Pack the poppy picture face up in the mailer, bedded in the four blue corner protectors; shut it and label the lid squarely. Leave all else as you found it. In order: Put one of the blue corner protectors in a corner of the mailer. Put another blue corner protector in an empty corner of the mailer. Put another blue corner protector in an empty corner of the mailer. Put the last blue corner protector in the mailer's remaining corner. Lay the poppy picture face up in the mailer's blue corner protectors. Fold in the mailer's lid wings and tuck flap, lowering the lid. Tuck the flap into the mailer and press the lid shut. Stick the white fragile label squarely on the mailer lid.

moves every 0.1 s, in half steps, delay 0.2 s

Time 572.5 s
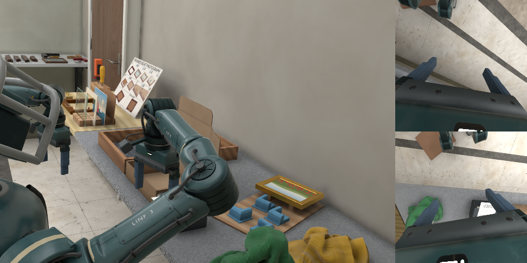C518 R481621486500600500427500569110e510579418 L402633544500600500427500568110e328581528

hold
R500498500 L500498500
R500490500e500490500 L500490500e500490500
R500480500e500478500 L500478500e500478500
R500470500e500468500 L500470500e500468500
R500462500e500462500 L500464500e500462500
R500454500e500458500 L500456500e500458500
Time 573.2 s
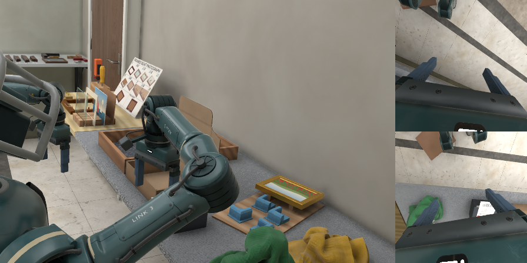C518 R481619486500600500427500569110e510576418 L402630544500600500427500568110e328579528

R500448500e497456501 L500446500e501454498
R500452500e497458501 L500452500e501456498
R500460500e500460500 L500460500e500460500
R500462500e500460500 L500462500e499462502
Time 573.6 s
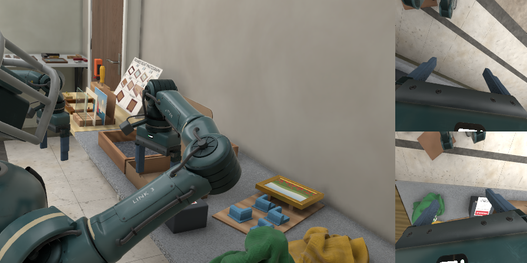C518 R481609486500600500427500569110e510567418 L402620544500600500427501568110e328569528

R500460500e500460500 L500460500e500460500
R500458500e500460500 L500460500e500460500
R500460500e500460500 L500460500e500460500
R500460500e500460500 L500460500e500460500
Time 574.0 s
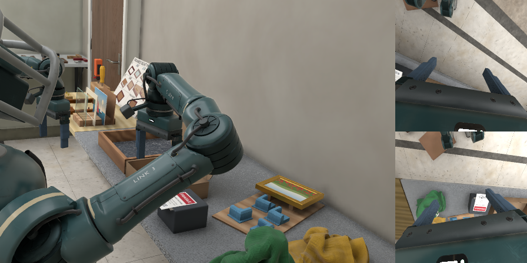C518 R481600486500600500427500569110e510558418 L402612544500600500427500568110e329560528

R500462500e500460500 L500462500e500460500
R500460500e500460500 L500460500e500460500
R500462500e500460500 L500462500e500460500
R500460500e500460500 L500460500e500460500
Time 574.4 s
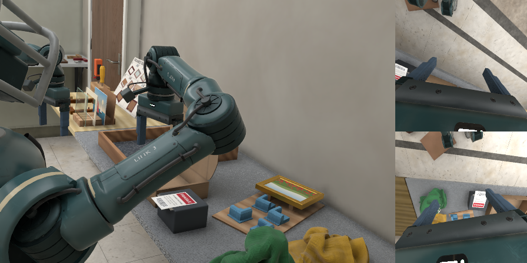C518 R481590486500600500427500569110e510549418 L402602544500600500427500568110e329551528

R500460500e500460500 L500460500e500460500
R500460500e500460500 L500460500e500460500
R500462500e500460500 L500460500e500460500
R500460500e500460500 L500460500e500460500
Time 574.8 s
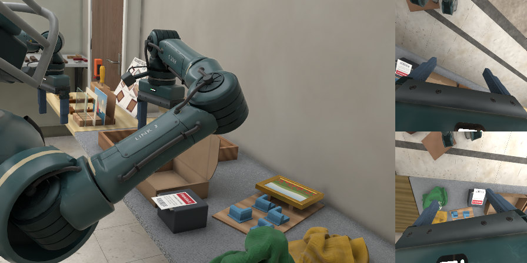C518 R481581486500600500427500569110e510540418 L402593544500600500427500568110e329542528

R500460500e500460500 L500460500e500460500
R500460500e500460500 L500460500e500460500
R500460500e500460500 L500462500e500460500
R500462500e500462500 L500464500e500462500
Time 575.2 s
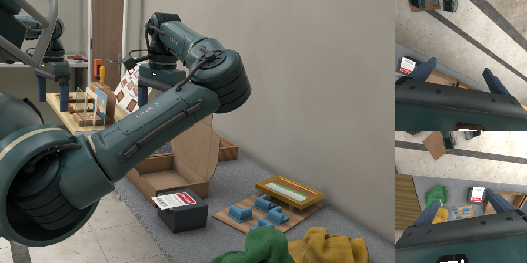C518 R481572486500600500427500569110e510531418 L402584544500600500427500568110e329534528

R500470500e503464499 L500468500e499464502
R500478500e504470499 L500478500e499470504
R500488500e503482499 L500488500e499482502
hold
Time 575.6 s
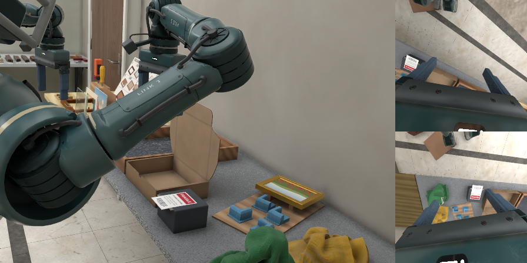C518 R481564486500600500427500569110e510523418 L402576544500600500427500568110e329525528

hold
hold
hold
hold
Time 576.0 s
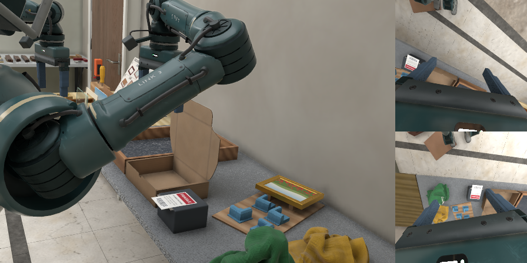C518 R481563486500600500427500569110e510521418 L402575544500600500427500568110e328523528

hold
R496500501501502503500
R490504505504504508500 L500500500
R483506506503508514500
R475508510506512519500e506508496
R465508513508516524500e507508492
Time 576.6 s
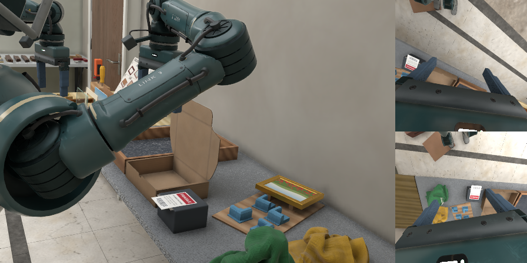C518 R480563487497600501428497570110e511521418 L402574544500600500427500568110e328523528

R458504515508522531500e511512493
R453502519507526539500e514516492
R449498522507530545500e514518490
R446490525503536550500e515522488
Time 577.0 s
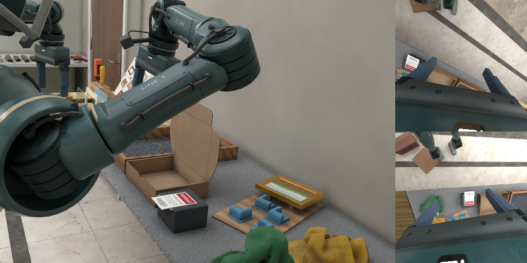C518 R474565489482598506437484576110e512523417 L402574544500600500427500568110e328523528

R443480528501542556500e517524487
R446470531499546561500e519526483
R455458535494550568500e518528481
R467450539488554574500e518530481
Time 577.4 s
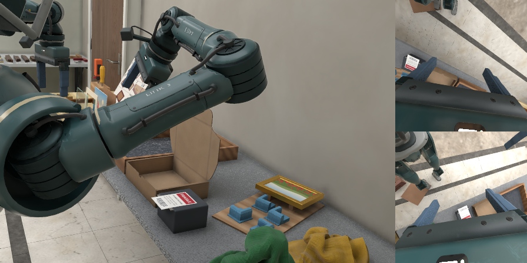C518 R460563495448583520474463589110e516528414 L402574544500600500427500568110e328523528

R482442544484556579500e518532479
R500436547480558584500e519534477
R522438551472560588500e518536475
R547442553468560593500e516534474
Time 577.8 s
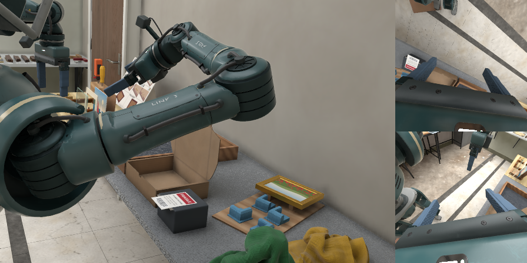C518 R453553502425554538524469592110e520534410 L402574544500600500427500568110e328523528

R572454554464562598500
R593472549461562601500
R612492543459560602500
R626516533458560604500
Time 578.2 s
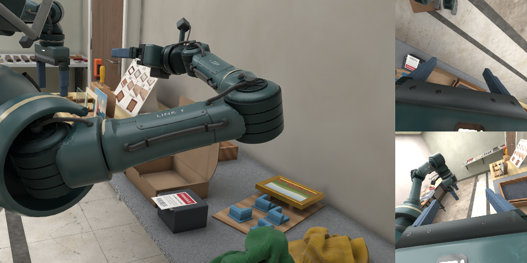C518 R462539515429509570568533565110e523541404 L402574544500600500427500568110e328523528

R635544521458562604500
R636570507458562604500
R631594490457564601500
R621612472458564598500
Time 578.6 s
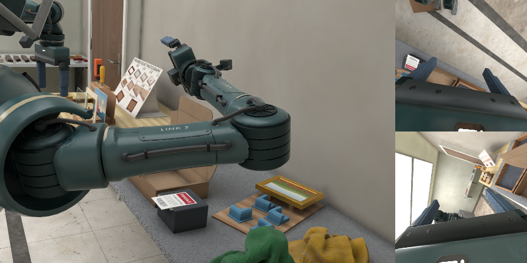C518 R489542522469495595535592516110e526549398 L402574544500600500427500568110e328523528

R607628452460564592500e502524467
R590638433460566587500
R573640418459566583500
R558640404460568579500
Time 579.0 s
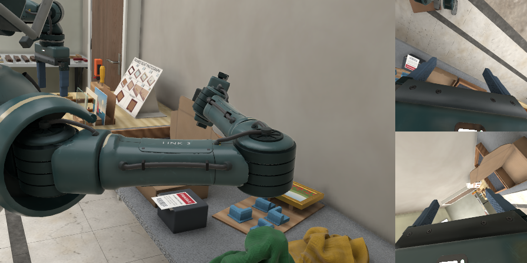C518 R516566517512521597460590485110e526556390 L402574544500600500427500568110e328523528

R545634395462570575500
R533628386461572571500
R519618383463572565500e496528477 Le500498500
R505604387464570559500e496530477
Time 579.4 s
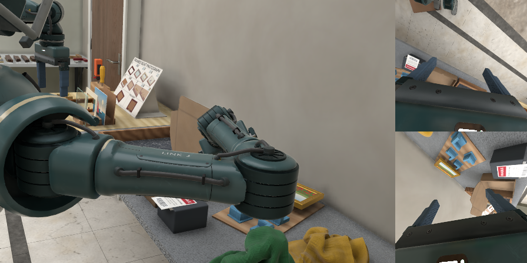C518 R530597497531562572410544499110e526561383 L402574544500600500427500568110e328523528

R493588391464564551500e495520483
R484570398465556543500e495516483
R478552409467548537500e495514483
R477540423472542530500e496512488
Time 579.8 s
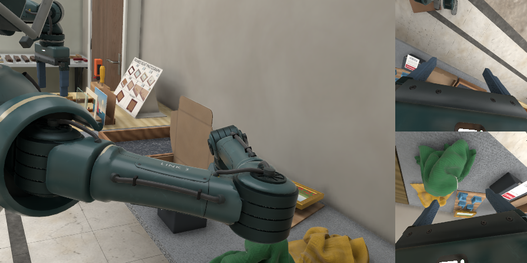C518 R531621471523591535409506542110e525566378 L402574544500600500427500568110e328523528

R478530437475534523500e497510490
R481520448479526518500
R486512463484520513500
R491506478491512507500
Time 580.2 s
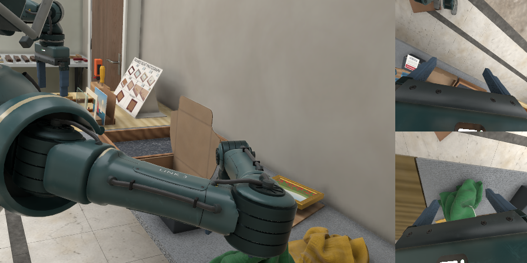C518 R526631454507599509427499569110e524569374 L402574544500600500427500568110e328523528

R496504488494504504500
hold
R500500500500500500500
hold
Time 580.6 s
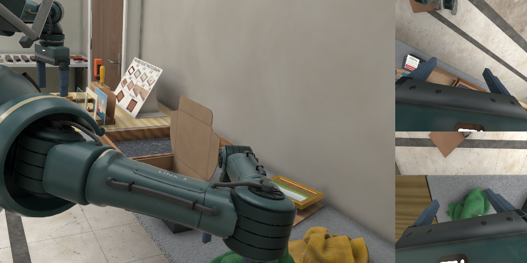C518 R524632448500600500435500576110e523570373 L402574544500600500427500568110e328523528

hold
hold
L503500499499498497500
L506500496496494492500e492502497
L512500491492488486500
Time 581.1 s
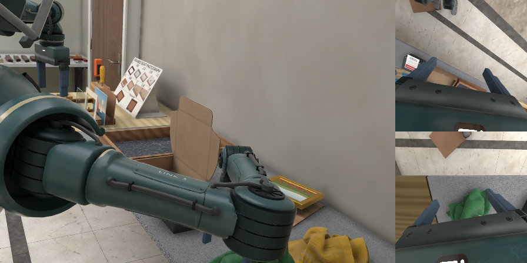C518 R524632448500600500435500576110e523570373 L402574544501600500427501568110e328523528

L515498488487484483500e486504493
L521498484485478477500e481502487
L530492483482474472500e477506487
L534486483476470466500e473512488
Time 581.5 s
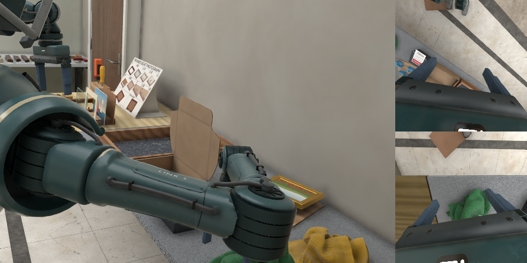C518 R524633448500600500435500576110e523569373 L405574542512599493421514560110e326524527

L538480484471464462500e469514485
L543470488468458460500e469518485
L548458492461454456500e469524486
L549448501456452452500e467528486
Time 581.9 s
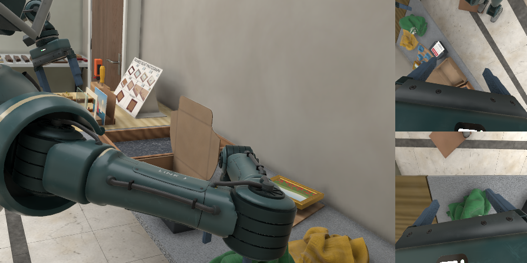C518 R524632448500600500435500576110e523569373 L412571539537592483417540538110e320526524

L545438510450448450500e467530486
L543428522445446448500e468536488
L536422536436446447500e472538490
L525420549430446447500e475542493
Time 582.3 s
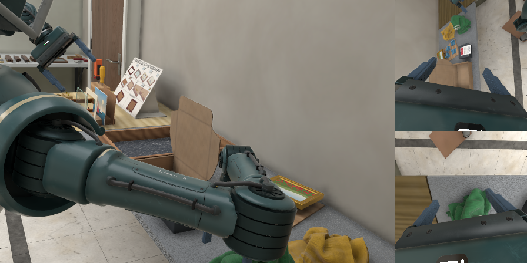C518 R524632448500600500435500576110e523569373 L422560539573564478432573488110e313531521

L515422565426446447500e478544496
L504430578420446450500e484542498
L491446588413450451500
L483464594411452453500
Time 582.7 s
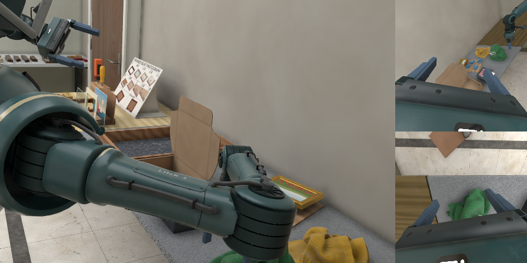C518 R524632448500600500435500576110e523569373 L428541552599515496487563423110e308540519

L479488599410454454500
L478512594409458458500
L479536586409462465500
L481558574411464470500
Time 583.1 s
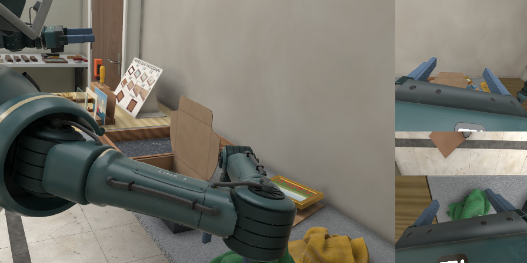C518 R524632448500600500435500576110e523569373 L424535570596490527528506404110e306550520

L487574559412466474500
L492584544416470480500e514522520
L496596528420472486500e516522521
L498598512424472492500e517516519
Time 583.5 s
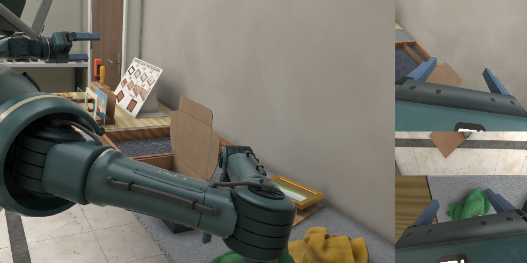C518 R524632448500600500435500576110e523569373 L420549588580501560544432442110e308557524

L498596495431474496500e517510519
L497590484438476501500
L496584477443480505500
L495574473450482507500e514504514
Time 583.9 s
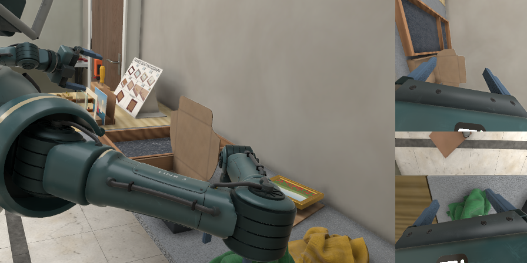C518 R524632448500600500435500576110e523570373 L420570589568532566546411497110e311560528

L493564472459482508500e516504514
L491554471465484509500
L491544473469488508500
L491532478476490506500
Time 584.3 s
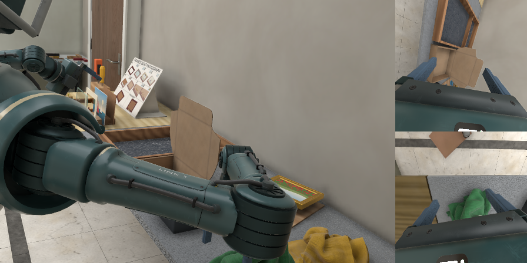C518 R524633448500600500435500576110e523569373 L419586583556558559547419535110e315562531

L494522483485492507500
L496514488490496505500
hold
hold
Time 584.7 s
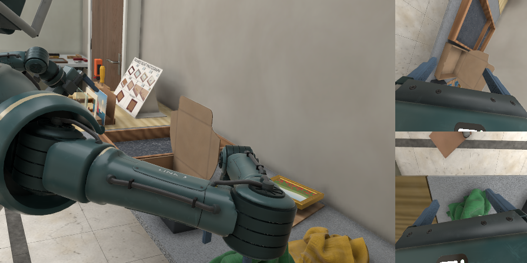C518 R524632448500600500435500576110e523569373 L417593578549570552548429551110e317563533

hold
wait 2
Le501494503
hold
hold
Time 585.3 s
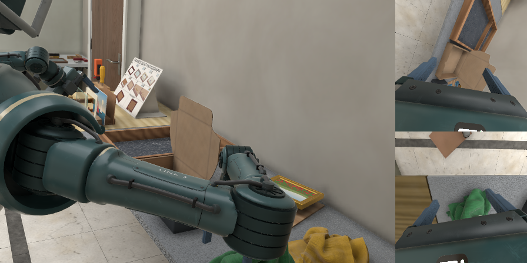C518 R524632448500600500435500576110e523569373 L417593578549571551548429551110e317563533

hold
B502501500
B507504499
B515509498
L501502504 B523515497
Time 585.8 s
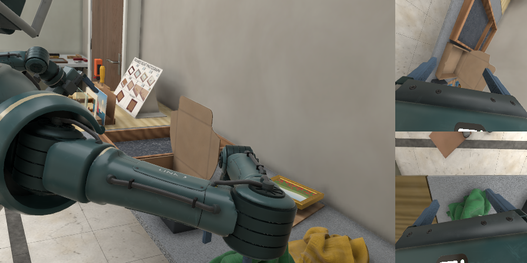C518 R524632448500600500435500576110e524569373 L417593578549571551548429551110e317563533

B531519496
B538523495
B544526495
B548529494
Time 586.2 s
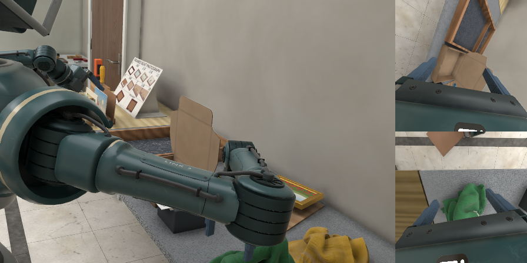C518 R527632458500600500435500576110e525569383 L420593589549570551549429551110e320563545

B552532494
B555534493
B557535493
B558535493
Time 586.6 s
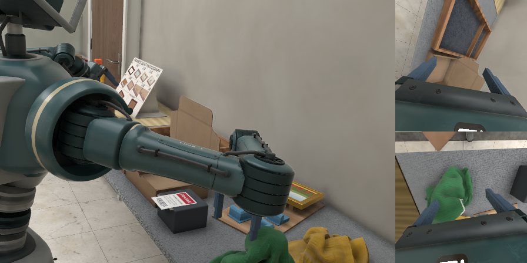C518 R533632479500600500437500577110e530569405 L429593613550571550550429550110e328563570

B557534493
B556534493
R500500500 B553532493
B550530494
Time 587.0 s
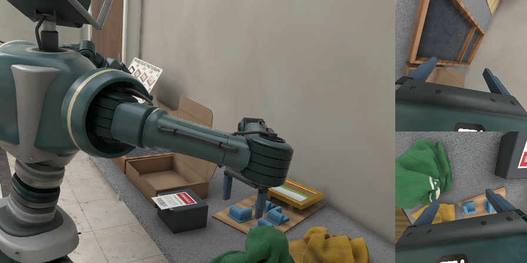C518 R540632506500600500438500579110e536569431 L439593641551571549551429549110e337563601

B545528494
B540524495
B533520496
B526516497
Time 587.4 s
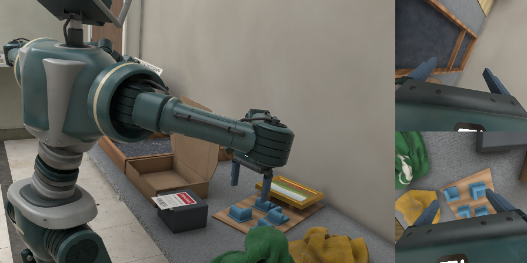C518 R548633529500600500440500580110e542569455 L449593666552571548552429548110e347563628

B519512497
B511507498
hold
hold
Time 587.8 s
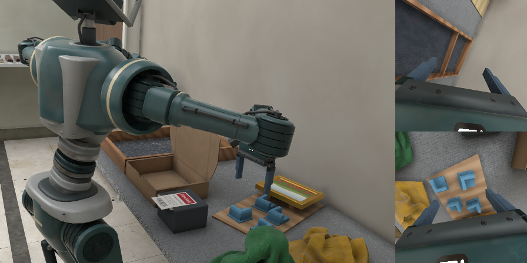C518 R551633541500600500441500581110e545569467 L455593679553571547552429548110e352563642

hold
hold
hold
hold
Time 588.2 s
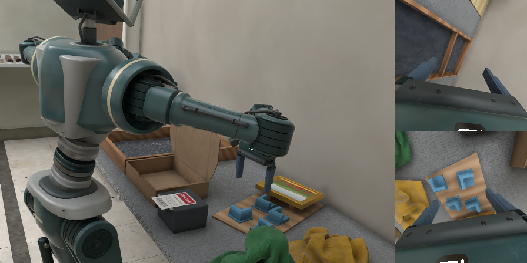C518 R552632542500600500441500581110e545569468 L455593680553571547552429547110e352563643

hold
R500512500500500500460
R497526501500500500460
R497544503500500500460
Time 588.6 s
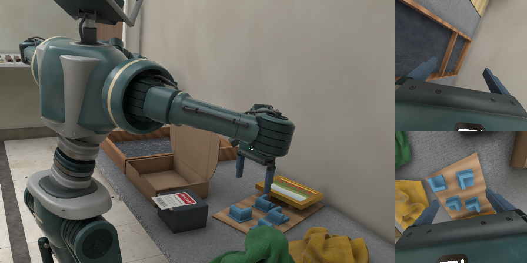C518 R552633542500600500441500581110e545569468 L455593680553571547552429547110e352563643

R497556503500500500460
R497548503500500500460
R497532501500502500460
R497516501501500498461
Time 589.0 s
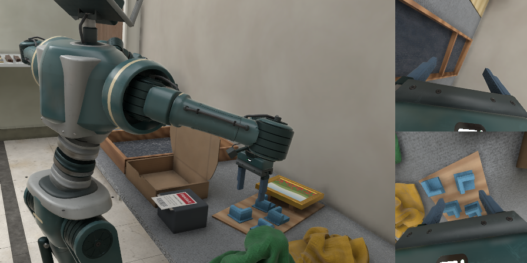C518 R551643543500600500441500581076e545572469 L455593681553571547552429547110e352563643

hold
R500500500500500500500
hold
hold
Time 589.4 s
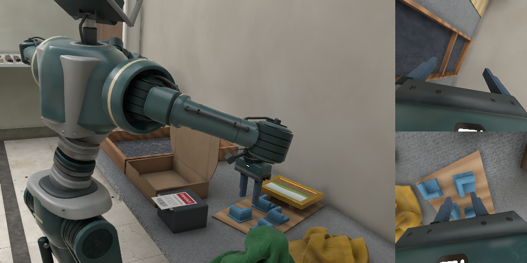C518 R551646543500600500441500581044e545574470 L455593681553571547552429547110e352563643

hold
hold
R500512500
R501524498
R501534498
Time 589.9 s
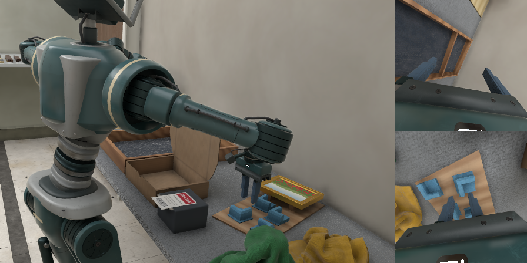C518 R551646543500600500441500581032e545574470 L455593681553571547552429547110e352563643

R501540498
R500534500
R498524499
R500512500
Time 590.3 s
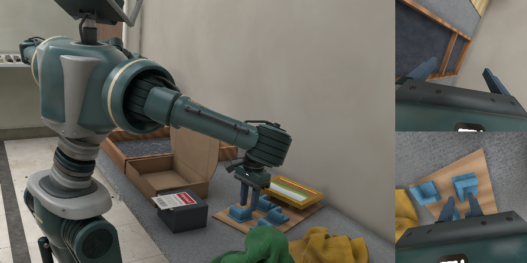C518 R551654543500600500441500581032e545576471 L455593681553571547552429547110e352563643

R500504500
hold
R500500500500500500480
hold
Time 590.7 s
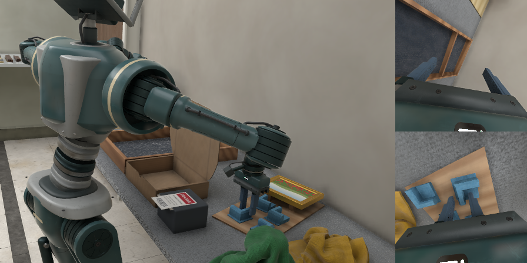C518 R551656543500600500441500581032e545578472 L455593681553571547552429547110e352563643

hold
hold
hold
hold
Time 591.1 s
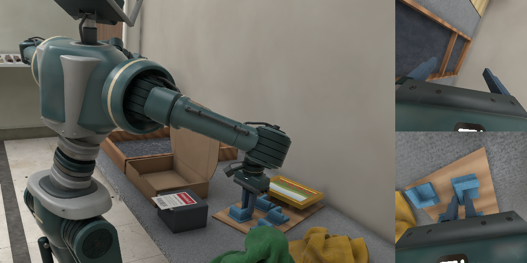C518 R551656543500600500441500581015e545578472 L455593681553571547552429547110e352563643

R500488500
R500472500
R499446502
R496428501e502468488
R472426500
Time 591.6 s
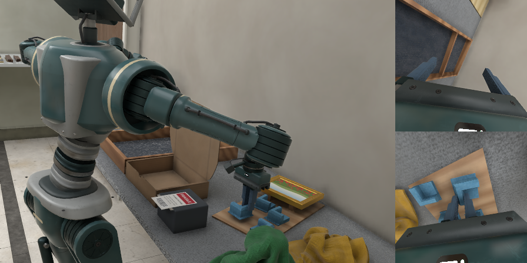C518 R551652543500600500441500581015e545577471 L455593681553571547552429547110e352563643

R444434501500502500500
R420460503500504500500
R406484502500504500500
R399494503499504502500
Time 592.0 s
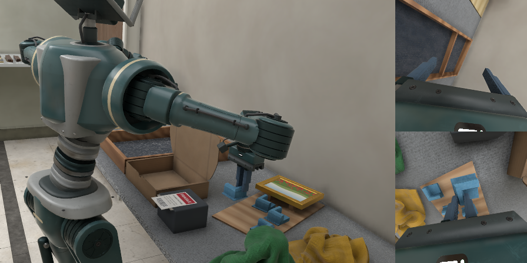C518 R543637543501600500442500582015e545571468 L455593681553571547552429547110e352563643

R399494503499504502500
R399494503500504500500
R399494503500504500500e511512551
R400496510500504500500
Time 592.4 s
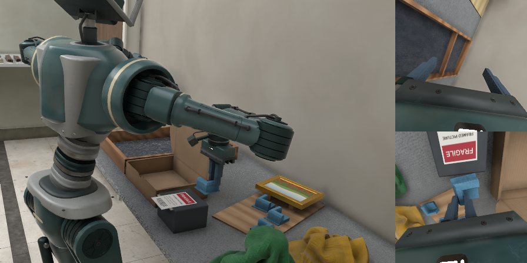C518 R523635543500600500444500583015e546573472 L455593681553571547552429547110e352563643

R405500521500504500500
R415506541500504500500
R426512562500504500500
R442516571500504500500
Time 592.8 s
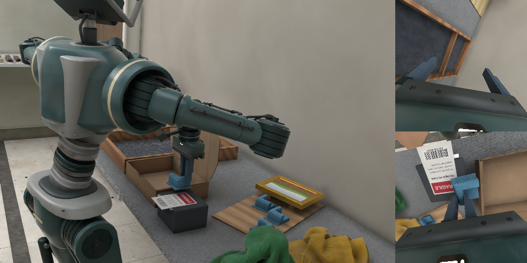C518 R501634546501600500447500585015e548578487 L455593681553571547552429547110e352563643

R456518567500504500500
R473520544
R489522519
R498514506
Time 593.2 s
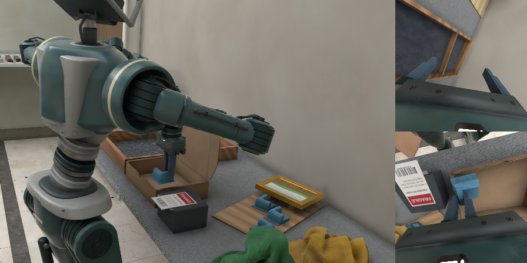C518 R486638561500600500450500586015e544585512 L455593681553571547552429547110e352563643

hold
hold
hold
hold
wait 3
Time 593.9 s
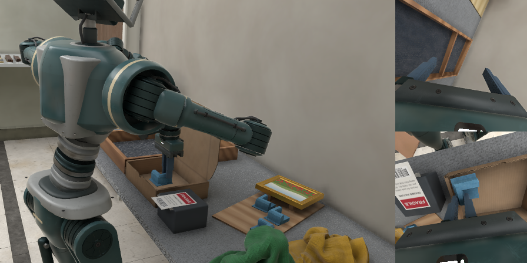C518 R486640562500600500450500586015e543587514 L455593681553571547552429547110e352563643

hold
R499510502e499498502
R499522502500502500500
R498536506
R498550506500502500500
R498546506
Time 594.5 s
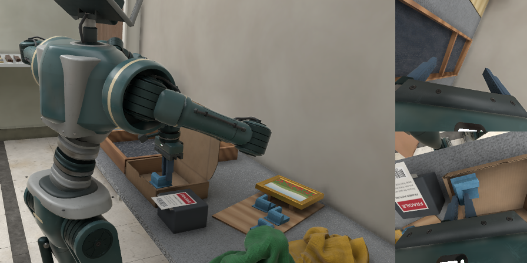C518 R486642563500600500450500587015e543587514 L455593681553571547552429547110e352563643

R497538503
R497530501
R498524499
R500518500
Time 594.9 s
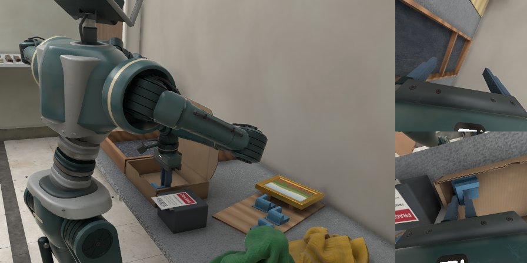C518 R485653564500600500451500587015e541592514 L455593681553571547552429547110e352563643

R498516499500500500507
R498510499
hold
hold
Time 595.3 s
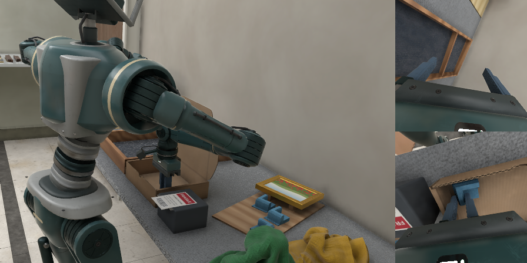C518 R484657564500600500451500587022e540594513 L455593681553571547552429547110e352563643

R500498500
R500488500
R500476500
R499472502
R495474509e503484516
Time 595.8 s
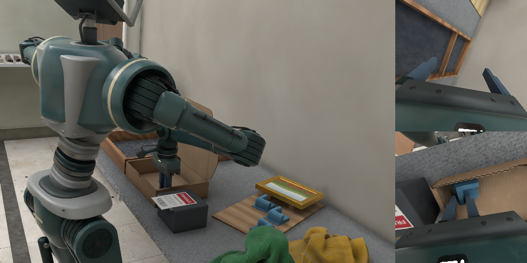C518 R484655564500600500451500587022e540594513 L455593681553571547552429547110e352563643

R480486527
R468502541
R475522529
R491536507
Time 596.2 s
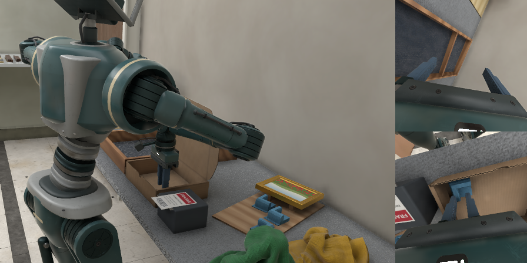C518 R483651566500600500451500587022e540592518 L455593680553571547552429547110e352563643

R500528489
R501508481
R501500481
R501500485
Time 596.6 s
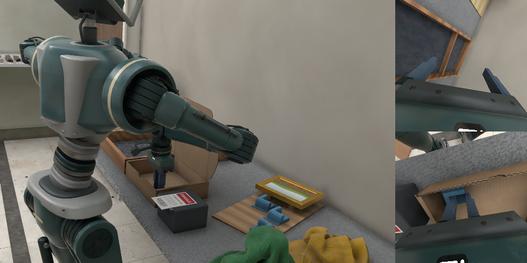C518 R479657569500600500451500587022e537596521 L455593680553571547552429547110e352563643

hold
hold
R502494505
R503490510
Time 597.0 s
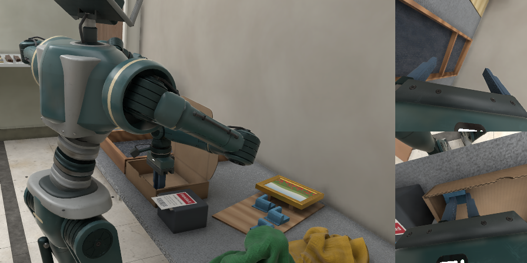C518 R479657566500600500451500587022e537596519 L455593681553571547552429547110e352563643

R502492507
hold
hold
hold
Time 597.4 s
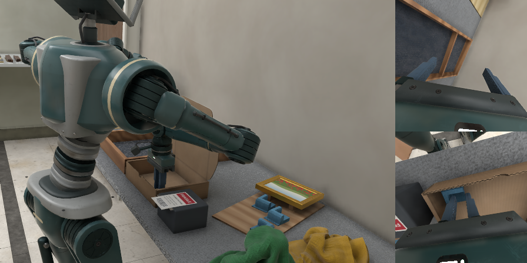C518 R480655567500600500451500587022e537595519 L455593681553571547552429547110e352563643

R500488500
R500472500
R502450501e510474508
R510434495500500500510e516464504
R534438478501500498500e527460472
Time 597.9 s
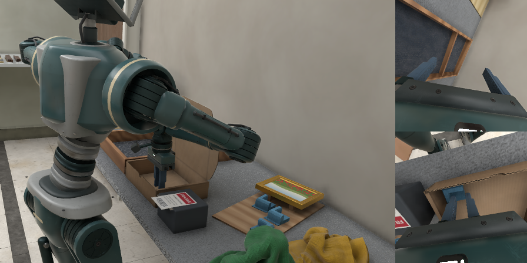C518 R480653567500600500451500587022e538594520 L455593681553571547552429547110e352563643

R559456462501498496500
R577474452501496496500
R583486447501494496500
R583492447503494497500
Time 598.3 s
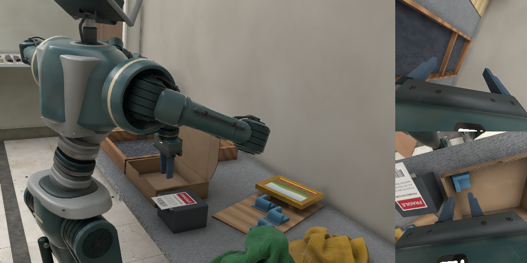C518 R487640563502600501450500587032e543586514 L455593681553571547552429547110e352563643

R583494447503496497500
R584496445501496496500
R584496445501494496500
R583498447501494496500
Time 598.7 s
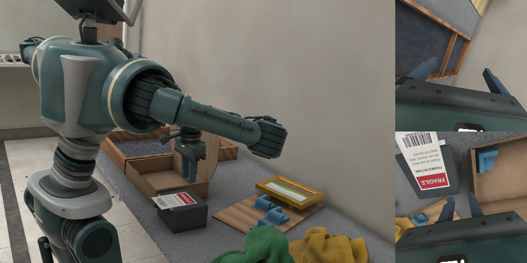C518 R506637551504600504447499585032e548579489 L455593681553571547552429547110e352563643

R585502448504496495500
R586504446504496495500
R584506445501496496500
R583508447501494496500
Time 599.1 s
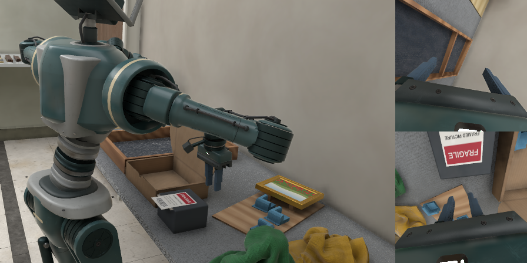C518 R525637540508600506444499583032e544572465 L455593681553571547552429547110e352563643

R583510447504494495500
R584510445504496495500
R581510448504496495500
R570520455501496496500
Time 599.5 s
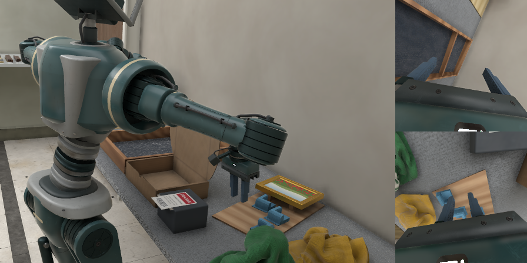C518 R544639528511599509440500580032e536567450 L455593681553571547552429547110e352563643

R554532464501496498500
R531534479501498498500
R511528493
R500516500
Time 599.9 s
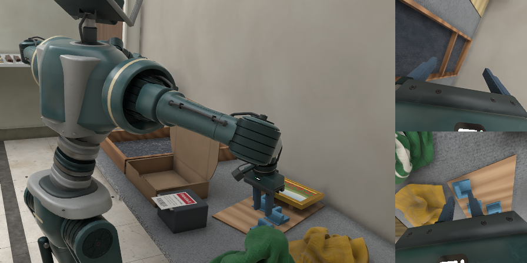C518 R559643518513599511438500578032e531565444 L455593681553571547552429547110e352563643

hold
hold
hold
hold
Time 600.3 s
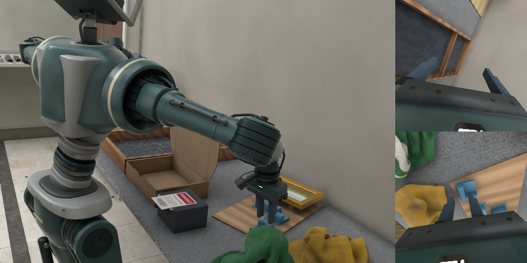C518 R560647517513598511438500578032e532566444 L455593681553571547552429547110e352563643

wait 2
R502512501
R501524503
R501532503
R502534501501498498500
R502528501
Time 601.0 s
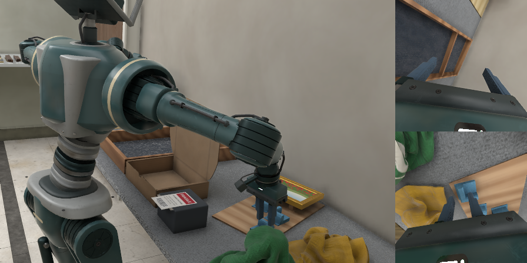C518 R561650517513599511438500578032e532567445 L455593681553571547552429547110e352563643

R500522500
R500512500
hold
hold
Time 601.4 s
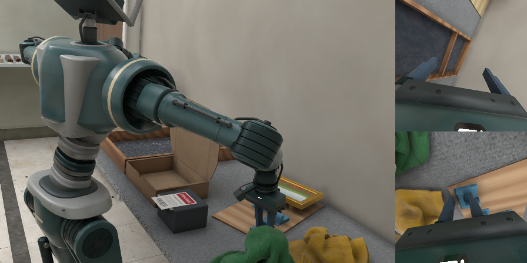C518 R561656518514598511437500578032e534569447 L455593681553571547552429547110e352563643

R500500500500500500480
hold
hold
hold
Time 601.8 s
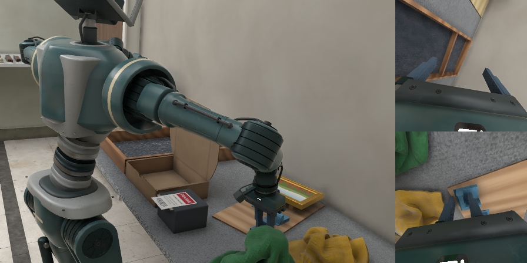C518 R561656517514598511437500578026e534569447 L455593681553571547552429547110e352563643

hold
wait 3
R500488500
R500472500
R500450500
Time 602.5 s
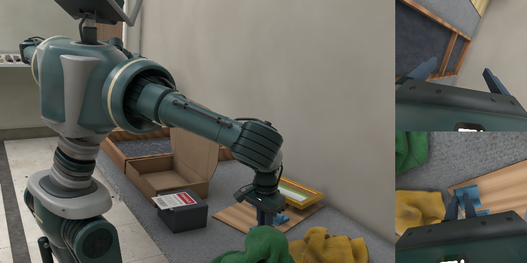C518 R561657518514598511437500578015e534569447 L455593681553571547552429547110e352563643

R496432505
R479430518499502502500
R457440536499504502500
R439464550500506500500
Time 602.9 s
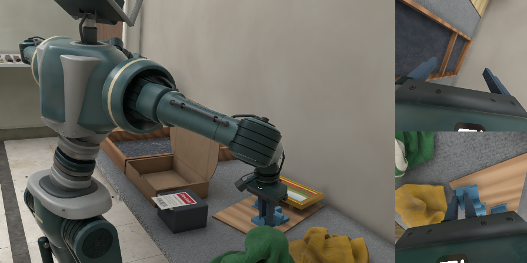C518 R561648517514598511437500578015e532566444 L455593681553571547552429547110e352563643

R429486559e531508539
R424498562500506500500
R424498562498506499500
R422500561498506499500
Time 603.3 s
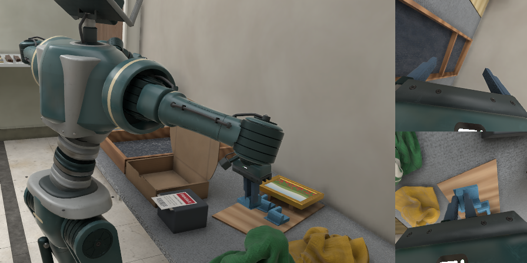C518 R548638528514598511440500580015e535566449 L455593681553571547552429547110e352563643

R424498564500506500500
R422498563502506501500
R422500561502506501500e526524597
R424500562500506500500e522520610
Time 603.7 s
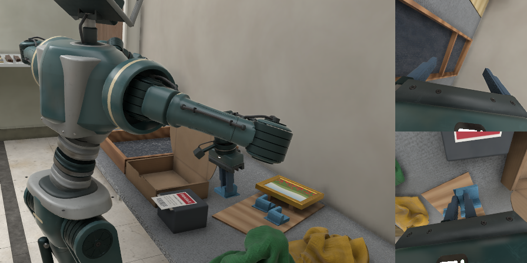C518 R531637541515598509444501583015e544572465 L455593681553571547552429547110e352563643

R425498564500504500500e511526617
R432500569500506500500e500530617
R444502573500506500500e490524614
R464504576500504500500
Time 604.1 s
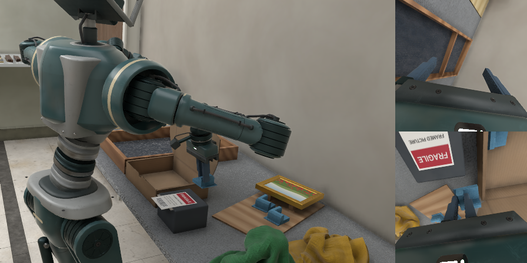C518 R513637555515598509447500585015e548578489 L455593681553571547552429547110e352563643

R486506574502504501500
R498512552502504501500
R501514526
R501508509
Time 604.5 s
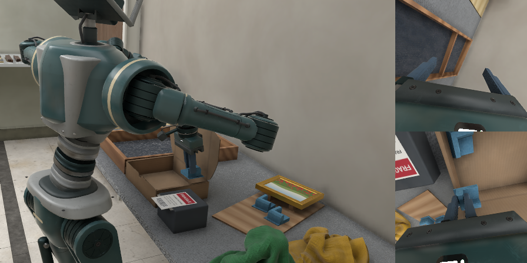C518 R505638572515599508451500587015e546582510 L455593681553571547552429547110e352563643

R501502503
hold
hold
R500500500501500498500
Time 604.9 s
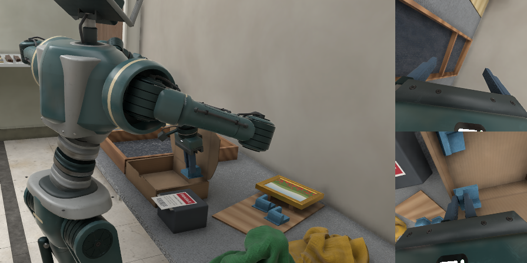C518 R505640575515599509452500588015e545583513 L455593681553571547552429547110e352563643

hold
hold
hold
hold
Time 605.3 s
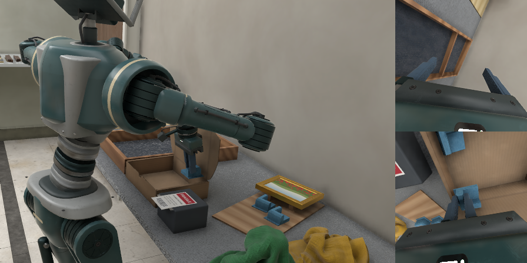C518 R505640575516598509452500588015e545583513 L455593681553571547552429547110e352563643

R500510500
R498522499
R498538499
R498550499
R498548499
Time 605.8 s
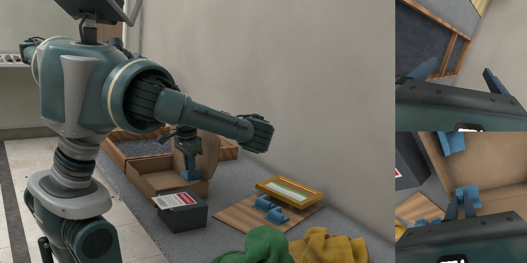C518 R505643575516598509452500588015e544584513 L455593681553571547552429547110e352563643

R498540499
R500530500
R500526500e497504501
R502520501
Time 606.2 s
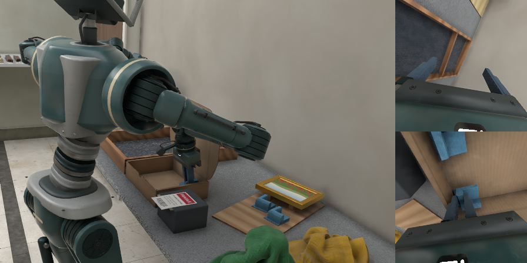C518 R504653575516598509452500588015e543589512 L455593681553571547552429547110e352563643

R502516501500500500507
R500510500
hold
hold
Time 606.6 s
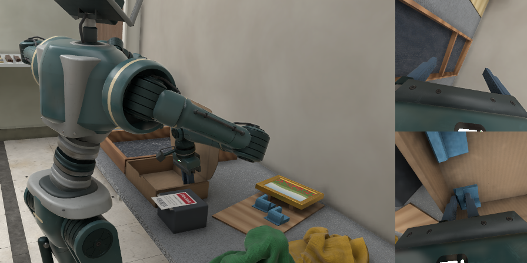C518 R505657575516598509452500588022e542591512 L455593681553571547552429547110e352563643

R500498500
R500488500
R500478500
R499472502
R497472509
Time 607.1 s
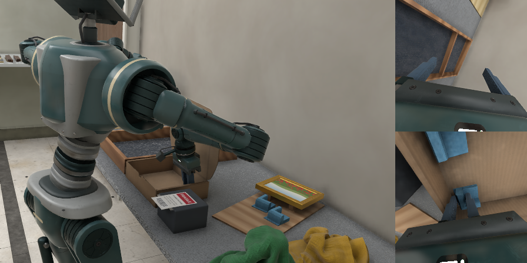C518 R505656575515598509452500588022e542590512 L455593681553571547552429547110e352563643

R488484532
R481502551
R486524538
R496536511
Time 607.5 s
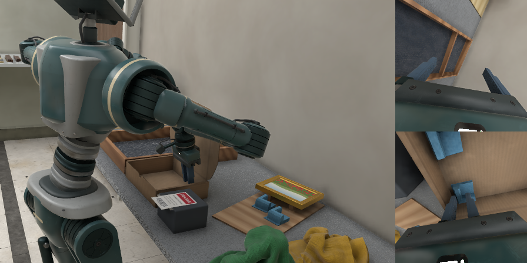C518 R503651578515598509452500588022e542589515 L455593680553571547552429547110e352563643

R509526493
R516510487
R515502488
R512500491
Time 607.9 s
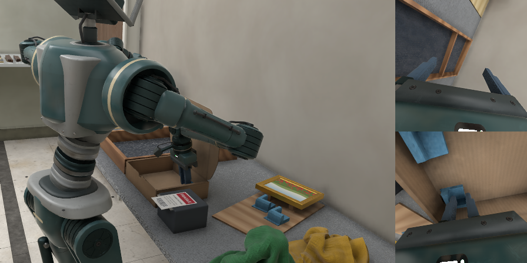C518 R502656583515598508452500588022e539592519 L455593681553571547552429547110e352563643

Re505492498
hold
R496494501
R490488503
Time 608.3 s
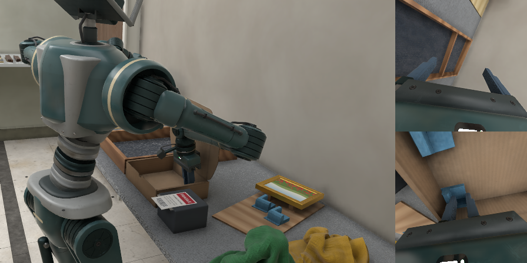C518 R505657581515598509452500588022e541591516 L455593681553571547552429547110e352563643

hold
hold
hold
R500486500
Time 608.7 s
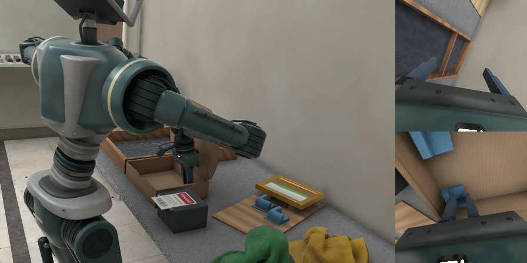C518 R504655581516598509452500588022e541590517 L455593681553571547552429547110e352563643

R500468500500498500510
R501446492500494500500
R503430475500488500500
R506444443499472502500
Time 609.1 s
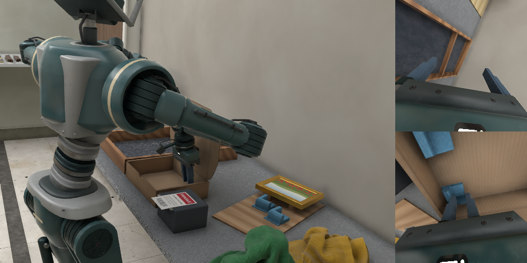C518 R504652581515598509451500587023e541589517 L455593681553571547552429547110e352563643

R513472413497454501500e530464411
R523490402497442501500e527460384
R537494405499438502500
R559498421499438502500
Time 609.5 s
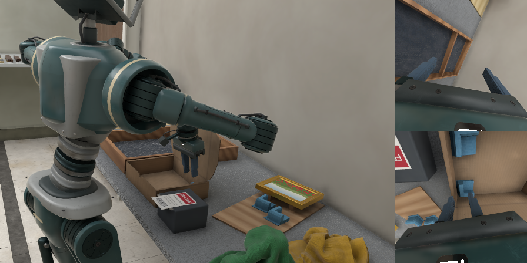C518 R505641572514598511438500578032e547581506 L455593681553571547552429547110e352563643

R579500441497438501500
R595502462497440501500
R601502473499442502500
R604502478499444502500
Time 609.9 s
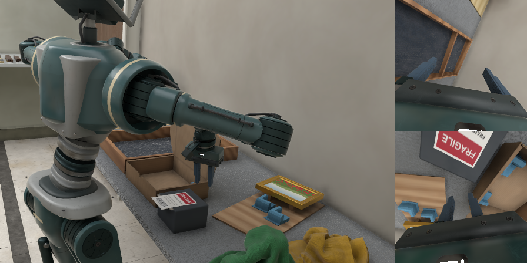C518 R515640553507598516409500541032e547573477 L455593680553571547552429547110e352563643

R604502478499444502500
R602502478500442500500
R604502478500442500500
R604502478500442500500
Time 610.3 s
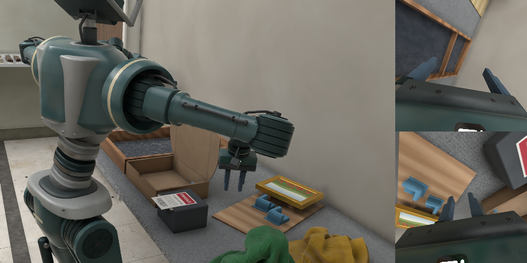C518 R541640547498598517400499494032e544568464 L455593681553571547552429547110e352563643

R602502478500444500500
R592508480501448498500e510500525
R579516482501456498500e511502529
R549524488501472498500e508508524
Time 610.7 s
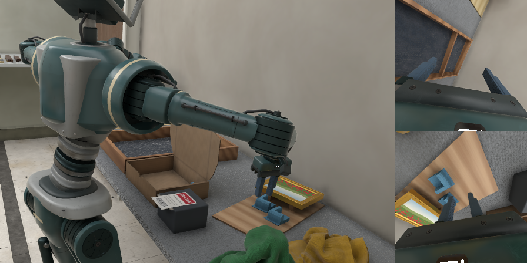C518 R561641542492598516409499458032e544568465 L455593681553571547552429547110e352563643

R519528494e505508515
R503518499499498497500
R500504500
hold
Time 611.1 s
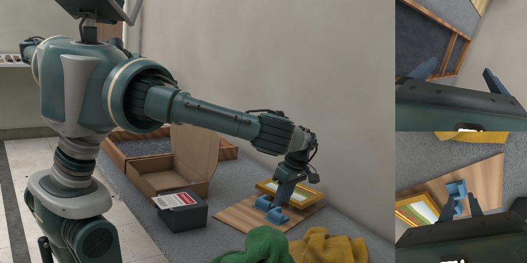C518 R575646539488598513424500435032e546569470 L455593681553571547552429547110e352563643

hold
hold
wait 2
R500512500
R500526500
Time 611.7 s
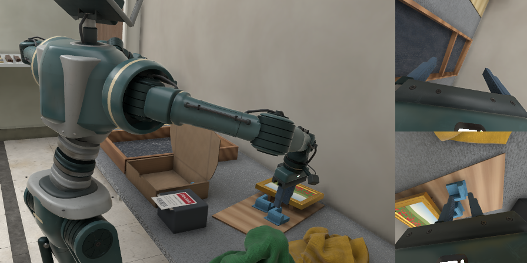C518 R575646539489599513424500435032e546569470 L455593681553571547552429547110e352563643

R498536499499500502500
R498540499
R500534500
R500524500
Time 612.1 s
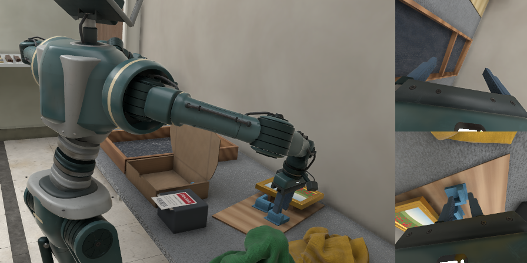C518 R575651539488599513424500435032e546571471 L455593681553571547552429547110e352563643

R500512500
R500504500
hold
R500500500500500500481
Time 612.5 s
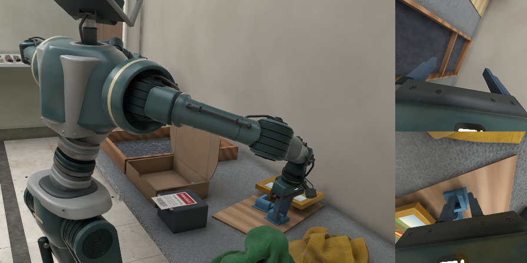C518 R575657539488598513424499435032e546573473 L455593681553571547552429547110e352563643

hold
hold
hold
hold
hold
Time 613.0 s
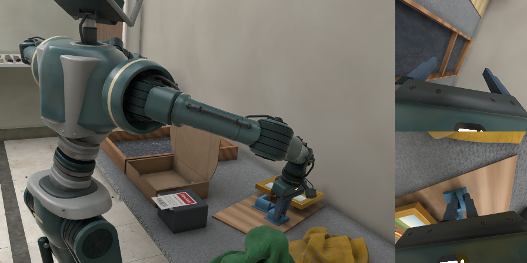C518 R575657539488598513424499435016e546573473 L455593681553571547552429547110e352563643

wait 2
R500486500
R500468500
R499442502
R492424504502502501500
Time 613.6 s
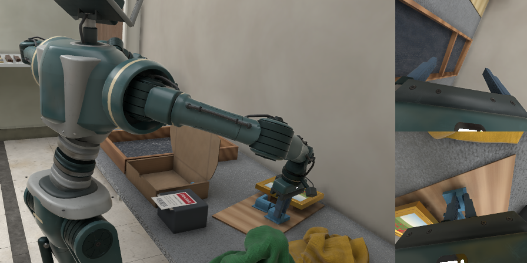C518 R575655539488598513424499435015e546573472 L455593681553571547552429547110e352563643

R467428509502518501500
R439444516500536500500
R418468521498548499500
R404490525498556499500e495490485
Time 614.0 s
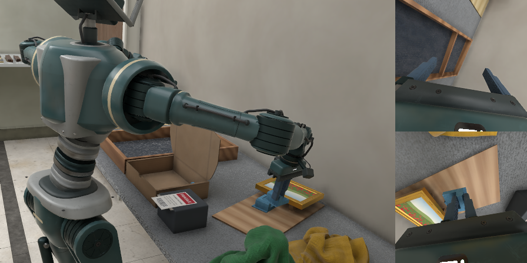C518 R570640541490598515418500443015e545568467 L455593681553571547552429547110e352563643

R399498527500560500500e498490493
R399498527500560500500e502498505
R399498525500560500500
R399500525500560500500
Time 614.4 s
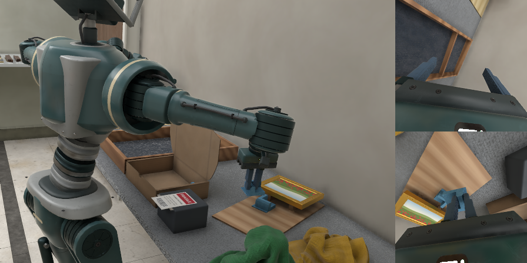C518 R549637546497599517402500481015e544566463 L455593681553571547552429547110e352563643

R399500525500560500500
R399498525500560500500
R399498525500560500500
R401498528500560500500
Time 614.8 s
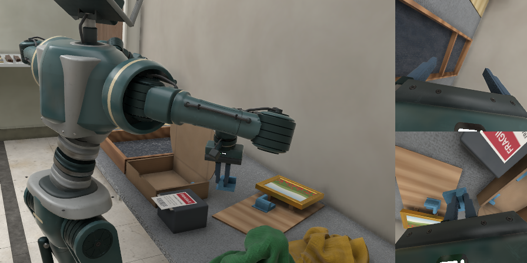C518 R526636551505599516403500526015e546568470 L455593681553571547552429547110e352563643

R404498535500556500500e508530618
R410498548500552500500e496532635
R423500566501544498500e484530637
R436502581503536499500e470528629
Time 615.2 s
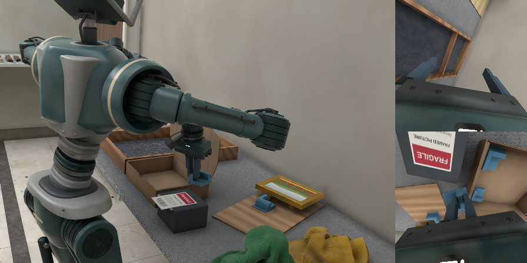C518 R507636557510599514420500560015e549574492 L455593680553571547552429547110e352563643

R454502592502526501500e463518612
R466502598500516500500e460510598
R473502603500512500500e457504589
R475502604502510501500
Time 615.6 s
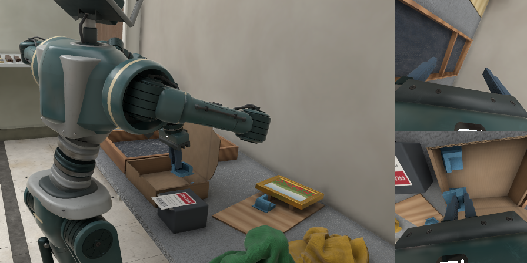C518 R492636577514599510441500581015e543580520 L455593681553571547552429547110e352563643

R477502604503510499500
R476502602503510499500
R478502596502510501500
R481502587502510501500
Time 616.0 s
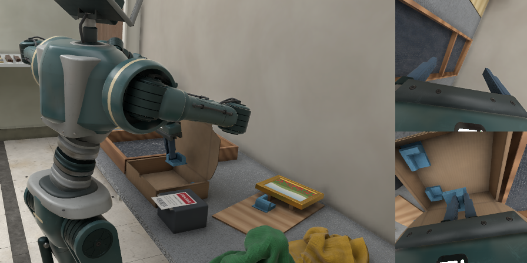C518 R486637597515599508447501585015e532581540 L455593681553571547552429547110e352563643

R488506562
R495510532503502499500
R500508513
Re502494501
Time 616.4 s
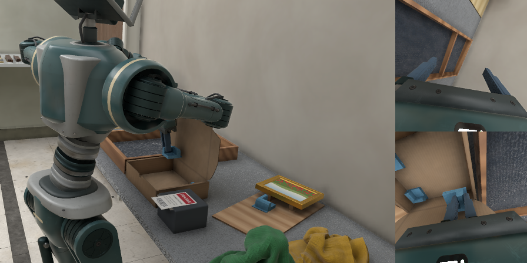C518 R482637615515599507453501588015e520581552 L455593681553571547552429547110e352563643

hold
hold
hold
hold
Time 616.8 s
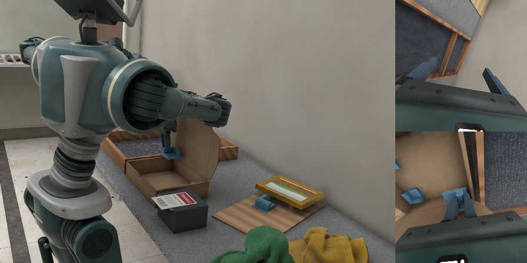C518 R482638616515599508454500589015e519581553 L455593681553571547552429547110e352563643

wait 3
R500512500
R500524500
R501542498500498500500
R501554498
R503552499
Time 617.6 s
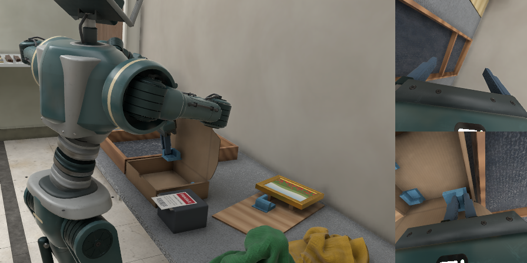C518 R482641616515598508454500589015e519582552 L455593681553571547552429547110e352563643

R500544500
R500534500500498500500
R502528501
R502522501
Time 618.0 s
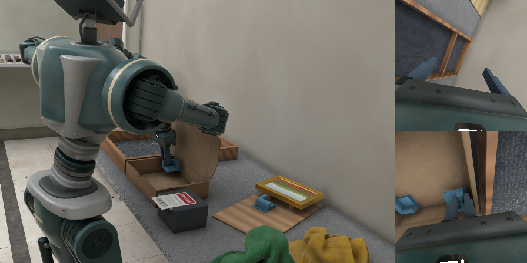C518 R482652616515599508453500588015e518588551 L455593681553571547552429547110e352563643

R502518501500500500507
hold
R500502500
hold
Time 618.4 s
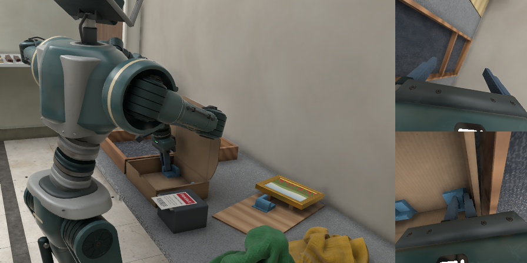C518 R482657616515599508452500588017e516590551 L455593681553571547552429547110e352563643

R500498500
R500488500
R500476500e508484501
R501472496e511482500
R505474491e515486495
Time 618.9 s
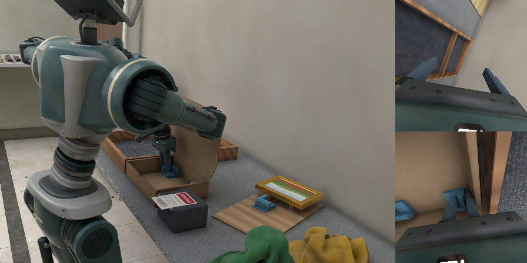C518 R482657616515598508452500588022e517590551 L455593681553571547552429547110e352563643

R520486473e529492479
R533502457e541500464
R524524468e525510471
R508536490e502516490
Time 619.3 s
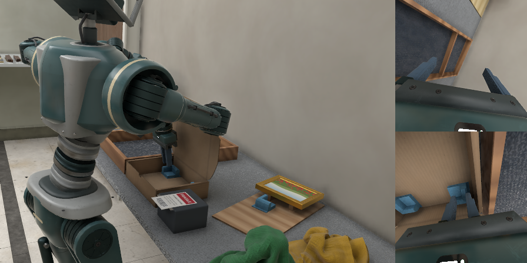C518 R484651613515598508452500588022e521587549 L455593681553571547552429547110e352563643

R499526508
R499510519
R499502519
R499500515
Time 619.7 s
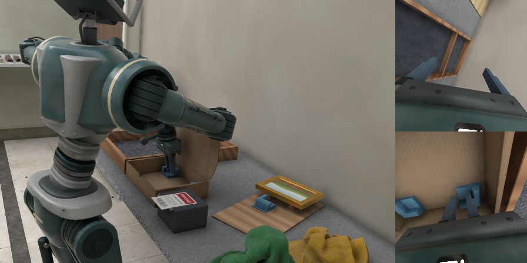C518 R487657610515598508452500588022e523589546 L455593681553571547552429547110e352563643

R499498508
hold
R499494496
R497490490
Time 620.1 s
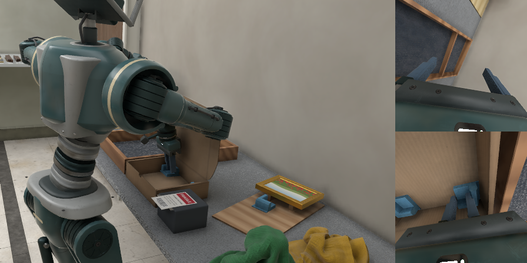C518 R487657613515599508452500588022e521589548 L455593681553571547552429547110e352563643

R498492493
hold
hold
R500488500
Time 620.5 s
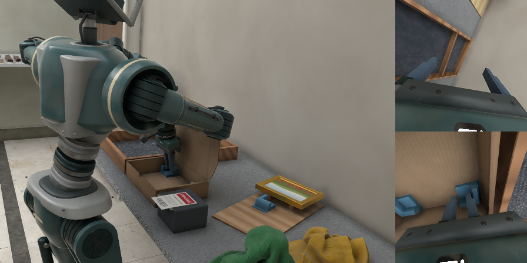C518 R487656612515598508452500588022e522589547 L455593681553571547552429547110e352563643

R501472498499500502510
R503448491
R510434478
R525450449499498502500e548472462
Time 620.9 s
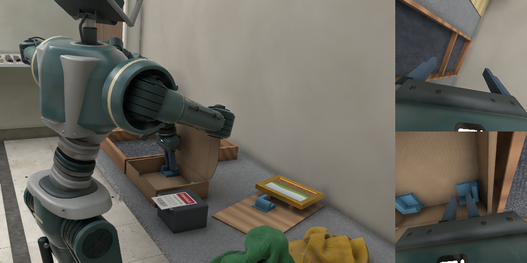C518 R487653612515599508452500588024e523588547 L455593681553571547552429547110e352563643

R540476421497498503500
R547492406497496503500
R546498404496496505500
R544500403496496505500
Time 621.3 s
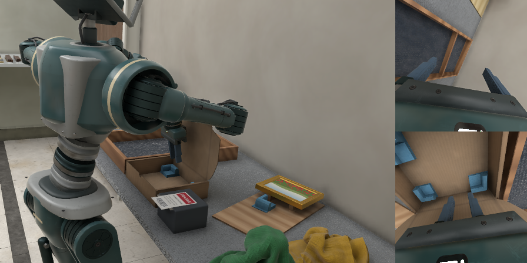C518 R492642601514599508451500587032e532583539 L455593681553571547552429547110e352563643

R543500405496496505500e544488403
R545500406e537484399
R546500404497498503500e528486393
R546500404496496505500e522482387
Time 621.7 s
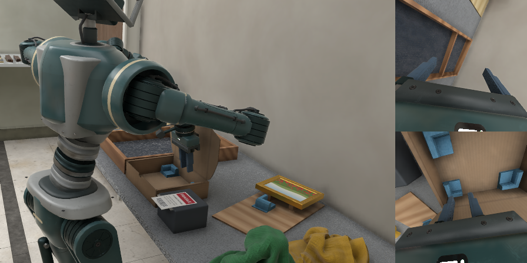C518 R502641580510599507448500586032e544581518 L455593681553571547552429547110e352563643

R545500406496496505500
R548498409497496503500
R555500414496494505500
R570500436496492505500
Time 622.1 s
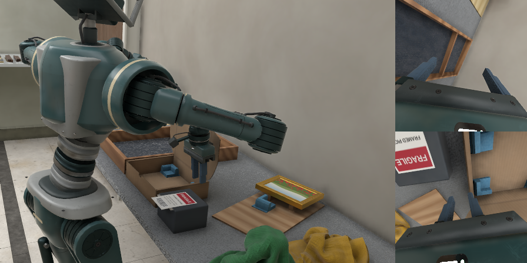C518 R512641562508599506446499584032e548578493 L455593681553571547552429547110e352563643

R585502465496490505500
R595502503496488505500
R594502534497486503500
R590502552497486503500e513496547
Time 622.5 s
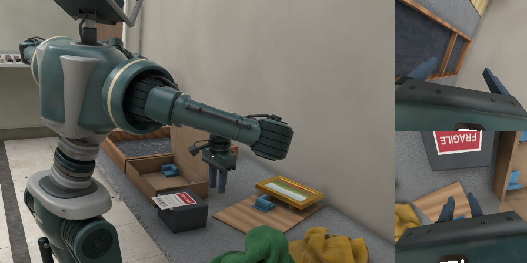C518 R528641545505600504441500581032e546573472 L455593680553571547552429547110e352563643

R588502557497486501500e513498558
R588502557499486502500e511500564
R586502557499488502500e508502565
R579506552497488501500e505504568
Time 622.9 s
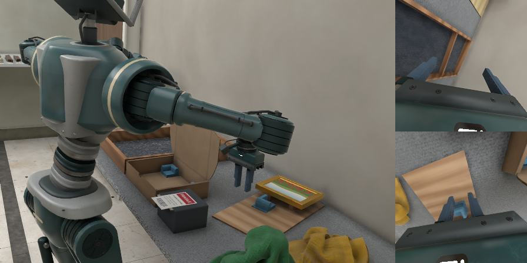C518 R546642553502600502434500575032e548572480 L455593681553571547552429547110e352563643

R568510546497488501500
R543516528
R517524511
R504518501
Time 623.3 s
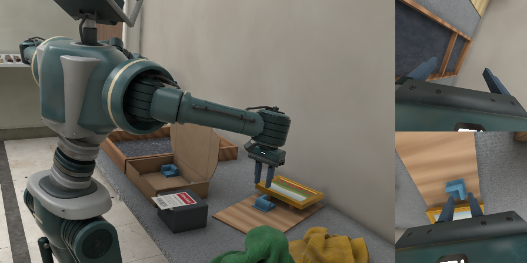C518 R566643567499600500426499567032e549573495 L455593681553571547552429547110e352563643

hold
hold
hold
hold
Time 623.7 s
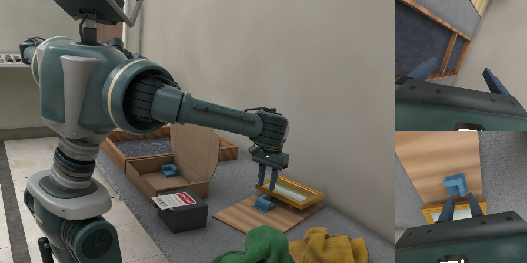C518 R568647568499600500426499567032e549575497 L455593681553571547552429547110e352563643

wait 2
R500512500
R497524501
R496534501
R496538499
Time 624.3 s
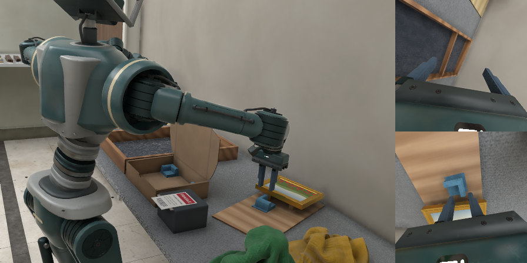C518 R568648568500600500426500567032e549575498 L455593681553571547552429547110e352563643

R498534499
R499524502
R500512500
hold
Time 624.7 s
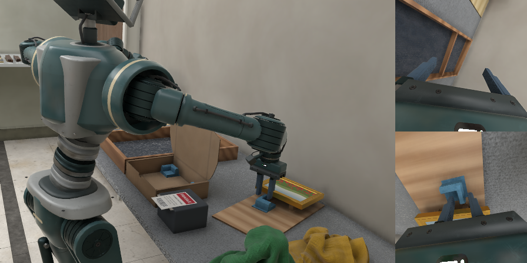C518 R567655568499600500426500567032e548579499 L455593681553571547552429547110e352563643

hold
R500500500501500498480
hold
hold
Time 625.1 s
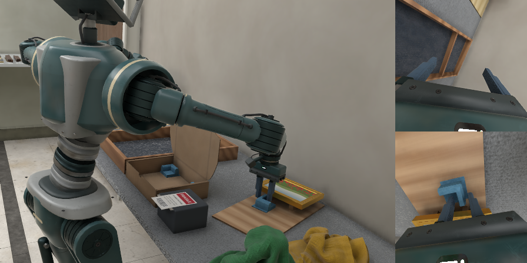C518 R567657568499600500426500567032e548580499 L455593681553571547552429547110e352563643

hold
hold
hold
R500486500
R500468500
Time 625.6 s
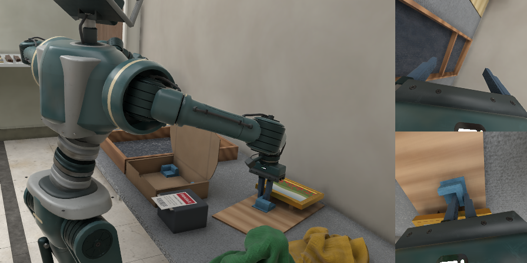C518 R567657568500600500426500567015e548580499 L455593681553571547552429547110e352563643

R499442502
R494422498e509458488
R475420482499502502500e507458469
R448436466499504502500
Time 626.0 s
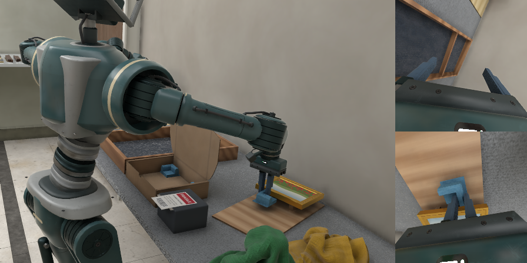C518 R567650568500600500426500567015e549577497 L455593681553571547552429547110e352563643

R428462452500506500500
R416484444500508500500
R411494440499508502500
R409496439499508502500
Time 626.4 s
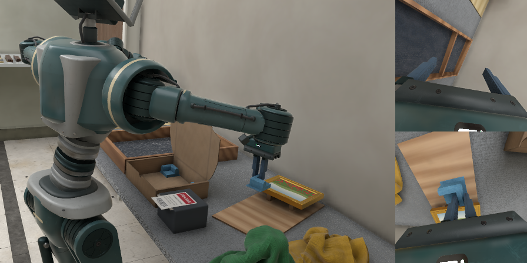C518 R557636561501600501428500569015e549570487 L455593681553571547552429547110e352563643

R408496443499508502500e490490452
R405496451499508502500e491490465
R401496473499508502500e497504490
R399500497497508501500
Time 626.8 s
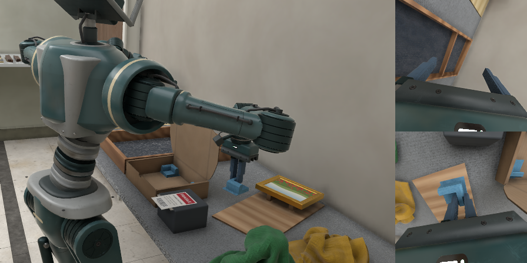C518 R538634548500600500432500573015e547569474 L455593681553571547552429547110e352563643

R404502531498508499500
R413504558500508500500
R420504573500508500500
R425506577500508500500e497518625
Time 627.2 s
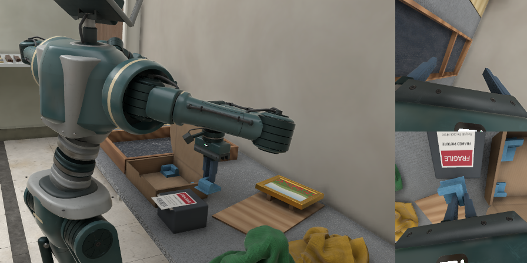C518 R516634547500600500437500577015e548571480 L455593680553571547552429547110e352563643

R429506578500506500500e488512621
R428506580500506500500
R426506580500508500500
R427506578503508499500
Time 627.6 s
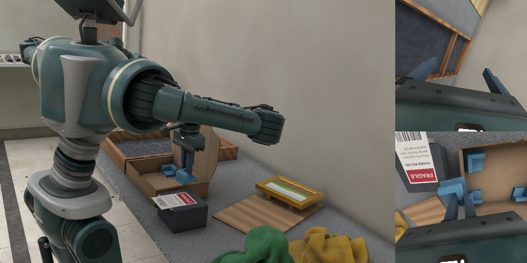C518 R499635564500600500441500581015e548575507 L455593681553571547552429547110e352563643

R426504580503506499500
R428504580502506501500
R429506578502508501500e439506586
R429506578502508501500e434502580
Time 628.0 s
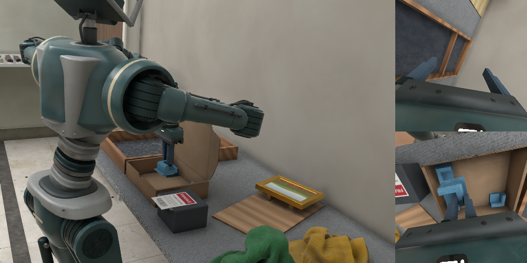C518 R482636581500600499446501584015e538580531 L455593681553571547552429547110e352563643

R433504573503506499500
R440506565503504499500
R461512543502504501500
R482518519
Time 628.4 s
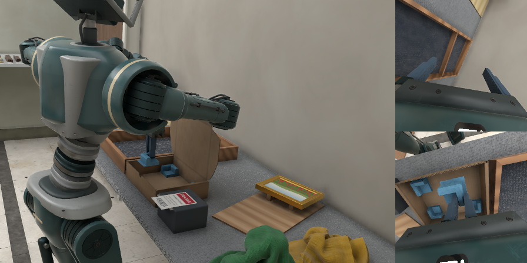C518 R466637598500600499451501587015e523581549 L455593681553571547552429547110e352563643

R497514508
hold
hold
hold
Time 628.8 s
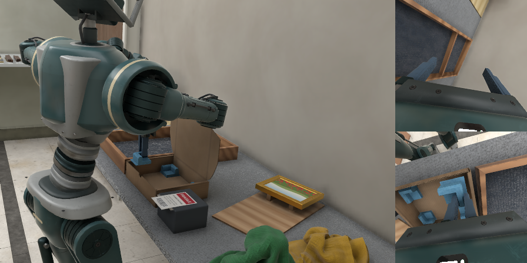C518 R461640604500600500452500588015e517583554 L455593681553571547552429547110e352563643

R501500498
hold
hold
hold
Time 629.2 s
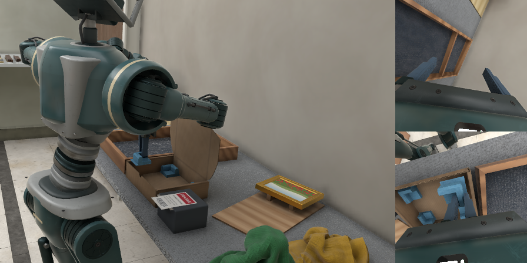C518 R461640604500600500452500588015e517583554 L455593681553571547552429547110e352563643

hold
R500510500
R500522500500498500500
R500538500
R500550500500498500500
R501550498500498500500
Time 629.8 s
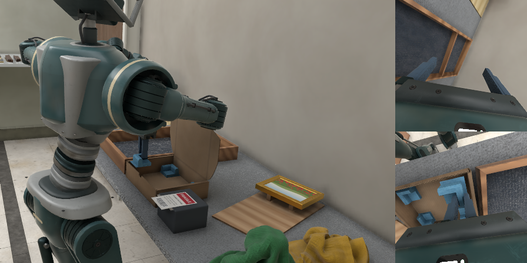C518 R461641604500600500452500588015e517584554 L455593681553571547552429547110e352563643

R501540498
R499532497500498500500e494510500
R498524499e496504501
R500520500
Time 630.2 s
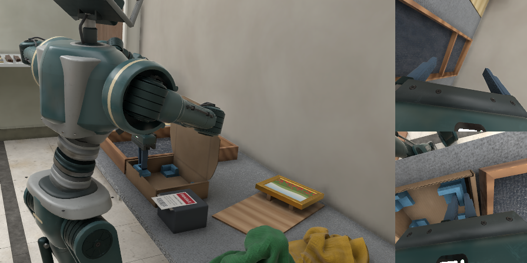C518 R461652604500600500451500587015e515589553 L455593681553571547552429547110e352563643

R500518500500500500507
hold
hold
R500500500
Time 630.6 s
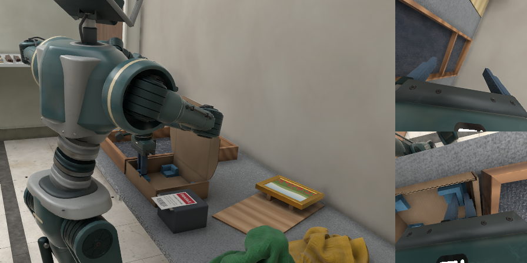C518 R461657604500600500450500587018e514590553 L455593681553571547552429547110e352563643

R500498500
R500488500
R500478500
R501472496
R503474491
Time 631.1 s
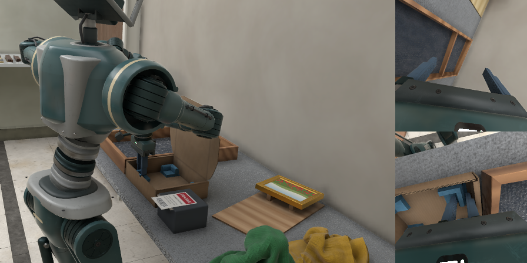C518 R460657604500600500450500587022e514590553 L455593681553571547552429547110e352563643

R512486468
R519500449
R516522463
R504536489
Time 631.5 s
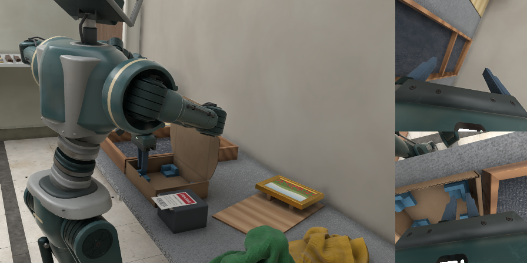C518 R462652601500600500450500587022e518588551 L455593681553571547552429547110e352563643

R490528505
R481510510
R486500510e486494514
R488500509
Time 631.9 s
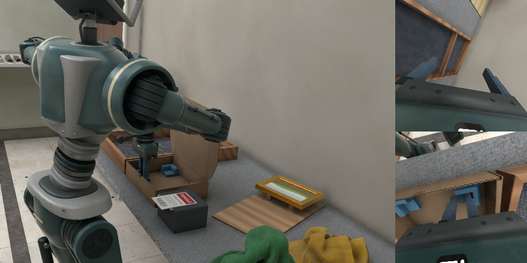C518 R463657596500600500450500587022e519592548 L455593681553571547552429547110e352563643

hold
hold
R504494499
R510488497
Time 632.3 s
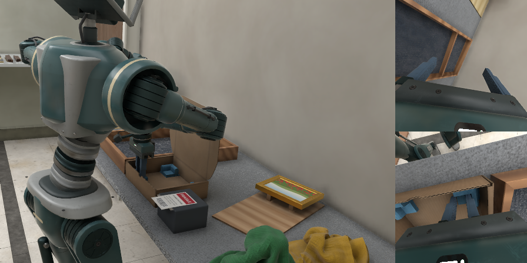C518 R460657598500600500450500587022e517591550 L455593681553571547552429547110e352563643

hold
hold
R500500500
hold
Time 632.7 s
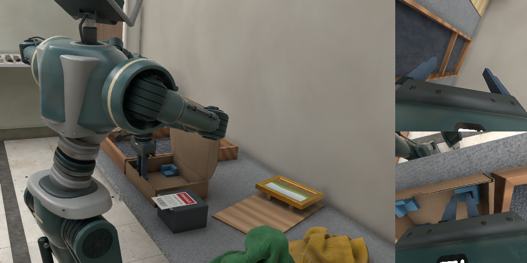C518 R461656598500600500450500587022e518590550 L455593681553571547552429547110e352563643

R500498500
R500488500
R500472500
R501448498
R507430492500496500514
R530440470500484500500
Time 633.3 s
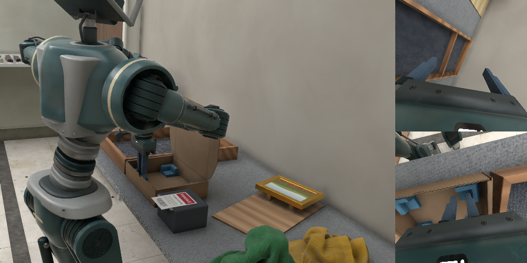C518 R461653598500600500450500587022e519589550 L455593681553571547552429547110e352563643

R555462448497474501500
R569482434497468501500e568474435
R573492429499466502500
R574498427498464499500
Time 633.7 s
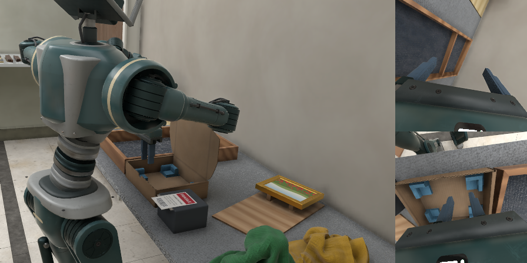C518 R468640591500600500441500581036e527583545 L455593681553571547552429547110e352563643

R572500426498464499500
R573498429497464501500
R573498429497464501500
R573498429497464501500
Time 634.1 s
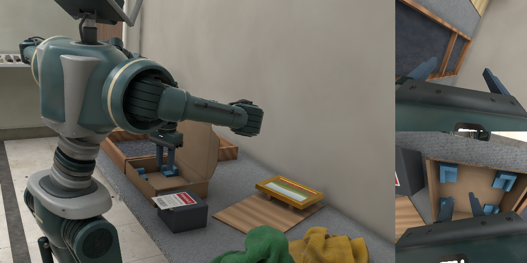C518 R484639575500600501421500562036e541578526 L455593681553571547552429547110e352563643

R573498429497466501500e526470393
R573498429499466502500
R573498429500464500500
R577498434500462500500
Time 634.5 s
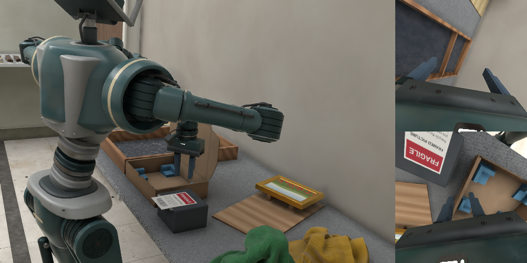C518 R501639560500600500408500538036e549573503 L455593681553571547552429547110e352563643

R582500445497460501500
R590500465497458501500
R597500486500458500500
R598500510500458500500
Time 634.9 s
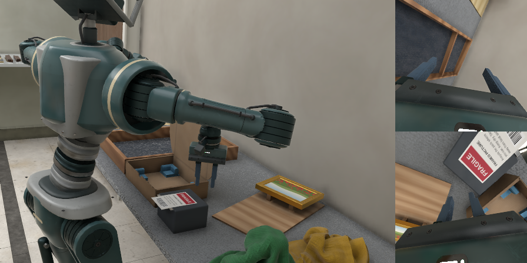C518 R516639547500600501401500514036e548568478 L455593680553571547552429547110e352563643

R595500531500460500500e506490519
R593502542500462500500e510490536
R591502548501464498500e511496546
R589500547501464498500
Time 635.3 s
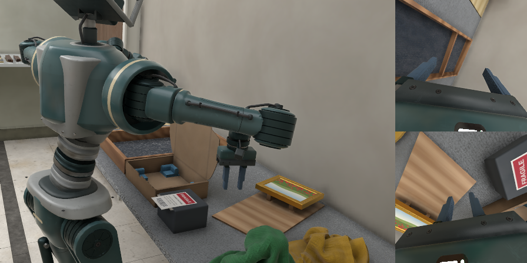C518 R537639546499600500402500483036e547566474 L455593680553571547552429547110e352563643

R589500547500462500500
R590502550500462500500
R588502549501464498500
R584500545501468498500
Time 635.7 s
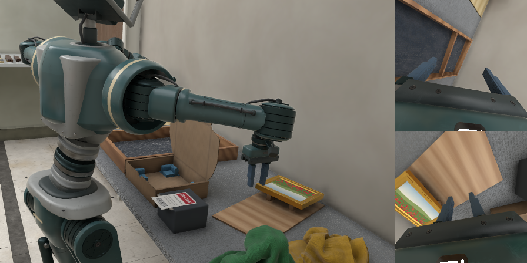C518 R560639557499600500412499453036e549566485 L455593680553571547552429547110e352563643

R574502537501470498500e498500563
R550506527501478498500e498502552
R526508516499488497500
R511508506
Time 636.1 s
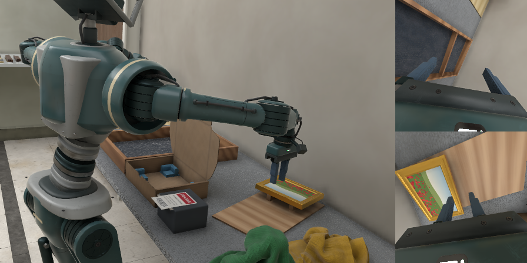C518 R576640566499600500424500435036e550567500 L455593681553571547552429547110e352563643

hold
hold
hold
hold
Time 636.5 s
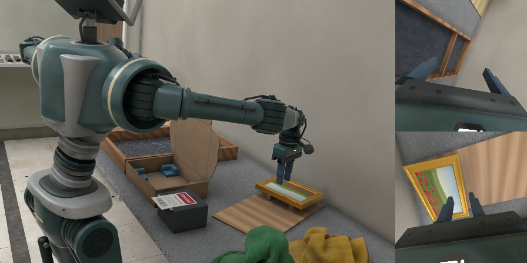C518 R582641569500600500430500429036e549568504 L455593681553571547552429547110e352562643

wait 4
R498508499
R497518501500502500500
R497532503501506503500
R496540505501506503500
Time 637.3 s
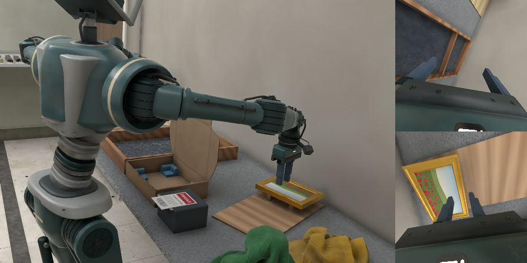C518 R582642569500600500430500429036e549568504 L455593681553571547552429547110e352562643

R498536506
R499524502
R500510500
hold
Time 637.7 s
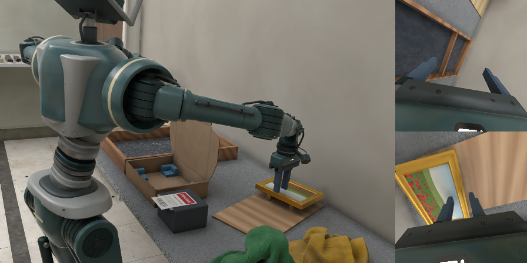C518 R581650570499600500427499431036e548573506 L455593681553571547552429547110e352562643

hold
R500502500
R500504500
R500506500
R500508500
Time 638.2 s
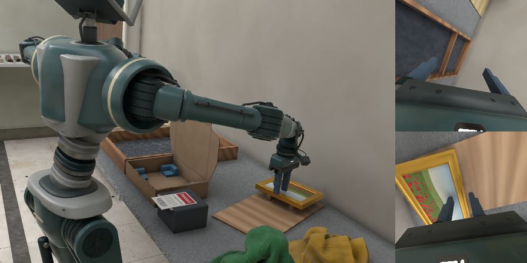C518 R581651570499600500428500431036e548573506 L455593681553571547552429547110e352562643

R500508500
R500506500
R500506500
R500506500
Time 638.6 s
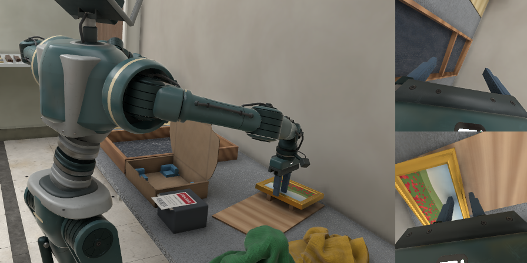C518 R581652570499600500428500431036e548574507 L455593681553571547552429547110e352562643

R500500500500500500477
hold
hold
hold
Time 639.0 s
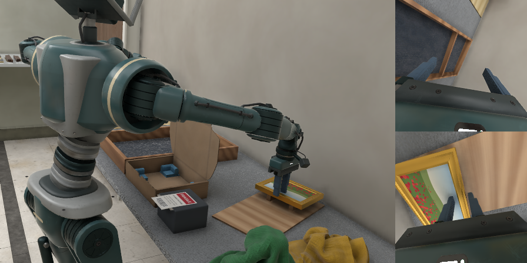C518 R581652570499600501428500431028e548574506 L455593681553571547552429547110e352562643

hold
hold
R500490500
R498478499
R498460499
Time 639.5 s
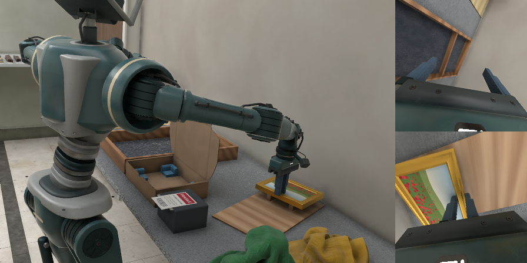C518 R581652570499600500428500431019e548574506 L455593681553571547552429547110e352562643

R493446495
R481442482
R466446471
R460454464500502500500
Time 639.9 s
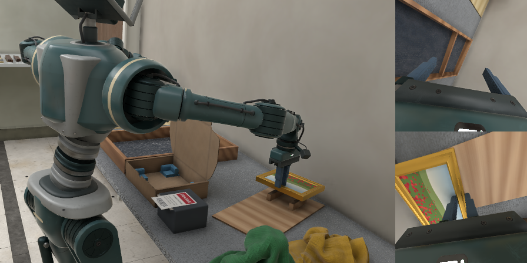C518 R580645570499600500428499431019e549571504 L455593681553571547552429547110e352562643

R459464466
R469474474
R480484484e501486481
R491492495
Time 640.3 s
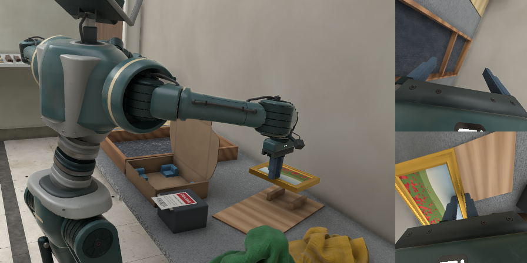C518 R571634562500600500427500432019e550566492 L455593681553571547552429547110e352562643

R498496499
hold
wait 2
B498502498
B490507493
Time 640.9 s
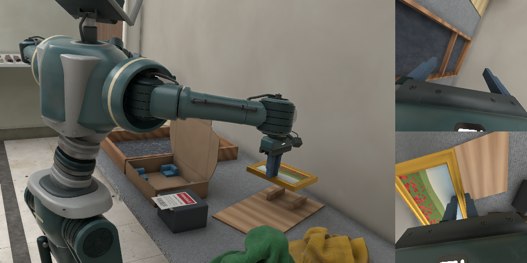C518 R569632560499600500427499432019e550564489 L455593681553571547552429547110e352562643

R498498499 B480514486
B470521480
B462526474
B456531470
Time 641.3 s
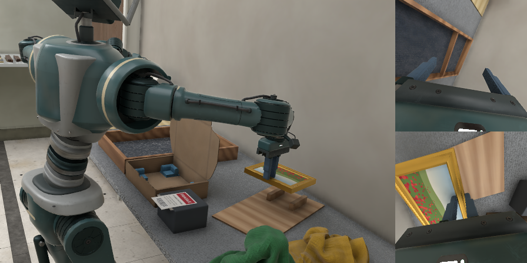C518 R566633557499600500426499433019e544564486 L454593679554571546554429546110e349562644

B454533467
B453534467
B455533468
B459529471
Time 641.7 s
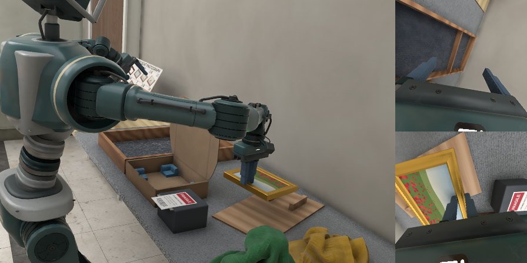C518 R544633541499600500420499440019e517564473 L444593674558571541557429541110e338562648

B465525475
B473519481
B483512488
B493505495
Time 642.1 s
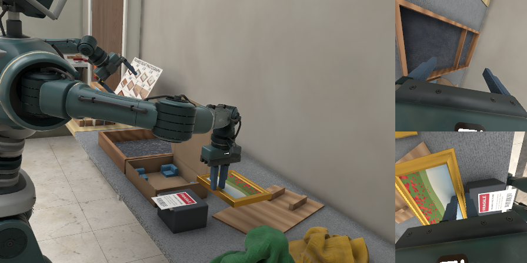C518 R524632530499600500415500447019e489564463 L435593670561571536560429536110e326562654

hold
hold
hold
hold
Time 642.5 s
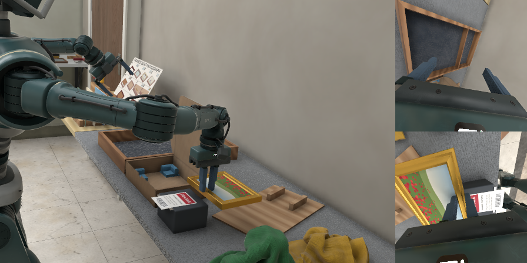C518 R517633526499600500414500450019e482564461 L432593669562571534562429534110e323562655

hold
hold
R487498500
R471498502
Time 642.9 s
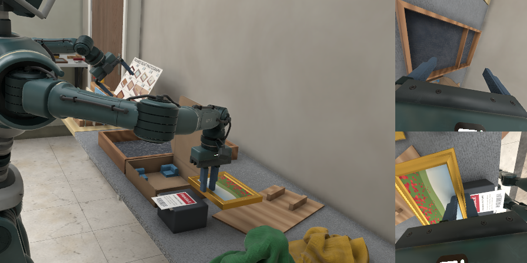C518 R517632526499600500414499450019e482564461 L432593669562571534562429535110e323562655

R449500507
R429502513
R422504527
R422504544500502500500
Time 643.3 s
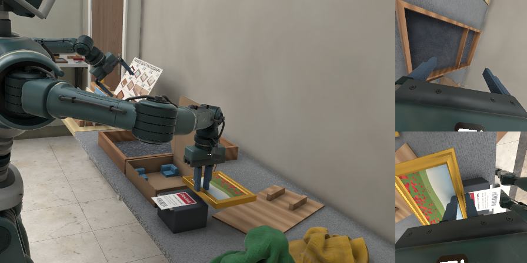C518 R510633526500600500414500450019e481564458 L432593668562571534562429535110e323562655

R431502560e513500545
R444502573e515498557
R453502581501502498500
R457504582
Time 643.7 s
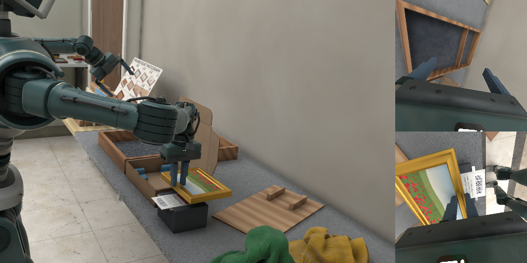C518 R494634535499600500413499450019e482565462 L432593668562571534562429535110e323562655

R461504584
R461504584
R460502586e498504582
R458504585e493502585
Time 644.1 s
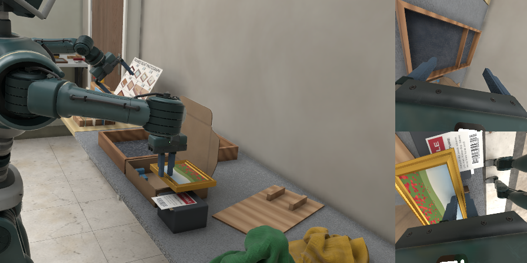C518 R484635553499600499413499451019e485567480 L432593669562571534562429535110e323562655

R461504584501502498500e487506583
R462504582e482508579
R465508572e480508573
R472516558503500499500
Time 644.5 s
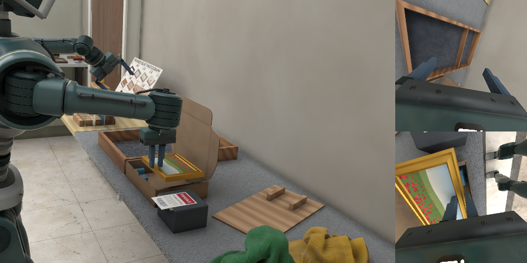C518 R474636572499600499412499452019e483568499 L432593669562571534562429535110e323562655

R486520533
R496520511
R500514500501500498500
hold
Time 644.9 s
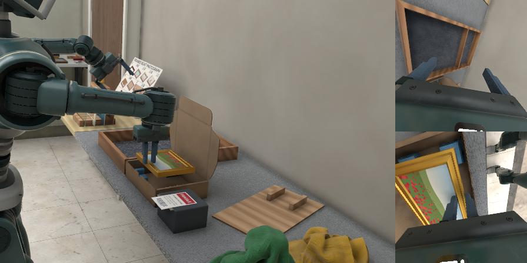C518 R468639585499600500412499452019e479571511 L432593669562571534562429535110e323563655

hold
R500498500
R500498500
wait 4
R503506499
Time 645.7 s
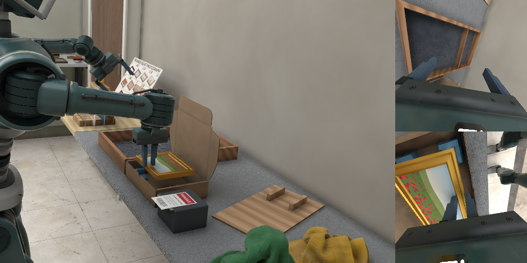C518 R468641585499600500412499452019e479572512 L432593669562571534562429535110e323563655

R506516496501498498500
R506526494
R504530495500498500500
R503526497500498500500
R503516499
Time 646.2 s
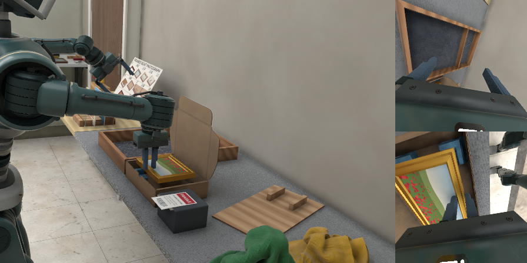C518 R469645584500600500413500451019e479574511 L432593669562571534562429535110e323563655

R500508500
hold
R500498500
hold
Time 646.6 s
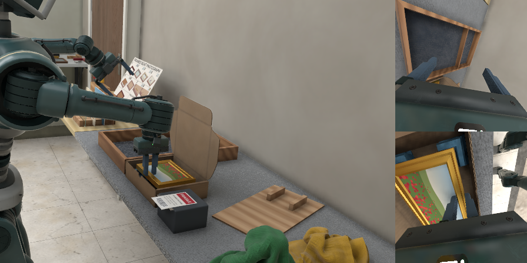C518 R469649584499600500413499451019e478576511 L432593669562571534562429535110e323563655

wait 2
R500500500
R500504500
R500506500
R500508500
R500508500
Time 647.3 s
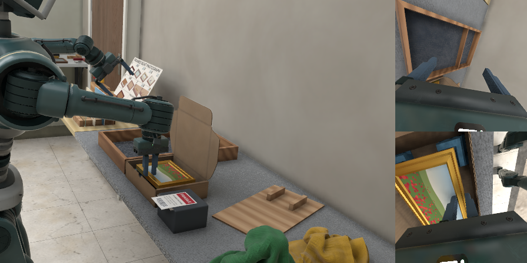C518 R469650584499600500413499451019e478576511 L432593669562571534562429535110e323563655

R500508500
R500508500
R500510500
R500512500
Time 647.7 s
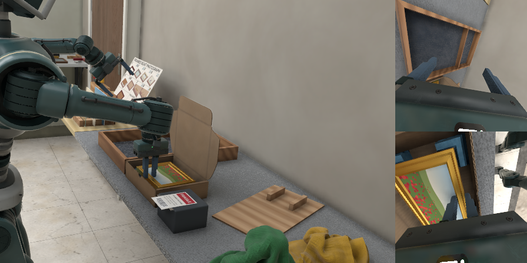C518 R470652584500600500413500451019e478577511 L432593668562571534562429535110e323563655

R500498500500500500500
R500494500501500503500
R500496500501500503500
hold
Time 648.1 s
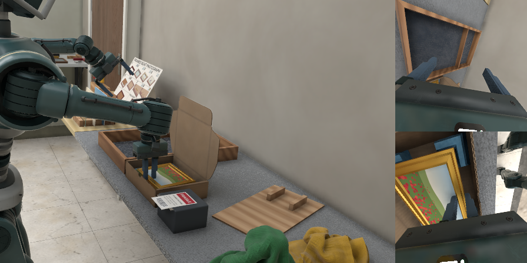C518 R469653584502600500413501451019e478578512 L432593669562571534562429535110e323563655

hold
hold
R500490500499500502500
R500482500
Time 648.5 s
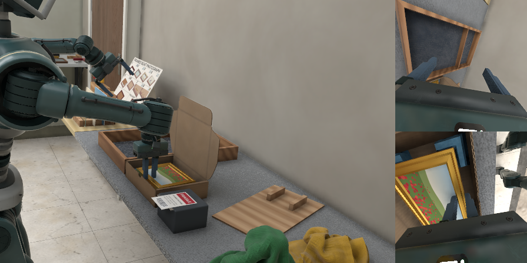C518 R470652584501600500413501451019e478578511 L432593669562571534562429535110e323563655

R502476501
R499474502
R499476502
R500480500
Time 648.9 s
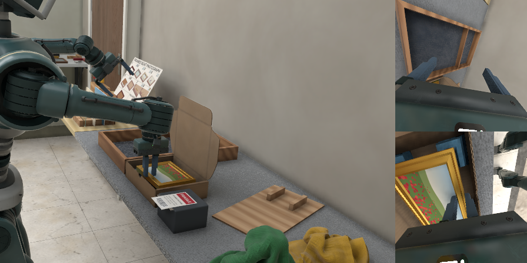C518 R470650583499600500413499451019e478577511 L432593669562571534562429535110e323563655

hold
hold
R502498501
hold
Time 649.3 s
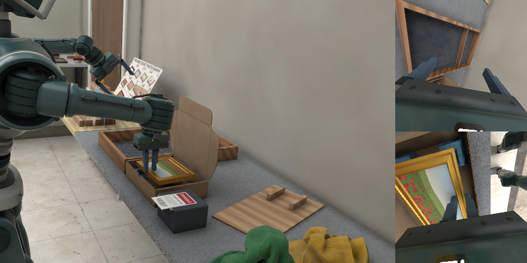C518 R469646584499600500413499451019e479575511 L432593669562571534562429535110e323563655

hold
R500498500
hold
R500498500
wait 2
R500506500
R500514500
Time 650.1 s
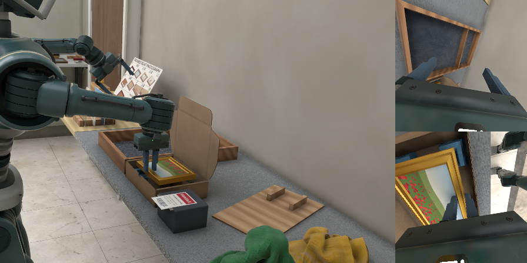C518 R470646584499600500413499451019e479575511 L432593669562571534562429535110e323563655

R500516500
R500514500
R500508500
R500502500
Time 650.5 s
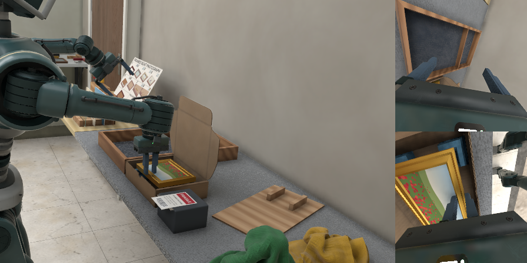C518 R470649584499600500413499451019e478576511 L432593669562571534562429535110e323563655

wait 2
R500500500
R500504500
R500506500
R500508500
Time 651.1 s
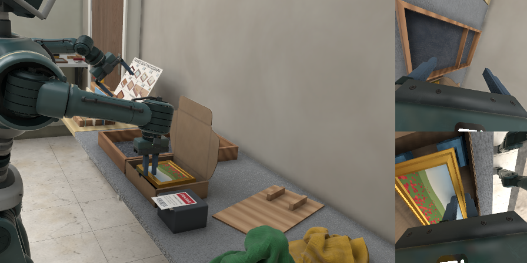C518 R470650584499600500413499451019e478577511 L432593669562571534562429535110e323563655

R500508500
R500508500
R499508502
R500508500
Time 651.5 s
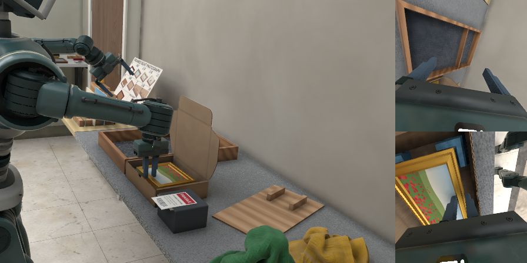C518 R470652583499600500413499451019e478578511 L432593669562571534562429535110e323563655

R498510499
R498512499
R500496500501500503500
hold
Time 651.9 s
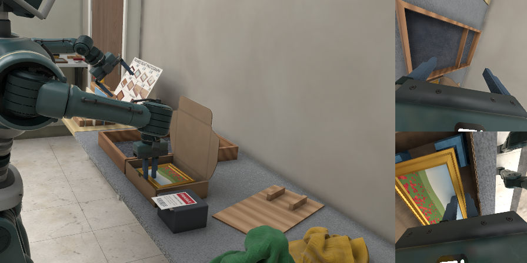C518 R470653584502600500413501451019e477579512 L432593668562571534562429535110e323563655

hold
hold
hold
hold
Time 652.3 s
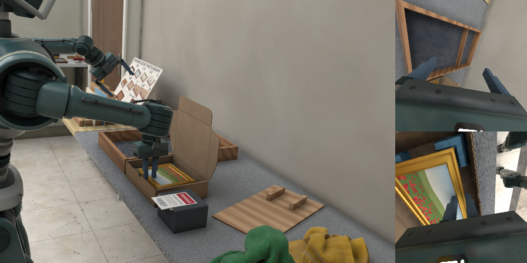C518 R470653584500600500413500451019e478579511 L432593669562571534562429535110e323563655

R498492499499498502500
R498482499
R500476500
R500474500
R500474500
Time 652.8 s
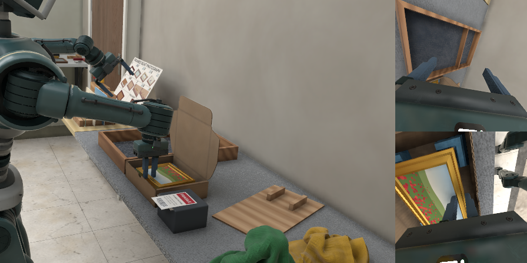C518 R469651583499600500413499450019e478578511 L432593669562571534562429535110e323563655

R500478500
R499488502
hold
hold
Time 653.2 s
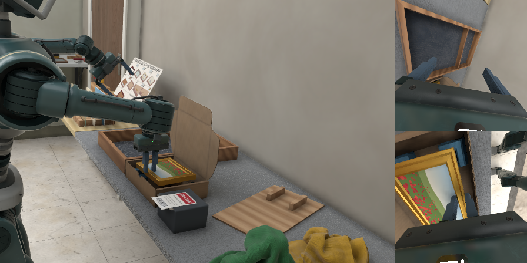C518 R469647583499600500413499450019e479576510 L432593669562571534562429535110e323563655

hold
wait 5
R502506501501502498500
R502512501
R502514501
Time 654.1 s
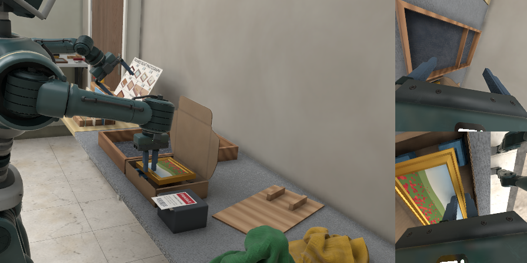C518 R469646584499600500413499450019e479576511 L432593669562571534562429535110e323563655

R502514501
hold
hold
R500498500
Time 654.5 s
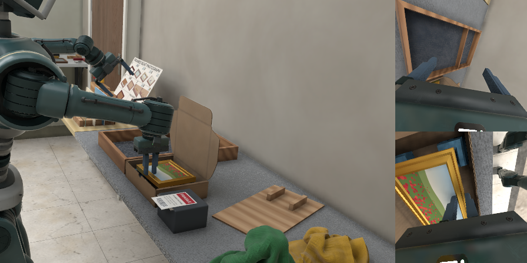C518 R470649584499600500413499451019e478577511 L432593669562571534562429535110e323563655

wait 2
R500502500
R500506500
R500508500
R500508500
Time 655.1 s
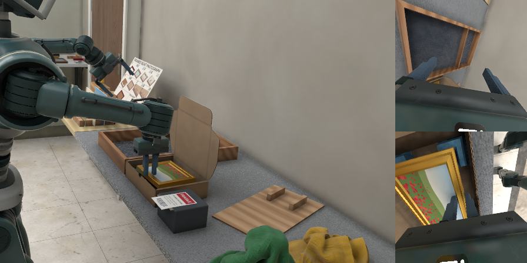C518 R470650584500600500413499451019e478578511 L432593669562571534562429535110e323563655

R500508500
R500508500
R500506500
R500508500
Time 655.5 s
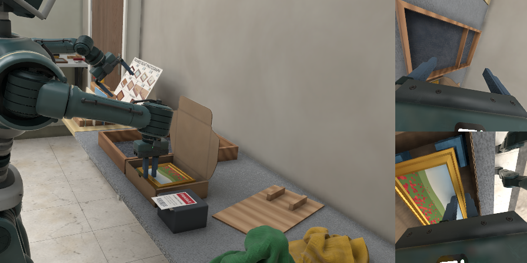C518 R470652584499600500413499451019e478579511 L432593669562571534562429535110e323563655

R500510500
R500498500500500500500
R500496500501500503500
hold
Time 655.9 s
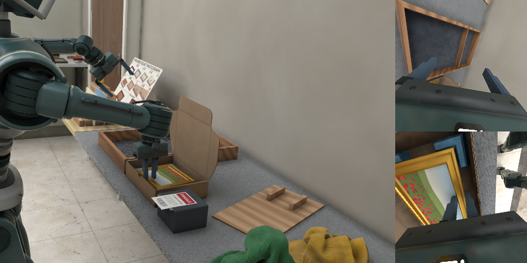C518 R470654584502600500413501451019e477580511 L432593668562571534562429535110e323563655

hold
hold
hold
R498498499499500502500
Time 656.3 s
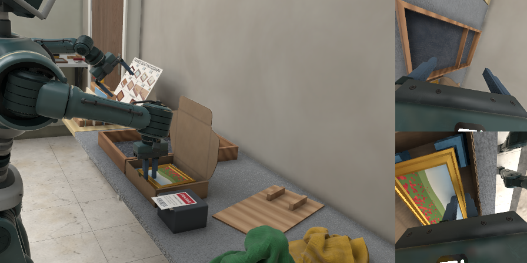C518 R470653584501600500413501451019e478580511 L432593668562571534562429535110e323563655

R498490499
R499482502
R501476503502502501500
R499472502
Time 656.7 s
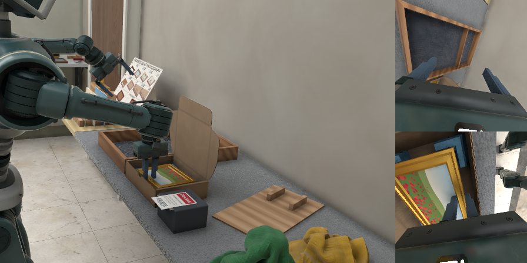C518 R470653583500600500413500451019e478579511 L432593669562571534562429535110e323563655

R500474500
R500480500
R500488500
hold
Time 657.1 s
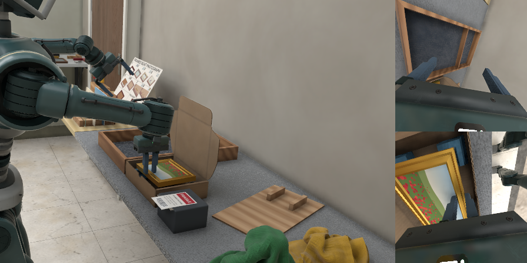C518 R469647584499600500412499452019e478577510 L432593669562571534562429535110e323563655

hold
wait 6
R500496500499500502500
R500496500498500506500
R498496499498500510500
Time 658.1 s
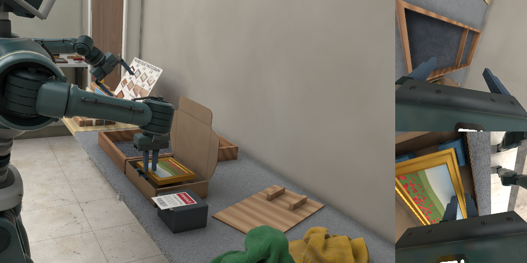C518 R469646584499600500412499452019e479577510 L432593669562571534562429535110e323563655

R498496499498500510500
R498496499498500510500
R498498499498498512500
R498502499497500508500
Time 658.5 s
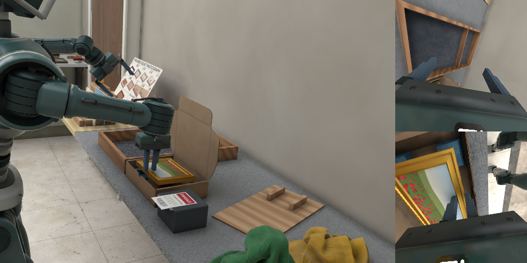C518 R469645583492600499413492452019e478577510 L432593669562571534562429535110e323563655

R500506500499500502500
R500508500500500500500
R500508500
R500508500
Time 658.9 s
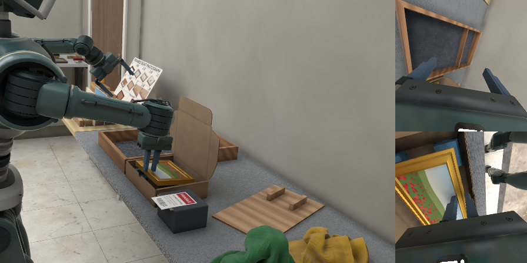C518 R469646583486599497414486451019e478578511 L432593669562571534562429535110e323563655

R502508501
R502508501
R500508500
R502506501
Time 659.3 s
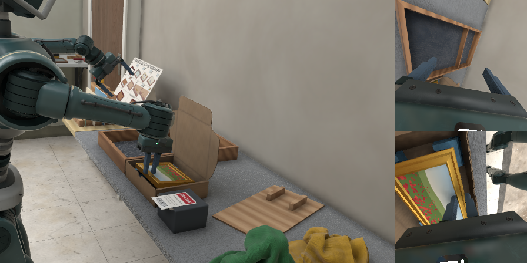C518 R469648583486599497414486452019e477580511 L432593669562571534562429535110e323563655

R506502502
R505500504
R503502503
R504504501503500497500
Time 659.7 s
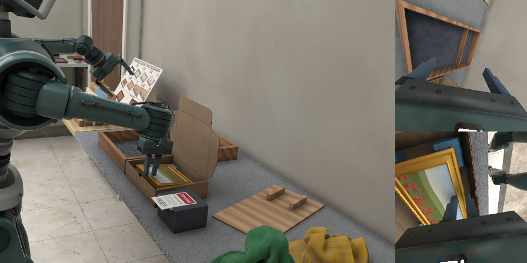C518 R470650583486599497414486452019e477580512 L432593669562571534562429535110e323563655

R502506501505500493500
R500508500505500493500
R498508499503500492500
R498508499503498492500
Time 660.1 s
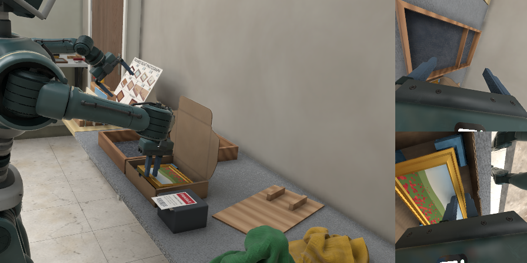C518 R470651584488599498413489451019e477581511 L432593669562571534562429535110e323563655

R498508499505498493500
R499508497505500493500
R498508499505500493500e503496497
R500508500
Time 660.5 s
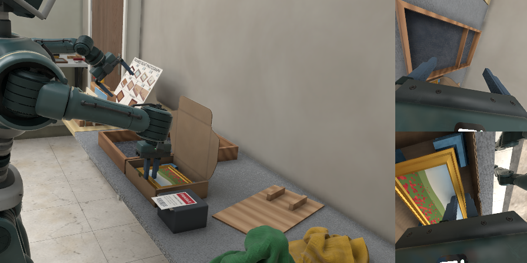C518 R470653584492600500413493451019e477582510 L432593669562571534562429535110e323563655

R502506501501500496500
R500508500
R498508499
R500510500
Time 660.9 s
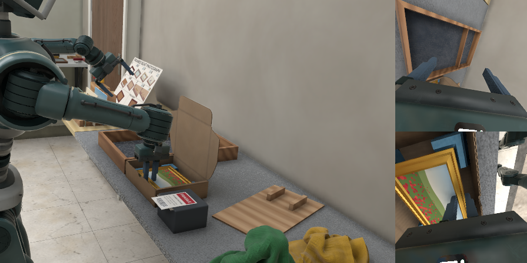C518 R470655584496600503413498451019e478581510 L432593669562571534562429535110e323563655

R500498500
hold
hold
hold
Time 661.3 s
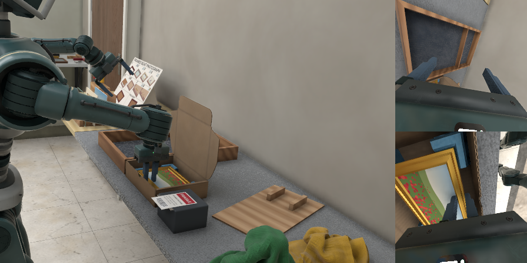C518 R470656584496600503413498451019e477582510 L432593668562570534561429534110e323563655

hold
hold
R500500500500500500511 L510502491495502502460
R500498500 L524504481488502509460
R501488498 L544508467477504515460
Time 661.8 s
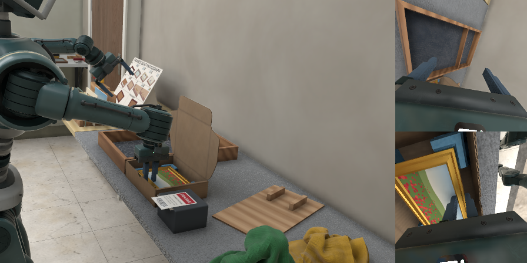C518 R470656584496600503413498451020e477582510 L432593668562571534562430535109e323563655

R501474498 L562512452469508521460
R503452499 L574512442461510524460
R507432498501500503510 L580510433458510527462
R524420494505500504500 L581510430458510527500
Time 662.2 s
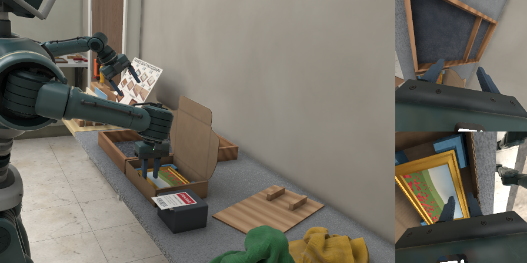C518 R470651584496600503413498451030e478580509 L443595660553583516572446544073e338568659

R539414487509500505500 L582510432458510527500
R549410482511500506500e518456456 L585508435458510527500e632498470
R554410481512500507500e516458457 L587508442461508526500e628492457
R556410482512500507500e513464458 L586508468470506519500e617488449
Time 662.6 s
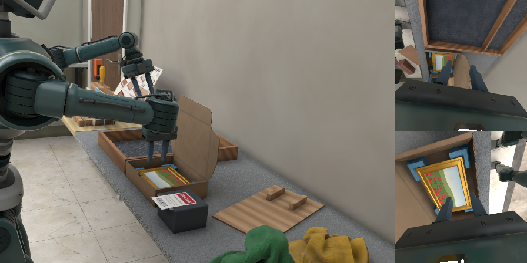C518 R476633581494599508413499451040e481573503 L462597644534593483584479551040e368572658

R556412480512500507500e509468463 L580508497481504510500e598480448
R556410482512500507500e506468466 L557506512492500504500
R556410482512500507500e505470474 L532504516
R556408482512500507500e501470479 L515502512
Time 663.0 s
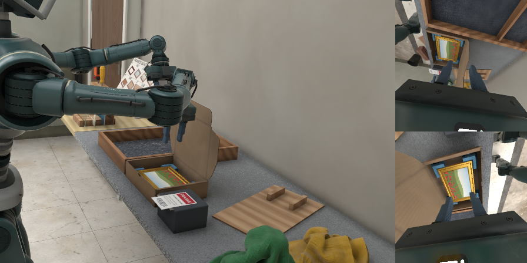C518 R489613577489598518413499451040e484565494 L479599639520591463587501548040e395568647

R558410481512500507500e502468490
R559412483512500507500e499470497
R562416488511502506500e496466511
R567442503508500503500e492470533
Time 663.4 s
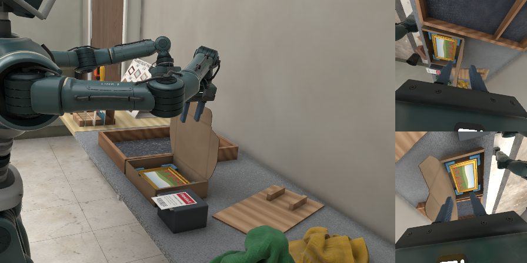C518 R502593573484595527413500450040e485558489 L482599640521591463587500549040e399566644

R568468518506500502500
R552490521 L499502502
R532500516
R514502507 L500500500
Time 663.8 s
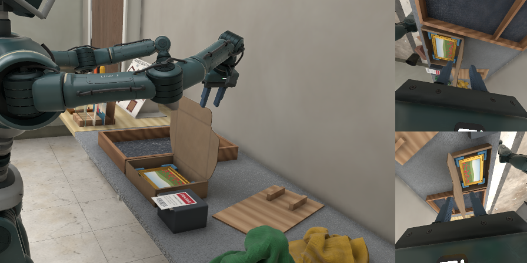C518 R516582574481593532413499451040e483551497 L482599640521591463587500549040e399566644

R504502501
hold
hold
hold
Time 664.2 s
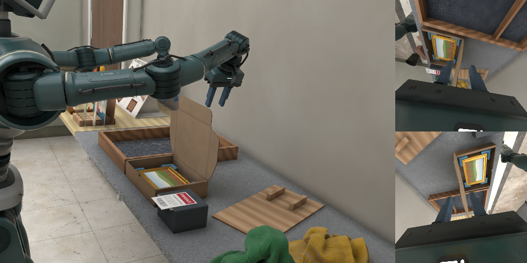C518 R519582576481593532413500451040e482550503 L482599640521591463587500549040e399566644

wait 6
L500502500
hold
hold
hold
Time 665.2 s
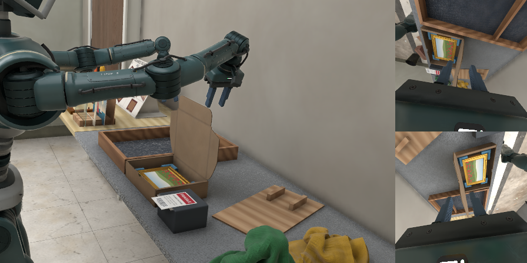C518 R519582576481593532413500451040e482550503 L482600640521591463587500549040e399566644

R497506508508500503500 L504512495
R495512513516500508500 L509524488500500500497
R496520518521500512500 L513538481
R492524521525500513497 L516544480
R489528524525500513500 L512540483
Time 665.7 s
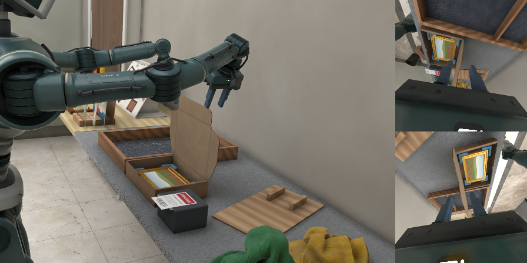C518 R518583577480591536413500451040e483552501 L483601640521591463587500549040e400568644

R489528524521500512497 L509530488
R491524518514500507500 L502516494500500500497
R493518514509500503497 L501504498
R495510507506500502500 L500498500500500500497
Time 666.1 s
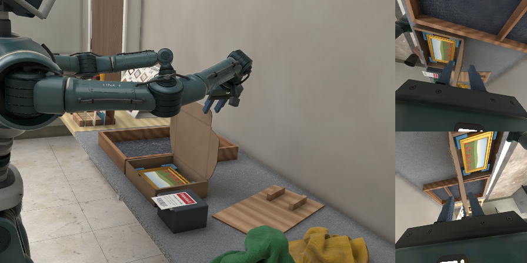C518 R516589582470580553413500451034e484561498 L486611636521591463587500549037e401572642

R497504501502500501497
L500500500500500500497
R500500500500500500497
L500500500500500500497
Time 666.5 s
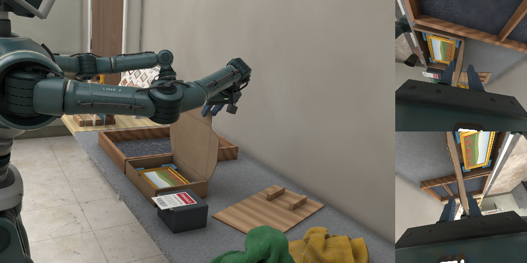C518 R515592584469577556413501451028e484564497 L486611635521591463587500549031e401572642

R500500500500500500497
L500500500500500500497
R500500500500500500497
L500500500498500499497
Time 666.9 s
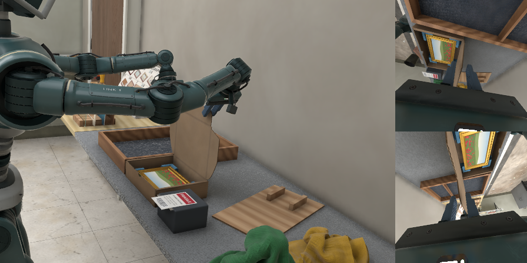C518 R515592584469576556413501451022e484564497 L486611635521591463587500549025e401572642

R500500500500500500497
L500500500500500500497
R500498500500500500497
L500500500500500500497
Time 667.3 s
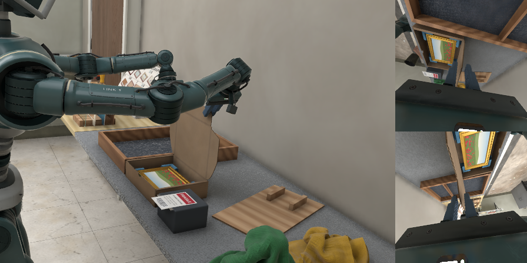C518 R515592584469576556413501451016e484564497 L486611635521590463587500549019e401572642

R500500500500500500497
L500500500500500500497
R500500500500500500497
R500500500 L500500500500500500497
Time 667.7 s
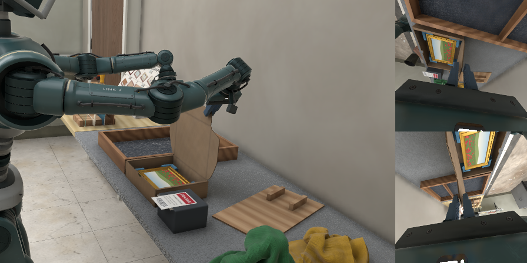C518 R515591584469576556413501451010e484564497 L486611635521590463587500549013e401572642

R500500500500500500497
L500500500500500500497
hold
hold
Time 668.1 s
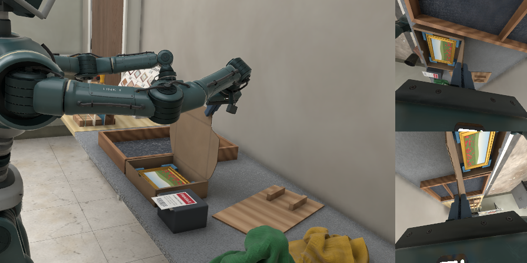C518 R515591584469576556413501451002e484564497 L486611635521590463587500549003e401572642

hold
R500500500500500500507
L500500500500502500507
hold
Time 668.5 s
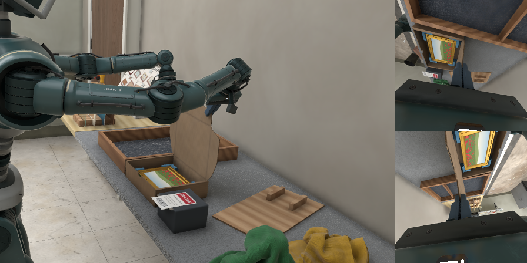C518 R515591584469576556413501451001e484564497 L486611635521590463587500549001e401572642

hold
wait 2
R500500500502500494500
R496502499507500486500
R493504495515500471500e509514435
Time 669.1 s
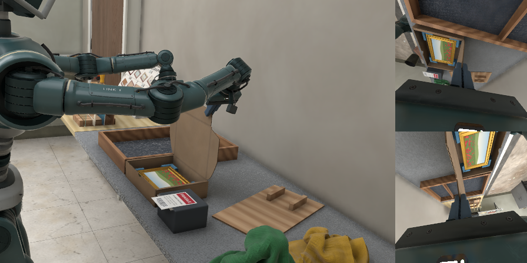C518 R515591584469576556413501451002e484564497 L486611635521590463587500549002e401572642

R489506494521498461500e505520417
R488510493527498450500e498526406
R488514493531500443500e492532406
R488516493532500441500
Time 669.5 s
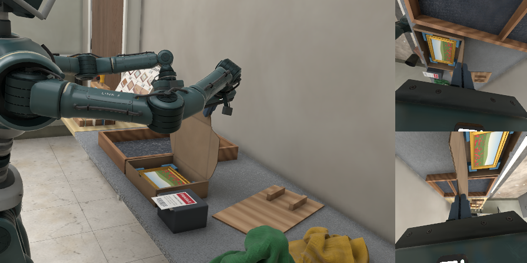C518 R514591583484574565415523452002e485567485 L486611635521590463587500549002e401573642

R489520494532498441507
R493522495532498441500
R493524495532500441500
R494524498532500441500 L501500498500500500500
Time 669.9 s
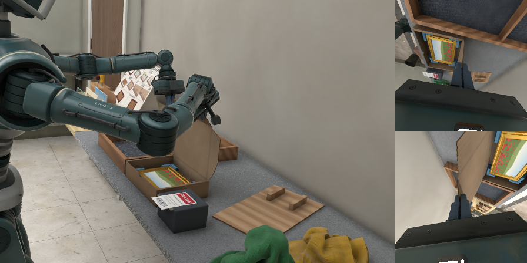C518 R511593581513556582435567464002e482574465 L486611635521590463587500549002e401573642

R493524502532498441500
R494522504532498441500
R494520506531498443500
R495518509528498446500
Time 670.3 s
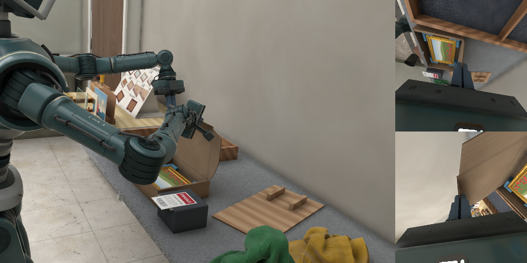C518 R509596580532523592473595486002e475588456 L486611636521590463587500549002e401573642

R497514509524498451500
R497510508517498464500
R497506508510498478500
R497502508506498489500
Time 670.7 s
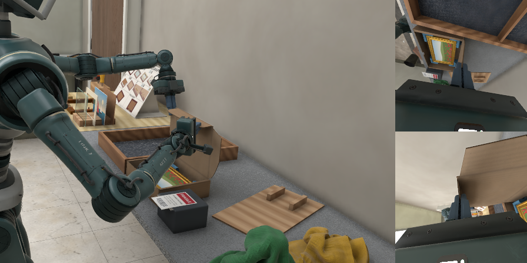C518 R509600579535489593512599507002e461612459 L485611636521591463587500549002e401573642

R497500508501500496500
R498498506496500505500
R498496506491498514500
R501490504481498529500
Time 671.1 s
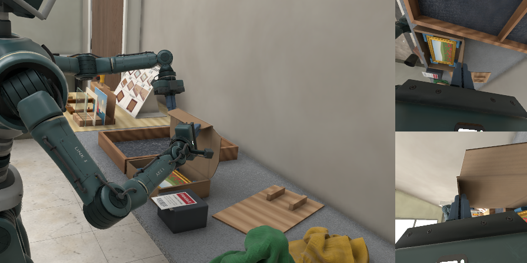C518 R509601579534481592520597512002e458616461 L486611636521591463587500549002e401573642

R501486504473500544500
R503484503469500550500e572384484
R505486504468500552500e565376496
R508486503468500552528e555378507
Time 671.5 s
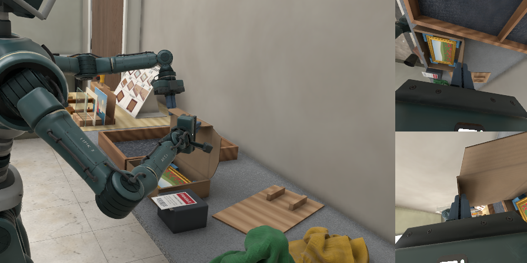C518 R508599579535501594498600500002e467603457 L485611636521591463587500549002e401573642

R509488503470502553500e542394520
R508490503473502544500
R506492500483500530500
R502492494490500516520
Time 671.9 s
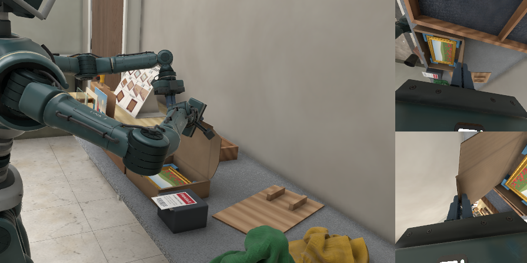C518 R509596580527535590459588477011e479578458 L486611635521591463587500549002e401573642

R499490485
R505486470494502504500
R514488456486504514500
R531498450473506526500
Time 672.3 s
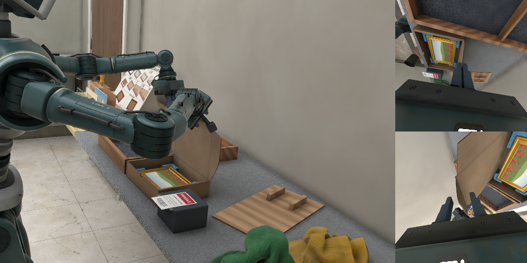C518 R509594579521547586447579470040e481572459 L486611635521591463587500549002e401573642

R549512452460508541500
R554520464452508551500
R544522480451510552500
R531522492452510549500e519466611
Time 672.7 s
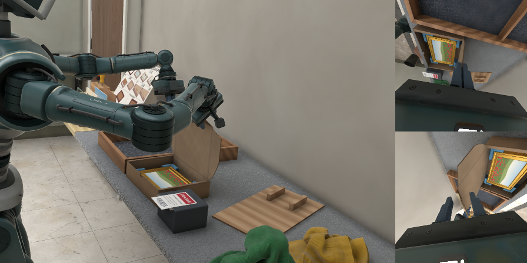C518 R516594569513566574431560458040e481567459 L486611635521591463587500549002e401573642

R522524499457508542500e509468616 Le502496501
R515526505464506534497
R505534510478504520500
R495540513491504507497
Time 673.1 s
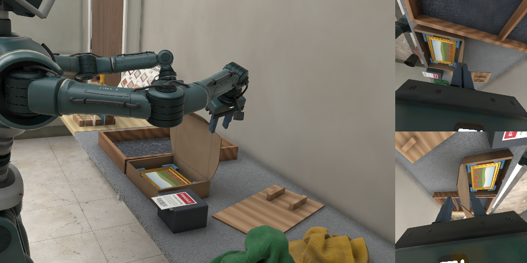C518 R524599567487588546415514450040e485560482 L486611635521591463587500549002e401572642

R494538511
R496528511500500500497
R497514508
R499506502501500498497
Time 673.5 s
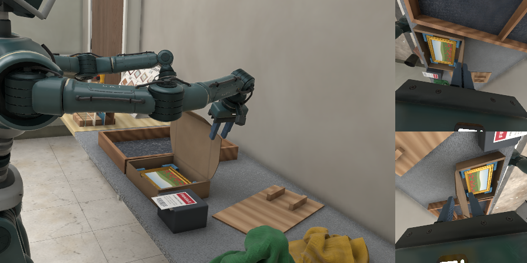C518 R523607569479590537413500451034e484562494 L486611635521591463587500549002e401572642

hold
R501500498500500500497
hold
R500498500500500500497
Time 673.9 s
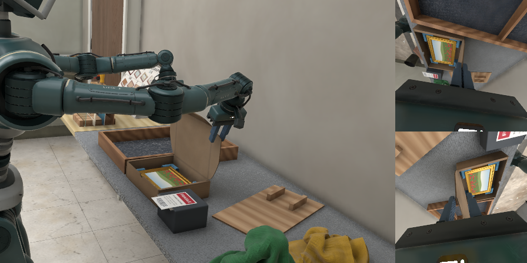C518 R523609570479590537413501450028e484563494 L486611635521591463587500549002e401572642

hold
R500500500500500500497
hold
R500500500500500500497
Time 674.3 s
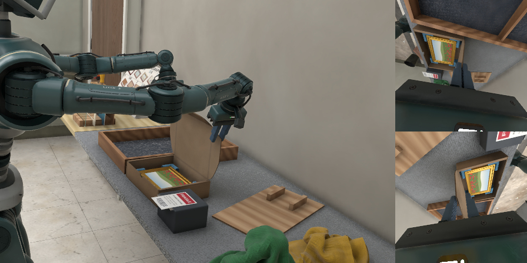C518 R523609570479590537413501450022e484563494 L486611635521591463587500549002e401572642

hold
R500500500500500500497
hold
R500500500500500500497
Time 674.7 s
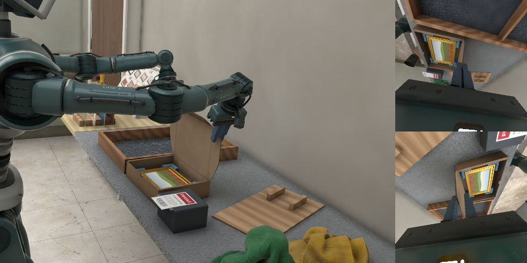C518 R523609570479590537413501450016e484563494 L486611635521591463587500549002e401572642

hold
R500500500500500500497
hold
R500500500500500500497
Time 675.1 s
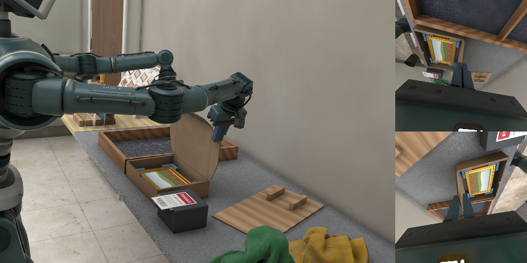C518 R523609570479590537413501450010e484563494 L486611635521591463587500549002e401572642

hold
hold
hold
R498500499498508499500 L498500499500492500500
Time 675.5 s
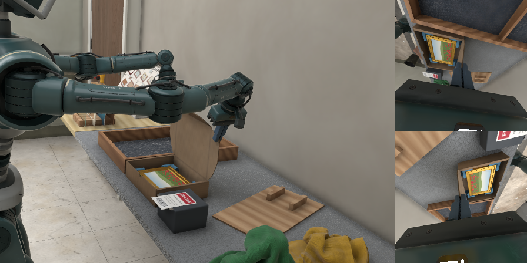C518 R523609570479590537413501450001e484563494 L486611635521591463587500549002e401572642

R494500498500516500507 L494500498500484500500
R491502497500530500500 L491500495500470500500
R487502495498544499500 L488500491497458501500
R482502496498554499500e502490443 L488500487497446501500
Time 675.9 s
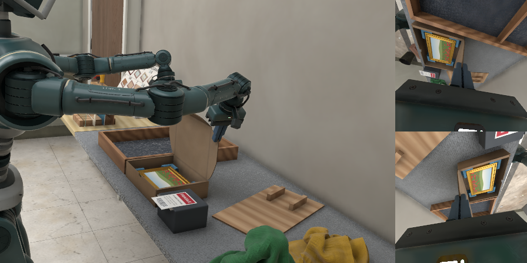C518 R522609570483590539409501458002e485563491 L485611635524591465583499556002e399573643

R480504497500560500500e501484449 L487500484497438501500
R479504499500564500500 L488500481497436501500
R480504501497566501500 L492500480499436502500
R479504505497566501500 L495500479499434504500
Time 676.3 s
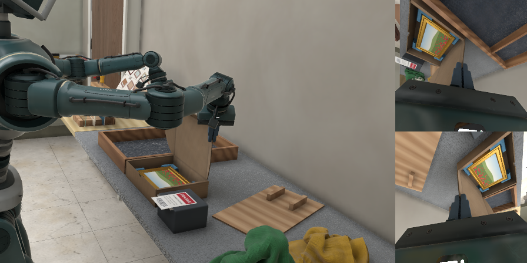C518 R519609569498590543400501493002e485562479 L483611633535590476557499582002e390577649

R480504508497564501500 L495500479497434503500
R481504510499564502500 L499500478497436501500
R483504511499564502500 L502500477497436501500e526494486
R484502513497564501500 L506500479497436503500e535492481
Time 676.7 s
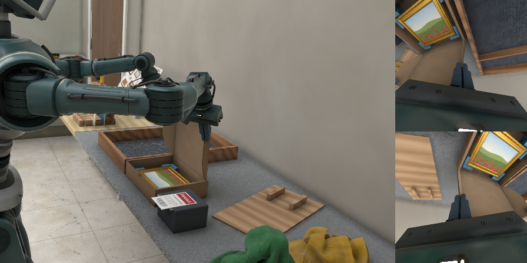C518 R514609570521590538412500547002e485558476 L481611628543590498505499600002e387578650

R486502516498562499500 L508500479497438503500
R488502517500556500500 L507500481497444501500
R490502516500548500500 L505502485497452501500
R490502509501536496500 L501502485499466497500
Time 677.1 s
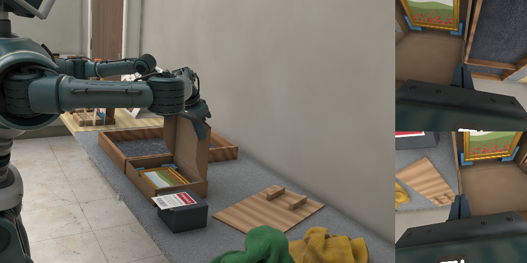C518 R511609573536590524444500583002e485555483 L482611624539590518458500591002e393577647

R486506503505520491500 L492506486503478492500
R477510494509508482500 L480510484508490484500
R468516484511502474500e501500473 L469516480513498477500
R461524479516500468500 L460522477515502469500e456526520
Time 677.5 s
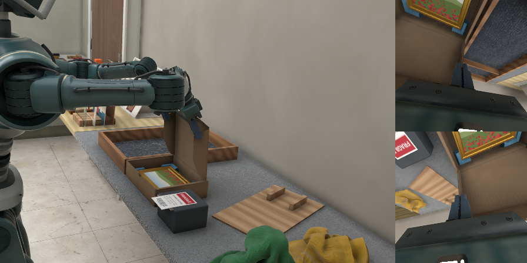C518 R509609574543589518464499593002e485555489 L482611621537588528439500579002e398579643

R458530476517498464500 L456528475519502466500e453530519
R458536476518498462500 L456534475519502464500e459536508
R460540477518498462500 L460536477519502464500
R463544478518498462500 L463540478519502466500
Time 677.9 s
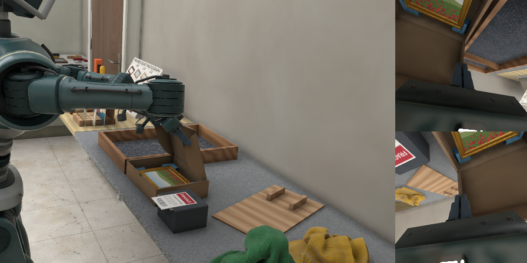C518 R499614569565570530463494593002e485557483 L472617616559570541439505579002e389585647

R466548481516498461500 L465544479519502464500
R470550483516498461500 L468546482521502465500
R473552486516496463500 L471548485521504465500e478540485
R479548488515496465500e482574519 L477544487520504469500
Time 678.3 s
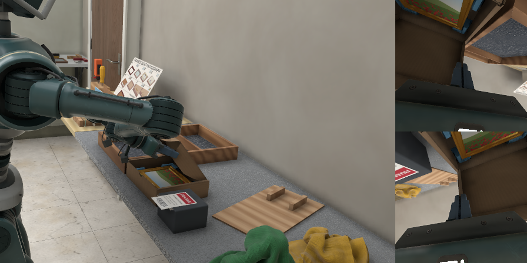C518 R492622564580546539460491591002e485569483 L465624612574546549441508581002e381595647

R484544492511498470500e479574511 L483540489516502474500
R489532496508500477500e482558504 L490528492511502481500
R494520498505500487500e487538502 L496516494508504490500
R498510499e492520497 L499506496503502497500
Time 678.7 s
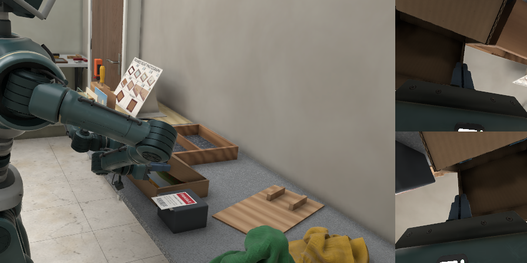C518 R487632561587518545456490589002e481585486 L459634609583519553445509583002e377604643

Re497506501
L503500497500502500500
L503500499
R501504503496502499500
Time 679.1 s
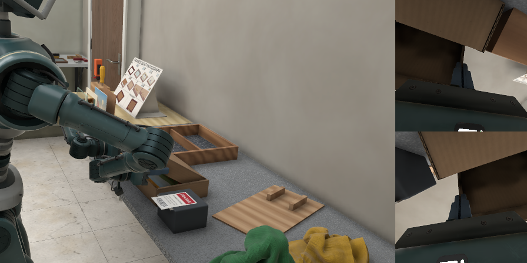C518 R486634561588512546455490589002e480589486 L458637608584512553445509583002e376606641

hold
R501502503498502499526
hold
hold
hold
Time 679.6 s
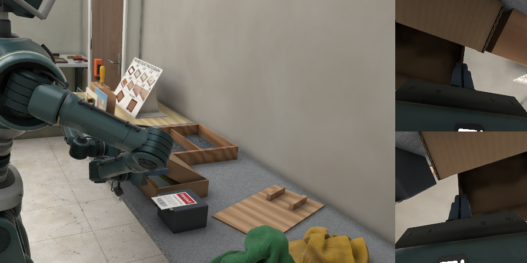C518 R486634561588512546455490589006e480590486 L458637608584512553446509584002e376606641

R502500501498500499500
hold
R501500498
R489500494
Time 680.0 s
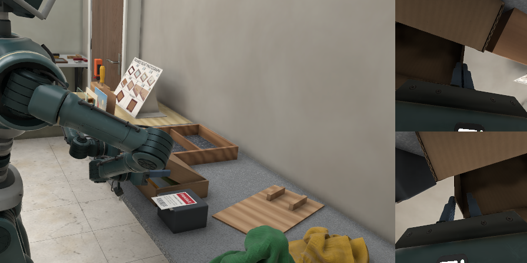C518 R486635561588512545456491589028e479590487 L458636608584513553446509584002e376606641

R477502487e492520486
R467502475e486534469
R468500459496498501500e485532443
R507494445487492500500e494498406
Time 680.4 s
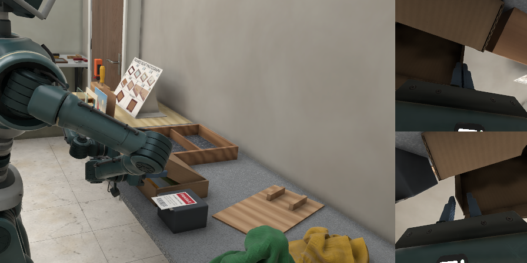C518 R482635559588512545456491589028e479592485 L458636608584513553446509584002e376606641

R549486441475484499516e506448389
R547470466451470499500e516404408
R520458492430460500500e512396426
R502454507422454499500e505398444
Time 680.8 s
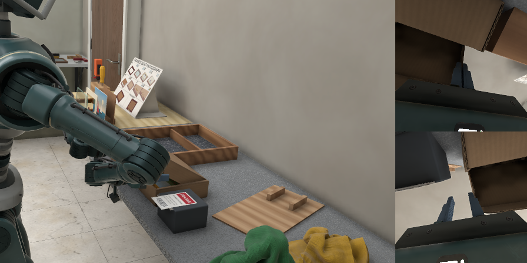C518 R486632548584519551448505585039e478590467 L458636608584513553446509584002e376606642

R496452511420452498500e506392472
R496452511422454497500e508382501 Le500500500
R496454511426456499500e504378523
R489458519426456499500
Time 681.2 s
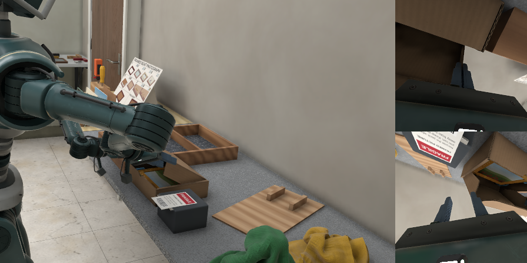C518 R486621549565550558424546545044e480567455 L458636608584513553446509584002e376606642

R482458532424456498500e501388579
R467470554434464499500e502418611
R452486580451472499500e500446640
R442498594464480500500e492468650
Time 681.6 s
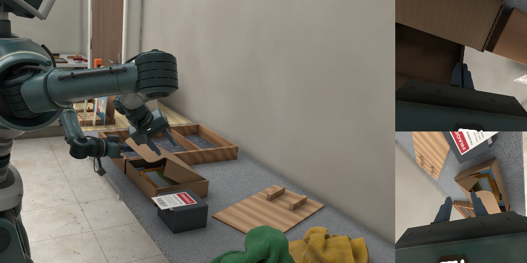C518 R483612555549577541420558488044e481541466 L458637608584513553446509584002e377606642

R441504598473484499500e479482646
R446510589481488499500e475498621
R455514577489494500500e475510597
R469516557496498501500e479510569
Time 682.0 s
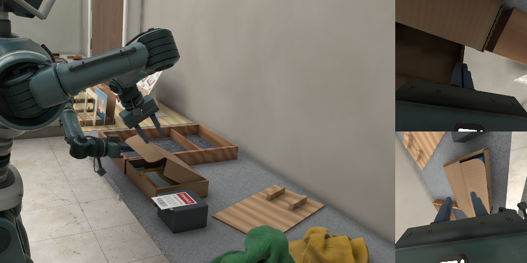C518 R472612573545585528424553463044e478532497 L458636608584513553446509584002e377606641

R481512536
R490508516
hold
hold
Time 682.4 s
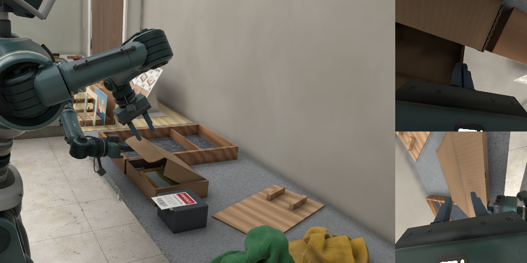C518 R464615586544587524425550458044e474534514 L458636608584513553446509584002e377606642

hold
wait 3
R501508503
R501516504
R502524507
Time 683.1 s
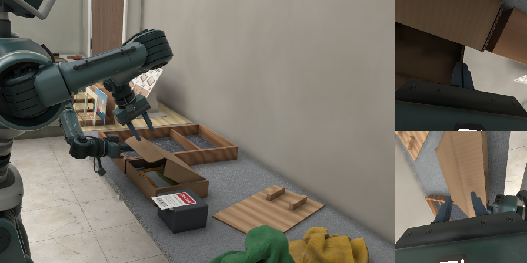C518 R464616586544586525425550458044e474535514 L458636608584513553446509584002e377606642

R502528505
R503524503
R503516503 L500500500498500499526
R503510503
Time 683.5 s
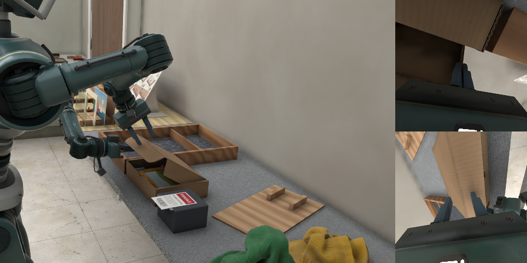C518 R464620588544587525424550458044e474538516 L458636608584513553446509584002e377606642

hold
hold
hold
hold
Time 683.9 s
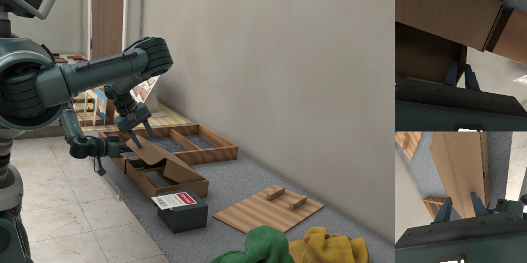C518 R465623588544587525424550458044e474539517 L458636608584513553446509584023e376606642

L498500499
L489500494
L476500489502502501500
L458496491503504503500
L447490504505508510497
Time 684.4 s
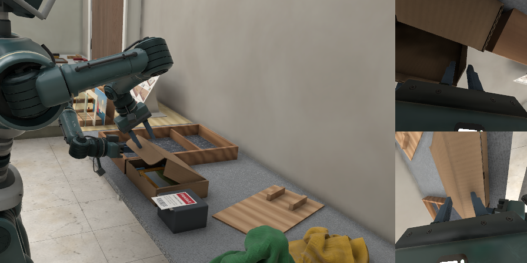C518 R465623588544587525424550458044e474539517 L457636608584513553446509584028e376606641

L461480543512520526500
L488474574520534539497e426386580
L525476571526542552500e446372567
L555480554527548559497e478378543
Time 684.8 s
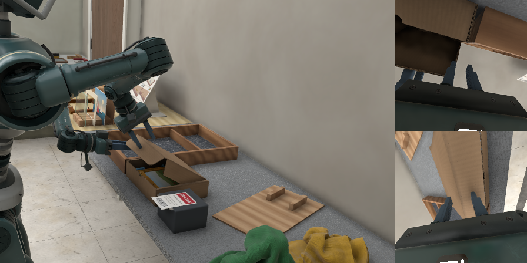C518 R465623588544587525424550458044e474539517 L448634610587519546453500588025e367600648

L564484540526548558500
L560488535523544553497
L557490531522542551500
Re499500502 L558496523521540548497e572404488
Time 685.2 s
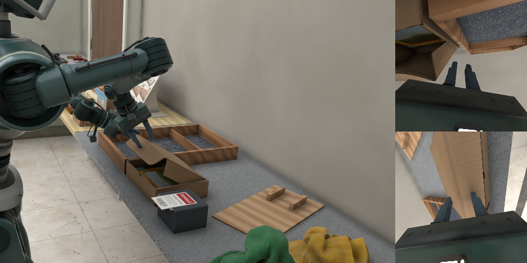C518 R464623588544586525424550458044e474540517 L458630624584549523492469595019e361574659

L558504515520536545500e591406473
L560508516520534544497e597426461
L567516509522534544500e604452448
L580530497522536544497e621482431
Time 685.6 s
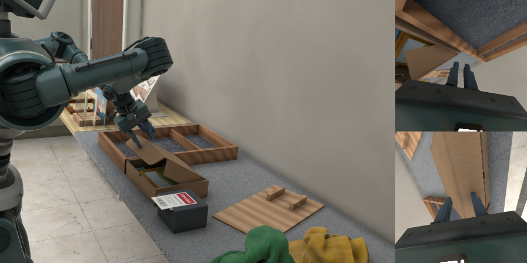C518 R464623588544586525424550458044e474539517 L471629630567574510533459585013e375554657

L586536487520536544500e620516422
L577536481516532538497
L566536482514526533500
L558540476512522526500
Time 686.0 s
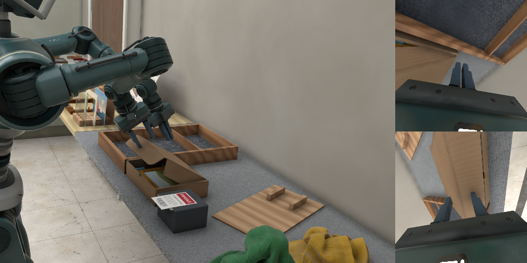C518 R464623588544587525424550458044e474539517 L485633630545589509563461567005e400549643

L550550461510516519500
L541556451507510511500
L532554448502504505500
L517546453
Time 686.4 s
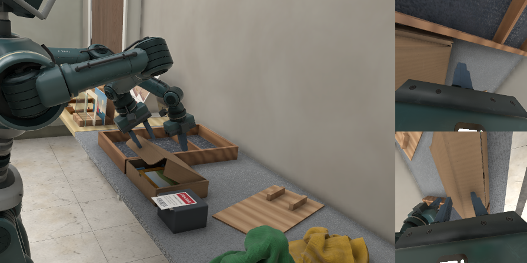C518 R464623588544587525424550458044e474539517 L501643623525596512583473549000e418563624

L500530464
L489514479
R502504501 L482504485e498482516
R500508500 L484502490e497480514
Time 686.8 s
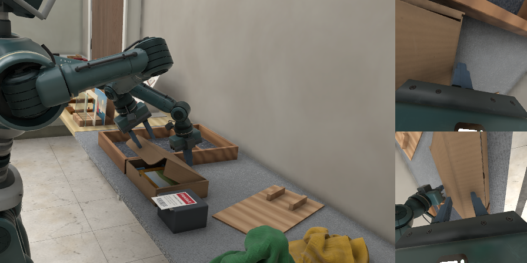C518 R464623588543587525424550458044e474539517 L505652613522597512584475547000e423572612

R497516497
R497522497
R504524501 L494502498
R509524503
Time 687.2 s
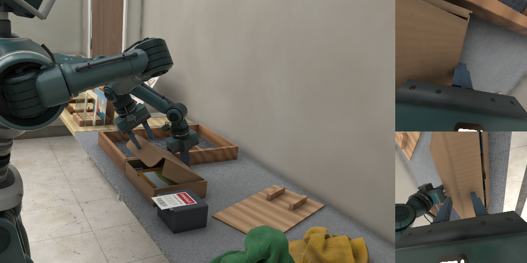C518 R464624588543587525424550458044e474540517 L503653611523596513584474547000e422569615

R512524507499500497500
R514522507
R515520505501500498500
R513518505
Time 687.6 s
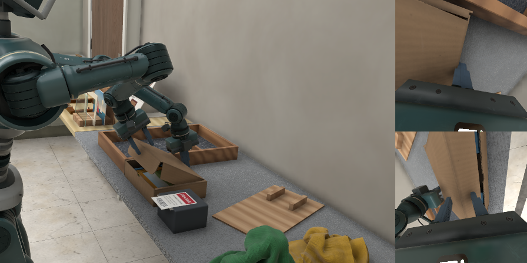C518 R464629588543587524424549457044e474543519 L503653611523596513584473547000e422569615

R513512505
R511508504
hold
hold
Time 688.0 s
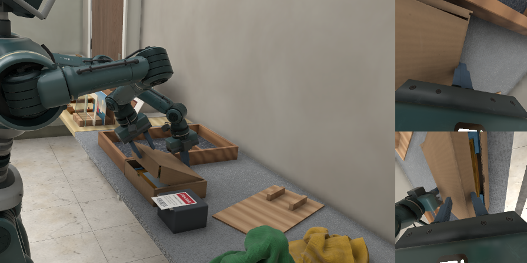C518 R465632588542587524424549457044e475546519 L503653611523596513584473547000e422569615

hold
hold
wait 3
R508510503
R504518499
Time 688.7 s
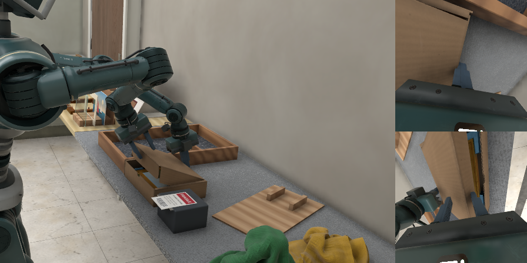C518 R465632589542587524424549457044e475546519 L503653611523596513584473547000e422569615

R503522499e497508509
R503526499
R503524499
R503524499
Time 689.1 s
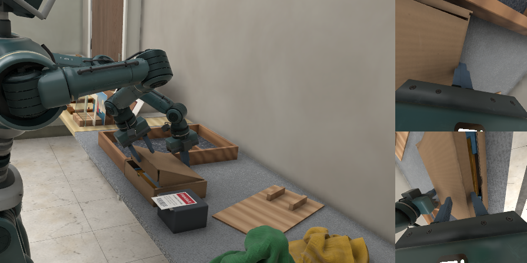C518 R464636588543587524424549457044e474547520 L503653611523596512584473547000e422569615

R503522499
R504518499
hold
R506504502
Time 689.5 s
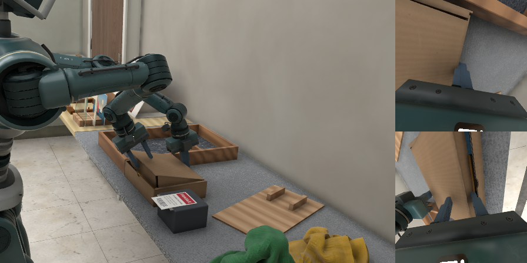C518 R463641588543587524424549457044e474551522 L503653611523596512584474547000e422569615

hold
hold
R504510499500500500500
R503518499496500505500
R499516496487500519500
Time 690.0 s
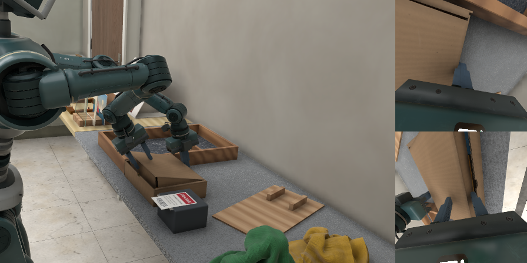C518 R463642587543587524424549457044e474551522 L503653611523596512584474547000e422569615

R496510494482502532500
R495508496479502539500
R493512495477500540500
R494516498481500534500
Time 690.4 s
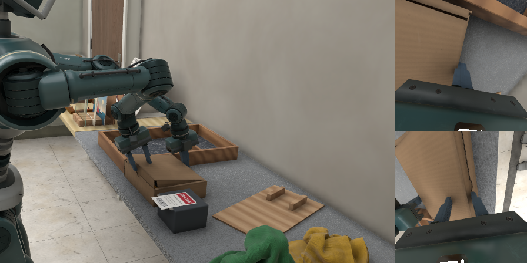C518 R462644586526595515417530453044e475553520 L503653611523596512584474547000e422569615

R494520498486500527500e499524504 L498502499
R496522499491500518500e498522506
R498518499494500511500
R498514499
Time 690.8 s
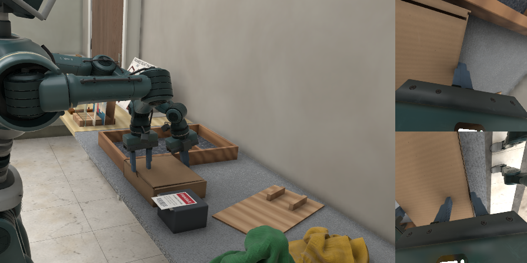C518 R461647586505600503413506451044e476559519 L503653611523597512584474547000e422569616

hold
hold
R498500499 L502488501
R499486497500500500503 L504474501500498500500
R502460490503500499500 L504450501496494499500
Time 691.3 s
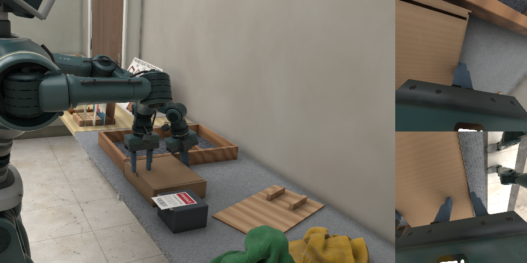C518 R461648586500600500413500451044e476561519 L502653611523597512584474547000e422569615

R507442475506500494500 L499436497491486495500
R519456443513496488500 L483434488481466489500
R527482414519494483500e529456402 L468442478470450483500e464432559
R528494400522492480500 L462448471463440480500
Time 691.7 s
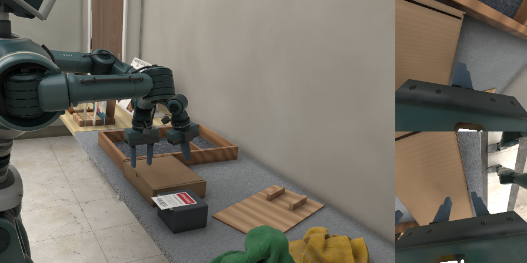C518 R461642584501600502413502450047e478556515 L503645611523597511582474551000e421562619

R526496399525492479500 L458452470461436479500
R526500399528490476500 L460452470461436479500
R526500401533488474500e499532340 L461456473463440480500
R525500407538486471500e478562322 L470468478471454485500
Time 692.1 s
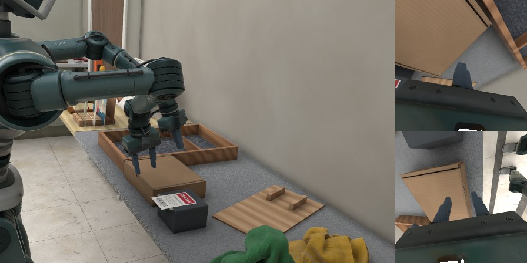C518 R467638565515597517417522448047e484548490 L496632606535594500553480583000e411549632

R526500412540486468500 L480478484482470491500
R523498425540488468500e429566334 L492490493491484497500e492492505
R518498439536490471500e412562355 L498498499e495506507
R518498445534490472500e405546380 Le498508506
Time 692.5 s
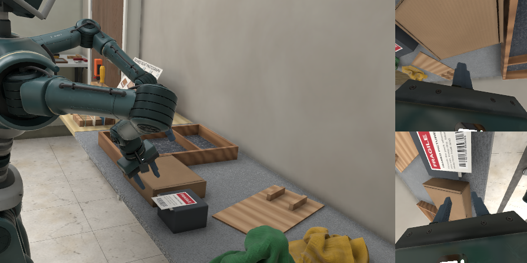C518 R474637542533581548432556453047e479558452 L489623600549587495513499599000e404540637

R519496447529492472500e412524408
R515496454525492477500e431506439 L500500500
R512496462522492480500e449498460
R511496464520494480500
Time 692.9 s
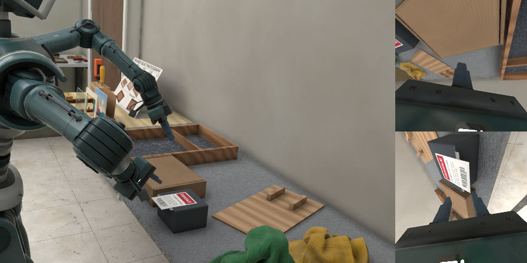C518 R478636529544558569449579467047e459568426 L488623600549587495510500599000e403541638

R509496465519494482500
R507496470518494485500
R503498480514494490500
R501498492
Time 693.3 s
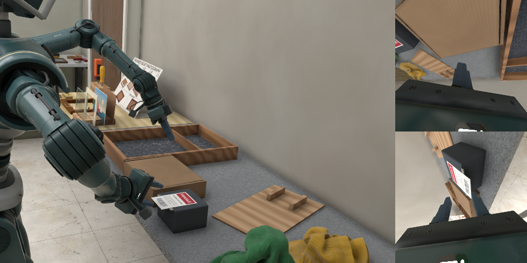C518 R481636520548540578462590477047e450567419 L488623600549587495510500599000e403541638

hold
R502498501501500498500
hold
hold
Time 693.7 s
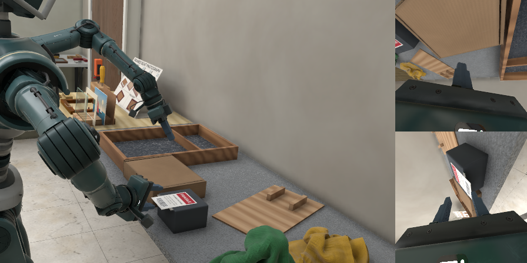C518 R481636517547533582467593482047e449566418 L488623600549587495510500599000e403541638

hold
hold
R501510509
R503518516
R507522522
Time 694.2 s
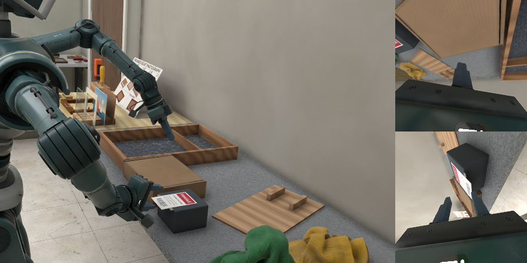C518 R481636518547532582467593482047e449566418 L488623600549587495510500599000e403541638

R512522526
R513518524
R510512519
R505506510
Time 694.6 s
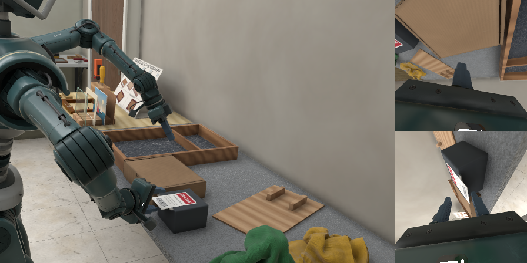C518 R483640523547532582467593483047e454571422 L488623600549587495510500599000e403541638

R503502503
hold
R500500500500500500460
R498500499500500500460
R498500499499500502460
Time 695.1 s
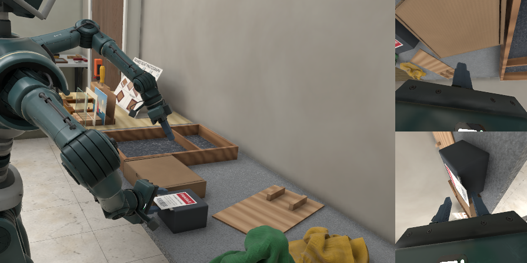C518 R484641525547532582467593483047e457573424 L488623600549587495510500599000e403541638

hold
hold
R500500500500500500460
hold
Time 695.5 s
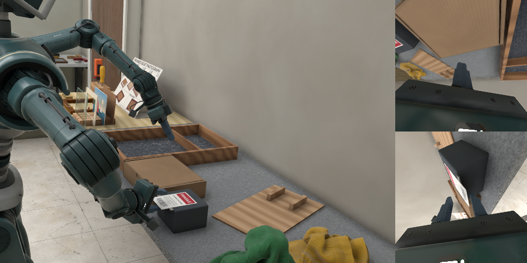C518 R484641525547533582466593482041e457573424 L488623600549587495510500599000e403541638

hold
hold
hold
hold
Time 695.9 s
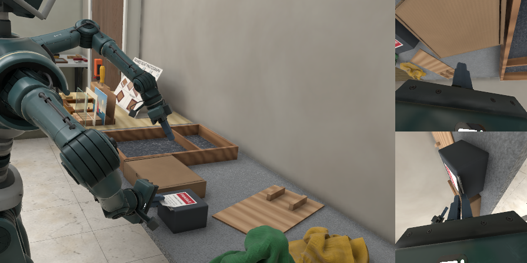C518 R484641525547533582466593482001e457573424 L488623600549587495510500599000e403541638

hold
R500494500
R496482499
R493466495
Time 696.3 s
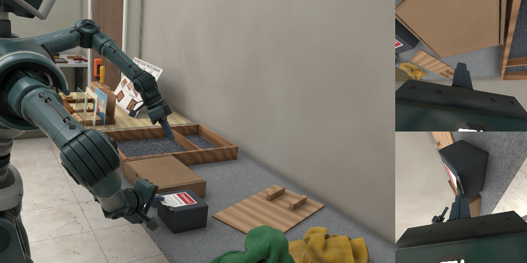C518 R484641525547532582466593483000e457573424 L488623600549587495510500599000e403541638

R489454496
R488446504501500498500
R489448519
R487466546501500498500
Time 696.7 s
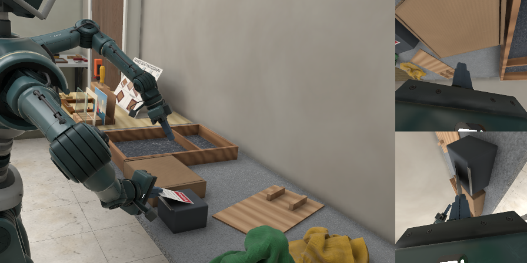C518 R482633524547533582467593482000e453569421 L488623600549587495510500599000e403541638

R488486572501500496500
R489500590502500494500e571544568
R488506596502498494500
R488506598502498494500
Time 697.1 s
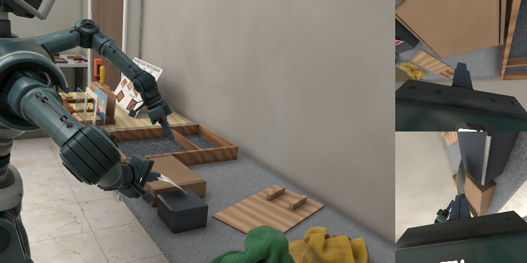C518 R480627536548531582469593484000e457571424 L488623600549587495510500599000e403541638

R488506598502500494500
R488506598502500494500e547544604
R488508598502498494500e537538603
R488506596502498494500e526534597
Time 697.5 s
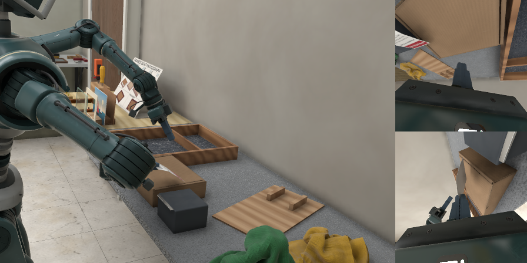C518 R477628558549527583473595485000e471582444 L488623600549587495510500599000e403541638

R489504590503500497500e518530592
R490504575501500496500
R491502559501498496500
R494502538
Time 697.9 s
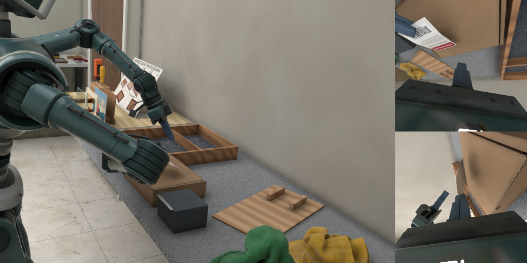C518 R474630578549524584476596487000e477590466 L488623600549587495510500599000e403541638

R498502523
R498500510
hold
R500500500
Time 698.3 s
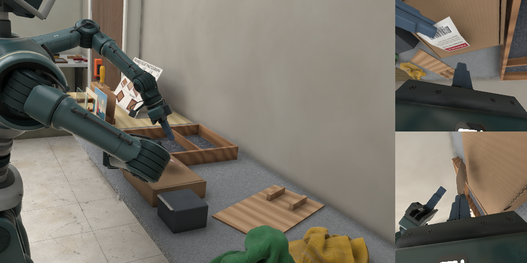C518 R473630586549523584477596487000e478593475 L488623600549587495510500599000e403541638

hold
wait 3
R501510498501500498500
R503522499501498498500 L500502500
R500532500 L501510496
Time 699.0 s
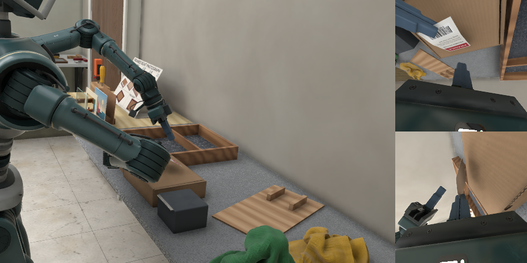C518 R473630586549523584477597487000e478593476 L488623600549587495510500599000e403541638

R497534497500498500500e495512502 L505520491
R493534495 L509536486
R493530495 L511550481501498498500
R493524495 L511556481
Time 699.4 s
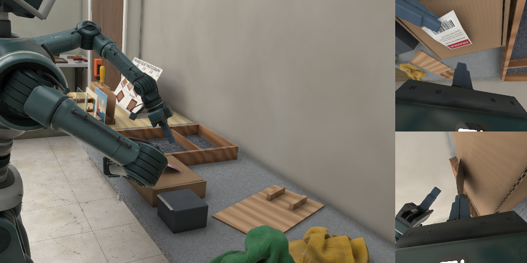C518 R473637586548522585478597487000e476596476 L489626599549587495511500599000e404542637

R494518498 L511554483
R496510499 L507550488e512548496
L503544497500498500500
L500534500
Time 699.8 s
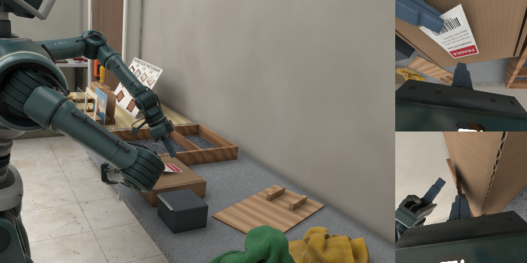C518 R472642585548522585478597487000e475599476 L491637595550586495510500600000e410550634

L501524498
hold
L499504502
L499500502
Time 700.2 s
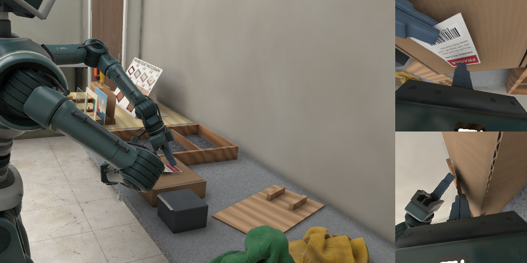C518 R472642585548522585478597487000e475599476 L491645594550587496509500600000e411557633

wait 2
L500502500
L500506500
L500508500
L500506500
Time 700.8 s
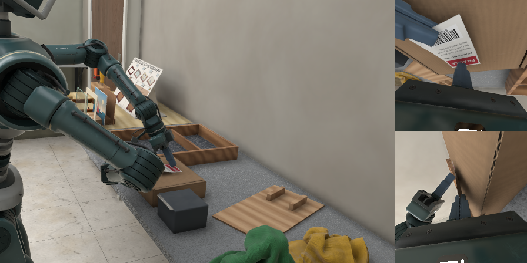C518 R472642585548522585478597487000e475599476 L491645594550586496509500600000e411558633

L500506500
L500508500
L500508500
L500508500
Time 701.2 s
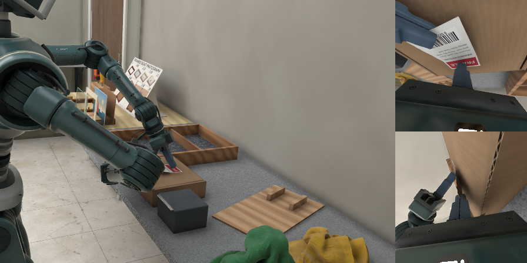C518 R472642585548522585478597487000e475599476 L491647594550586496509500600000e411559633

hold
hold
R500500500500500500512
R498498499
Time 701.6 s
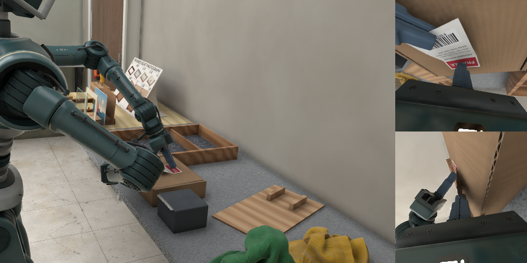C518 R472642585548522585478597487000e475599476 L491647594550586496509500600000e411559633

R493496489
R491494473498498499530
R493488449496490505500 L501508503500500500500
R508476431494484511500 L501506503
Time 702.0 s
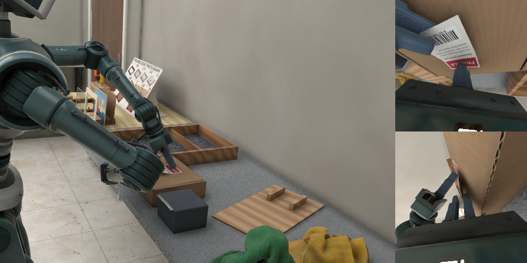C518 R472641584548522585478597488012e475599475 L491647594550586495509500600000e411559633

R529468419490478516500e506416396 L499496502
R546468410489476517500e491406384 L494486498
R557476408493480512500 L472484483
R557488412495486507500 L453492472
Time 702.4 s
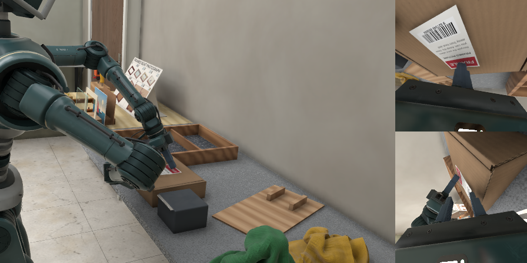C518 R472638573539527588475595482040e476588458 L491647594550586495509500600000e411559633

R544498437496492505500 L464500481
R528502465 L488506493
R519502477499498502500 L497512497
R519502477500496500500 L496512499
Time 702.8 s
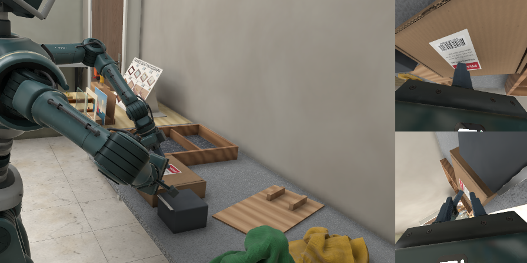C518 R484633552524535591470591472040e468578437 L484645590550586496509500600000e409557636

R516500478502496501500e478512479 L496510499
R516500478e483506483 L498510499
R519500477499500502500 L498508499
R519502477497498501500
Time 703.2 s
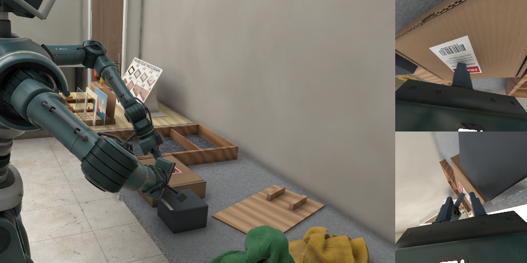C518 R489634547521535591471591471040e463579432 L483647590550586495509500600000e409559636

R512500485
R506500494
L498500499
L497488497e501482498
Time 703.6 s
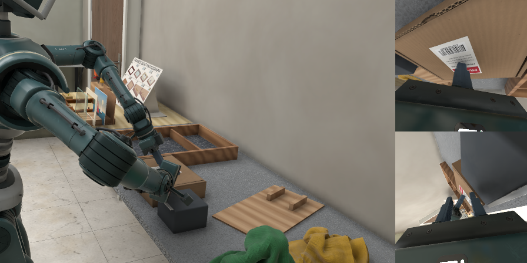C518 R492634543521537591471591470040e463575431 L483647590551586495509500600000e409559636

L481482489
L456488475
L456504475
L476522485
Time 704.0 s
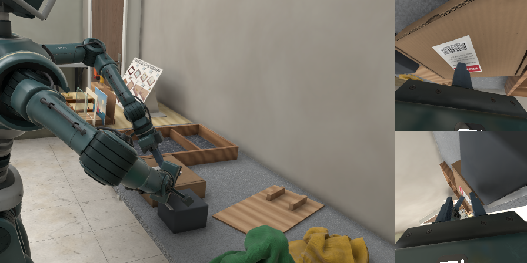C518 R493634542520537591470591470040e463575431 L481645589550586495509500600000e408557636

R500500500 L491522495
hold
L498508499
hold
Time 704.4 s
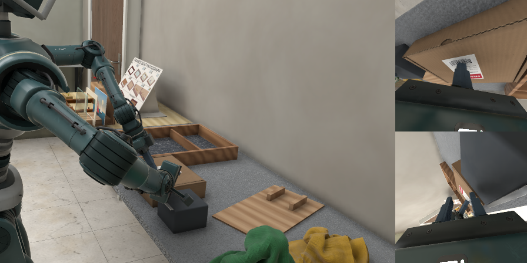C518 R492634543520537591470591470040e463575431 L475647585551586496509500600000e407559637

hold
L498496499
L498480499499500502540
L497450503e492460505
L488432510e481442512
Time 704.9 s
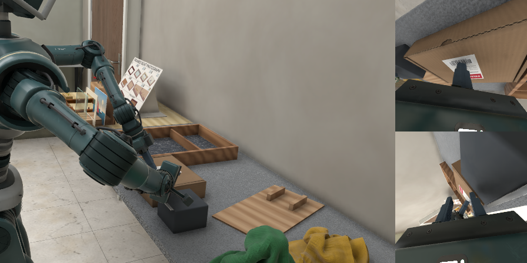C518 R492634543520537591470591470040e463575431 L475646585550586495509500600000e407559638

L467434533
L445444552
L434448565
L429452568
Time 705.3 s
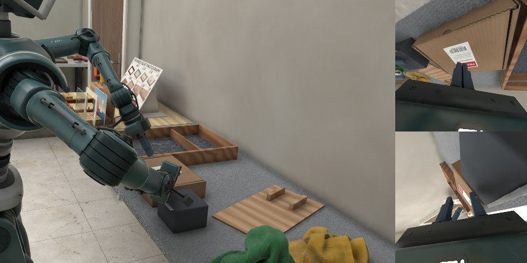C518 R492634542520537591470591470040e463575431 L470633590550586495509500600006e402549641

L428454569e388484551
L428456569e380492543
L434460563e383506534
L442466553e396518524
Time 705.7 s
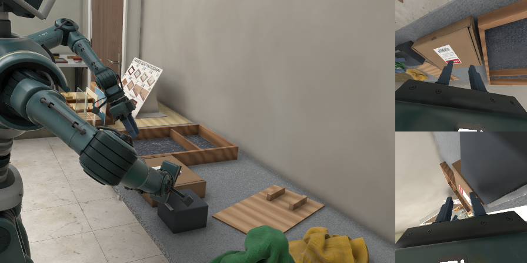C518 R492634542520537591470591470040e463575431 L454622605550586495509500600040e379543653

L460476539e425514513
L477486523
L490494509
L499498504
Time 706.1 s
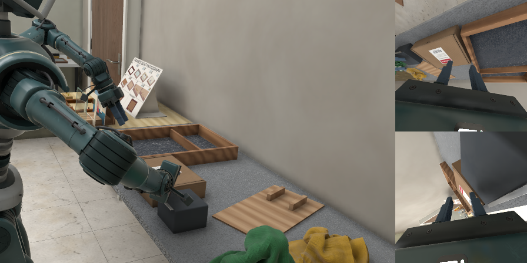C518 R492634543520537591470591470040e463575431 L443616615550586495509500600040e357545659

hold
hold
hold
R501492498500500500520
R502480494
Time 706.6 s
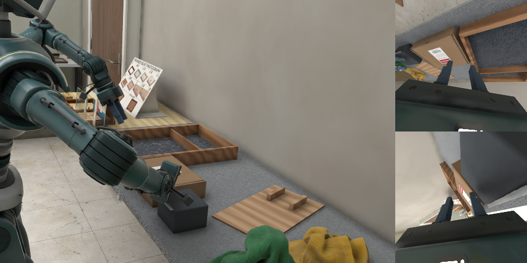C518 R492634543520537591470591470040e463575431 L442615616550586495509500600040e355545659

R507460488
R511444483
R511440483
R508444484502500501500
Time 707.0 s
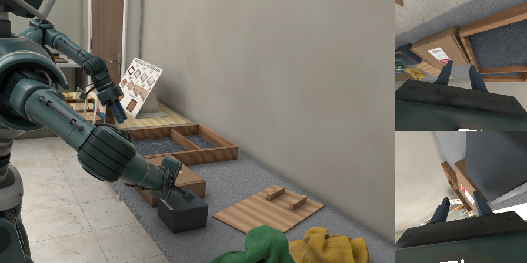C518 R493629541520537591470591470060e463571429 L442615616550586495509500600040e355545659

R507456488
R505470493
R504484495
R503494499
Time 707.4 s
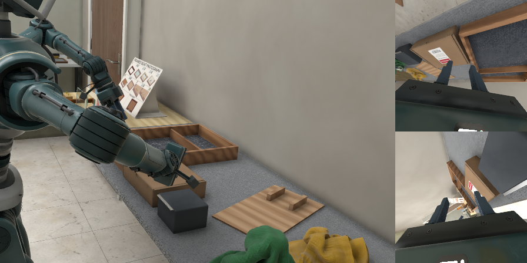C518 R495618538520536591470591471060e460562426 L442615616550586495509500600040e355545659

hold
R500500500
hold
hold
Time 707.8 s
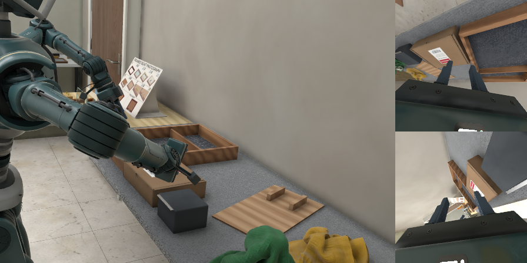C518 R495615537520536591470591471060e460560425 L442615616550586495509500600040e355545659

hold
hold
hold
hold
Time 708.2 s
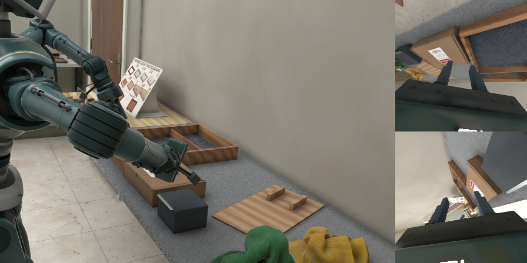C518 R495615537520536591470591471060e459560425 L442615616550586495509500600040e355545659

hold
hold
hold
hold
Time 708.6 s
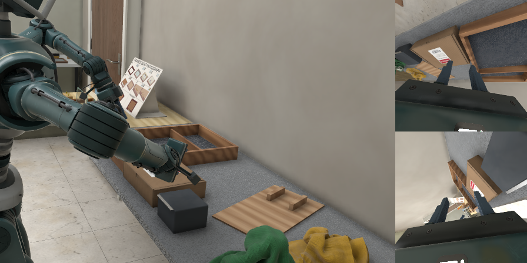C518 R495615537520536591470591471060e459560425 L442615616550586495509500600040e355545659

done
